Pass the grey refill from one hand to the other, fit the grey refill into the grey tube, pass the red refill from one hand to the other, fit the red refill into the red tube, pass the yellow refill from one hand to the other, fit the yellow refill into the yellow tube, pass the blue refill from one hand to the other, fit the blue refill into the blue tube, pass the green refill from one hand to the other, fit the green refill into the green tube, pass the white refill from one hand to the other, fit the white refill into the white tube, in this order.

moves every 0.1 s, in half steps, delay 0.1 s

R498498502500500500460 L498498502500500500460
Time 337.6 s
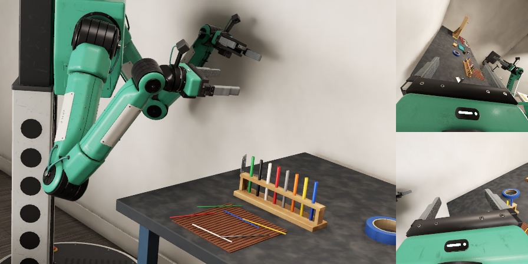C516 R527587664591507540538516409110e425658658 L548587786553507415423463449110e473657865

R499504496498500502460 L498498502500500500460
R500512486497500505460 L496498503500500500460
R503528467494500511460 L496498501500500500460
R508546446489502520460 L498498500500500500462
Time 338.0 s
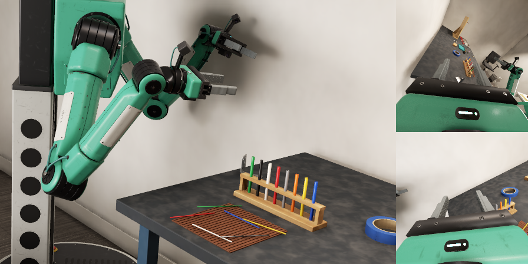C516 R527589661591510540538516409058e425658657 L548587787552508415423463449051e473656865

R511560429486502527476
R512568423484502529500
R514570419482502529500 L496498503
R513572417483502531500
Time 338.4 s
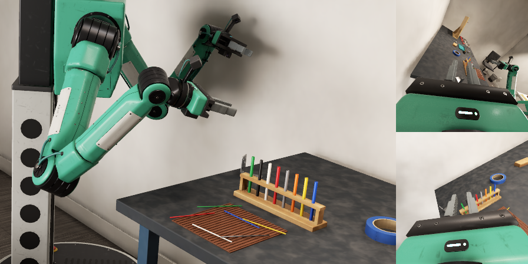C516 R530603646587532537534513407023e421652649 L548587786552508415423463449024e473656865

R511572417483502531500
R510570420482502529500
R510570420482502529500
R511570417481502531500
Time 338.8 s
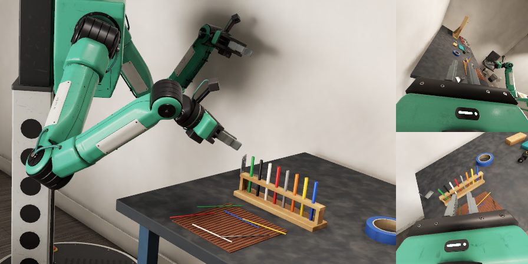C516 R533620627578555531532509406023e419643640 L548587786552508415423463449024e473656865

R511570415481502531500
R509568416483502531500
R508570422484502527500
R506574432486502525500
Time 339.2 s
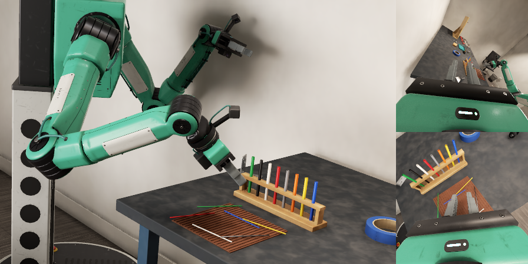C516 R535636609563575523530504405023e421632631 L548587786552508415423463449024e473656865

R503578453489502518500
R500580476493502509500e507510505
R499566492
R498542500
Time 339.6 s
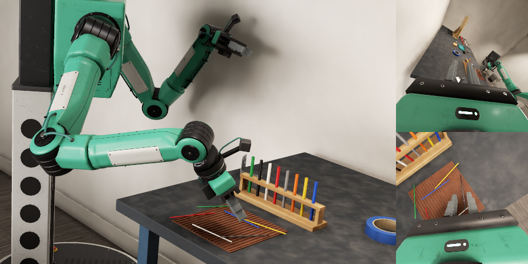C516 R536653600554582517529501404023e424628628 L548587786552508415423463449024e473656865

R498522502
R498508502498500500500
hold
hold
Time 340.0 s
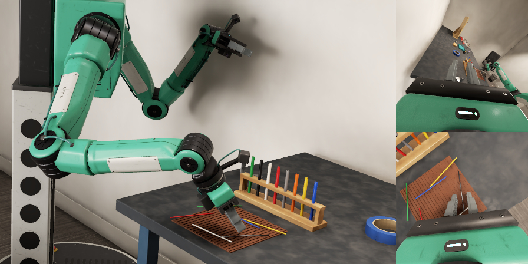C516 R536658600554583517529501404023e423630629 L548587786552508415423463449024e473656865

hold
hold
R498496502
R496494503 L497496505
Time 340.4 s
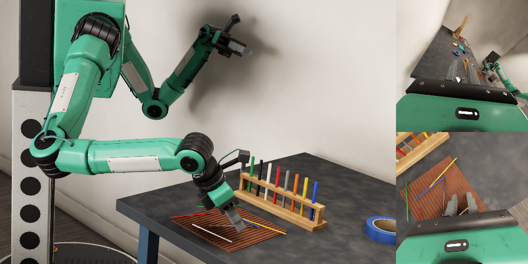C516 R536658600554583517529501404023e423630629 L548587786552508415423463449024e473656865

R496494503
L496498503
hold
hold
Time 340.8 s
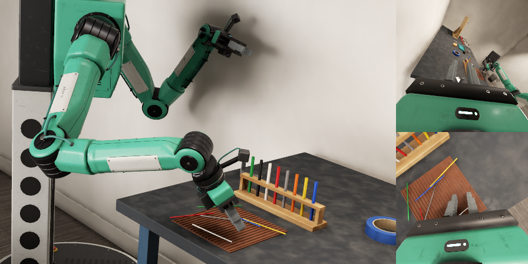C516 R536658600554583517529501404023e423630629 L548587787552508415423463449024e473656865

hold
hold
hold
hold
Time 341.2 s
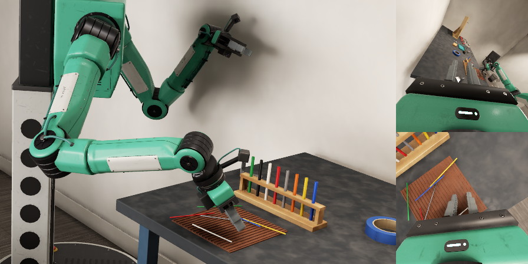C516 R536658600554583517529501404023e423630629 L548587787552508415423463449024e473656865

hold
R494490511500504500500 L496498503
R489484522500510500500
R484476539500520502500
R478470556500528502500
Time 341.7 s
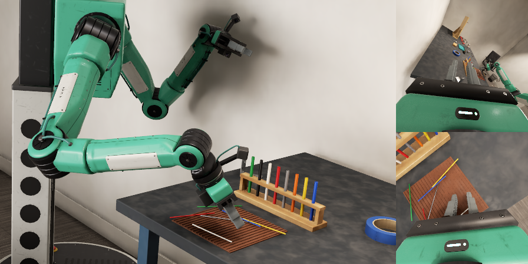C516 R535656602554583515525501403023e422631630 L548587787552508415423463449024e473656865

R474462567500532502500
R471462571501534504500
R471468571501536504500e482516517
R474482567501534504500e489520520 L498498502
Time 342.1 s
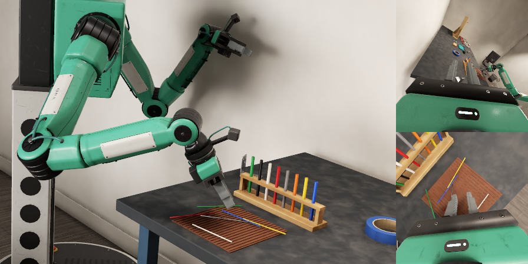C516 R530649615554584502502501400023e415634633 L548587787552508415423463449024e473656865

R481522546500522502500e487522522
R489556522500510502500
R495556509
R498536502
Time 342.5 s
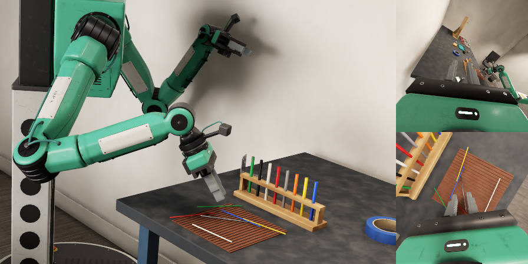C516 R526653625552585492484501401023e411639638 L548587787552508415423463449024e473656865

R498518502
L496498503
hold
hold
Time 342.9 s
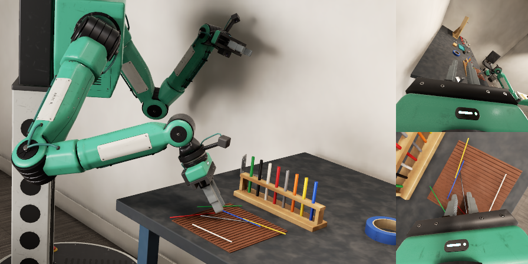C516 R526659625551585492484501401023e410640640 L548587787552508415423463449024e473656865

R496510501500500498490
R496522499
R496526501498498500500
R496522501
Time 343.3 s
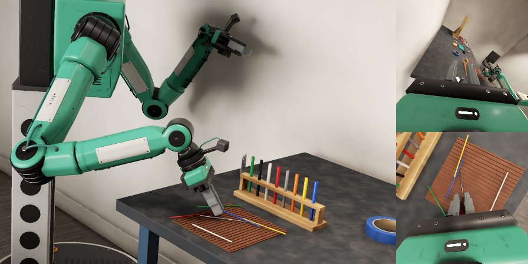C516 R526662625552585492484501401013e409641641 L548587787552508415423463449024e473656865

R498512500500500500500
hold
hold
R498504502500500500486
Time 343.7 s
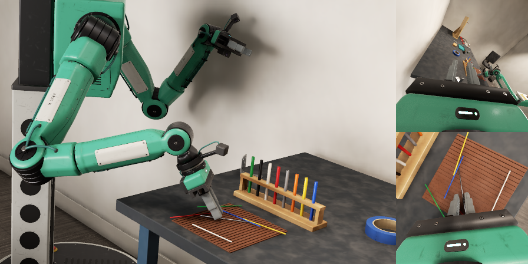C516 R525664625552585492485500401014e408642642 L548587787552508415423463449024e473656865

hold
hold
hold
hold
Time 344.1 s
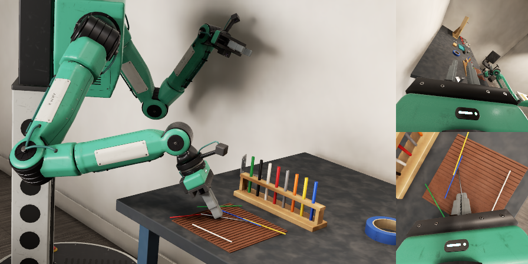C516 R525664625552585492485500401001e408642642 L548587787552508415423463449024e473656865

hold
R498488502 L495502497502502498500
R498468502500500500500 L494506487504504497500
R499438504500498498500 L490512475506508497500
R496422511500494498500 L486518464510512496500
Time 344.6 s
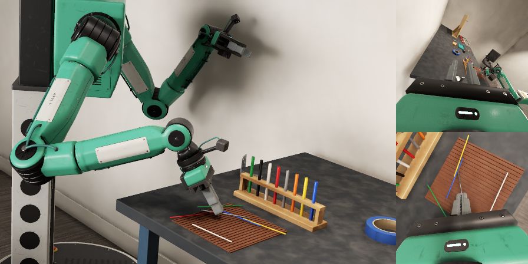C516 R526660625552585492485500401001e409641641 L547588785551509414421465450024e473656865

R494440529500480500500 L484524450512516496500
R495468545500468500500 L484530440515520496500
R494488554500464500500 L484534434517522495500
R494498554500464500500 L482534434517522493500
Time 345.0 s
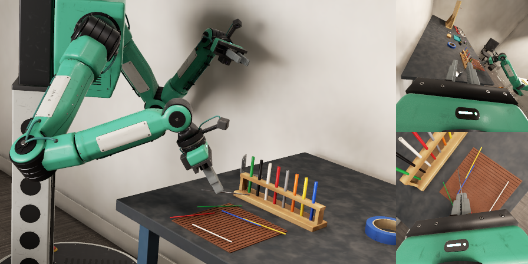C516 R525649632553584501502500400001e410637637 L544594773540516410414472457024e476655864

R493500556502462500500 L480534434517520493500
R492500554502464500500 L482534436515520494500
R492502554502464500500 L482534436515522494500e525490468
R490502554502462500500 L482534436517522495500
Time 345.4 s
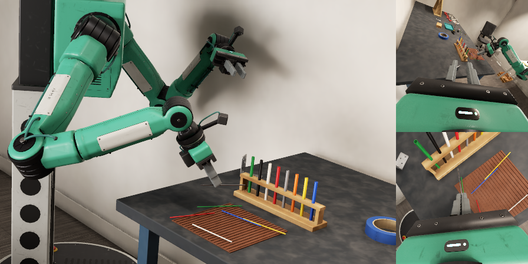C516 R524649644551584516529501404001e409635636 L541602758526526407407481469024e482653859

R490502554500462498500 L482532436517520495500
R490500554500462498500 L482534436517520493500
R490500554500464500500 L480534436517520493500
R490500552502464500500 L482534438517520493500
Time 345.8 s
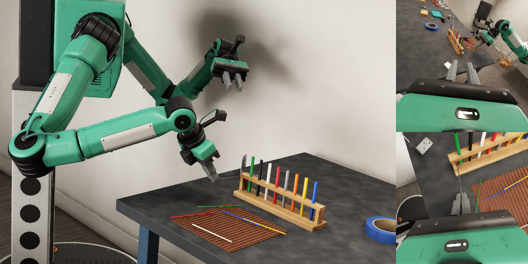C516 R522650657544584532557501418001e410633634 L537611741511539408402489483024e489648851

R490502554502462500500 L482534436517522493500
R490502552500462500500e521494491 L482532438515522494500
R488502553500464500500 L482534438517520495500e524478450
R488502553502464500500 L482534438517520495500e524478446
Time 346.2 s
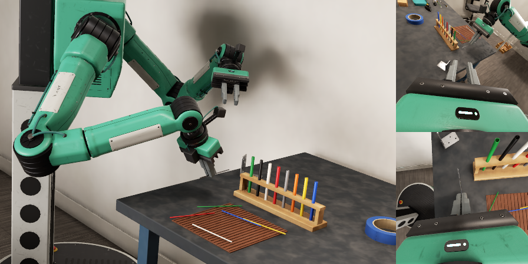C516 R521651666535584542576501435001e412631632 L534618729500548412400494497024e494645844

R488512551502464500500 L482532438517520493500
R491526544500468500500 L483532442515520494500
R494546529500480500500 L486528450513518494500
R496560513500492500500 L488522459512514496500
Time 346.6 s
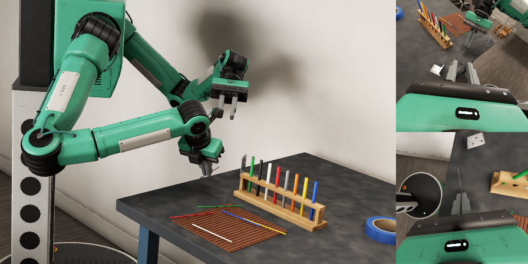C516 R519655676524583550589501455001e417630630 L531625715490559420401498512024e499639833

R497548505 L492512473508508497500
R496530503 L494506485504506497500
R498512500 L497502496
hold
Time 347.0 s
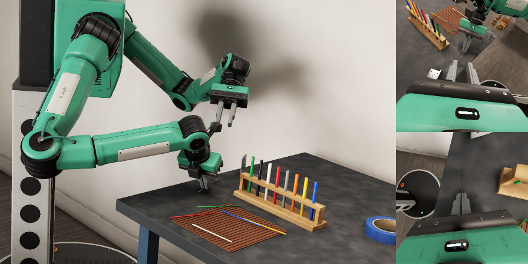C516 R519664677523583551590501457001e416632632 L529628710486563424402500518024e502636827

R496504501500500500500
L498498500
hold
hold
hold
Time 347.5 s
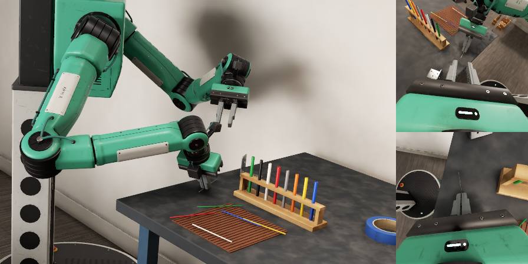C516 R519664677524583551590501457001e415632632 L529628710486563424402500518024e502636827

R498504500498500502513
hold
hold
R500504500500500500500
R500496500 L500500500
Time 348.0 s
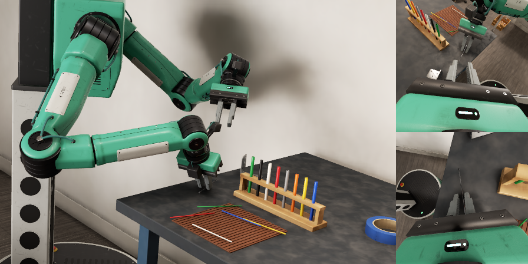C516 R518664677523583551590501457014e416632632 L529628710486563424402500518024e502636827

R498480498500500498500 L497500496502502500500
R497458494 L494504491502504498500
R495438493500502500500 L492506485504506497500
R495446495 L492508487e511484492
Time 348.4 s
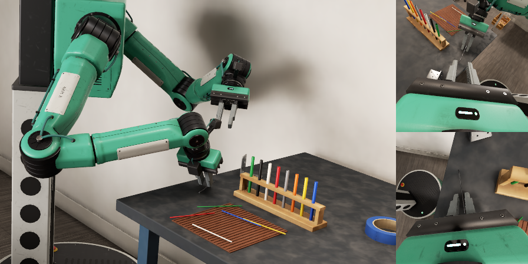C516 R519661676524583551590500457014e416631631 L529629708485564424402500519024e502635826

R496474499 L495504495502502500500e527464518
Le540446534
Le542438538
Le540436534
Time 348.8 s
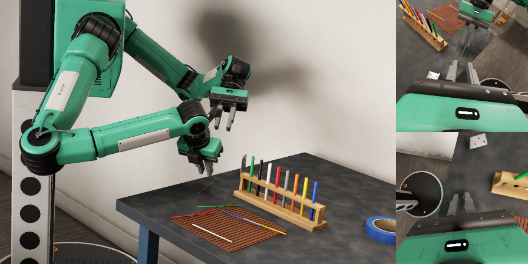C516 R518654675524583551590501456014e416629630 L528630706484565426402500521024e509625831

Le537432529
L496498503e534428525
R502494500500504502510 L496502499502502500500e530428513
R510482496506514509500 L494510485504506499500e520446487
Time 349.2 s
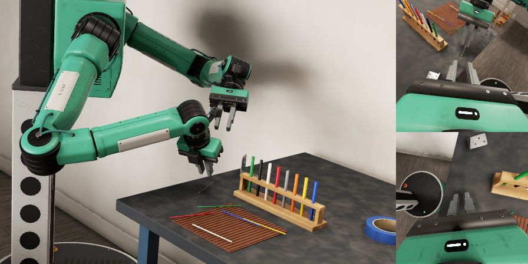C516 R518654675524583551590501456014e416629630 L528630706484565426402500521024e515613836

R519472491508522515500 L491518469508510497500e508474458
R523472490509526519500 L488524459512514496500e501488439
R523476490509528521500 L487528455512514496500e497490432
R523478492509530521500 L487528455511514494500
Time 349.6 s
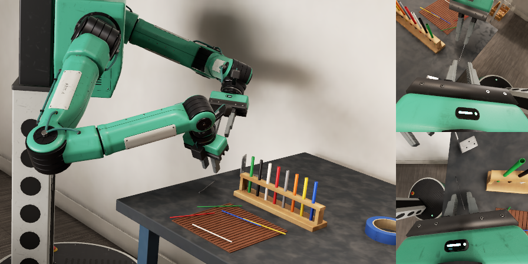C516 R522649674523582552582512444024e421627627 L527634700480570431404500528024e518606829

R523476492509530519500 L487528457511514494500
R523476492509528519500 L488532463512514496500
R523478492509528521500 L489536469510510496500
R523478492511528520500 L492542477506508497500
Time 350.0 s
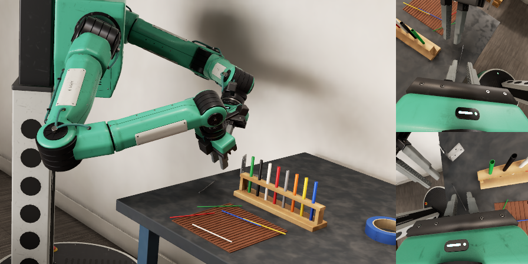C516 R527645671521582553565529429024e428623625 L525641691475576440408500538024e516604814

R523476492511530519500 L494544487504504497500
R523476492509530519500 L495544495
R523476492509528519500 L498540500
R521480495509526519500 L498532502500500500500
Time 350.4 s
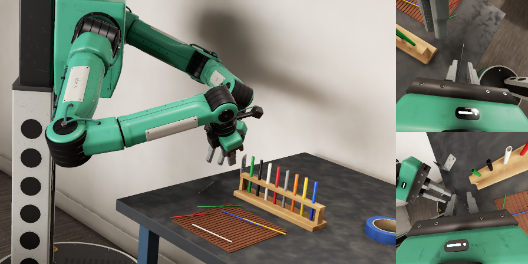C516 R533640669521581555543543420024e434619622 L524651687474578443409500542024e513607808

R519482493507524517500e523488494 L498524500
R512486496506516511500e518494497 L498514500
R506490499503510506500 L498508502
hold
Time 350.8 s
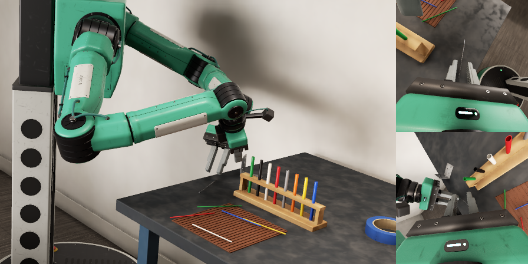C516 R538637668520580556522552418024e438616621 L524657687474578443409500542024e512610808

R498496502500500500500
R498498500 L498498502
hold
L498502502500500500490
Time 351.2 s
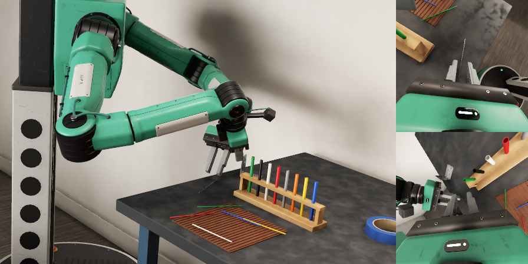C516 R538636668520580556521552418024e439616620 L524658687474578443409500542024e512610808

L498514502
L499526504500502500500
L498528502
L498520502
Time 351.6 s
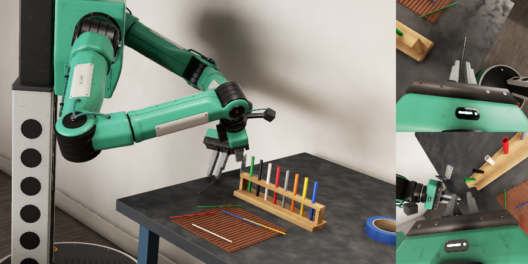C516 R538637667520580556521552418024e438616620 L524661687474578444409500542014e511612807

L498510502
hold
hold
R498498502 L498500502502500500486
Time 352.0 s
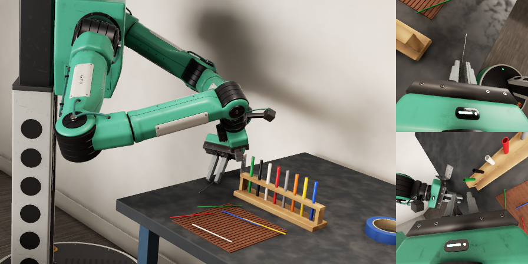C516 R538636667520580556521552418024e438616620 L524664687473578444410500543014e511613807

hold
hold
hold
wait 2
R500496502502504502500 L498486502
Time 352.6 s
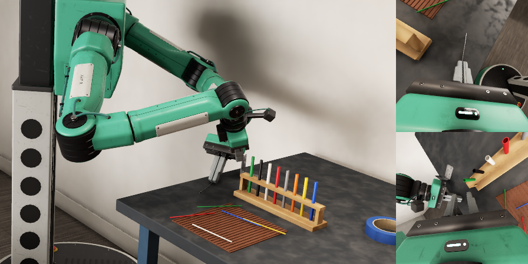C516 R538637668520580556521552418024e439616620 L524664687473579444409500543002e511613807

R504492501503508506500 L498468502
R510486500506516511500 L500440502
R516482501506522515500 L503424504498496498500
R520482501509526519500 L511430506490484500500
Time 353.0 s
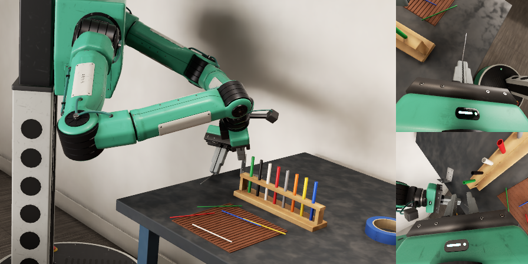C516 R540635667520580557511556418024e440614620 L525655687474579444409500542002e512609807

R522480501509530521500 L522446511484474501500
R522478501509530521500 L530460513484470499500
R523478503509530521500 L530468513482468499500
R522480501511530520500 L530474513482468499500
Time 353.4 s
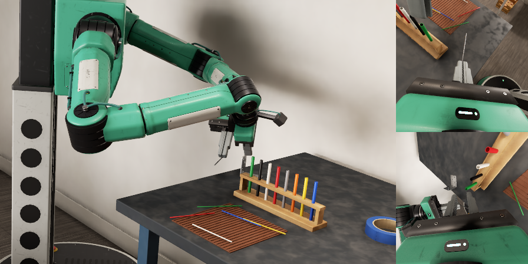C516 R545631667520579559484561423024e445609618 L530644689486572432403504524002e516606816

R522480501511530520500e527492502 L530474513482468499500
R522480501509530521500 L530474513482468499500
R522480501509530521500 L531474515482468501500
R522478501509530519500 L529474516482468499500
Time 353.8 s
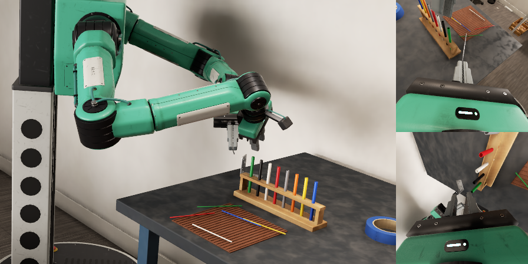C516 R551627667520577560457562434024e450606618 L537639692505562422400506499002e517607826

R522480501509530519500 L529474516482468499500
R518486509509526519500 L529474516484470499500
R511492520508522515500 L527476514486474498500
R500500526505514507500 L518484511488480500500
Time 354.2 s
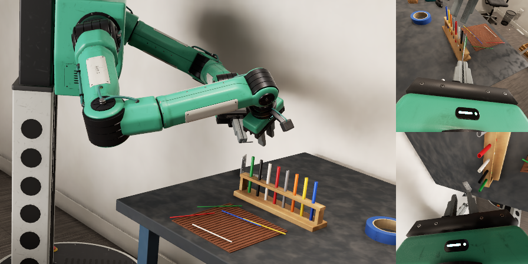C516 R556624669522576561435558451024e455605619 L545634695525551418404505473002e515613832

R492504526 L509488509492486499500
R491504518500500500500
L500496502
hold
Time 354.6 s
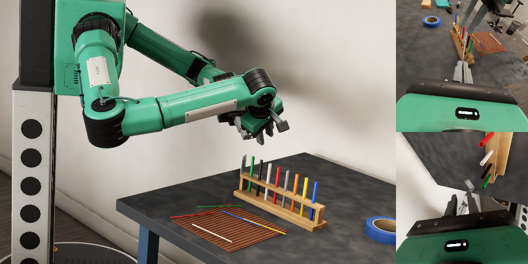C516 R555625673522576562433558453024e455605619 L546632696530548418406504467002e514617833

hold
R494500515
R491504530502498502500
R489508534
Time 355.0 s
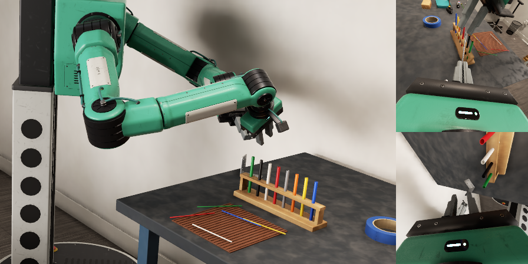C516 R555626674522576562433558453024e455605619 L547632696530548418406504467002e514617833

R490508528
R493506517
Re503514506
hold
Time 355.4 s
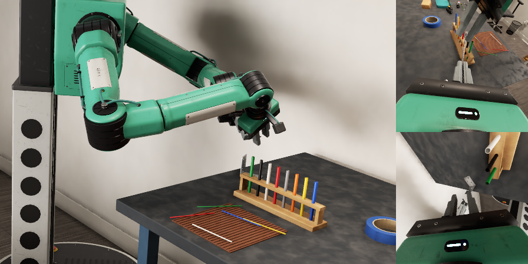C516 R554628679521575563433558453024e455608620 L547632696530548418406504468002e514617833

hold
hold
R496496501500500500476
hold
hold
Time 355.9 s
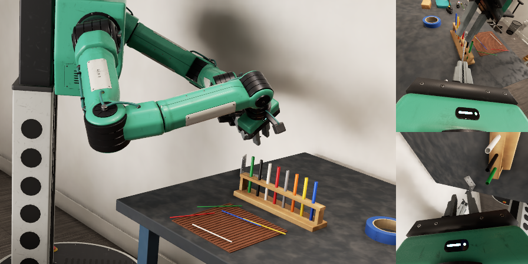C516 R554627679521575563433558453009e455608620 L547632696530548418406504468002e514617833

R498498502
hold
hold
R498496502500502498500 L496498501498500500523
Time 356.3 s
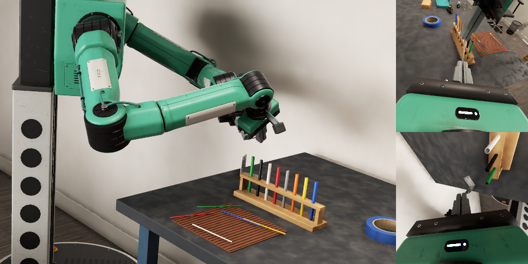C516 R554628679521575562433557453001e455608620 L547632696531548418406504467002e514617833

hold
L498498502500500500500
L498498502
R498498500
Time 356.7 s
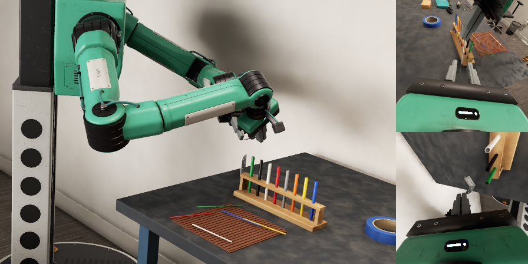C516 R554627679522575562433558453001e455608620 L547632696530548418406504467025e514617833

R500492490 L495494507
R505486479498498500500 L494490513
R508480472487498496500 L489484522502502498500
R512478472476500492500 L481480523504502497500
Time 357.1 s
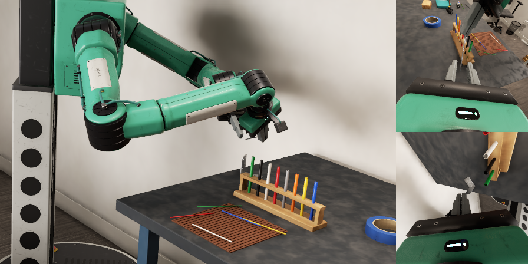C516 R555626676521576561433557452001e455607620 L546631698530548418406504468025e514617834

R514476472468500489500 L469480507507506493500
R513474468464500489500 L459482486511512490500
R515472467466500489500 L455482473512516488500
R515472467466500487500 L453482471514516488500
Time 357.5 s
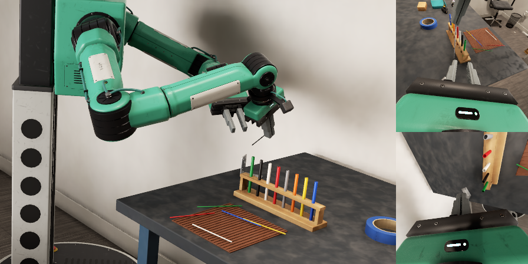C516 R558621669527587542438549439001e458601618 L539627698528551419404512474025e515613835

R515472467464500488500 L453482471514516488500
R513470470464500488500 L453484471514516488500
R515470469466500487500 L453482471514516488500
R515470467466500487500 L453484471514516488500e508456458
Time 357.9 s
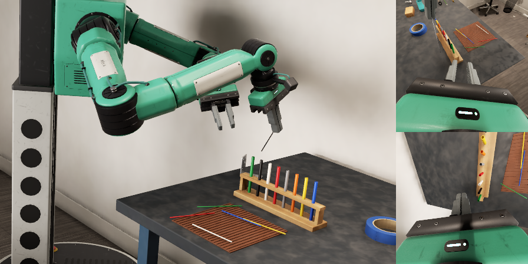C516 R562615661536592515442535426001e462597618 L528624690523558422404524489025e518603825

R515468467466500487500 L453484471514516488500e505456457
R513468470466500487500 L453482471514516488500e503456455
R513466470464500488500 L453482471514516486500e501458453
R515466469464502488500 L455484471512516488500e499458454
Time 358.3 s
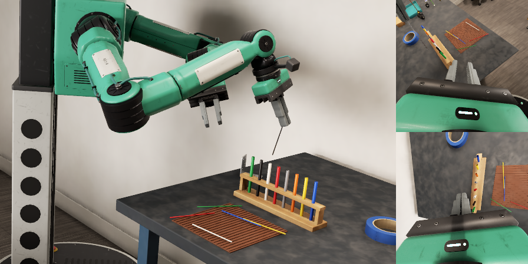C516 R566609654543590494445522420001e464595619 L520621684520564426405532502025e519596818

R515466467464502488500 L455484473512516488500e497458454
R513470470466500487500 L457482474512514488500e493466455
R510486476472500490500 L462484480511512490500e491472459
R507506483479500493500 L471488484509510493500
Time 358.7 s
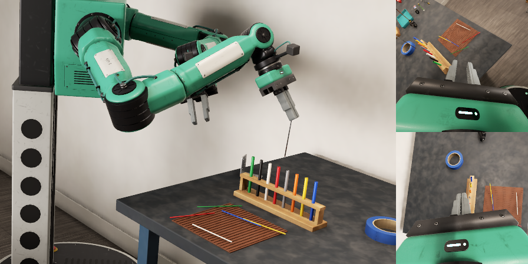C516 R569603647551581472446505416001e467594619 L511618678518569430410540516025e518587809

R503520491487500496500 L482492489507506495500
R500522498 L487494494504504497500
R498514502
hold
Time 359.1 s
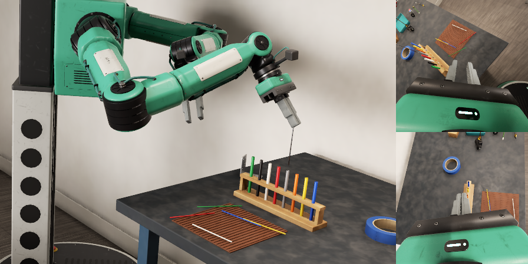C516 R570607645553578466445500416001e465594619 L507617675517571432412542522025e517583804

hold
hold
R496498499
R495500495
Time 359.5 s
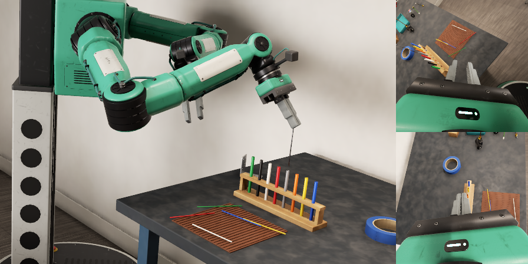C516 R570608645553578466445500416001e465594619 L507617675517571432412542522025e517583804

R497502494
R497504496
R498508500
R498508502
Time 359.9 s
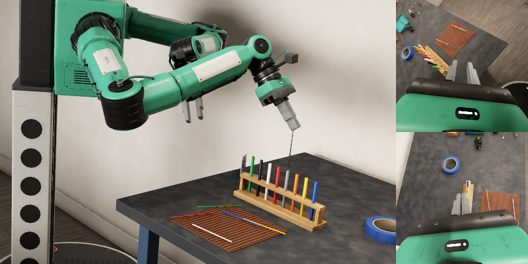C516 R570609644553578466445500416001e464594618 L507617675517571432412542522025e517583804

R496506503 L498498500500500498500
R496504501
L496498503
hold
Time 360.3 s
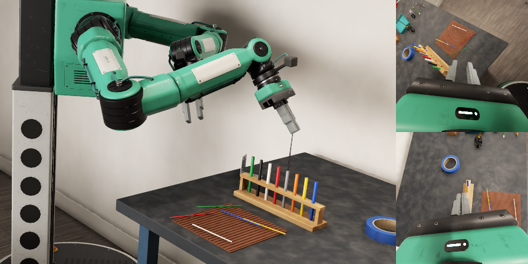C516 R570611644553578466445500416001e463594618 L507617675518571432412543522025e517583803

hold
hold
R498508502
R496522503
R496540503
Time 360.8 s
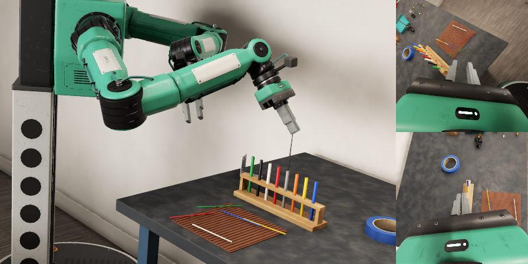C516 R570612644553578466445500416001e463594618 L507617675518571432412543522025e517583804

R498554502
R498560502
R498562502
R496554503
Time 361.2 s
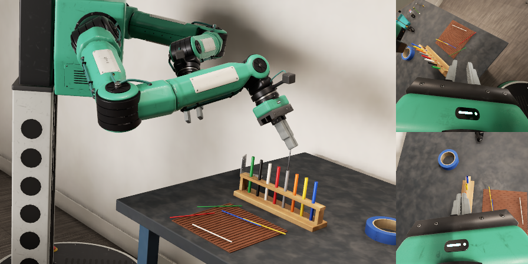C516 R570625644553578465445500416001e460596618 L507617675518571432412543522025e517583804

R496546503498500500500
R496532503
R498518502
R498506502
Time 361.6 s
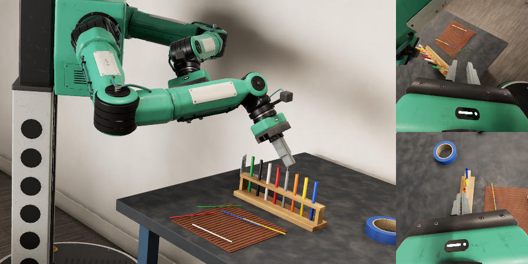C516 R570633644552578465445499416001e460597618 L507617675518571432412543522025e517583804

hold
hold
R498496502500500500513
hold
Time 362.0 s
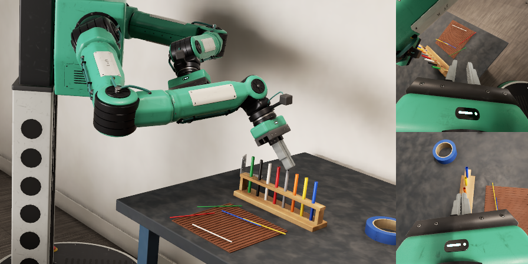C516 R570635644552577465445499416001e459598618 L507617675518571432412543522025e517583804

hold
hold
R496496503
R492486503 L499498504
R487474506500498500510 L497496507
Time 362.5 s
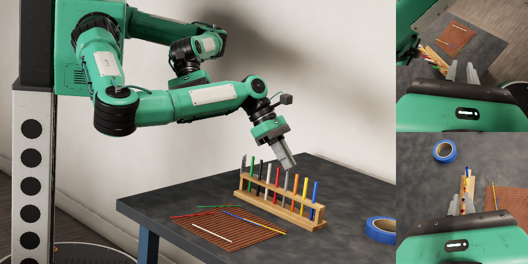C516 R570634644552578465445499416014e460598618 L507617675518571432412543522025e517583804

R473466506500494500500 L497496509
R454466501500488502500 L498494511
R437486488501478504500 L498494514
R428506479501470504500 L499494518
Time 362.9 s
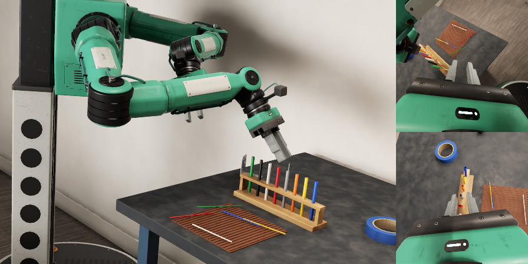C516 R564629644554578467449499414024e454589615 L507616677518571432412543522025e518583805

R423516476501466506500 L497494523
R419516476501464508500e434330518 L498492527
R419516474503464506500 L503492530
R419518472503464506500 L501492532
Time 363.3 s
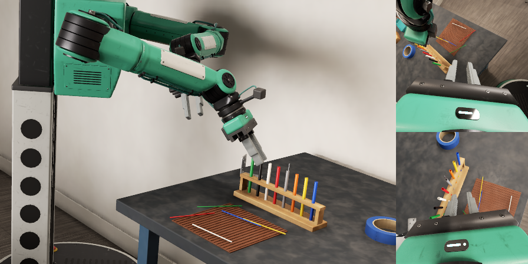C516 R547632638557580483474497403024e435545616 L508615682518571432412543522025e519583810

R417518473501464506500 L499492533
R419518476501466506500 L499492533
R438512481501472506500 L500494526
R457508486501482504500e561412553 L499496516
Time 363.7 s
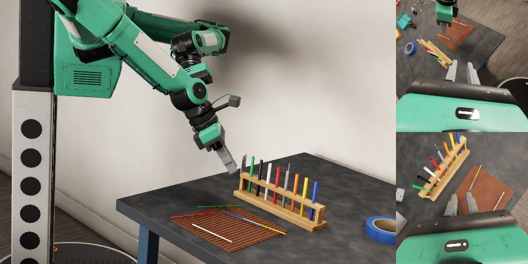C516 R531636633557582497498498400024e430529623 L508614688518571432412543522025e521582815

R468508491500486502500e595410564 L500498512
R470506492500488502500e608424568 L500496510
R470504492500488502500e592448556 L498496511
R456510491501482504500 L498496512
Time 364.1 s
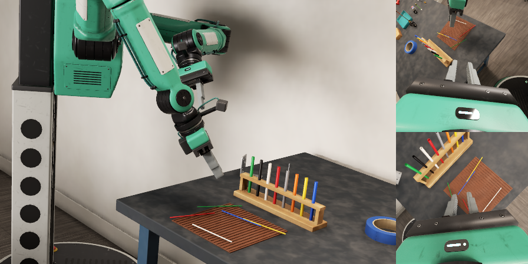C516 R523637629555583504511498401024e449509638 L508613691518571432412543522025e521582818

R434514480501472504500 L496494515
R421524476503466506500 L497494517
R424534478501468506500 L498496514
R441552485501476504500 L500496510
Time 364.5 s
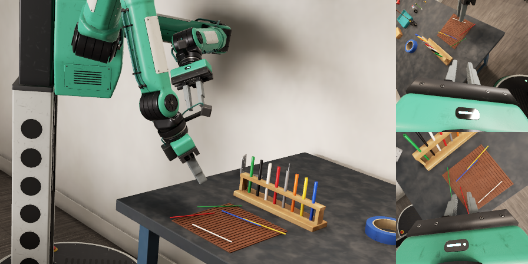C516 R511641625551585514529499404024e457507641 L508613693518571432412543522025e521582820

R468566491500488502500 L499496506
R488564498500496502500 L499498504
R496546501 L499498504
R498524502
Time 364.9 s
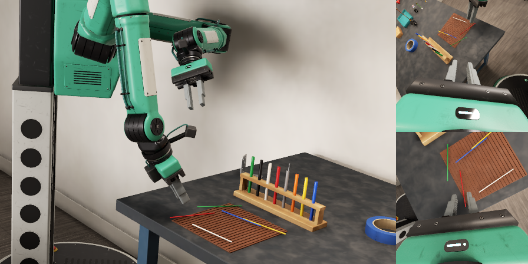C516 R503655623547586521540500408024e457519632 L509612695518571432412543522025e522582822

hold
hold
hold
R498498502
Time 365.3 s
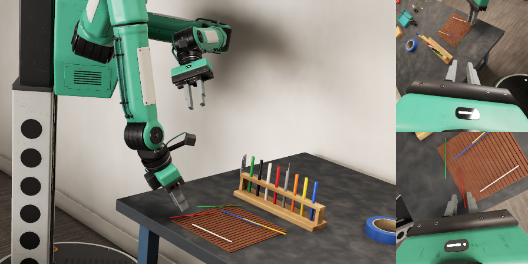C516 R503657623547586520539500408024e457521631 L509612695518571432412543522025e522582822

hold
R498500502500500498490
R498510502
R500522502
R500528502
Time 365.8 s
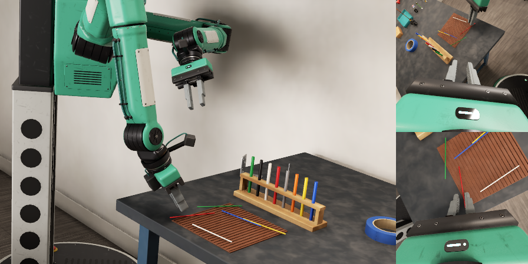C516 R503659623548586520539500408014e456523629 L509612695518571432412543522025e522582822

R498524500
R498512500
hold
hold
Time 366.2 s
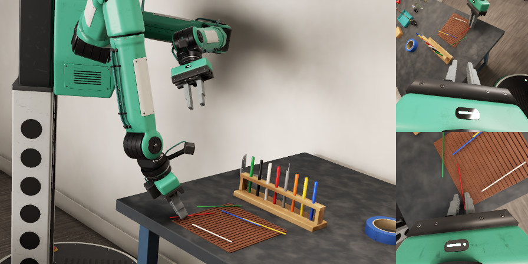C516 R504663623548585520540500408014e455526627 L508612695518571432412543522025e522582822

R498504500500500500486
hold
hold
hold
hold
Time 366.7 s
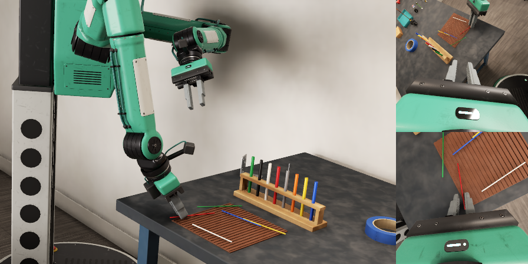C516 R504663623548585520540500408014e455526627 L509612695518571432412543522025e522582822

hold
R497504507500500502500
hold
hold
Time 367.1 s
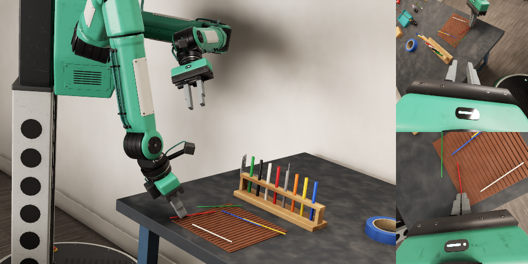C516 R504663622548586520539499408001e455526627 L509612695518571432412543522025e522582822

hold
R496488503500500500500
R498466502
R503436508500498498500 L496496503
R506422523500492500500
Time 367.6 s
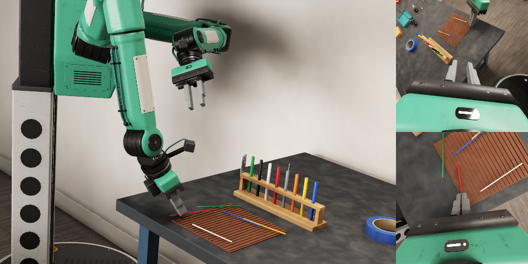C516 R504658622548585520540499408001e456520631 L509612695518571432412543522025e522582822

R517440556500480500500 L496498503
R530474588500470500500
R538496601500464500500
R539502605500462500500
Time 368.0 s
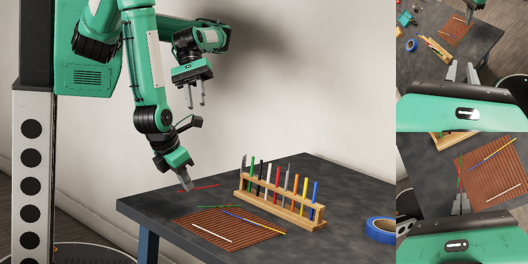C516 R508648634545585526551498414001e460512638 L508612695518571432412543522025e522582822

R537502606502464500500e545508513
R537502608502462500500e551510516
R537502606500462500500e560510523
R537504606500464500500
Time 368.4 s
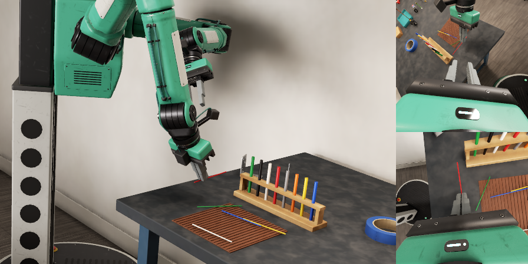C516 R517649656536585537573499432001e469513641 L508612695518571432412543522025e522582822

R537512604502464500500
R530526590502468500500
R519546556500480500500
R506562523500492500500
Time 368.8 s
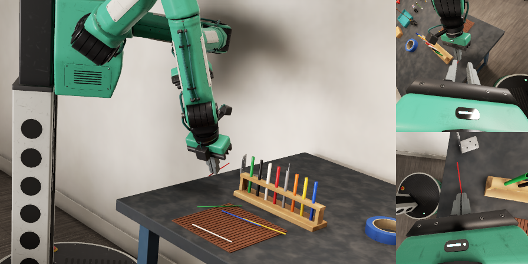C516 R526653678525586545588499453001e484517647 L509612695518571432412543522025e522582822

R499554504
R498532498
R498512500
hold
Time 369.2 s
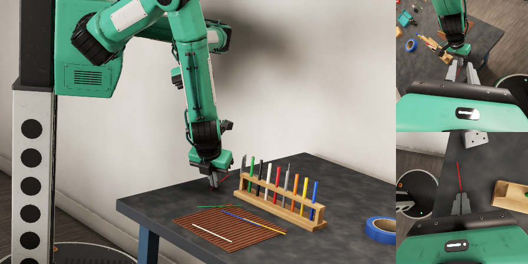C516 R527664680523586547590500456001e488528642 L508612694518571432412543522025e522582822

hold
hold
hold
hold
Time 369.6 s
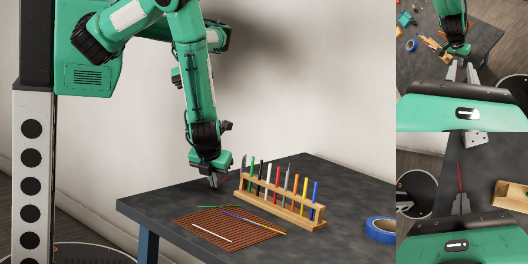C516 R527664680523586546590499456001e488528642 L508612695518571432412543522025e522582822

R498502500500500500513
hold
hold
hold
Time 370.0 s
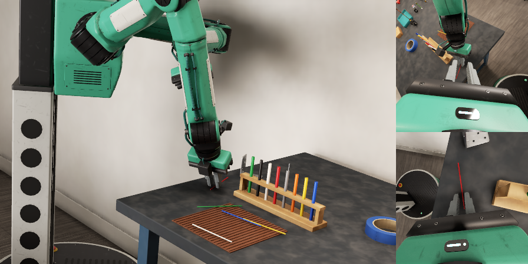C516 R526664681523585547590500456014e488528642 L508612695518571432412543522025e522582822

R502496500 L502502502
R500484500 L508512501501502504500
R496466499 L518526501504506512500
R493448495 L531544503507510517500
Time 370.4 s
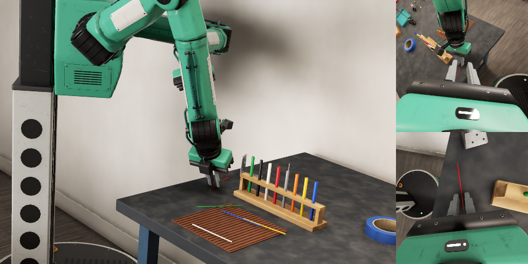C516 R526661680523585547590500456014e487525644 L511615694513573432411539524025e522584822

R497442494502504500510e484450527 L545560503508512523500
R505444495504512499500 L553568500510514527500
R513450494506522501500 L557572499511514529500
R519458495508528501500 L557574499511514531500
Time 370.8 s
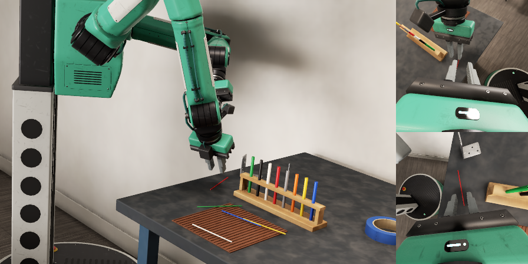C516 R527650679526584547587500451024e484517647 L520628694495578437409522534025e521590822

R522464497508530501500e470490487 L551574500510514527500
R522464497508530501500e465492483 L540576500507512521500
R520466497508530501500e472492490 L526578500504506514500
R518470497508526501500e481492497 L512576502503502506500
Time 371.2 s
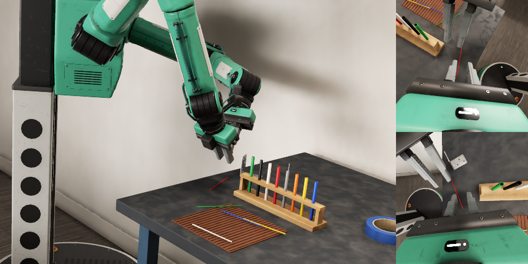C516 R532642677536582545574505433024e476512646 L531645694474579444410502543025e517601815

R514476500506520501500 L505560503
R508484501504514501500 L501542504500500500500
R504490501502508500500 L498524502
hold
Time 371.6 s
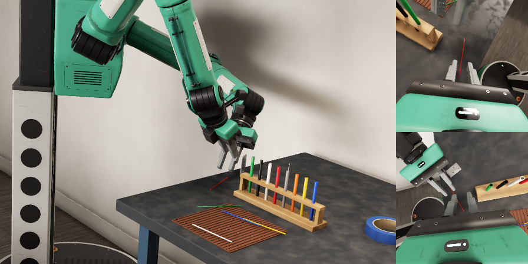C516 R535638677542580543563509423024e472510646 L532658694473578444410500544025e514609812

hold
hold
hold
L498510502500500500490
L498524502
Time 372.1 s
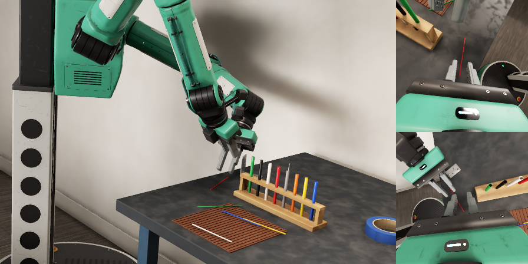C516 R535638677542580543563509423024e472510646 L532658694473579444410500544024e514609812

L498526500
L498520502
L498510502
hold
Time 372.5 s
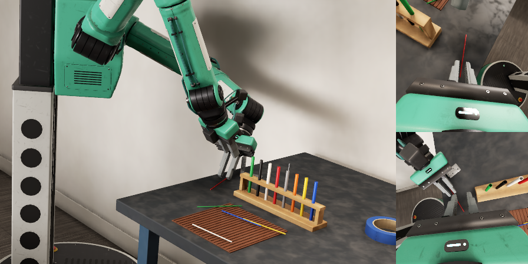C516 R535638677542580543563509423024e472510645 L532663694472579445410500544015e513611811

hold
R498498500 L498500502500500500486
hold
hold
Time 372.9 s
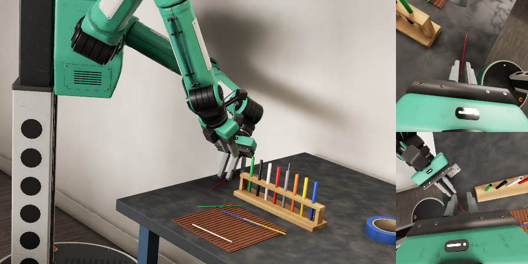C516 R535638677542580543563509423024e472510646 L532663694473579445410500544001e513611811

hold
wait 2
R500492502502504500500 L498492502
R504488501502510500500 L498484502500500500500
R512478502504520501500 L498470500
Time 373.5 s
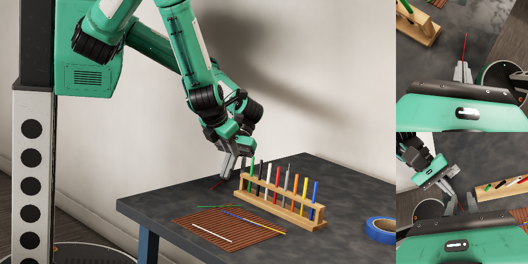C516 R536637677543579543561509421024e471510645 L532662694473579445410500544002e513610811

R518470501508526501500 L498458500
R523464503510532500500 L501444504498500500500
R525464502510536500500 L505436503494498501500
R525462502510536500500 L514438502486496504500
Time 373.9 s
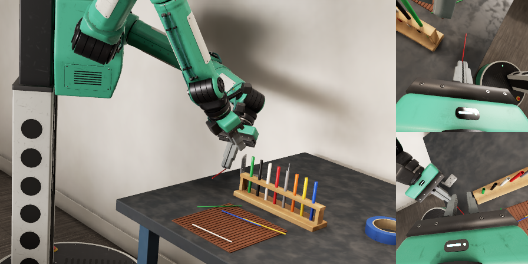C516 R540631677551577538544515411024e467509644 L533653694473578444410500544002e514607812

R524462500510536500500 L527450504481496507500
R524462500511536502500 L533460505477496508500
R525464502511536502500e437582421 L533466503477494508500
R525464502510536500500 L533470503477494508500
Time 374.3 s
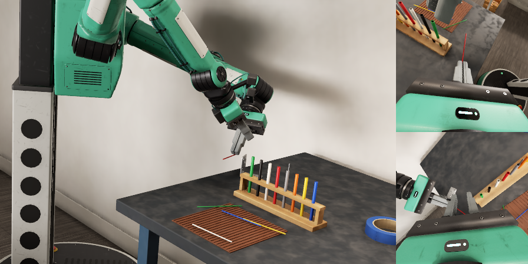C516 R546624677559575530518523404024e456514636 L539643695471568433409502541002e515607816

R524462500510536500500 L533472503475494506500
R524462500510536500500e491552471 L531470503475494508500
R525462502510536500500 L536468509477494508500
R523462503510536500500 L535470507477494508500
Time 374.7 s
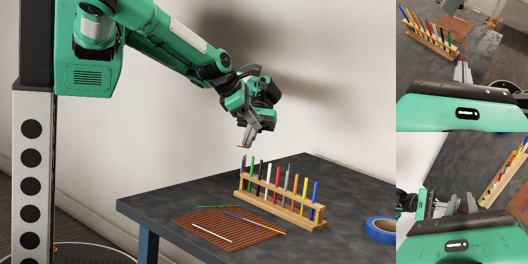C516 R552616676565574519492531405024e446531623 L547637695471553421407503536002e514612818

R522464499511536502500e517522493 L533470505475494508500
R522464499511534502500e525508502 L531468503475494508500
R522464501510536500500e527498506 L533468505477494508500
R522462501510536500500 L533468507477494508500
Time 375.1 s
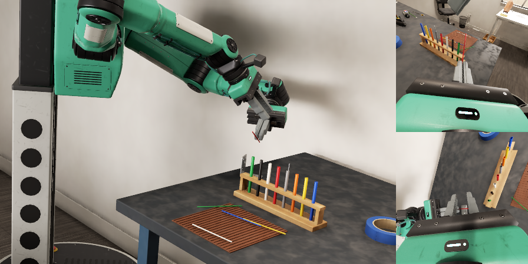C516 R557608676567574507467539414024e449535621 L555631696472537411405503531002e512616818

R522462499510536500500 L533468507477494508500
R520464499510536500500 L533468507477494506500
R520464501511536502500 L533468507475494506500
R520462501511536502500 L533468507475494508500
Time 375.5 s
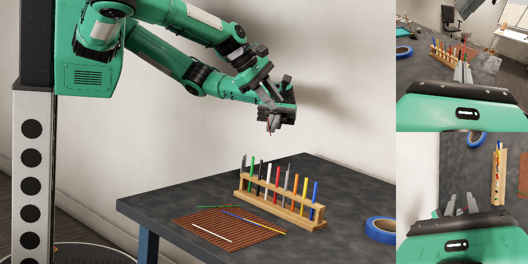C516 R563600675566575493442545432024e456529625 L564624697475517405403503526002e510619814

R520464501508534501500e534454537 L532470507479494507500
R519476507508532501500 L525474506483494507500
R516488514508528501500 L519478505485496504500
R511506519504516501500 L513484504488496504500
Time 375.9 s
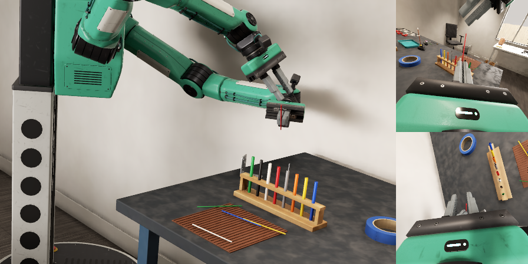C516 R567595676563576484428548450024e462522631 L569619698478503403403501522002e509619811

R505514517 L507490503
R500510512 L500494502498498500500
L498494502
hold
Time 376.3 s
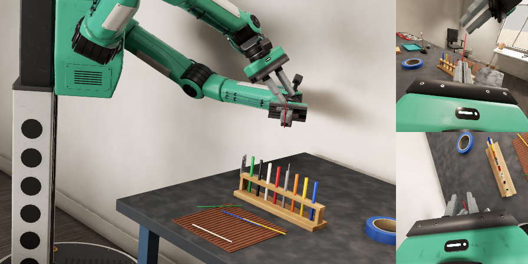C516 R569597679562577481426548453024e467520635 L571618698479499402402501521002e509619810

hold
R502510510502500500500
R506520515504500499500
R507522517
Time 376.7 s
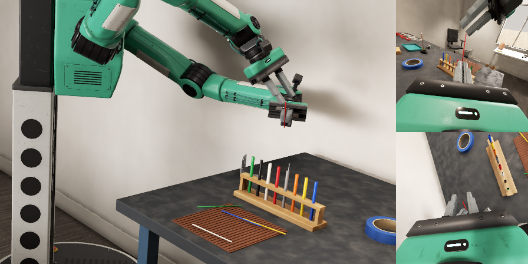C516 R570600680562577483426549454024e469520636 L571617698479499402402501521002e509619810

R503518518
R498510514
hold
hold
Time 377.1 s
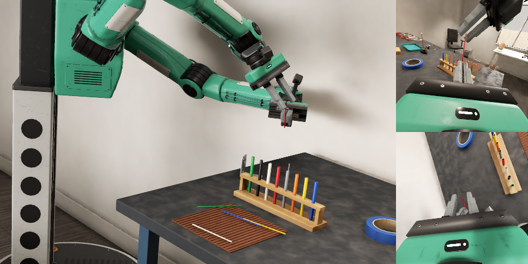C516 R570603682562577483426549454024e472520637 L571617698479499402402501521002e509619810

R496498501500500498476
hold
R498498502500500500500
hold
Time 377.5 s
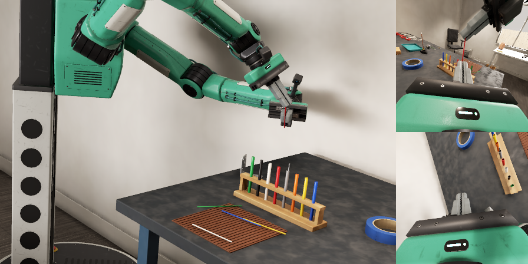C516 R570603682562576483426550454001e472521637 L571617698479499402402501521002e509619810

hold
hold
L496498501500502500523
hold
hold
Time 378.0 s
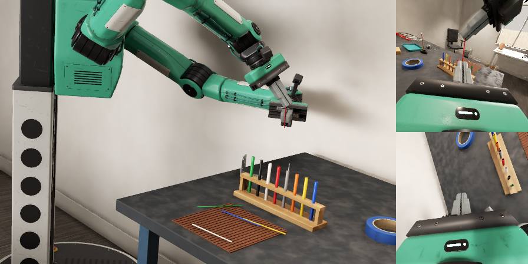C516 R570603682562577483426549454001e472521637 L571617698479499402402501521002e509618810

hold
R496496501 L497496505
R495488495 L498496512
R492482487498498500500 L499498522500498498500
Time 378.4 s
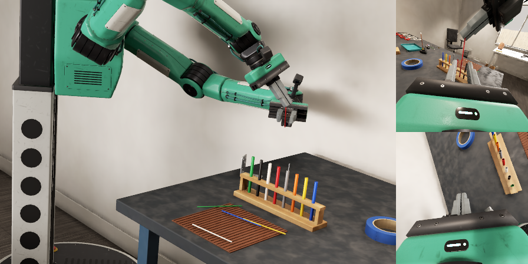C516 R570603682562576483426550454001e472521637 L571617698479499402402501521025e509618809

R492482477492490499500 L496498525505498495500
R493486469483482497500 L487498520513500492500
R492492465479478495500 L472500500520502487500
R492496463475476496500e473508484 L461502484524504484500
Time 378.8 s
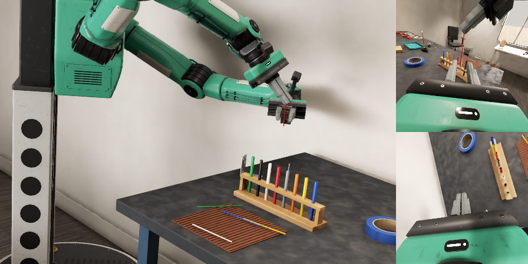C516 R569600677564575483430547446001e467522633 L571617702479505402402503521025e510620816

R494496460475474496500e473508486 L458500476526504484500
R494496462475474496500 L460500476528502483500
R492496463475474496500 L460500476527502482500
R492498463475474496500 L460502476527504482500
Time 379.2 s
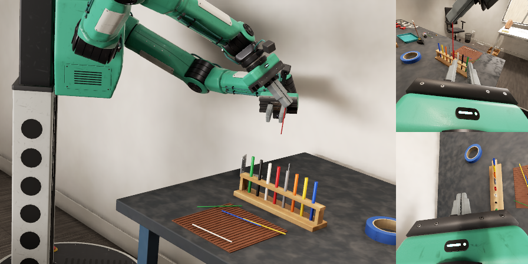C516 R568599669569570482444537426001e460524629 L563618698479526406404511524025e513615819

R492496463475476496500 L460502476528504483500
R494496462475476496500e472504490 L460500478528502483500
R494496462475474496500e473498494 L460500480525502482500
R492496463475474496500 L460500478525504482500
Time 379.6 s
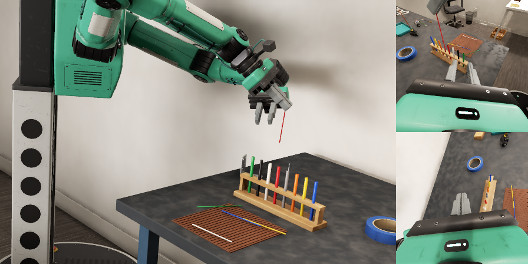C516 R567599660575565484461523411001e452527626 L554619692482547414406518529025e517606819

R492496465475474496500 L460500478528504483500
R492498465475476496500 L460500478528502483500
R494512473481480497500 L465498483524502484500
R495526483488486498500 L470498487520502487500
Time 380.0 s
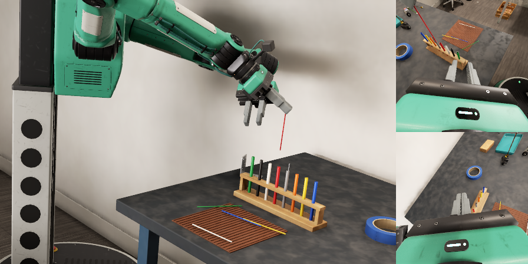C516 R566599652579560487479506402001e445526625 L546620687488565425409523535025e519594814

R496530490492494499500e506528487 L480498491515502490500
R498524498e508524489 L487498494509502494500
R496512503500500500500e507516493 L492498499
R496502503
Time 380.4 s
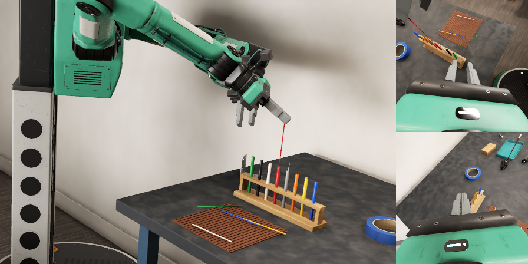C516 R566606649580558489486500401001e445532622 L542620684492574434412526540025e519587809

hold
hold
R498502500
R500506500
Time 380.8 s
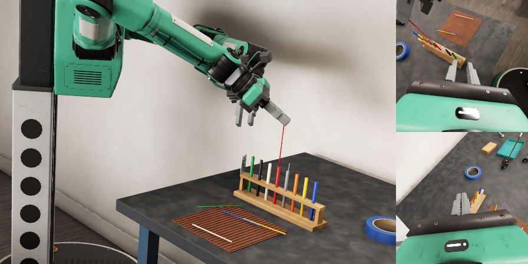C516 R566606649580558489486500401001e445532622 L542620684492574434412526540025e519587809

R498510500498500500500
R498510502
R496508503
R496504503
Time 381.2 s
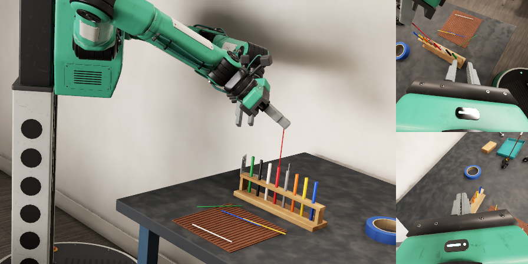C516 R566609649580559488486499401001e446535621 L542620684492574434412526540025e519587809

R496502503
hold
hold
hold
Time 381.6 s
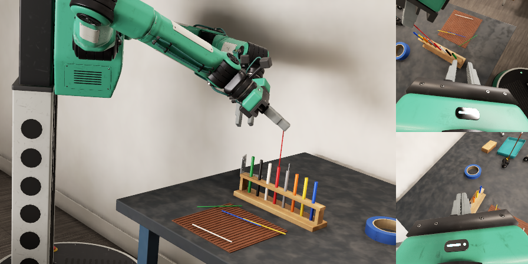C516 R566610649580559488486499401001e446536620 L542620684492574434412526540025e519587809

R498508502
R496522503e509526491
R496540501e508542485
R496554501e509560480
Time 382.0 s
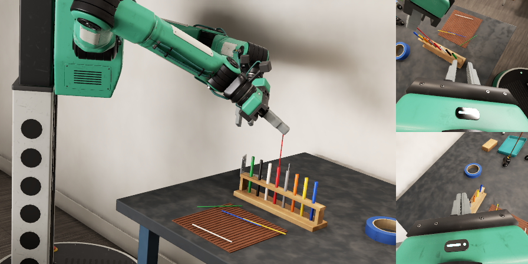C516 R566613649580559488486499401001e446538619 L542620684492574434412526540025e519587809

R498562502e511574478
R498560502e509576480
R496554503e506570485
R496546503
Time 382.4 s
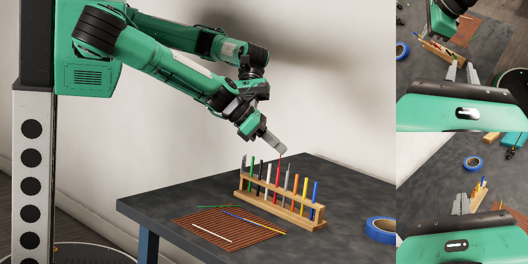C516 R566629649580559488486499401001e448556615 L542620684492574434412526540025e519587809

R496532503
R496516501
hold
R496500503
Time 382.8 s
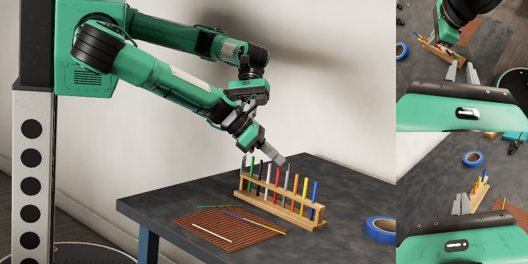C516 R566634649580559488486499401001e448562614 L542620684492574434412526540025e519587809

hold
hold
R496498501500500500513
hold
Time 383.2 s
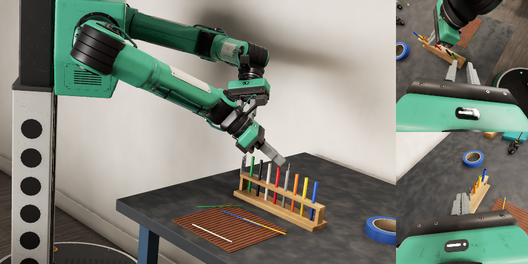C516 R566634649580559488486499401001e448562613 L542620684492574434412526540025e519587809

hold
hold
R496494503
R490484504 L497496505
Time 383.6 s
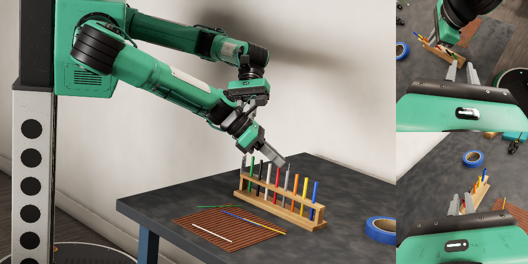C516 R566634649580559488486499401014e448562613 L542620684492574434412526540025e519587809

R484476501500500500510 L497496507
R478472489501506504500 L495494509
R473478472503514508500e498436514 L496496511
R476498451506522513500e504450514 L496496513
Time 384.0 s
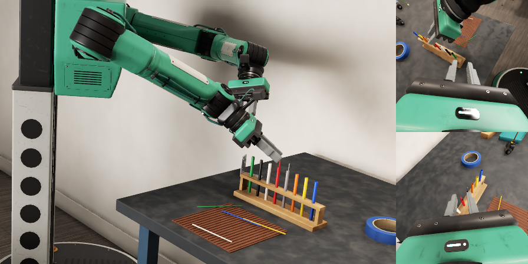C516 R562630648579560486483500401024e447554615 L541619685492574434412526540025e519587810

R484520436507528517500e514472510 L496494515
R489530429507530519500e519484507 L495494517
R490530427507530519500e524486508 L495494519
R489528429509530519500e526488508 L495494519
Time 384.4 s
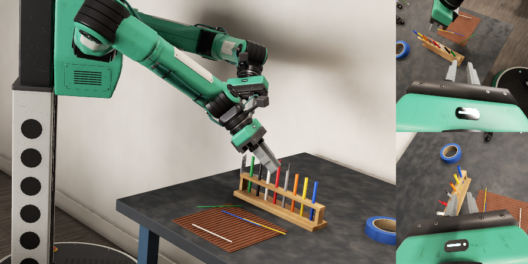C516 R559634633566571475463502407024e449545617 L541619688492574434412526540025e520587813

R487528429509530519500e528492508 L495494517
R487538433507528517500e529508504 L496494513
R489552441504526515500e532526499 L496496511
R492564463504516512500e525546492 L497496509
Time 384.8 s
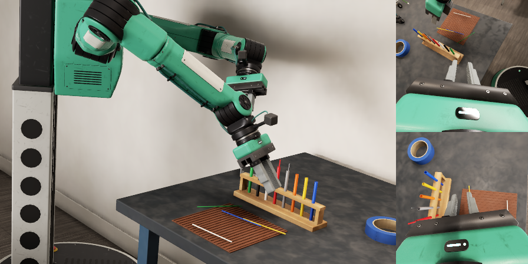C516 R557643618550580467444501417024e454544619 L540618691492574434412526539025e520586817

R494568487e516562487 L497498507
R495554497500502500500e515552492
R496532501 L496496503
R496512503
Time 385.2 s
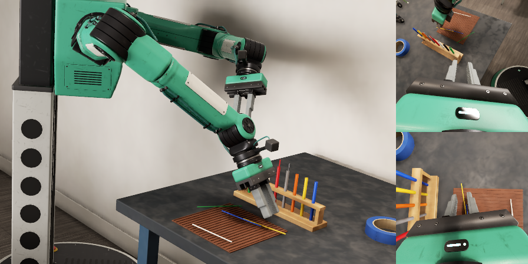C516 R557656614545583466439500421024e458554617 L540618691492574434412526539025e521586818

hold
hold
R496510501500500500490
R496524501
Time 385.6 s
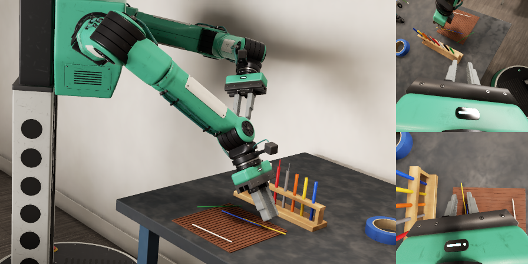C516 R556657614545582466439500421024e458556617 L540617692492574434412526540025e521586818

R496526501
R496520501
hold
R496500503
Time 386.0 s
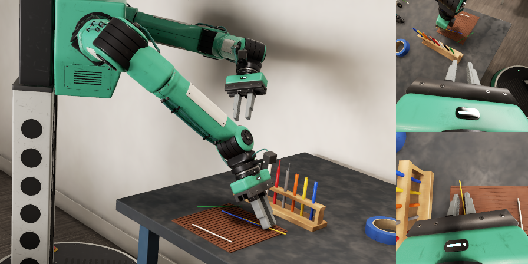C516 R556663614545582465439500421014e460559616 L540617692492574434412526540025e521586818

R498502502500500500500
hold
R498502502500500500485
hold
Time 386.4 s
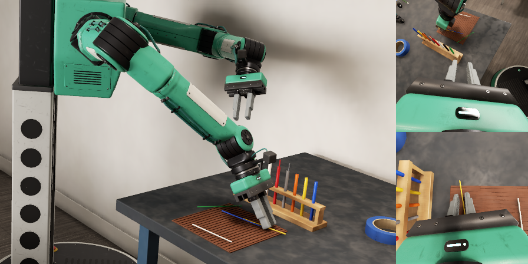C516 R556663614545582464439499421007e460559617 L540617692492574434412526540025e521586818

R498502502
R498500500
hold
hold
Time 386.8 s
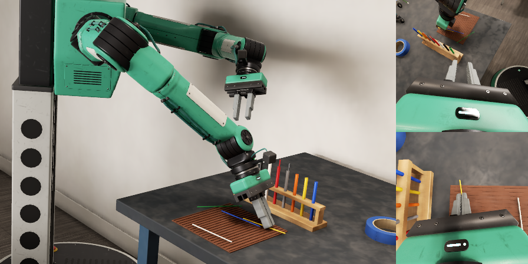C516 R556663614545582465439499421001e460559617 L540618692492574434412526540025e521586818

hold
hold
R498486502
R498466502e494486501
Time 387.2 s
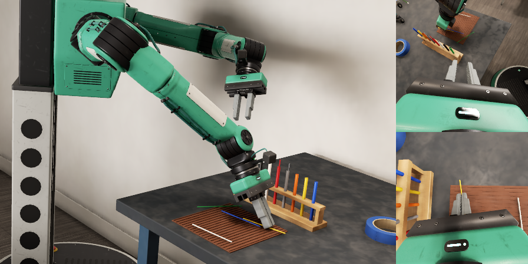C516 R556663614545582465439499421001e460559616 L540618692492574434412526540025e521586818

R497440505500498500500e486468502
R493420509500494500500e481450505
R488428524500482500500e479438509
R482448537498470500500e484434515
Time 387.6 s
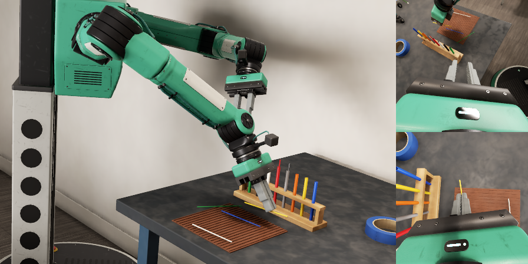C516 R556650616546582467442500418001e456553617 L540617692492574434412526540025e521586818

R475466544498464500500e486440516
R475476546500464500500e490448516
R475482546502462500500
R475484548500462500500
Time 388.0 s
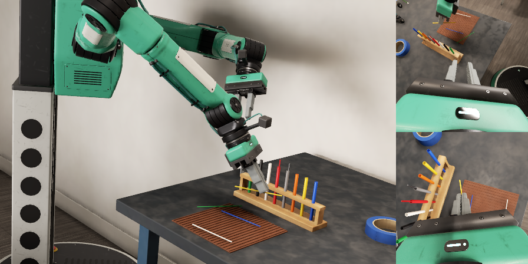C516 R552643625554582480466499406001e453539620 L540617692492574434412526540025e521586818

R475488548500462500500
R473490549500462500500
R473494549500462500500
R473496549500462500500
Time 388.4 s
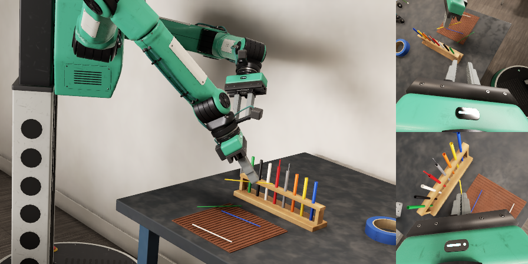C516 R547641635557582496494499400001e451530623 L540618692492574434412526540025e521586818

R473500547502462502500
R473500547502462500500
R471500549500462500500
R469500549500462500500
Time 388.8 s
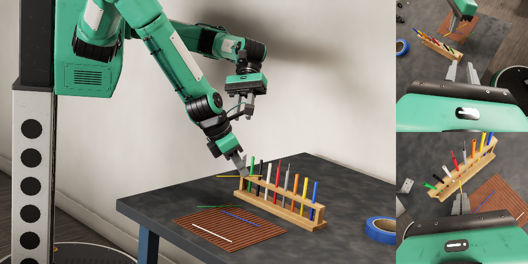C516 R541642647556582514526499403001e455521630 L540618692492574434412526540025e521586818

R471500547500464500500
R471500547500462500500e528482522
R471500547500462500500e527486520
R471502547500462500500e529490518
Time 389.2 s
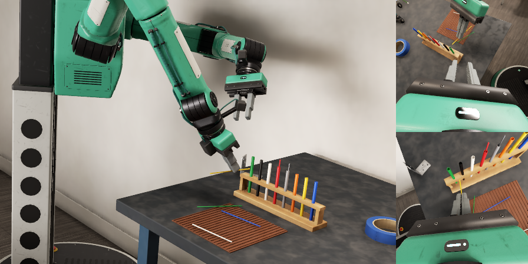C516 R536642655551582527549499413001e458518633 L540618692492574434412526540025e521586818

R471506547500462500500e531494515
R469508547500462500500e530500511
R469510545500464500500e532504511
R469514545500462502500e534508509
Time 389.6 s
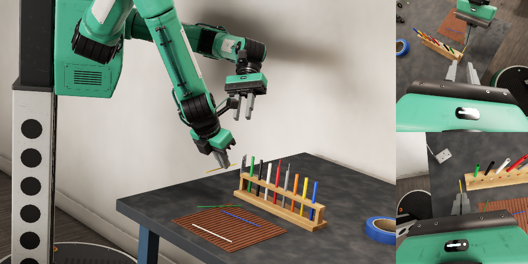C516 R530644665541582540571498430001e463516636 L540617692492574434412526540025e521586818

R469518545500462502500e538512510
R469520545500462500500e547510515
R470530543502464500500e553520512
R472540539502468500500e556532505
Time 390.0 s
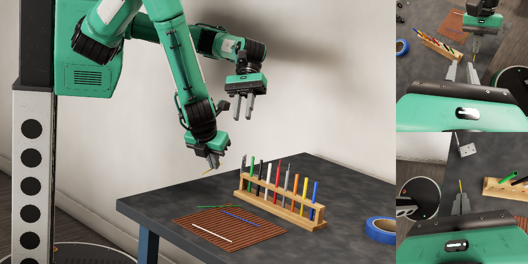C516 R524649675528582550588499453001e470517639 L540617692492574434412526540025e521586818

R482556525500480500500e550548494
R492564511500492500500e542560485
R496554503e532554485
R498532500e521532493
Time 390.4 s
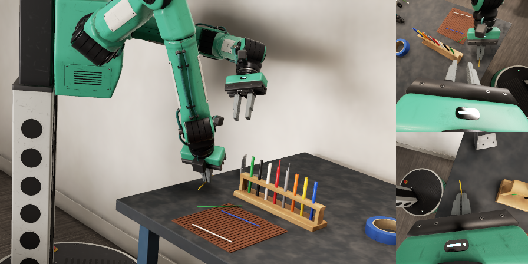C516 R521662679521582553594499465001e480527638 L540618692492574434412526540025e521586818

R496512501
hold
hold
hold
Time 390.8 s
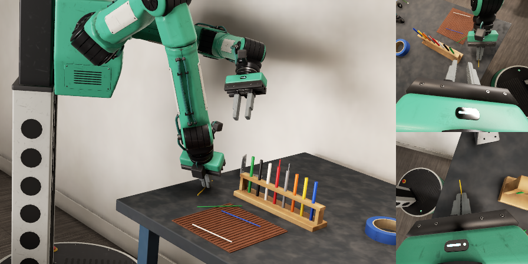C516 R521664679521582553593499464001e482530636 L540617692492574434412526540025e521586818

R498502502500500500513
hold
hold
hold
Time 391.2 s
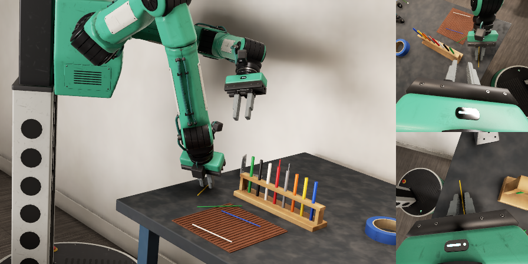C516 R521664679521582553593499465014e482530636 L540618692492574434412526540025e521586818

hold
R496490501 L496500503
R495474497 L494502501
R497450494 L492504501500500502500
R497438492500502500510 L488506500
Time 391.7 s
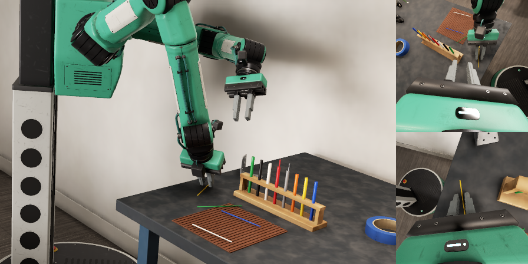C516 R521662679521582553594499465014e482528637 L540618692492574434412525540025e521587818

R505436491506512501500 L486512498503498504500
R517438489511522502500 L483518497503498506500
R524446488515528504500 L483524493503498506500
R529450489515532506500 L481528493503498506500
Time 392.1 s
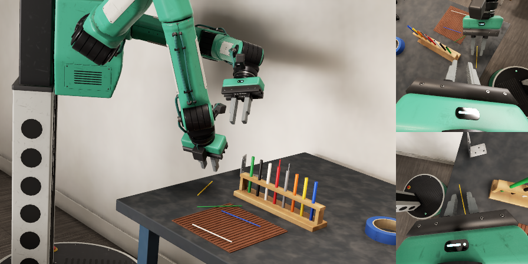C516 R522648676525580555590501457024e477516643 L538621691490575435411522539025e520588817

R531450489515534506500 L477530494503498508500
R529450489515532504500e476484500 L474530492503496508500
R529452489515532504500e466488491 L472532492505496507500
R526452488517532503500e464492488 L472534490505498507500
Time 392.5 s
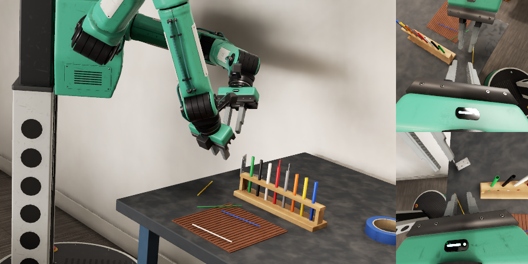C516 R530637673537574556575512435024e470510645 L533629688487576437409516537025e519592814

R528452487517532503500e469490495 L474534490504498510500
R528452487515532504500e469490495 L474534492504498510500
R529452489515532504500e467490493 L474534492503498508500
R529450489515532504500e469490497 L474534492505498507500
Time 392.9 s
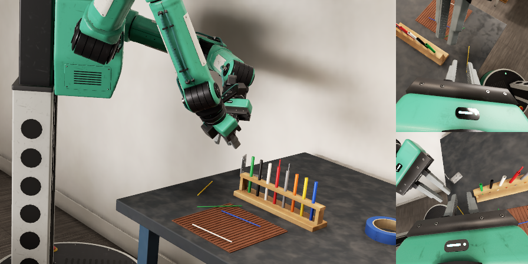C516 R536628670547569555559522422024e464508644 L528636686483577439407509537025e518595811

R528450487515534506500e469492497 L474534492505496507500
R528452485515534506500e467494493 L477534494503496508500
R526452488515532504500e466498491 L481534495
R528452487515532504500e468498493 L487536496503500504500
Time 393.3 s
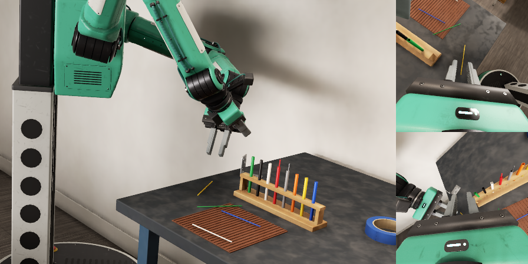C516 R542617667558565550537533413024e456505643 L523644684480578441406502535025e516599808

R528452485515532504500e476494500 L492536499
R528450485515532504500e478494501 L494534501
R526452488515532504500e478496499 L498528502
R526452486515534504500e479496497 L498524502
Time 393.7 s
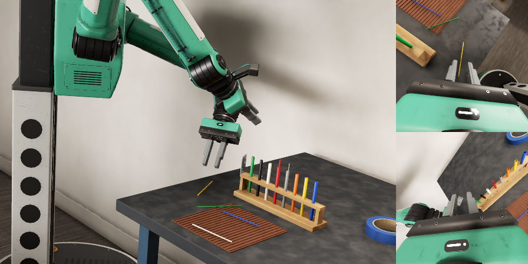C516 R549607664567561542515545412024e449503643 L521652683479579442406500535025e514603807

R526454486515532504500e482498499 L498520500
R522458488512528502500e491494506 L496514501
R515470492509520503500e499492508 L498510502
R510480496506512501500e503494506 L499506504
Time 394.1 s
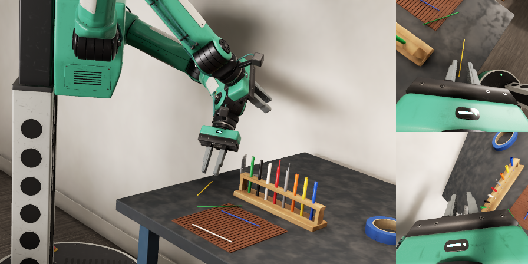C516 R555597660574559531491555417024e445501645 L521657683479578442406500535025e513606806

R504490499e504500501
Re506500499
hold
L498498500
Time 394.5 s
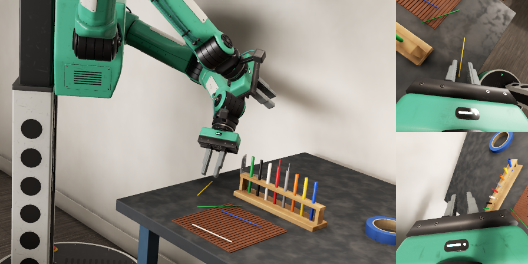C516 R556596659575559530488557419024e445500645 L521658683479578442406500535025e513606806

hold
hold
L498510502500500502490
L500522500
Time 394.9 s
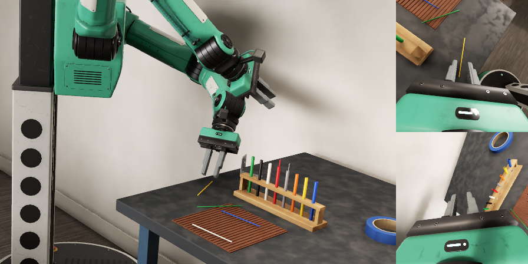C516 R556596660575559530488557419024e445501645 L521658683479578442406500535025e513606806

L498524500
L498520500
L498512502
hold
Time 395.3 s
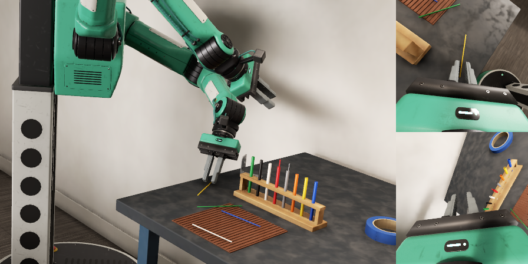C516 R556596660575559530488557419024e445501645 L521663683478578442406499535015e511609805

hold
L498498502500500500486
hold
hold
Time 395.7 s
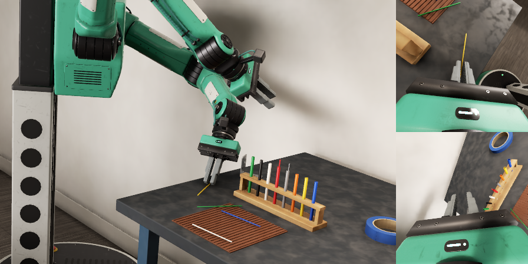C516 R556596660575559530488557419024e445501645 L521664683478578442406499535002e511609805

hold
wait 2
R499496504500502500500 L498486502
R499496506 L498470502
R500496510500502500500 L498448502
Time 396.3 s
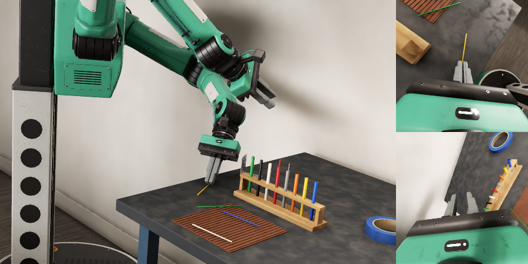C516 R556596660575559530488557419024e445501645 L521663683478578442406499535002e512609805

R500498512502502500500 L503430504496500501500
R502496516502504500500 L524426508486498500500
R505496519502506502500 L543434514476498502500
R508496525504508501500 L553446516468498503500
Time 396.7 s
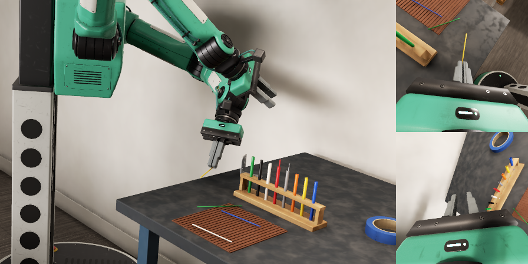C516 R557595662576558529486558420024e444502644 L524650684478576438406501534002e514604809

R509496529504510501500 L559456517464496504500
R511496529504512501500 L559462517464496504500
R511496531506512501500e493566442 L559460517464496502500
R512498535506512501500e499578439 L562460519466496501500
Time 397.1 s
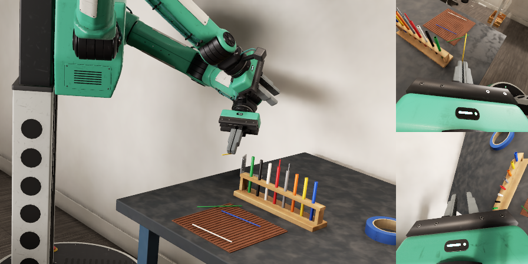C516 R559595667577559525479560423024e442508637 L536640687478558421405506531002e514611817

R512498535504510501500e508578446 L562460519466496503500
R509502533504508501500e515572455 L562460521464494504500
R507508529504506501500e521558468 L558460521464494504500
R506510523502504500500e521548477 L558460521464496502500
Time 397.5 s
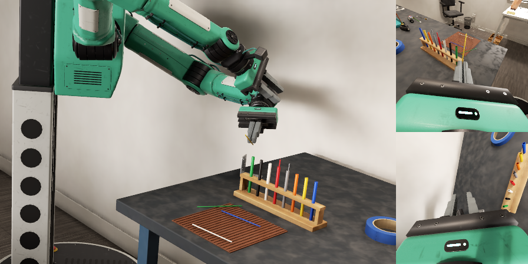C516 R563596675578559521472563428024e444527624 L552630691480532407404512525002e510621819

R504510515e520536485 L558460519466496501500
R502510512e517526489 L553462518468496503500
R500508510e513522492 L545464517470498503500
R499506508e512514496 L532476513478498501500
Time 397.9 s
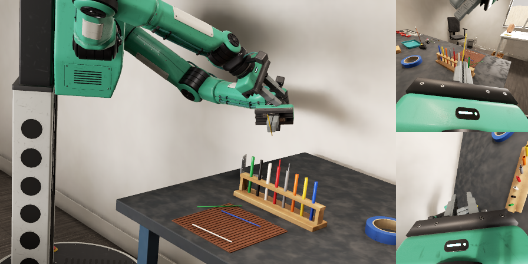C516 R564598678578559520471564429024e446532622 L563623695482511402403516519002e508623815

R499504506 L520482509488498500500
L507490505494498501500
hold
hold
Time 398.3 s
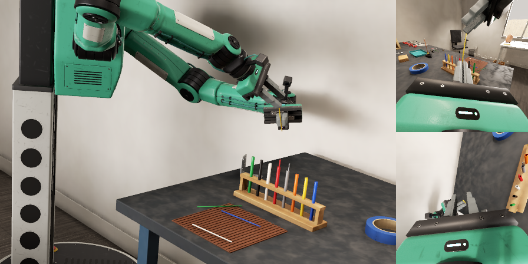C516 R564600678578559520471564429024e447535621 L569620697483500401403517517002e507623812

L496496503
R496498503
R500508510498502500500
R505518517
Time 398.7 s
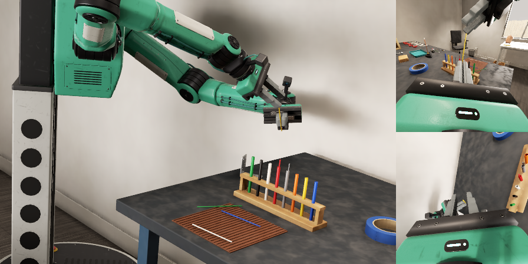C516 R564600679578559520471563428024e447535621 L568620697483499401403517516002e507624812

R507524519
R505520517500500498500
R500512512
hold
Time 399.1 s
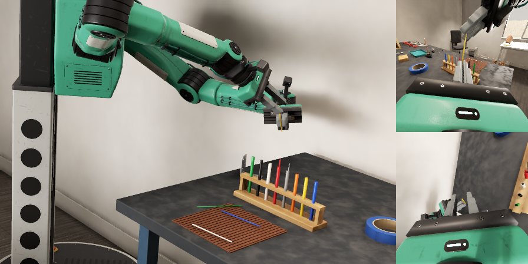C516 R566605682578559519470563428024e452543619 L569620697483499401403516516002e507624812

hold
R496496503500500500476
hold
R498498500
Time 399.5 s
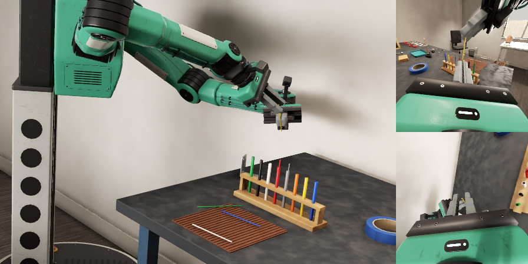C516 R566605683579559519470563428005e452544618 L568620697483499401403517516002e507624812

hold
hold
hold
L496496503500500500523
hold
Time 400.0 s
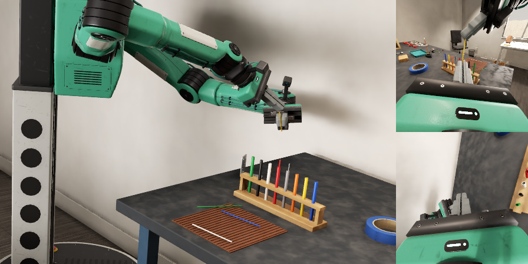C516 R566605682578559519470563428001e452544618 L568620697483500401403516516002e507624812

hold
L498498502
R496492499 L499498508
R493484491e491478506 L501498518
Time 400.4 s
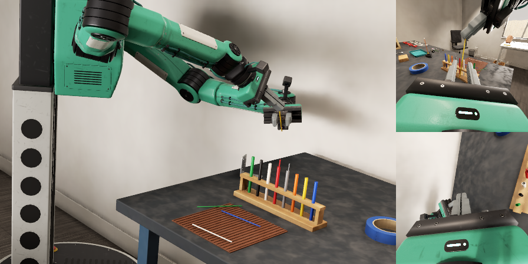C516 R566605682578559519470563428001e452544618 L569620697483500401403516516025e507624812

R496480474494502503500 L496496525504500497500
R507484452485506508500 L488494524511500494500
R518490432476510514500e520408548 L478492514521502493500
R522494422472512517500e532402560 L467492497527502492500
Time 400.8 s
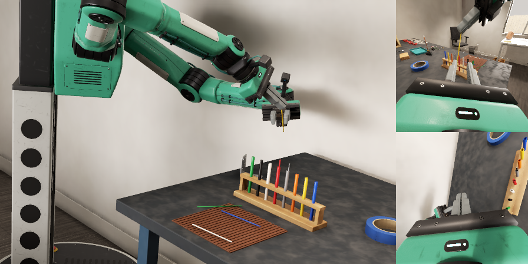C516 R567602674576563513466556425001e450535621 L567620701483506402403518517025e508624817

R525494417470512517500e539410565 L459492484531502489500
R525492415470514517500e544424564 L458490480533502489500
R523492417470514517500e546444558 L461490482533502489500
R523490417468514515500e542474536 L459490482533502489500
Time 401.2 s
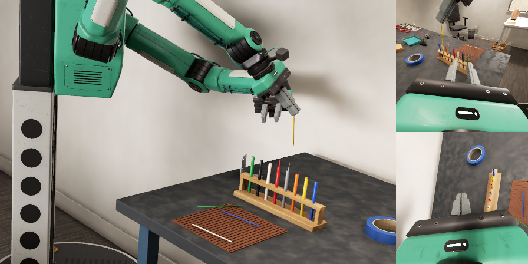C516 R573601656568573491452534419001e457516634 L560618697483530406405520523025e513617823

R523490417468512515500e541498518 L459490484533502489500
R523490417470512517500e541512506 L459488482533502489500
R521498426474512514500e543518503 L461490484531502489500
R513514443480510511500e544516509 L466490487529500491500
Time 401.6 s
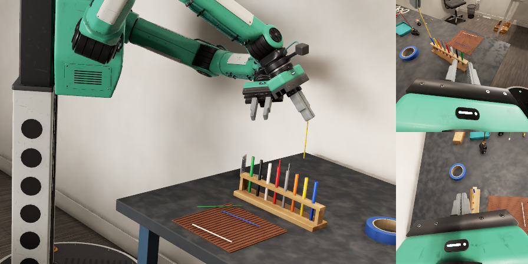C516 R578600638556577469442509419001e465513639 L551616693486553416407522529025e518603823

R507524467487506506500 L472492492523500492500
R502526488 L481494497515502496500
R498518500 L488496500508500497500
R496508503
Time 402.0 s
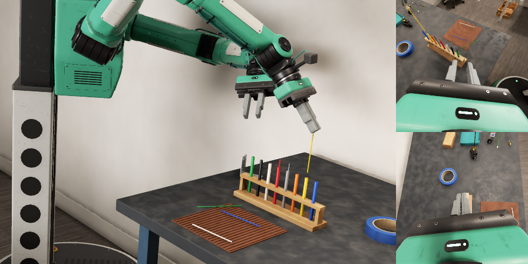C516 R580606631552576461439501421001e471515640 L547615691488565425408521533025e520592819

L496496503500500500500
hold
hold
R498500502498500500500
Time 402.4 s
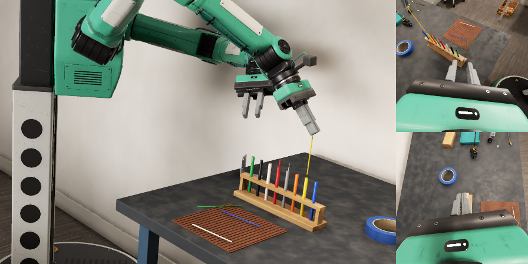C516 R580606631552576461439501421001e472516640 L546615691489566425408522533025e520591819

R499504504
R497508505498500500500
R496510503
R496516501
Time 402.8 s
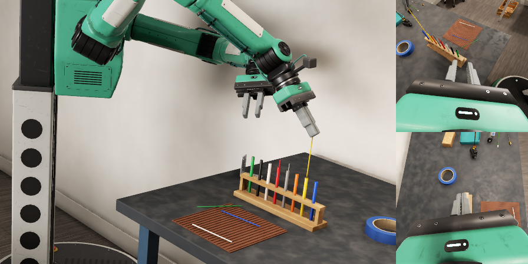C516 R580608632552576460439499421001e473516641 L546615691489565425408521533025e520591819

R498524502
R498540502
R498556502
R496564501e534532497
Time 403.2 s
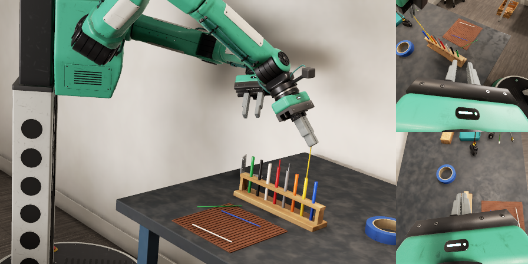C516 R580615631552576460439499421001e475519640 L546615691489565425408522533025e520591819

R496564501
R496558503
R496550503
R498534500
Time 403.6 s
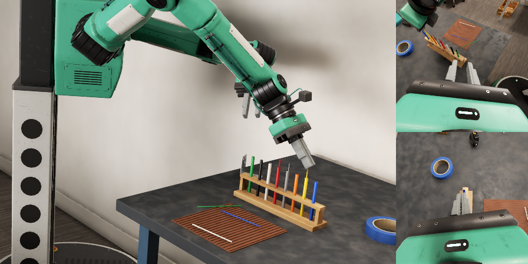C516 R580629631551576460439499421001e481526638 L547615691489565425408521533025e520591819

R498520500
hold
hold
R496498503
hold
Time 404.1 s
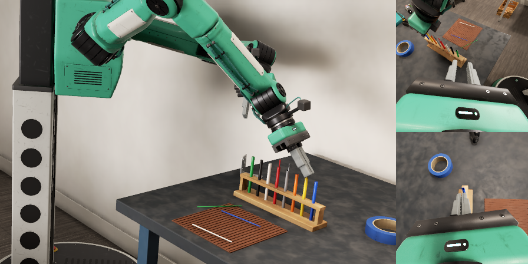C516 R580634631552576460439499421001e483530637 L546615691489565425408522533025e520591819

R498498502500500500513
hold
hold
hold
R496494503e507496507
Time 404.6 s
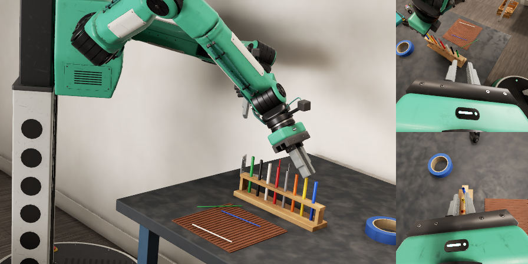C516 R580634631551576460439499421014e483530637 L547615691488565425408521533025e520591819

R493486505
R487476508500500500510
R471468509
R453468509502502502500
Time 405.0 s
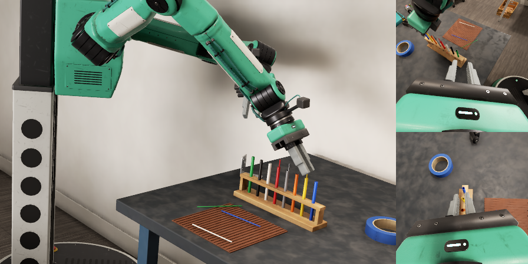C516 R579632632552576460439499421018e482528638 L547615691488565425408521533025e520591819

R430492503503504504500e457488483 L496496503
R410520496505504505500e454500475
R402534493505504507500e449510470
R402534493505506507500e449512472
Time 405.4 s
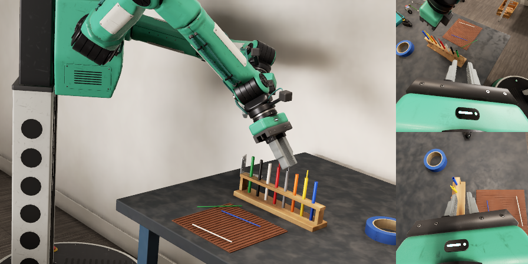C516 R562631632549578461438500422024e468526631 L546615692488565425408522533025e520591819

R404532493505506507500e450508476
R406534495505504507500e454506481
R414546495505504507500e466516479
R430556495505504505500e480532477
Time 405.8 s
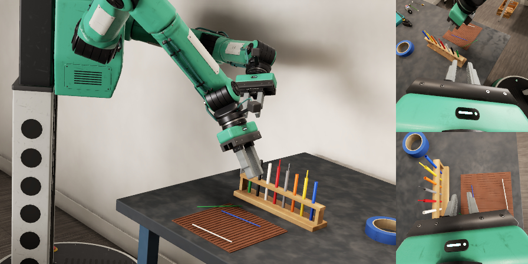C516 R544638631544582463435500424024e459527627 L546615691488565425408521533025e520591819

R457566497e496554472
R482568499500502502500
R494552501
R496530503
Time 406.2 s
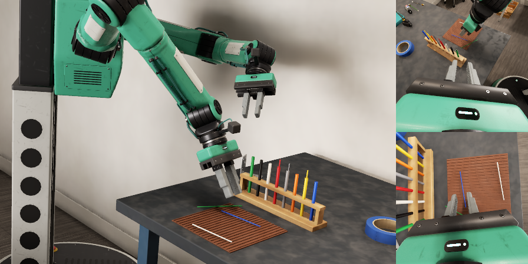C516 R535653630541584464434500425024e456537622 L546615691489565425408522533025e520591819

R496512503
hold
hold
hold
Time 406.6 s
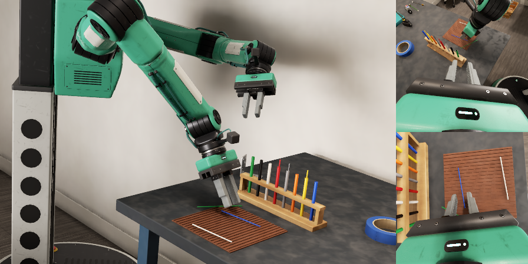C516 R534657630541584464434500425024e456543620 L546615691489565425408522533025e520591819

R498512502500498500490
R498526502e507532491
R498528500e507536491
R498520500500500500500e498532490
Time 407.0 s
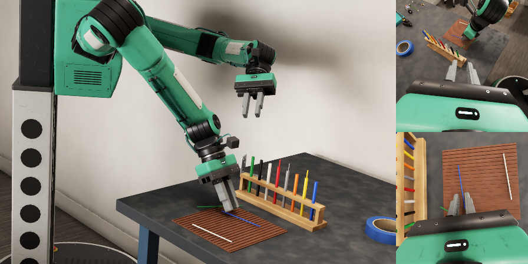C516 R535661630541584464434499425014e456546619 L546615691489565425408522533025e520591819

R496510501
R496504501
hold
R496504501500500502486
hold
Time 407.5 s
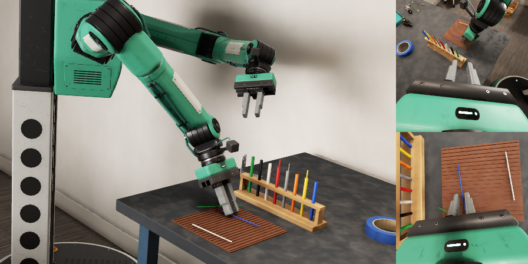C516 R535663630541584464434500425014e456549617 L546615692489565425408522533025e520591819

hold
hold
hold
hold
R496488501500500500500 L498498502
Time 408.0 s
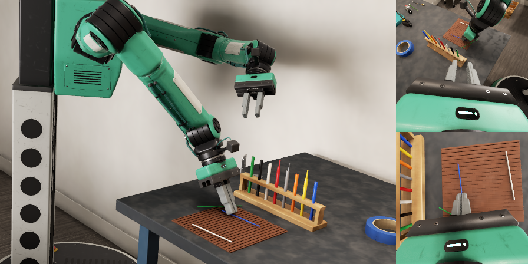C516 R535663630541584464434500425001e456549618 L546615692489565425408522533025e520591819

R498468500
R498438502500498500500e504430524
R493420505500494500500e499408535
R483436505498482500500e487420530
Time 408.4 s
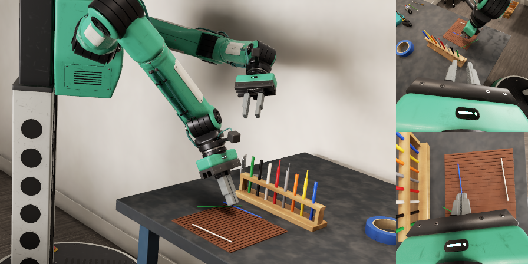C516 R535654630541584465435500424001e456541620 L547615691488565425408521533025e520591819

R474468504500470500500e477446520
R468490505500462500500e474466512 L498500498
R468498505500462500500e470480505
R471500509500464500500e465498495
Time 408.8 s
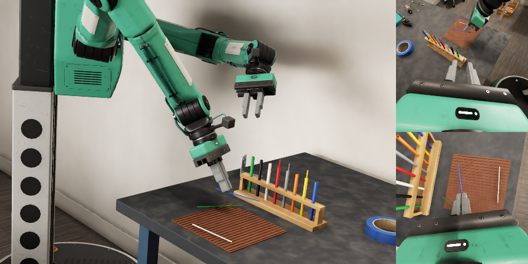C516 R530648631548584475454499411001e451528625 L546615691488565425408521533025e520591819

R474498514500464500500e458508488
R476500518500462500500e458512488
R479500522500462500500e466512491
R484500525500464500500e477508494
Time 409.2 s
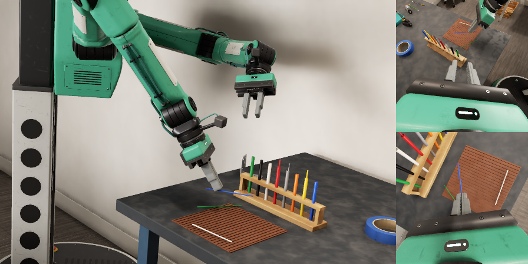C516 R524649635554584491484499401001e440528623 L546615691488565425408521533025e520591819

R486500528500464500500e487504496
R487502532500464500500e496502499
R487500534500462500500e507496503
R487498532500462500500e515488508
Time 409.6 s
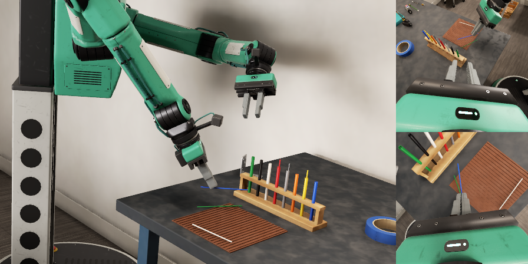C516 R522649640554584504509499400001e437529623 L547615691488565425408521533025e520591819

R487500532500464500500e526484510
R487502534500464500500
R487500532500464502500
R487500534500462502500e552474522
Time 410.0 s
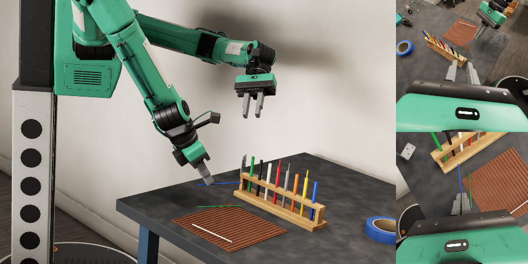C516 R520650647551584519536499407001e441526625 L547615691489565425408521533025e520591819

R488500536500462500500e556478522
R490500540500462500500e556482522
R495500543502464500500e561484525
R497500547502462500500e563488527
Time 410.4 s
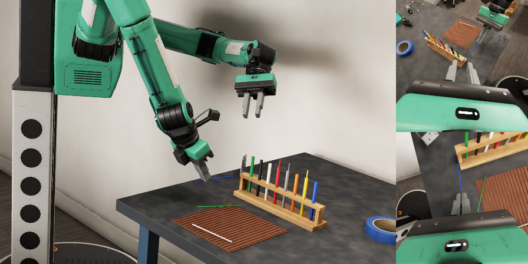C516 R518650655543585532560499420001e451520629 L547615691489565425408522533025e520591819

R500500551500462500500e561492525
R502500554500462500500e565492528
R505500556500464500500e570494532
R505510556500466500500e567506524
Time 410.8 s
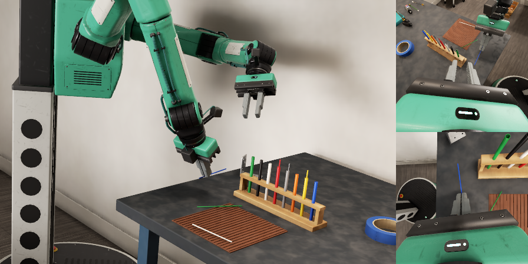C516 R519651666533584543580499440001e464518635 L547615691489565425408521533025e520591819

R504526550500468500500e563524514
R501548530502480500500e554546498
R500560512502492500500e540560482
R498550502e521554477
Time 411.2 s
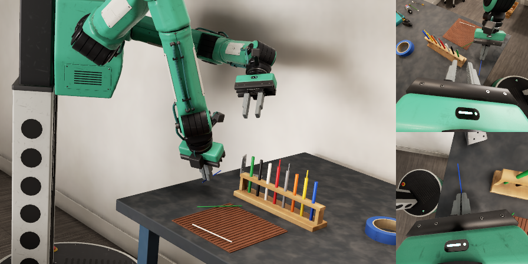C516 R520659674524584548590500456001e476522638 L547615692489565425408521533025e520591819

R498528500e510534484
R496510501
R499498504500500500500
hold
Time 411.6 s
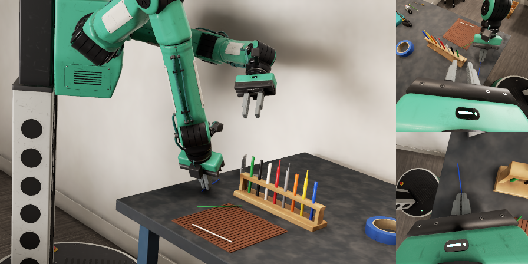C516 R520663674524584549590500457001e478529635 L546615691489565425408522533025e520591819

hold
hold
hold
R498498502500500500513
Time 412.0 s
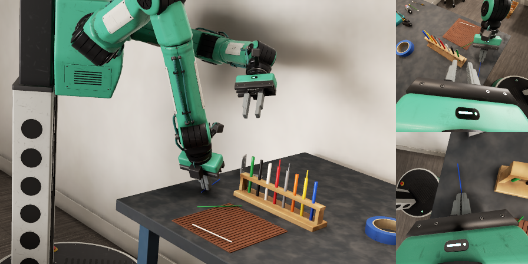C516 R520664674523584549590500457001e479529635 L547615691488565425408521533025e520591819

hold
R498498500
hold
R498496500
R498486500 L492504501502500500500
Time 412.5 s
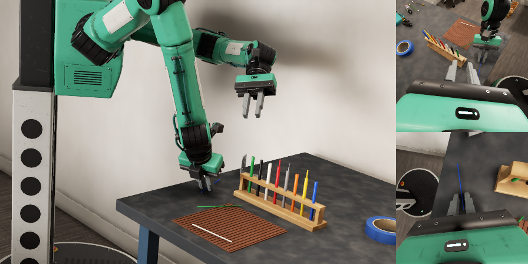C516 R520664674523584549590500457014e479529635 L547615691489565425408521533025e520591819

R496474499 L486512500504502501500
R495458497 L475528498509502503500
R495442495500502498510 L465546495513504504500
R501440494502510502500 L455560495517504505500
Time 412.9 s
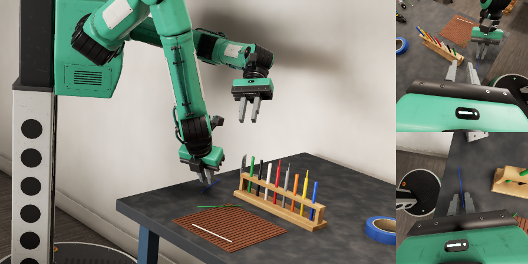C516 R520657673524584549590500457016e478524638 L543620691487569429408518535025e520591818

R509448494507522503500 L448568494521504507500
R518458499511530504500 L448574494523506506500
R520462499511534504500 L446576492523506506500
R520464499511534504500 L452576493519506507500
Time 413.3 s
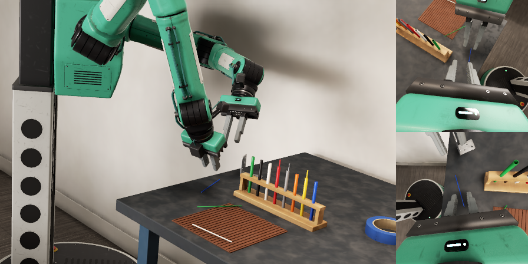C516 R523647672530582549581505442024e474515642 L533636689480578441409508541025e518594812

R520464499511534504500 L459576496515504506500
R520466499511532504500e486486504 L474572500511502502500
R518470499509528505500e486488504 L488564502
R512476500507520503500 L496546503
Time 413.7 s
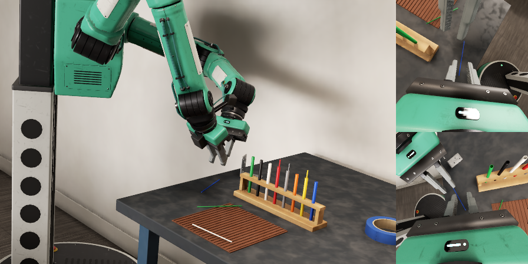C516 R527640672539579547564513424024e469510644 L526652688476583450410500543025e515599806

R506484501504514501500 L496530501
R502490502502508500500 L498512502500500500500
L498504502
R498498500500500500500
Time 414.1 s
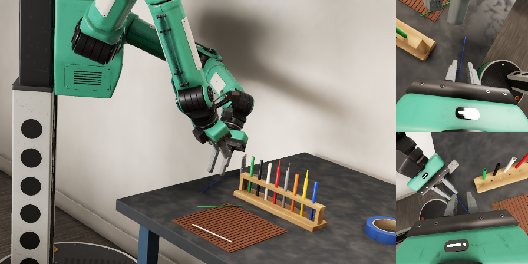C516 R529637671543578545557516419024e467509644 L526658688476583450410500544025e514603805

hold
L498498502500500500490
R498498502 L498506502
L498518502
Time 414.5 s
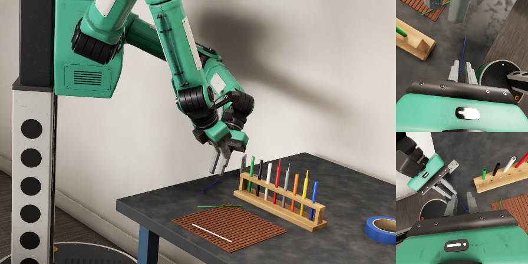C516 R529637671542578546557516419024e467509644 L526658688476583450410500544015e514603805

L498524502
L498522502500502500500
L498514502
hold
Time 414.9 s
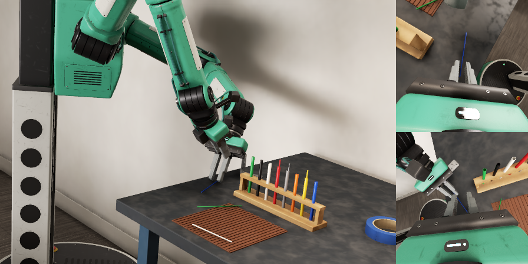C516 R529637671542578546557516419024e467509644 L526664688475583450410500544015e513606804

hold
L498498502500500500486
hold
hold
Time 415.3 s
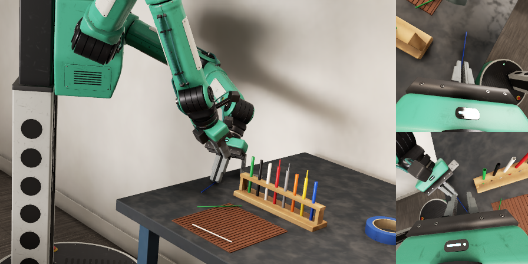C516 R529637671542578546557516419024e467509644 L526664688475583450410500544002e512606804

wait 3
R501492504502504500500 L498490502
R503484508502508502500 L498482502
R510474513505516503500e486492502 L496466503
R517464518507524503500e473492494 L498452502
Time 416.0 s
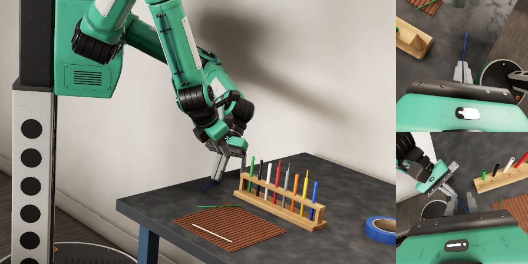C516 R530636672543578545554518418024e466508645 L526662688475583450410500544002e513605804

R520458521511530502500 L503440504496500499500
R523456521511534504500 L507432507492498499500
R526458522511534504500 L521438515486496498500
R526458524511534504500 L532446521477496496500
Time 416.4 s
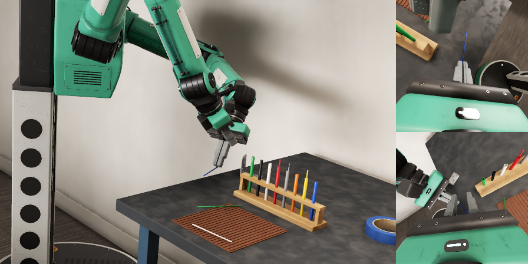C516 R535628675550576541535525410024e460505645 L527651689476582448410501544002e515600807

R524462523511534504500 L536456525475496496500
R523466521511534504500 L536462525475494496500
R523472521511534504500 L538466522473494496500
R522474521511534504500 L538470522473494496500
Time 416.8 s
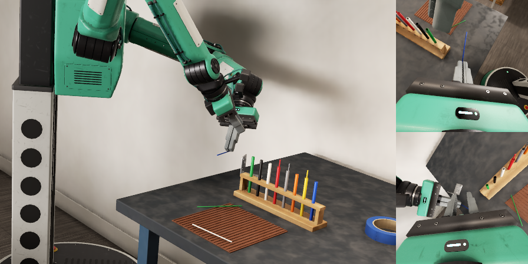C516 R541620680557575533510534406024e454505643 L535641694480572434409511539002e518601819

R522476521513534506500 L536476523473496496500
R523474521511534504500 L538480524473496496500
R524474523509534505500e516552473 L539482528473494496500
R524476523511534504500e526538484 L537482529473494496500
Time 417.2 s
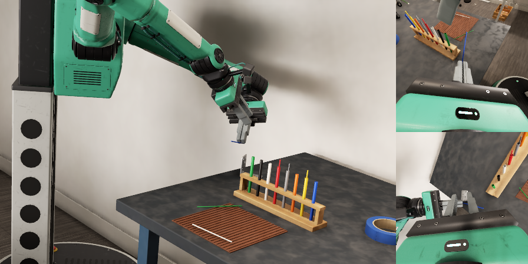C516 R546615684561575525485542411024e446526625 L543635698485558420408521533002e517608829

R522476521511534504500e533526493 L537482527473494496500
R521476519513534504500e539512502 L539482526473494494500
R521478519511534504500 L536484525473494494500
R522480521511534504500 L537484527473494496500
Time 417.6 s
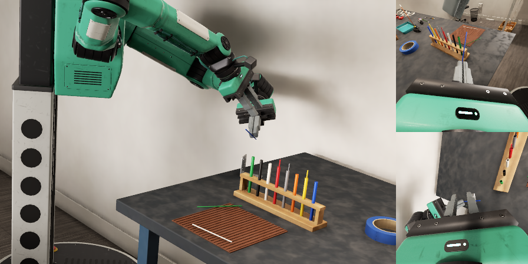C516 R552609689563576514458549424024e454531624 L553632704491539408408531522002e512620836

R522482523511534504500 L537486529473496496500
R522486521511534504500 L539488528473496496500
R522490521511534504500 L537494529473494496500
R522494521511534504500 L537496527473494496500
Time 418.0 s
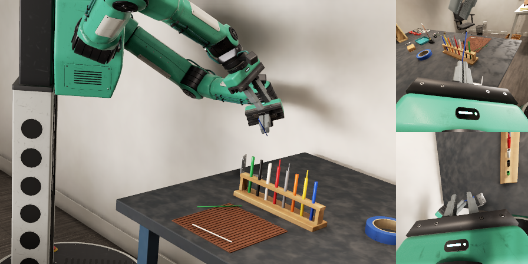C516 R556606693563577505441552439024e462527628 L561630710495523403408536514002e508627837

R520496521513534504500e549470541 L537502527473494496500
R520498521511532504500 L535504527475494496500
R520506523509528505500 L528504524479494495500
R520516527509522503500 L523502521481496497500
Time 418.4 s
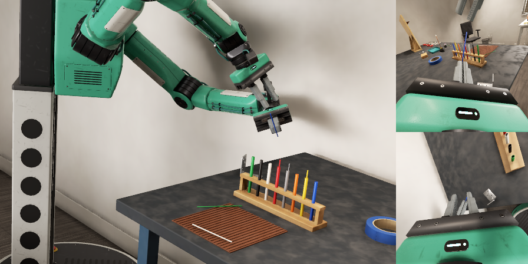C516 R561606697560580496426554461024e473521637 L569630715499504400409540502002e502637834

R516520524504514501500e548510523 L514502514488498498500
R509520519 L509500509494498499500
R504510510 L503498504496498499500
hold
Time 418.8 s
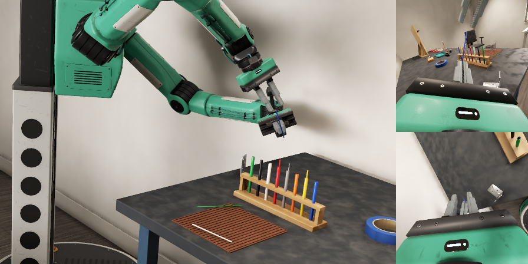C516 R566610701558581492421554471024e482521642 L573631718501494400409542496002e499639831

L496498503500500500500
hold
R498500502
R503510508502498500500e513522494
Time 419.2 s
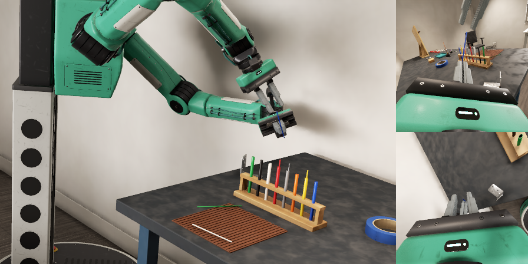C516 R566611702559581492421554471024e483521643 L573631718502494400409542496002e499640830

R508520515e525538490
R510524515e528530498
R508520515500500500500
R504510514
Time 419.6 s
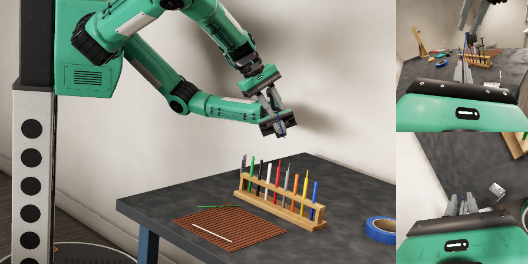C516 R568615703558581493421554471024e486527642 L573632718502494400409542496002e499640830

R499502506 L496496503
hold
R496498501502500500476
hold
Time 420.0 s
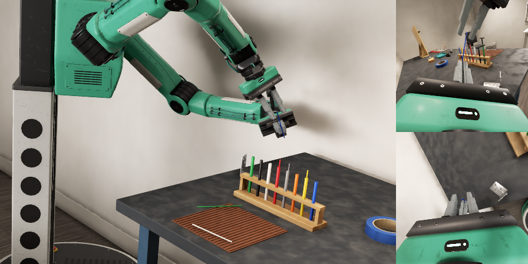C516 R568616705558581493421554471024e488527643 L573631718502494400409542496002e499640830

R498498502500500500500
hold
hold
hold
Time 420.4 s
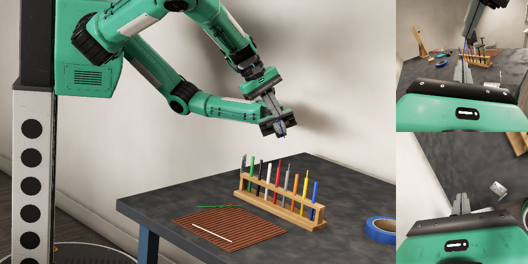C516 R568616705558581494421554471001e488527643 L573631718502494400409542496002e499640830

L496496501500500500523
hold
L498498502
hold
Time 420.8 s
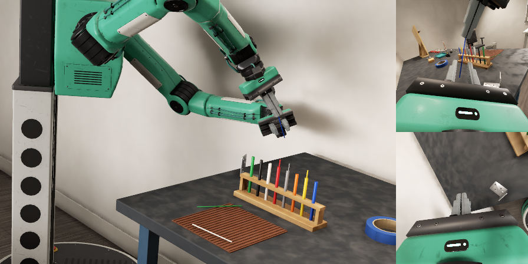C516 R568616705558581494421555471001e488527643 L573631718502494400409542496025e499640830

R494492499 L497498507
R491484493 L496498515
R494478475494494501500 L495496521502500500500
R504478447488488502500 L489490520509502503500
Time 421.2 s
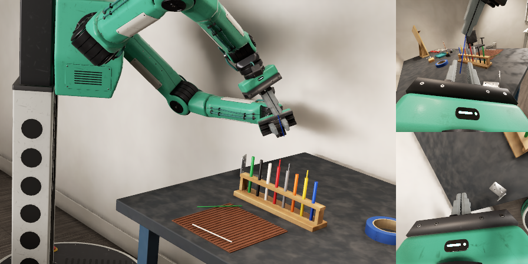C516 R568614703558581494421554471001e487527642 L573631720502494400409542496025e499640832

R513478425482482503500 L478484501515504506500
R518480410477476506500 L470478476521504507500
R521480404475474506500 L465470457528506508500
R521480404474474504500 L462470453530506509500
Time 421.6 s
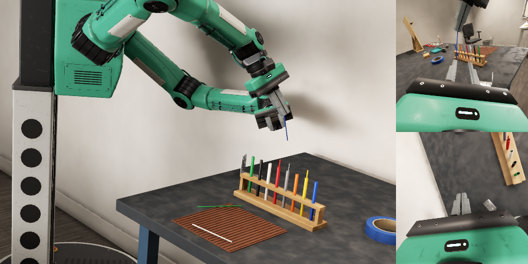C516 R571610686557582491426546452001e477528635 L569628718499507400408538503025e502636837

R522478405474476504500 L463470455528506510500
R520478408475476506500 L463470457528506510500
R522478405475474506500 L461468458528506510500
R521480404474474504500 L461470458528506508500
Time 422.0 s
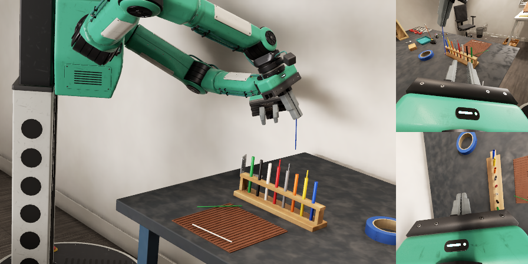C516 R576607665555582487435532431001e469530629 L561622707494528404405529515025e511621837

R521480404474474504500 L461468456528506508500
R520478406474474504500 L463468457528506510500
R520480406474476504500 L463468457528506510500
R522478405474476504500 L463468457528506510500
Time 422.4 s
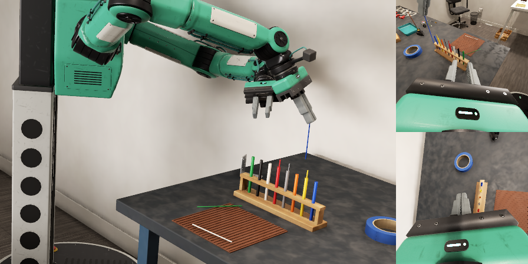C516 R581603641555581482451514414001e464534625 L552615696486548414405517525025e519601827

R519490418479478505500 L464470461526506508500
R513508439482482503500 L468474467523504506500
R507520465488490502500 L476480475517504505500
R500524486 L484484486511502504500
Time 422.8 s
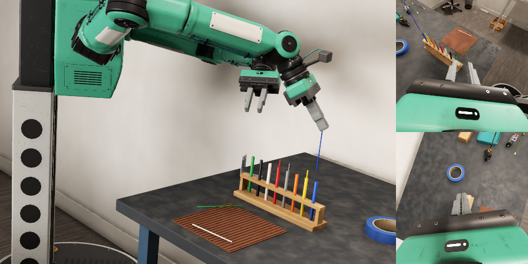C516 R584604627555581479463501407001e464537624 L546610689480561423405507530025e520591817

R498518500 L489490496
L494496499502500500500
hold
hold
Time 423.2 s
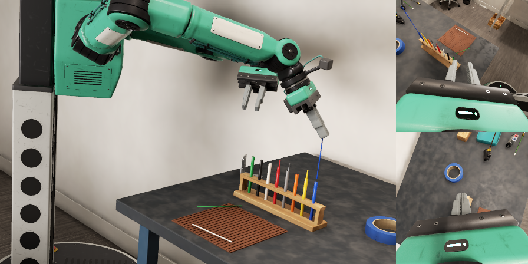C516 R584607626555581478463500407001e465538624 L545609687479563425405505531025e520587813

hold
R498502500
R498506500
R496508503
R496510503
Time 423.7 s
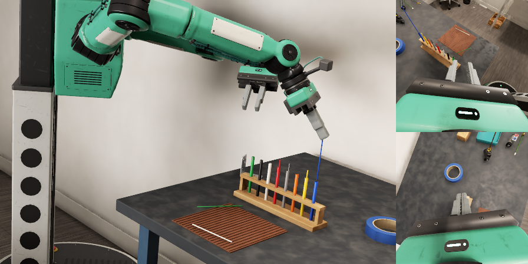C516 R585608626555581478463500407001e465538624 L545609687479563425405505531025e520587813

R496516503
R496526501
R498542500
R498556502
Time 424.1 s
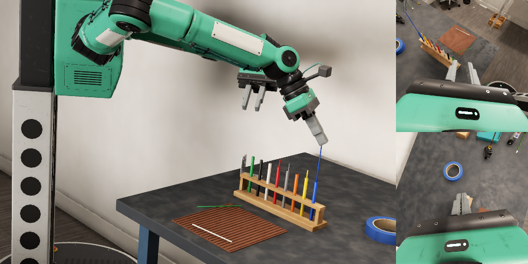C516 R584612626555581478463500407001e466539624 L545609687479563425405505531025e520587813

R498562502
R496562503
R496556503
R496546503
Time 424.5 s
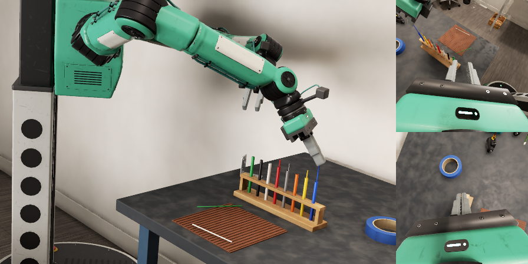C516 R585626626555581478463500407001e470542625 L545609687479563425405505531025e520587813

R496532501
R496518501
R496506503
hold
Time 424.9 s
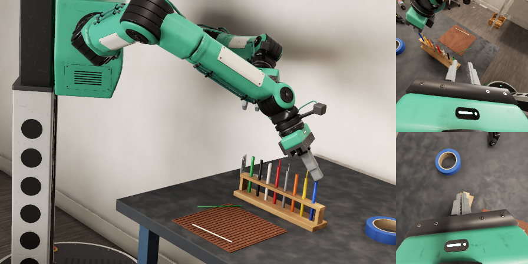C516 R584634626555580478463500407001e473544625 L545609687479563425405505531025e520587813

hold
L498498502
R498500502500498500513
hold
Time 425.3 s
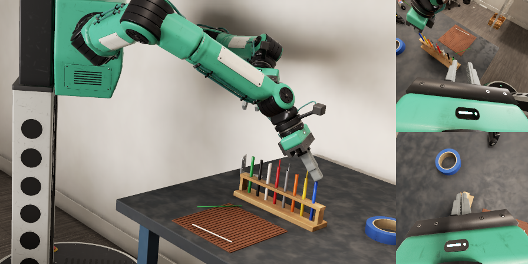C516 R584634626555580478463500407002e473544625 L545609687479563425405505531025e520587813

R498498500500500500500
hold
R496492503
R493486505 L498496502500498502500
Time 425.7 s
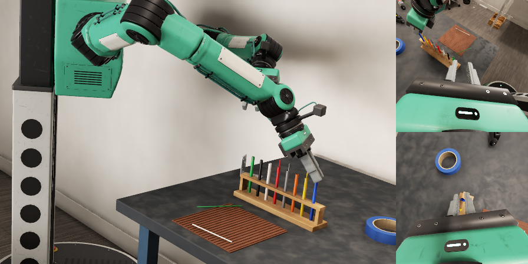C516 R585634626555580478463500407014e473544625 L545609687479563425405505531025e520587813

R489476506 L502496502499494506500
R481464507 L508498501498488512500
R467460511500498500510 L512500502499482518500
R446476515500488502500e438526469 L517498503498478525500
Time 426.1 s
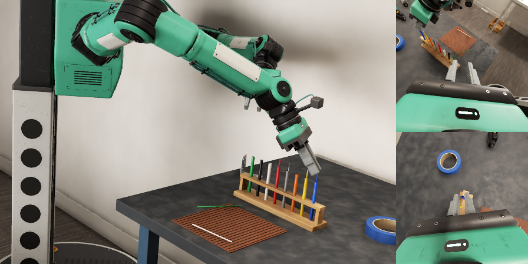C516 R582629627555580478464500407014e470544624 L547609687480561424403498524025e520587813

R428502515500480502500e420558458 L519498503498476525500
R428514515500480502500e421576460 L516500501499478522500
R440514518501482504500e444538478 L512500500499484518500
R442514519499482504500e465474499 L515500504499484516500
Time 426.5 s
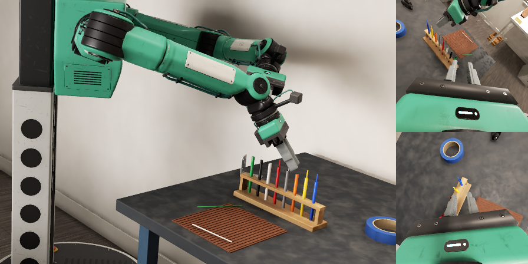C516 R568630631557581486476500403024e453554616 L551609687482557420402481509025e520589814

R432514517499480504500e467438509 L517498505497480521500
R418518517501478504500 L517498505497478523500
R412520518501476504500 L518498501498476525500
R410522518501476504500 L520498501498476527500
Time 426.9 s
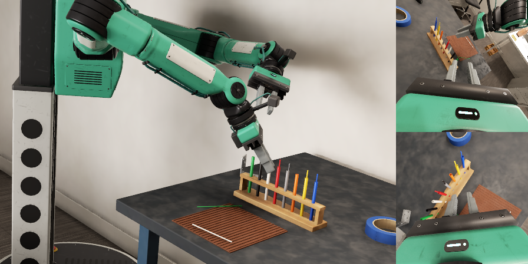C516 R554634634556583495492499400024e444544617 L555609688485553417406466495025e520590815

R412522518501476506500 L521500503498476527500
R412522520501476506500 L521500503498476525500
R412522522499474504500e486452525 L521500503498474527500
R414526520499474504500 L521500503498474527500
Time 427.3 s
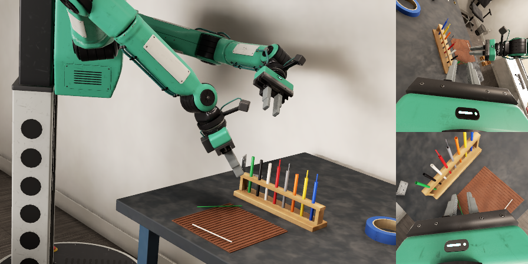C516 R535639638553584505510499401024e437531622 L560610687490550414417448479025e520591816

R430540517501480504500 L521500503498476525500
R448554514501486504500e498528484 L523500503498476525500
R469564509500492502500e495560468 L521500503500476524500
R488560504 L517500503499480522500
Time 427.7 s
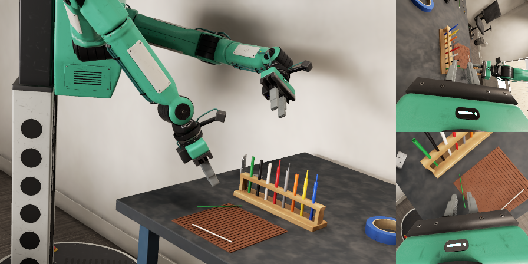C516 R521649641550586512524500403024e435528624 L565610688497548412434433466025e520591816

R498544502 L511500502498486514500
R499526504 L507498503499490508500
R497510505
L499496504
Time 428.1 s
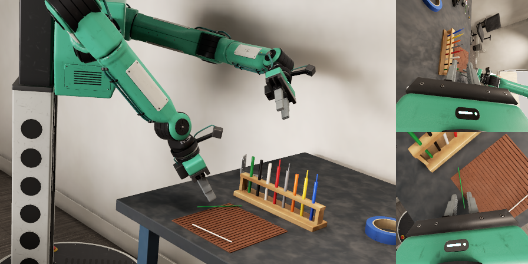C516 R521658641550586512524500403024e433540618 L568610688501547412445426460025e520590817

R498498502 L496498503500500500500
hold
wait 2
R496512503500500500490
R496524503
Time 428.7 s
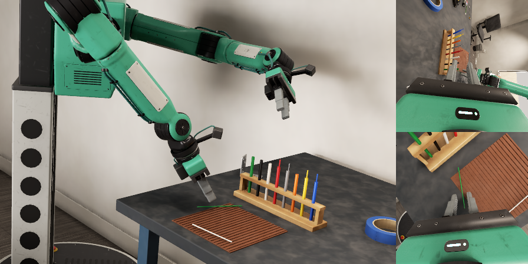C516 R521658641550586512524500403024e433541618 L568610688501547412446426460025e520590817

R498528500
R498522502
R496512503
hold
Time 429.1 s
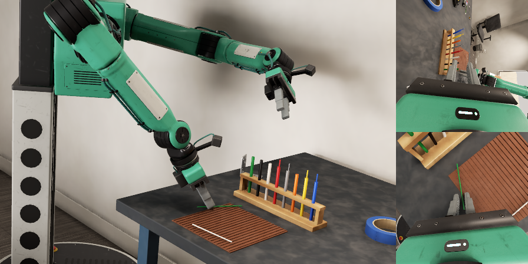C516 R521663641550586512524500403014e433547616 L568610688501547412445426460025e520590817

hold
R496504503500500502500
R497504505500500502486
hold
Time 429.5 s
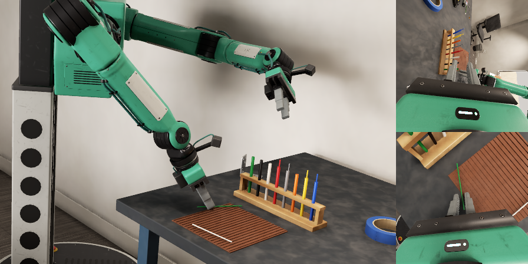C516 R521663641550586512524500403014e433547616 L568610688501547412445426460025e520590817

R497504505
hold
hold
hold
R497488505500500500500 L500498502499498504500
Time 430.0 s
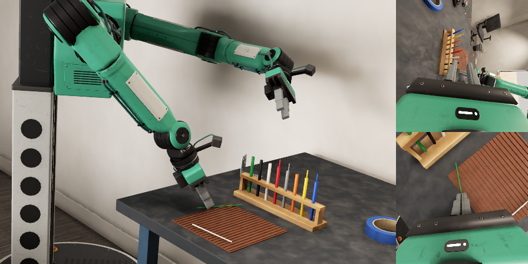C516 R521663640550586512524499403001e433547616 L568610688501547412445426460025e520590817

R498468502 L504498501499494508500
R500440502e514432524 L509498503500486512500
R501422504500498500500e526404538 L515498504499482518500
R508426513502496500500e517424534 L515498506497482519500
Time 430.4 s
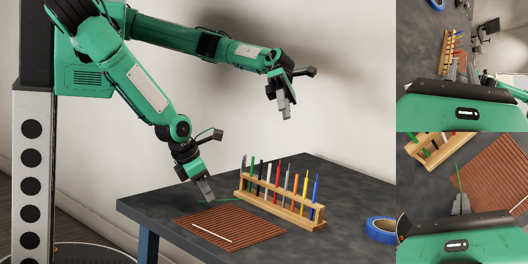C516 R521657640550586512524499403001e433539618 L569611688503547412452423457025e520589817

R517436520504494499500e490472514 L512500502499484518500
R520444521506494499500 L512502500501484516500
R527436528508490499500 L514500500499482518500
R539426540510486500500 L517500503497478523500
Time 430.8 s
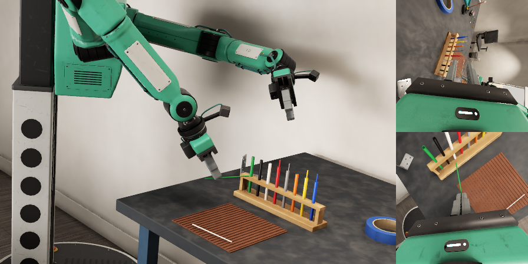C516 R525642643550585515527501404001e432529623 L573611688507547412469417453025e520588816

R552422550512482500500 L521502507498476527500
R560424557512480502500 L525502506498474527500
R564430559514480502500 L523502503498474527500
R564434559514478500500 L521502503498474527500
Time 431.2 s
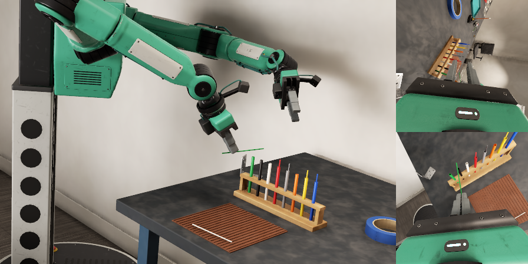C516 R536626653546584529539510408001e428539619 L578612689514548413493413451025e520585815

R562448559514478500500 L512502500498476525500
R562462561516478499500 L501500494497480523500
R552480548514484500500 L490504489500486514500
R535490531508490499500 L479502485501494506500
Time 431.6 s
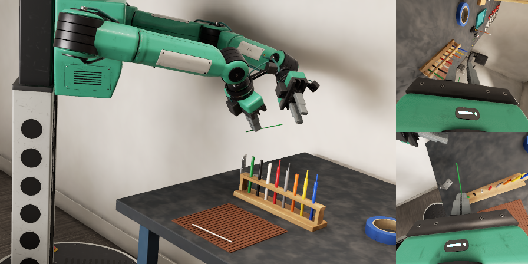C516 R550615666540580545554520418001e439559613 L581613688520549415519413454025e520582813

R517494518504494499500 L478498489
R504496510
L494496503
R496498503
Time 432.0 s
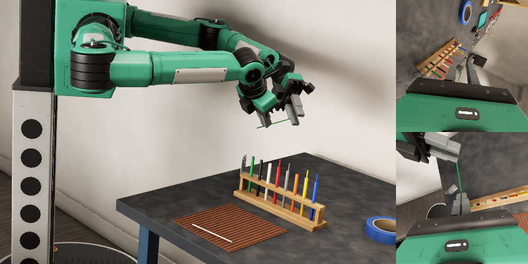C516 R555614670537578551558524422001e446573612 L578613685521550416522414454025e520580812

hold
L489498496
L480498489502498498500
L473498484
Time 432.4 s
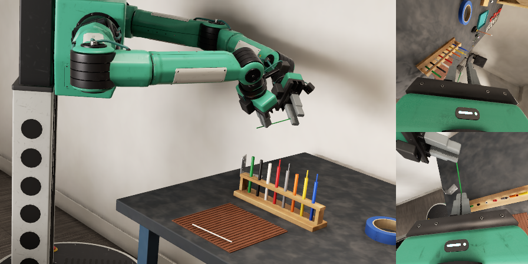C516 R555614670537578551558524422001e446573612 L577613684521550416522414454025e520579812

L471500482
L478500489
L489500498
hold
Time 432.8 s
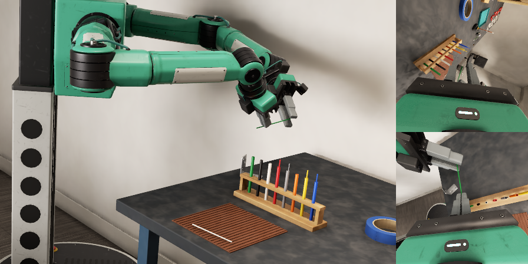C516 R555614670537578551558524422001e446572612 L573614681522551417522414453025e520577810

L496496503500500498476
L496496503
hold
hold
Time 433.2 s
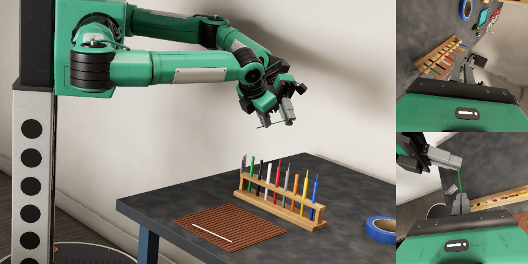C516 R555614670537578551558524422001e446573612 L573614681522551417521414453002e520576811

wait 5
L499496504
hold
hold
R496498501500500500523
hold
hold
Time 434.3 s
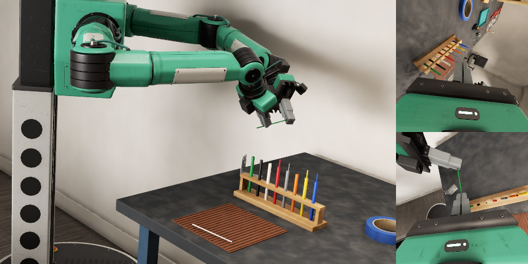C516 R555614670537578551558524422003e446573612 L573614681522551417521414453001e520576811

hold
R498498502
R498496500 L501496506
R496492499 L512494512
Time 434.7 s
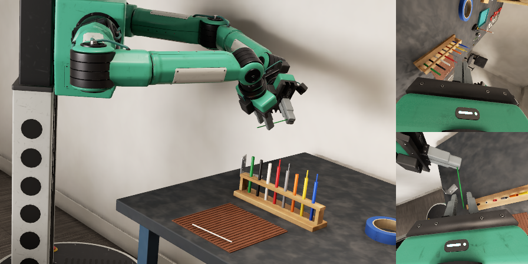C516 R555614670537578551558524422024e446573612 L573614681522551417521414453001e520576811

R491484495 L510490511501504492500
R489480492 L496490501501510482500
R482482489498496498500 L483488493502516473500
R476488488495494495500 L478486489503518469500
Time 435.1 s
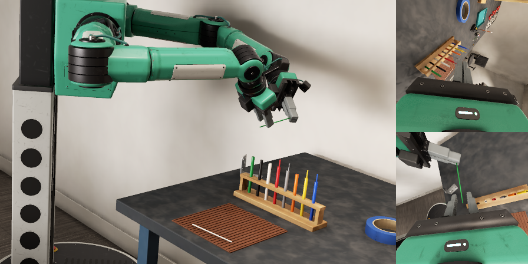C516 R554612669537578551558524422024e444569612 L575612682522550416514413452001e520577812

R474498488491490493500 L478486489503518467500
R472510492489488492500 L476486488503518467500
R473518494489486492500 L478486487503518467500
R473518494489486492500 L478486487503516467500
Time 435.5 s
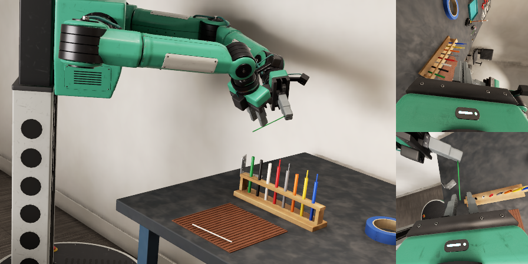C516 R549612666537579549564516425024e439559613 L571610680522547414486414450001e520577812

R473518494489484492500 L476486490503518467500
R473518496489484492500 L476486490503518469500
R473518494489486492500 L478486489503518469500
R473518496489486492500 L478486487503518469500
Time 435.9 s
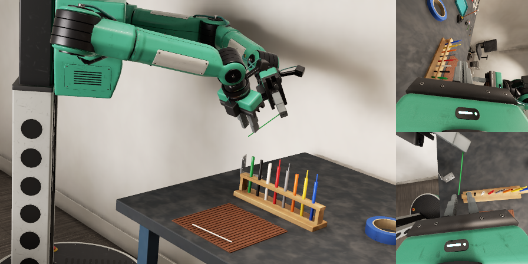C516 R543617664537581546574504433024e434551614 L566607676521543412457424452001e520577811

R473518494489486492500 L478488489503518467500
R471518496489486492500 L476488490501516467500
R473516494489486492500 L476486490501516469500
R473518496489486492500 L476486490503518469500
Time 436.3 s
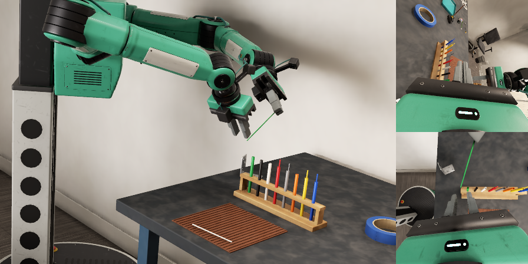C516 R538621663538582543580495440024e431548615 L562605673520540411436436457001e520577810

R473518494489484492500 L476486488503518467500
R473518494489484492500 L476486488503518467500
R473518494489486492500 L476486490503518467500
R473518496486486490500 L476486490503518469500
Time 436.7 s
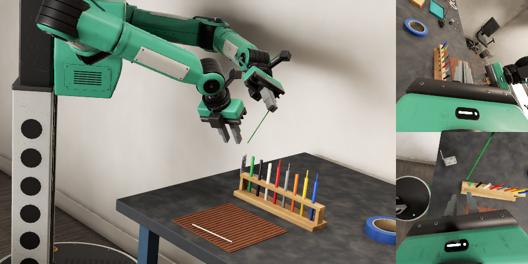C516 R532626661538583540586484451024e427544617 L557603670517538409416458466001e519579809

R473518496489486492500 L476486488503518469500
R473518494489486492500 L476488488503518467500
R475516496489486492500 L476488490503518467500
R477514497489488492500 L476488490503518469500
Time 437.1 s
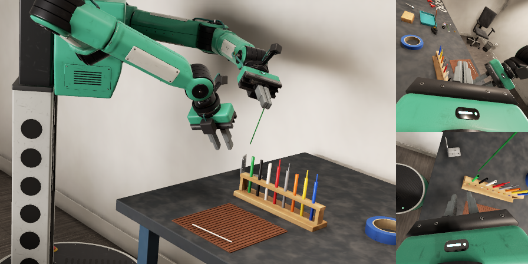C516 R528630660540584537589475461024e425542617 L553601667514537408406477476001e519580808

R481512497491490493500 L478498491502516473500
R484508499493492495500 L483514495501512478500
R488506498495494497500 L489524496500506486500
R492504499498496498500 L494528499501502494500
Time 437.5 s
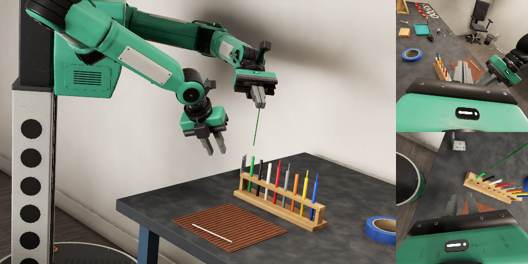C516 R524633659541585534590468470024e422540618 L549601665511536407401498487001e518583806

L496518503
L496506503
hold
L496498503
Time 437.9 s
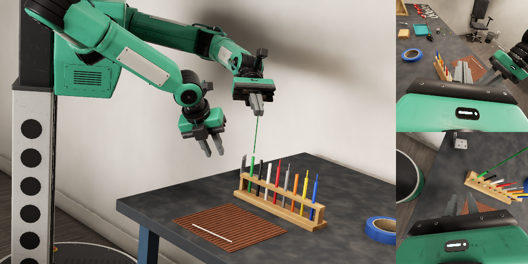C516 R523634659541585534590467472024e422540618 L549605665511536407401500488001e518585806

hold
L496500503
L496504503
L498508502
L498510502
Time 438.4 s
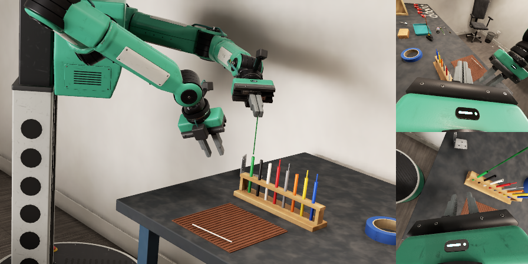C516 R523634659541585534590467472024e422540618 L549607665511536407401500488001e518586806

L496514501
L496520503
L496532503
L498550502
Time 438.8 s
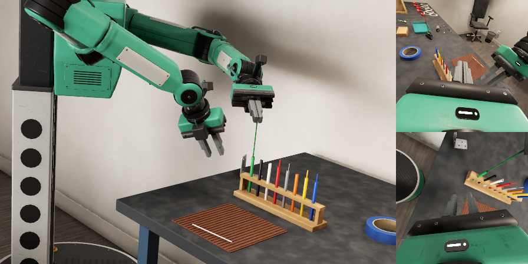C516 R523634659541585534590467472024e422540618 L549611665511536407401500488001e517588805

L498562502
L496564503
L496562503
L496556503
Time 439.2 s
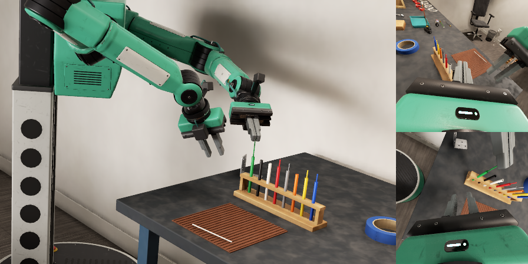C516 R523634659541585534590467472024e422540618 L549624665511536407401500488001e515597805

L496542503
L498526502
L498510502
hold
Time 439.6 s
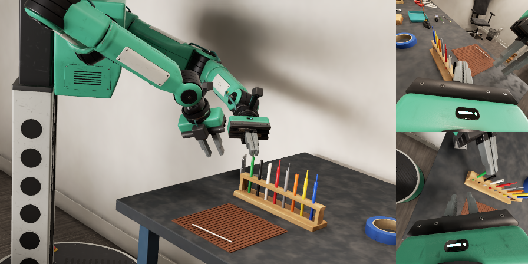C516 R523634659541585534590467472024e422540618 L549633665511536407401500488001e513604804

L496498503
hold
L498498502502500500513
hold
L496498503500500500500
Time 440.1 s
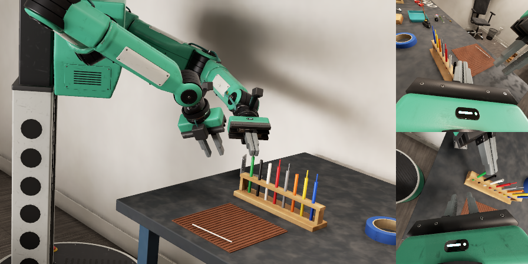C516 R523634659541585534590467472024e422540618 L549633665511537408401500488012e513604804

hold
hold
R498498498500502500500
R497498496500506500500 L497492505
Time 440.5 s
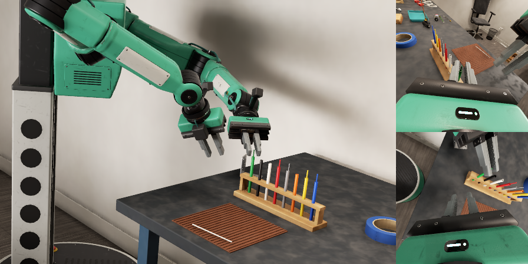C516 R523634659541585534590467472024e422540618 L549633665511537408401500488014e513604804

R496500488502516500500 L497488507498500500500
R497500480506524499500 L497488509
R496502474508530499500 L496488513
R497502470508534499500 L496484515
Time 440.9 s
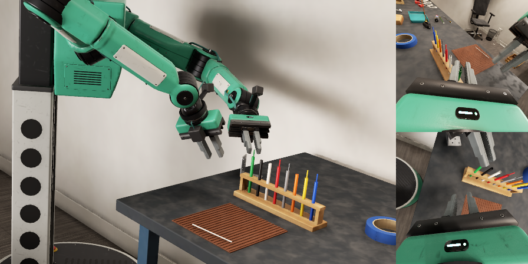C516 R523634655546584531586468459024e421538619 L549632666511536407401500488014e513604805

R497502470506536499500 L495482517
R495502470506538499500 L493480521500500500510
R495502468508538499500 L494480527
R497502468508536499500 L492482530
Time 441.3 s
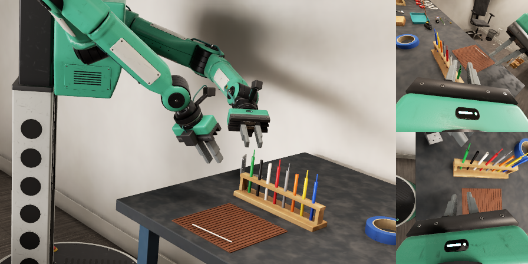C516 R522636648553582521571471436024e422530623 L548628670511536407401500488024e516600809

R497504466508536499500 L491484534
R495504466506536499500 L489484536
R495502468506536499500 L490486540
R495502470508536501500 L488488540
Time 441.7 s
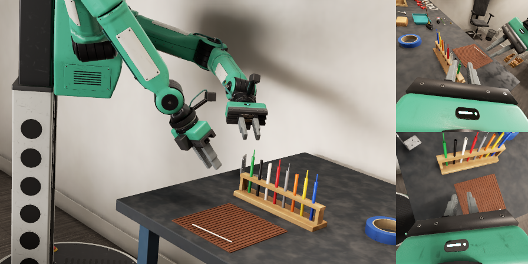C516 R522637640558581511550474418024e432518629 L547625676511536407401500488024e519596817

R495502466508536499500 L488488538
R492502465506536499500 L487486534
R493502467506536499500 L489488534
R495502468508536499500 L489490532
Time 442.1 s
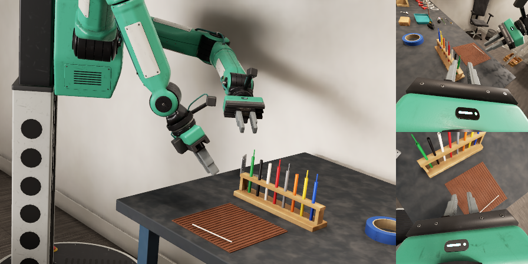C516 R521638633560580499526480406024e445510636 L545623684511536407401500488024e521592825

R493502469508536499500 L490490528e504488524
R491504467506536501500 L492490524
R493504469506536501500 L493492519
R493502469508536499500 L494494515
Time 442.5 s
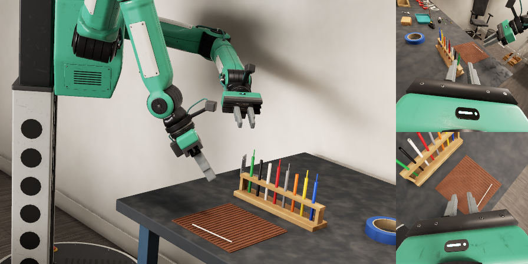C516 R520639626558580488499485401024e453508640 L544621690511536407401500488024e522590832

R493502467508536499500 L494496511
R491504467506536499500 L493496507
R493502469506536499500 L495496505
R493502469508538499500
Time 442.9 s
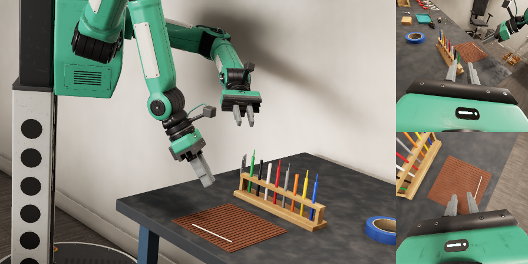C516 R518640618554581477472491404024e459507642 L544621692511536407401500488024e522590834

R491504469508538499500
R489504469506536501500
R491508469506534501500
R491518469508534499500
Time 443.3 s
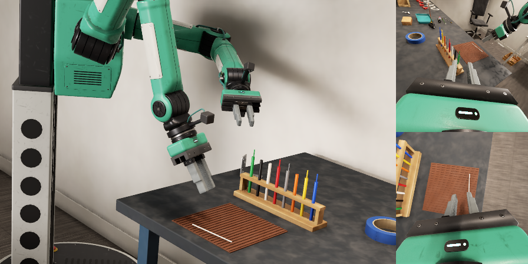C516 R517641611546583468447497415024e465507645 L544621692511536407401500488024e522590834

R492540477506526499500
R494564489502516500500
R497564496
R498546500e527542480
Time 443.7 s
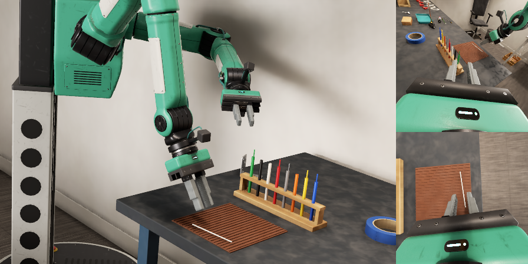C516 R516652607541584463434500425024e473514642 L544621692511536407401500488024e522590834

R496520503e517524489
R497504505e508510497
Re504506499
R498498500
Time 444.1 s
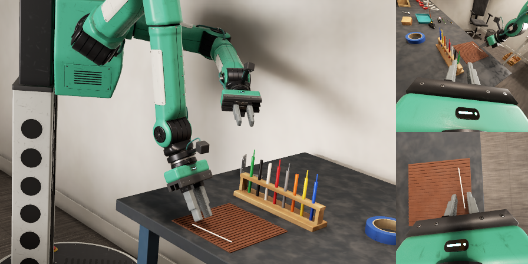C516 R516657607541583463434500425024e476520640 L544621692511536407401500488024e522590834

hold
hold
hold
L494498501
hold
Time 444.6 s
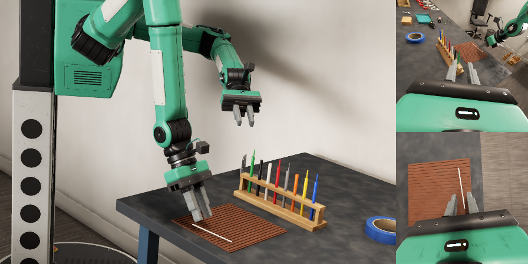C516 R516657607541583463434500425024e476520639 L544621692511536407401500488024e522590834

hold
R498500502500500500490
R498510502
R498522502502500500500
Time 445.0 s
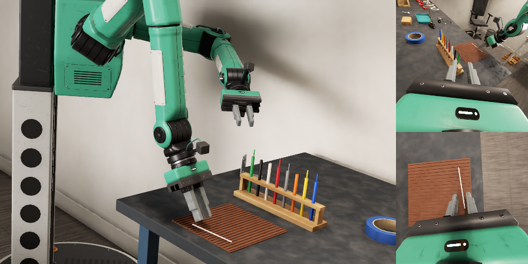C516 R516658607541583463434500425014e476520639 L543621692511536407401500488024e522590834

R498526502
R498522500
R498510500
R500498502
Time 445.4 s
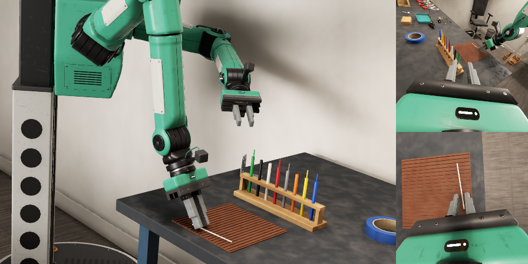C516 R516662607541584464434500425014e477524637 L543621692511536407401500488024e522590834

hold
hold
hold
hold
R498496500500500500486
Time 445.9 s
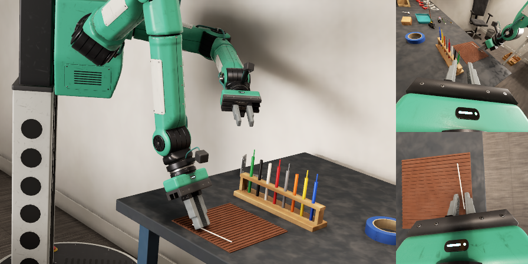C516 R516663607541584464434500425014e477525637 L543621692511536407401500488024e522590834

hold
hold
hold
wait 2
R498484502
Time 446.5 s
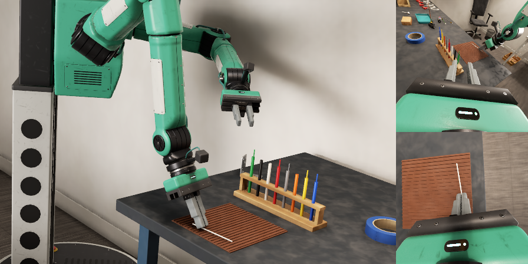C516 R516662607541584464434500425001e477525637 L543621692511536407401500488024e522590834

R498466502
R499440504500498500500
R500424510500492500500
R500440524500480500500
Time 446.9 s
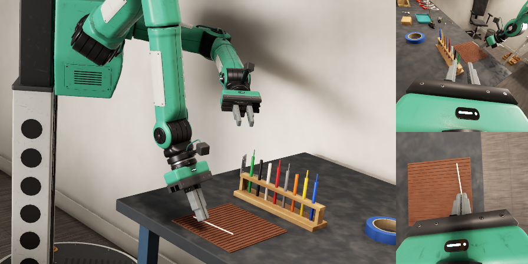C516 R516656607541584465434500425001e474519640 L544621692511536407401500488024e522590834

R502468540500470500500
R503490546500464500500
R504498548500462500500
R504500548500462500500
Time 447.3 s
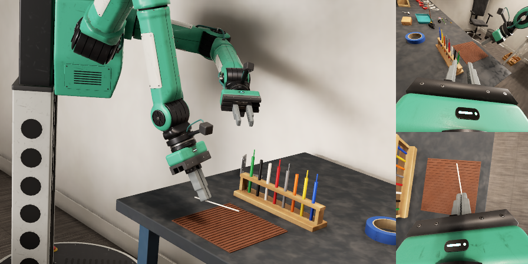C516 R517648615548584475454500411001e463512639 L543621692511536407401500488024e522590834

R502500548500462500500
R502500550500462500500
R504500550500464498500
R502500548502464498500
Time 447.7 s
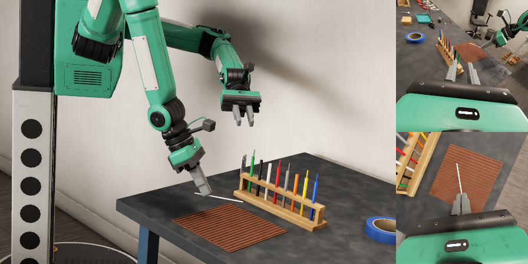C516 R518648624553584487477500403001e457514636 L543621692511536407401500488024e522590834

R502500548502464500500
R500500549500462500500
R502500550500462500500
R502500550500462500500
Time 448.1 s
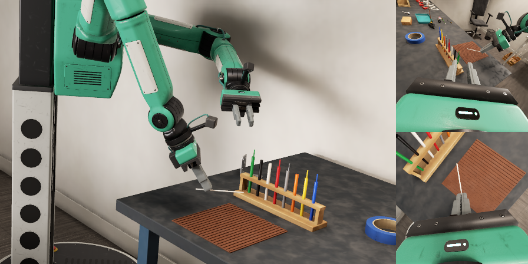C516 R519649635554584503505500400001e448518631 L543621692511536407401500488024e522590834

R500498549500462500500
R498500549500462500500
R500500549500464500500
R500500549500464500500
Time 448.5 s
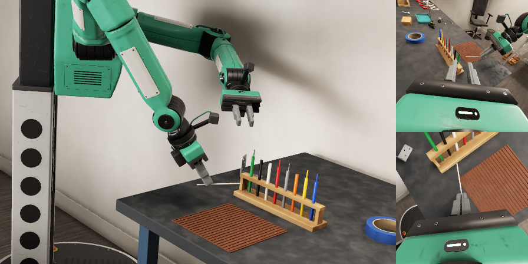C516 R519649645551584518533500406001e439525625 L543621692511536407401500488024e522590834

R500500549500462500500
R498500549500462500500
R498498549500464500500
R498500549502464500500
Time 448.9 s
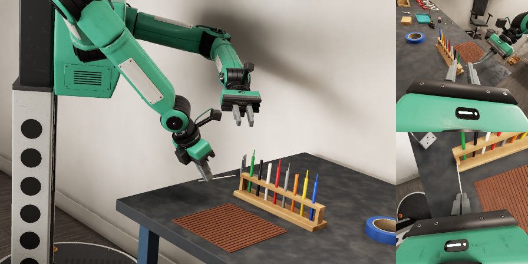C516 R519650656544584531558500419001e433536620 L543621692511536407401500488024e522590834

R498500549502462500500
R497500547500462500500
R497502545500464500500
R497510545500464500500
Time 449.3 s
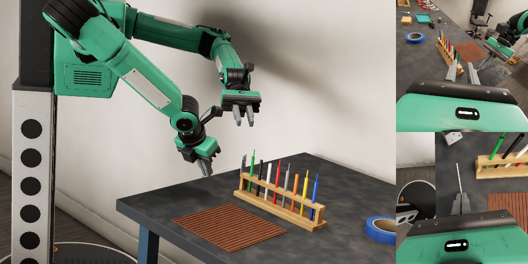C516 R519650667532584544580500441001e434547616 L543621692511536407401500488024e522590834

R496524541500468500500
R496546527500480500500
R498562512
R499550504
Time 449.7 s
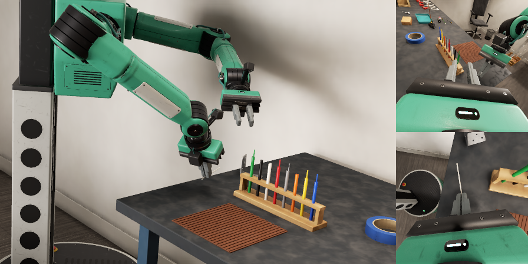C516 R519656674523584549590500457001e438555614 L543621692511536407401500488024e522590834

R498530502
R496510501
R496502501
hold
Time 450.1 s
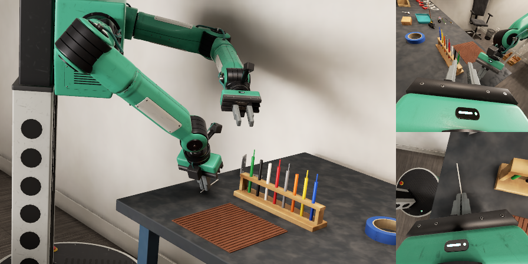C516 R519664674523584549590501457001e440561613 L543621692511536407401500488024e522590834

hold
R498500502500500500513
hold
hold
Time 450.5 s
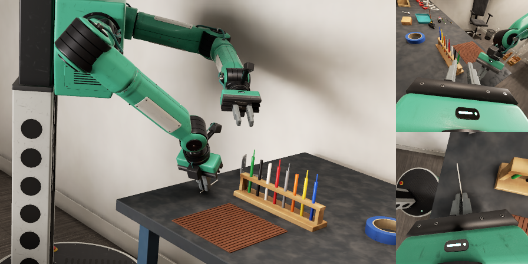C516 R519664674523584549590501457014e440561613 L543621692511536407401500488024e522590834

hold
R500498500
R500486498 L494502501502502500500
R497472496 L490506500506506499500
R493454495 L481514497512512498500
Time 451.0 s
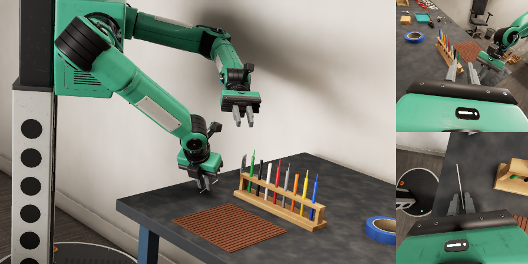C516 R519662673523584549590501457014e439559613 L543622691509538408400500490024e522589833

R495442493500502500510 L477522496518516497500
R506444487501508508500 L473532494524518496500
R517452479504516514500 L470536492526522496500
R526460474507522517500 L468538493526522496500
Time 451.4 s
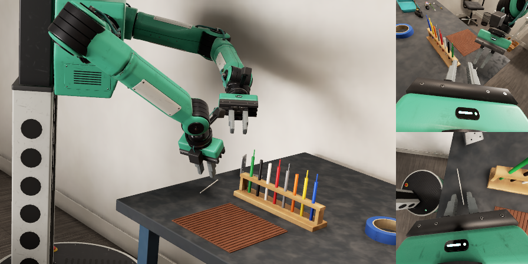C516 R520651671522584549588504453024e436553614 L538628690500550413400503502024e522589830

R528466473505524521500 L471538494526522496500
R530468475506526523500 L471536494525522494500
R529470475505526521500 L471534496524522496500
R530470475505526519500 L471534496526524496500
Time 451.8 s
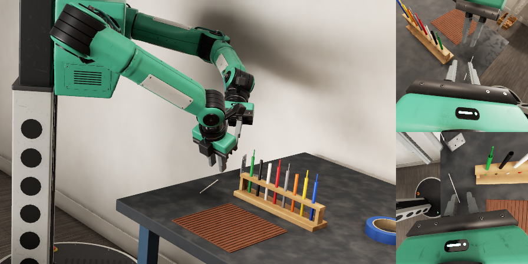C516 R526644665518585549576520438024e437553614 L532636688488565425402504520024e521590821

R530468473505526521500 L469538497528524496500
R528470473505526521500 L471538496525522494500
R528470473505526521500 L473542496523520494500
R527472478505524519500 L482554499518514497500
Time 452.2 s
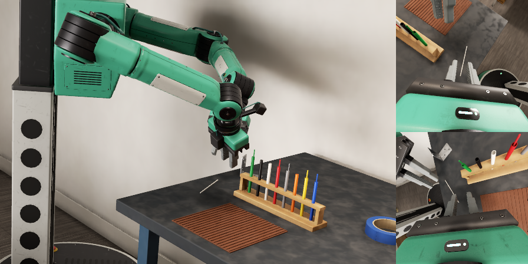C516 R533638659513585550558534426024e439556613 L526645687478579442407502537024e519589811

R525474480504522515500 L488564500510508498500
R518482487504516512500 L494552501504504499500
R509488493501508508500 L496532503
R502492498 L499514504
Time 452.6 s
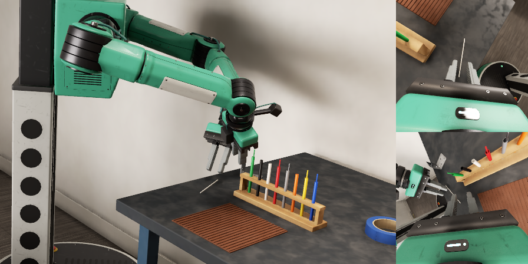C516 R538634655511585552543543421024e442562613 L524657687476583449410500543024e516594804

R498494500500502500500
hold
hold
hold
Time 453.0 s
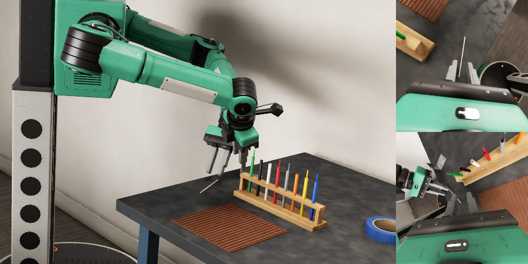C516 R538633654511585552542543420024e442563613 L525658687476583449409500542024e515595804

L498498500
L498504502500500498490
L498518502
L500526502
L500524502
L498516502
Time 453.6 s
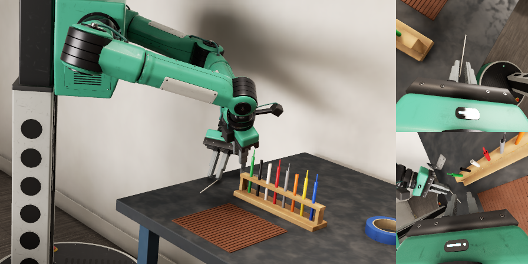C516 R538633654511585552542543420024e442563613 L525662687476583449409500542014e515597803

hold
hold
hold
L498498502500500500486
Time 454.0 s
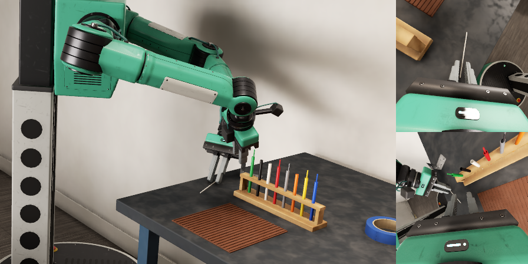C516 R538633654511585552542543420024e442563613 L525664687477583449409500542014e514598803

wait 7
L498498502
hold
hold
R500496502500502502500 L498484502
R503492504501506506500 L498466500
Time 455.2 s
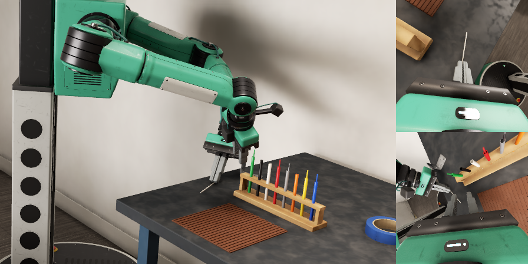C516 R538633654511585552542543420024e442563613 L525664687476583449409500542002e514598803

R509488505504514512500 L500442500500498500500
R513484506504520515500 L502424502498494498500
R517480507505524519500 L508428501495484493500
R520478509505526521500 L514444500490476487500e515442520
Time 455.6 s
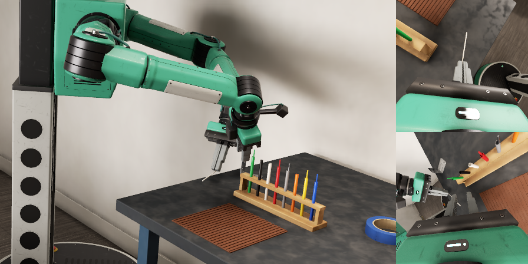C516 R540631655509585553530548418024e444568612 L526653687478583448409501540002e517591805

R520480509505526521500 L516460499488470486500e512444524
R520480509505526521500 L520468501488468486500e508444515
R522478511506526523500e536562511 L520470501488468486500e503444508
R520480511506526523500e538552512 L521472503488468486500
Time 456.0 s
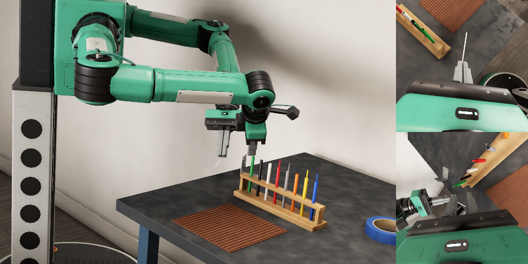C516 R546627657505583556502556417024e451584614 L530643686501579439403514517002e520575810

R522478511505528521500 L521472503488468486500
R520478511505528521500 L519472503488468486500
R522478509505526521500 L519470503488466486500
R522480509505526521500 L519470503488468486500
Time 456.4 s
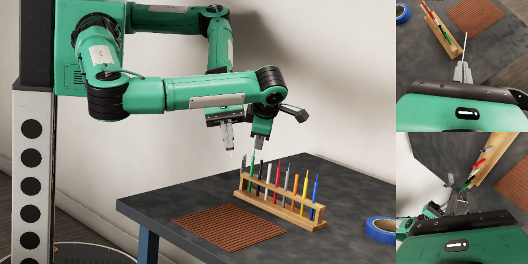C516 R550623658502581558479557421024e457590615 L535638687521573435403524495002e519566810

R522480511506526523500 L521470505488468486500
R522478511506526523500 L521470505488466486500
R522478509505526521500 L521470505488466486500
R518480509505526519500 L519468505487468484500
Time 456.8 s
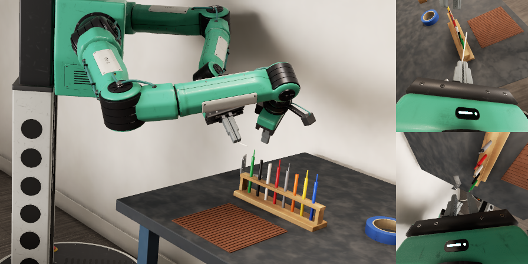C516 R556619660500579562454555430024e464595619 L539632687544564437410532470002e520569811

R511486519505524517500 L515472506490470485500
R502492528504520515500 L513474506490472487500
R494500529 L511480504493480491500e495506481
R490504524500502502500 L507488503495488493500e496502486
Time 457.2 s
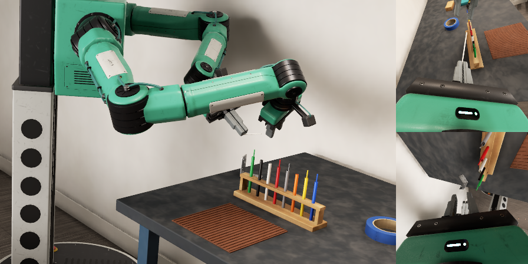C516 R559616664500576565435549442024e468596620 L543626688564553444423537448002e519573808

R490502514 Le496498490
R495500507 L498498502
hold
L498496502500498500500
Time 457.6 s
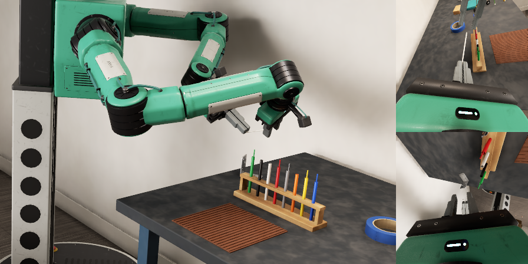C516 R558617667500576565434549442024e467597620 L545625688568550447427538443002e518572807

hold
hold
hold
hold
R492504513502500502500
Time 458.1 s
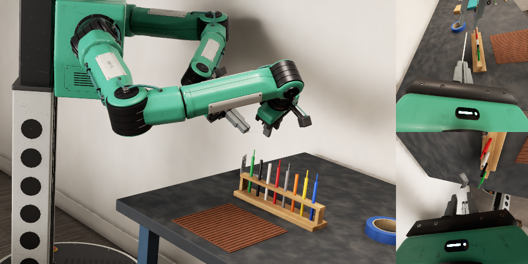C516 R558617667500576565434549442024e467597620 L545624688569550447428538442002e518572806

R488510524
R486510528
R486508527
R490504516
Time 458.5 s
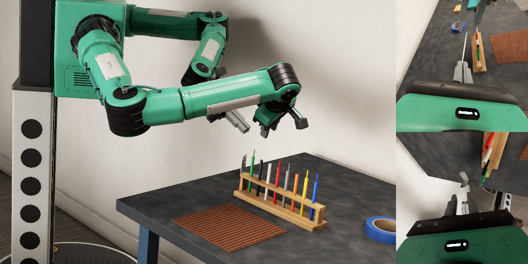C516 R556619671499576565434549443024e466598620 L545624688569550447428538442002e518572806

hold
hold
R496496503500500500476
R496496503
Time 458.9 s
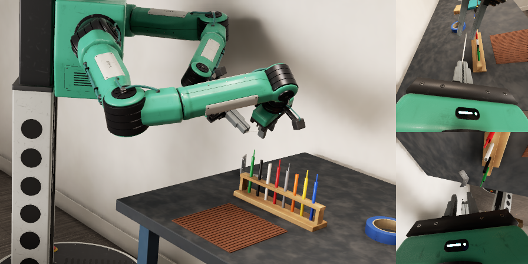C516 R555620672499576566434549443024e465598619 L545624688569550447428538442002e518572806

hold
hold
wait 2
L496498503500500500523
hold
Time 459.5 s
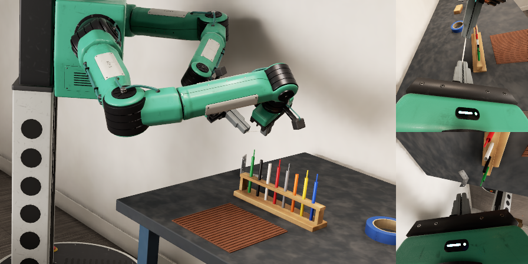C516 R555620672499576565434549443001e465598619 L545624688569550447428538442002e518572806

hold
hold
R501496496 L496496503
R506490485 L493492505
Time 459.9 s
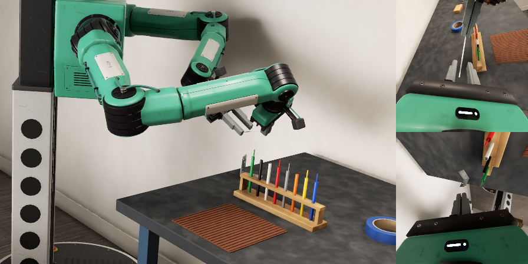C516 R555620672499576566434549443001e465598619 L544624688569550447428538442025e518572806

R507484481491500495500 L483484511
R505482483480502491500 L472478517500502500500
R502482488472504488500 L462476514502508502500
R502482488467506485500 L454474501505516505500
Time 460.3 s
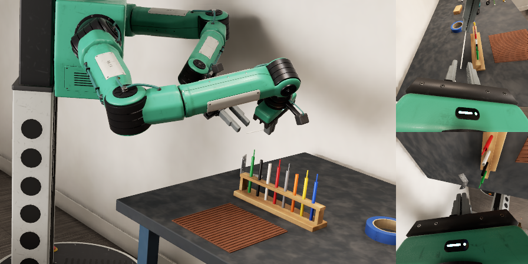C516 R557618668502580560435547440001e466596619 L541622690568550447427538443025e519570808

R502482488465504483500 L447474488507522509500
R502480486465504483500 L447476484507524509500e495468497
R502480486465506483500 L449476484507524509500
R500478486465506483500 L447474486507524509500
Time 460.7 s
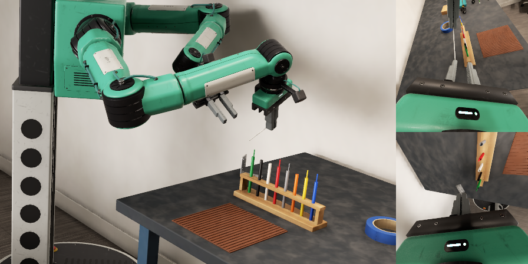C516 R558614665513591538438538431001e465592618 L531617688557556440418537456025e519564810

R500478488465504485500 L445474486506524509500
R502478486465504485500 L447476486506524509500
R504478485465504485500 L449474486507524507500
R502478486465506485500 L447474486507524507500e493472493
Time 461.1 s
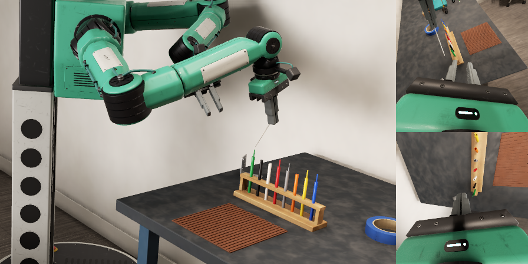C516 R558610662525596513439526425001e465590618 L520612685542563434409533473025e518559810

R500476488465506483500 L445476486507524509500e493474493
R500474488465504483500 L446474488507524509500e493478491
R500474486465504483500 L446476488507524509500e492482489
R500474486465504485500 L447476488507524509500
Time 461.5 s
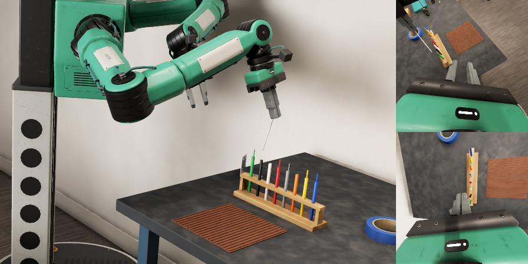C516 R559605658537592486438513422001e467589618 L509607681526568432404528492025e516553808

R500482488467504485500 L452478489507522507500
R501500492474504488500 L462480492505518505500
R499516494485504492500 L471486494503512506500
R498526498493502497500 L479490497503508504500
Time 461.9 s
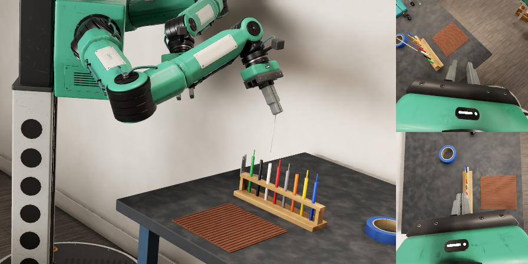C516 R560603655545582465437501423001e468589619 L499602679512573433403523508025e515551806

R498522500 L488494500
L494496501500502500500
hold
hold
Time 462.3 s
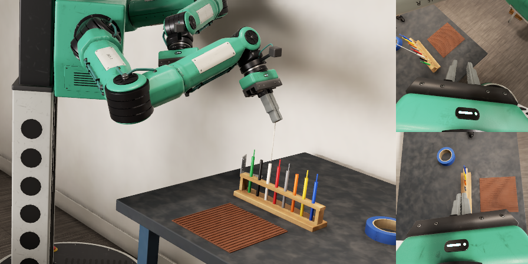C516 R560607655546580462436500423001e467590618 L497601678508574433403521512025e515551805

hold
R496502503
R498506502500500502500
R498508502
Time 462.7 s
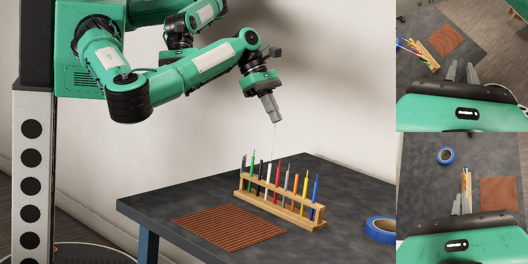C516 R560608655545581462436500423001e466590618 L497601678508574433403521512025e515551805

R498510502
R496516501
R496526501
R496544503
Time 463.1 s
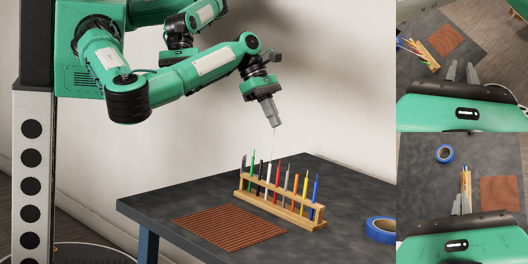C516 R560613655545581462436499423001e465590618 L497601678508574433403521512025e515551805

R498556502
R498562502
R498562500
R496556501
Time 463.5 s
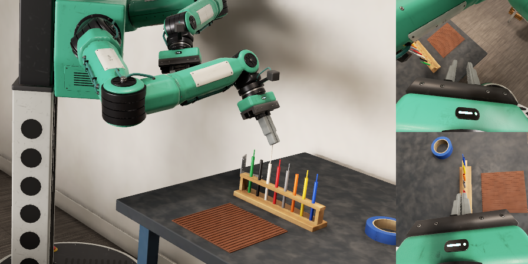C516 R560624655545581462436499423001e464592618 L497601678508574433403521512025e515551805

R496548503
R496532503
R498518502
R498506502
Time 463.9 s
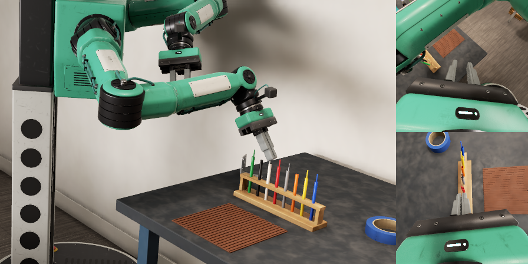C516 R559634655545581462436499423001e462593617 L497601678508574433403521512025e515551805

hold
hold
hold
R498500502500500500513
hold
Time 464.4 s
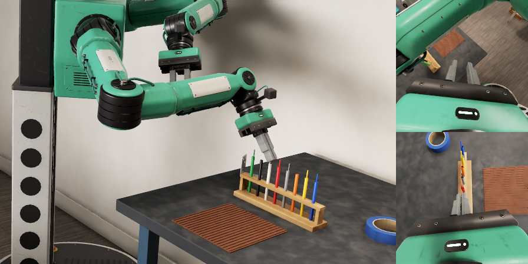C516 R559634655545581461436499423010e462594617 L497601678508574433403521512025e515551805

hold
hold
R494490503
R493478505
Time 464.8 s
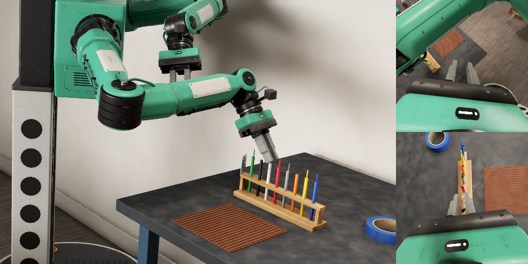C516 R559634655545581462436499423014e462594617 L497601678508574433403521512025e515551805

R487460510
R480444517
R471428525500500500526
R464418530
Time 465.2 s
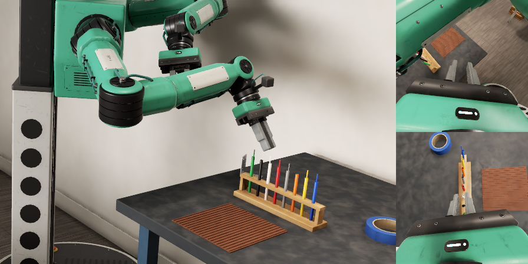C516 R556625657545581462436499423015e462592617 L497601678508574433403521512025e515551805

R461416533
R463422532
R470436527
R478456518
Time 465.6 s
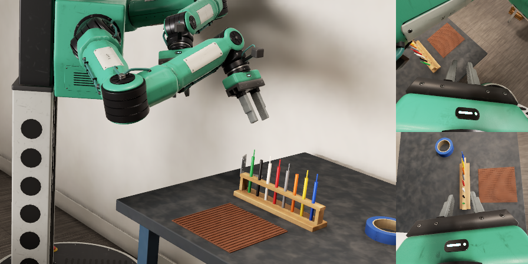C516 R549608664545581462436500423040e464590618 L497601678508574433403521512025e515551805

R487476510
hold
hold
hold
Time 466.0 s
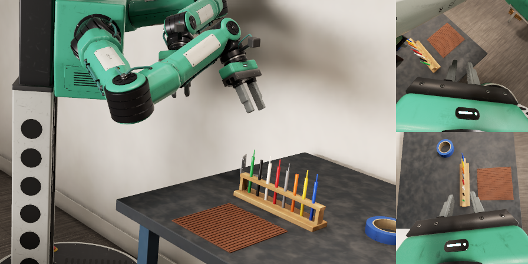C516 R547604665545581462436499423040e467590618 L497601678508574433403521512025e515551805

hold
hold
hold
hold
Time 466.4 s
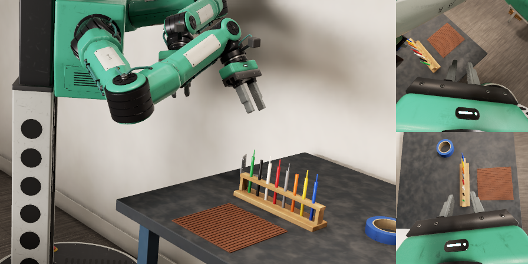C516 R547604665545581462436499423040e467590618 L497601678508574433403521512025e515551805

hold
hold
hold
hold
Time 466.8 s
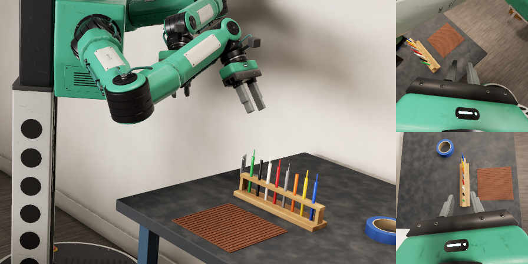C516 R547604665545581462436499423040e467590618 L497601678508574433403521512025e515551805

done
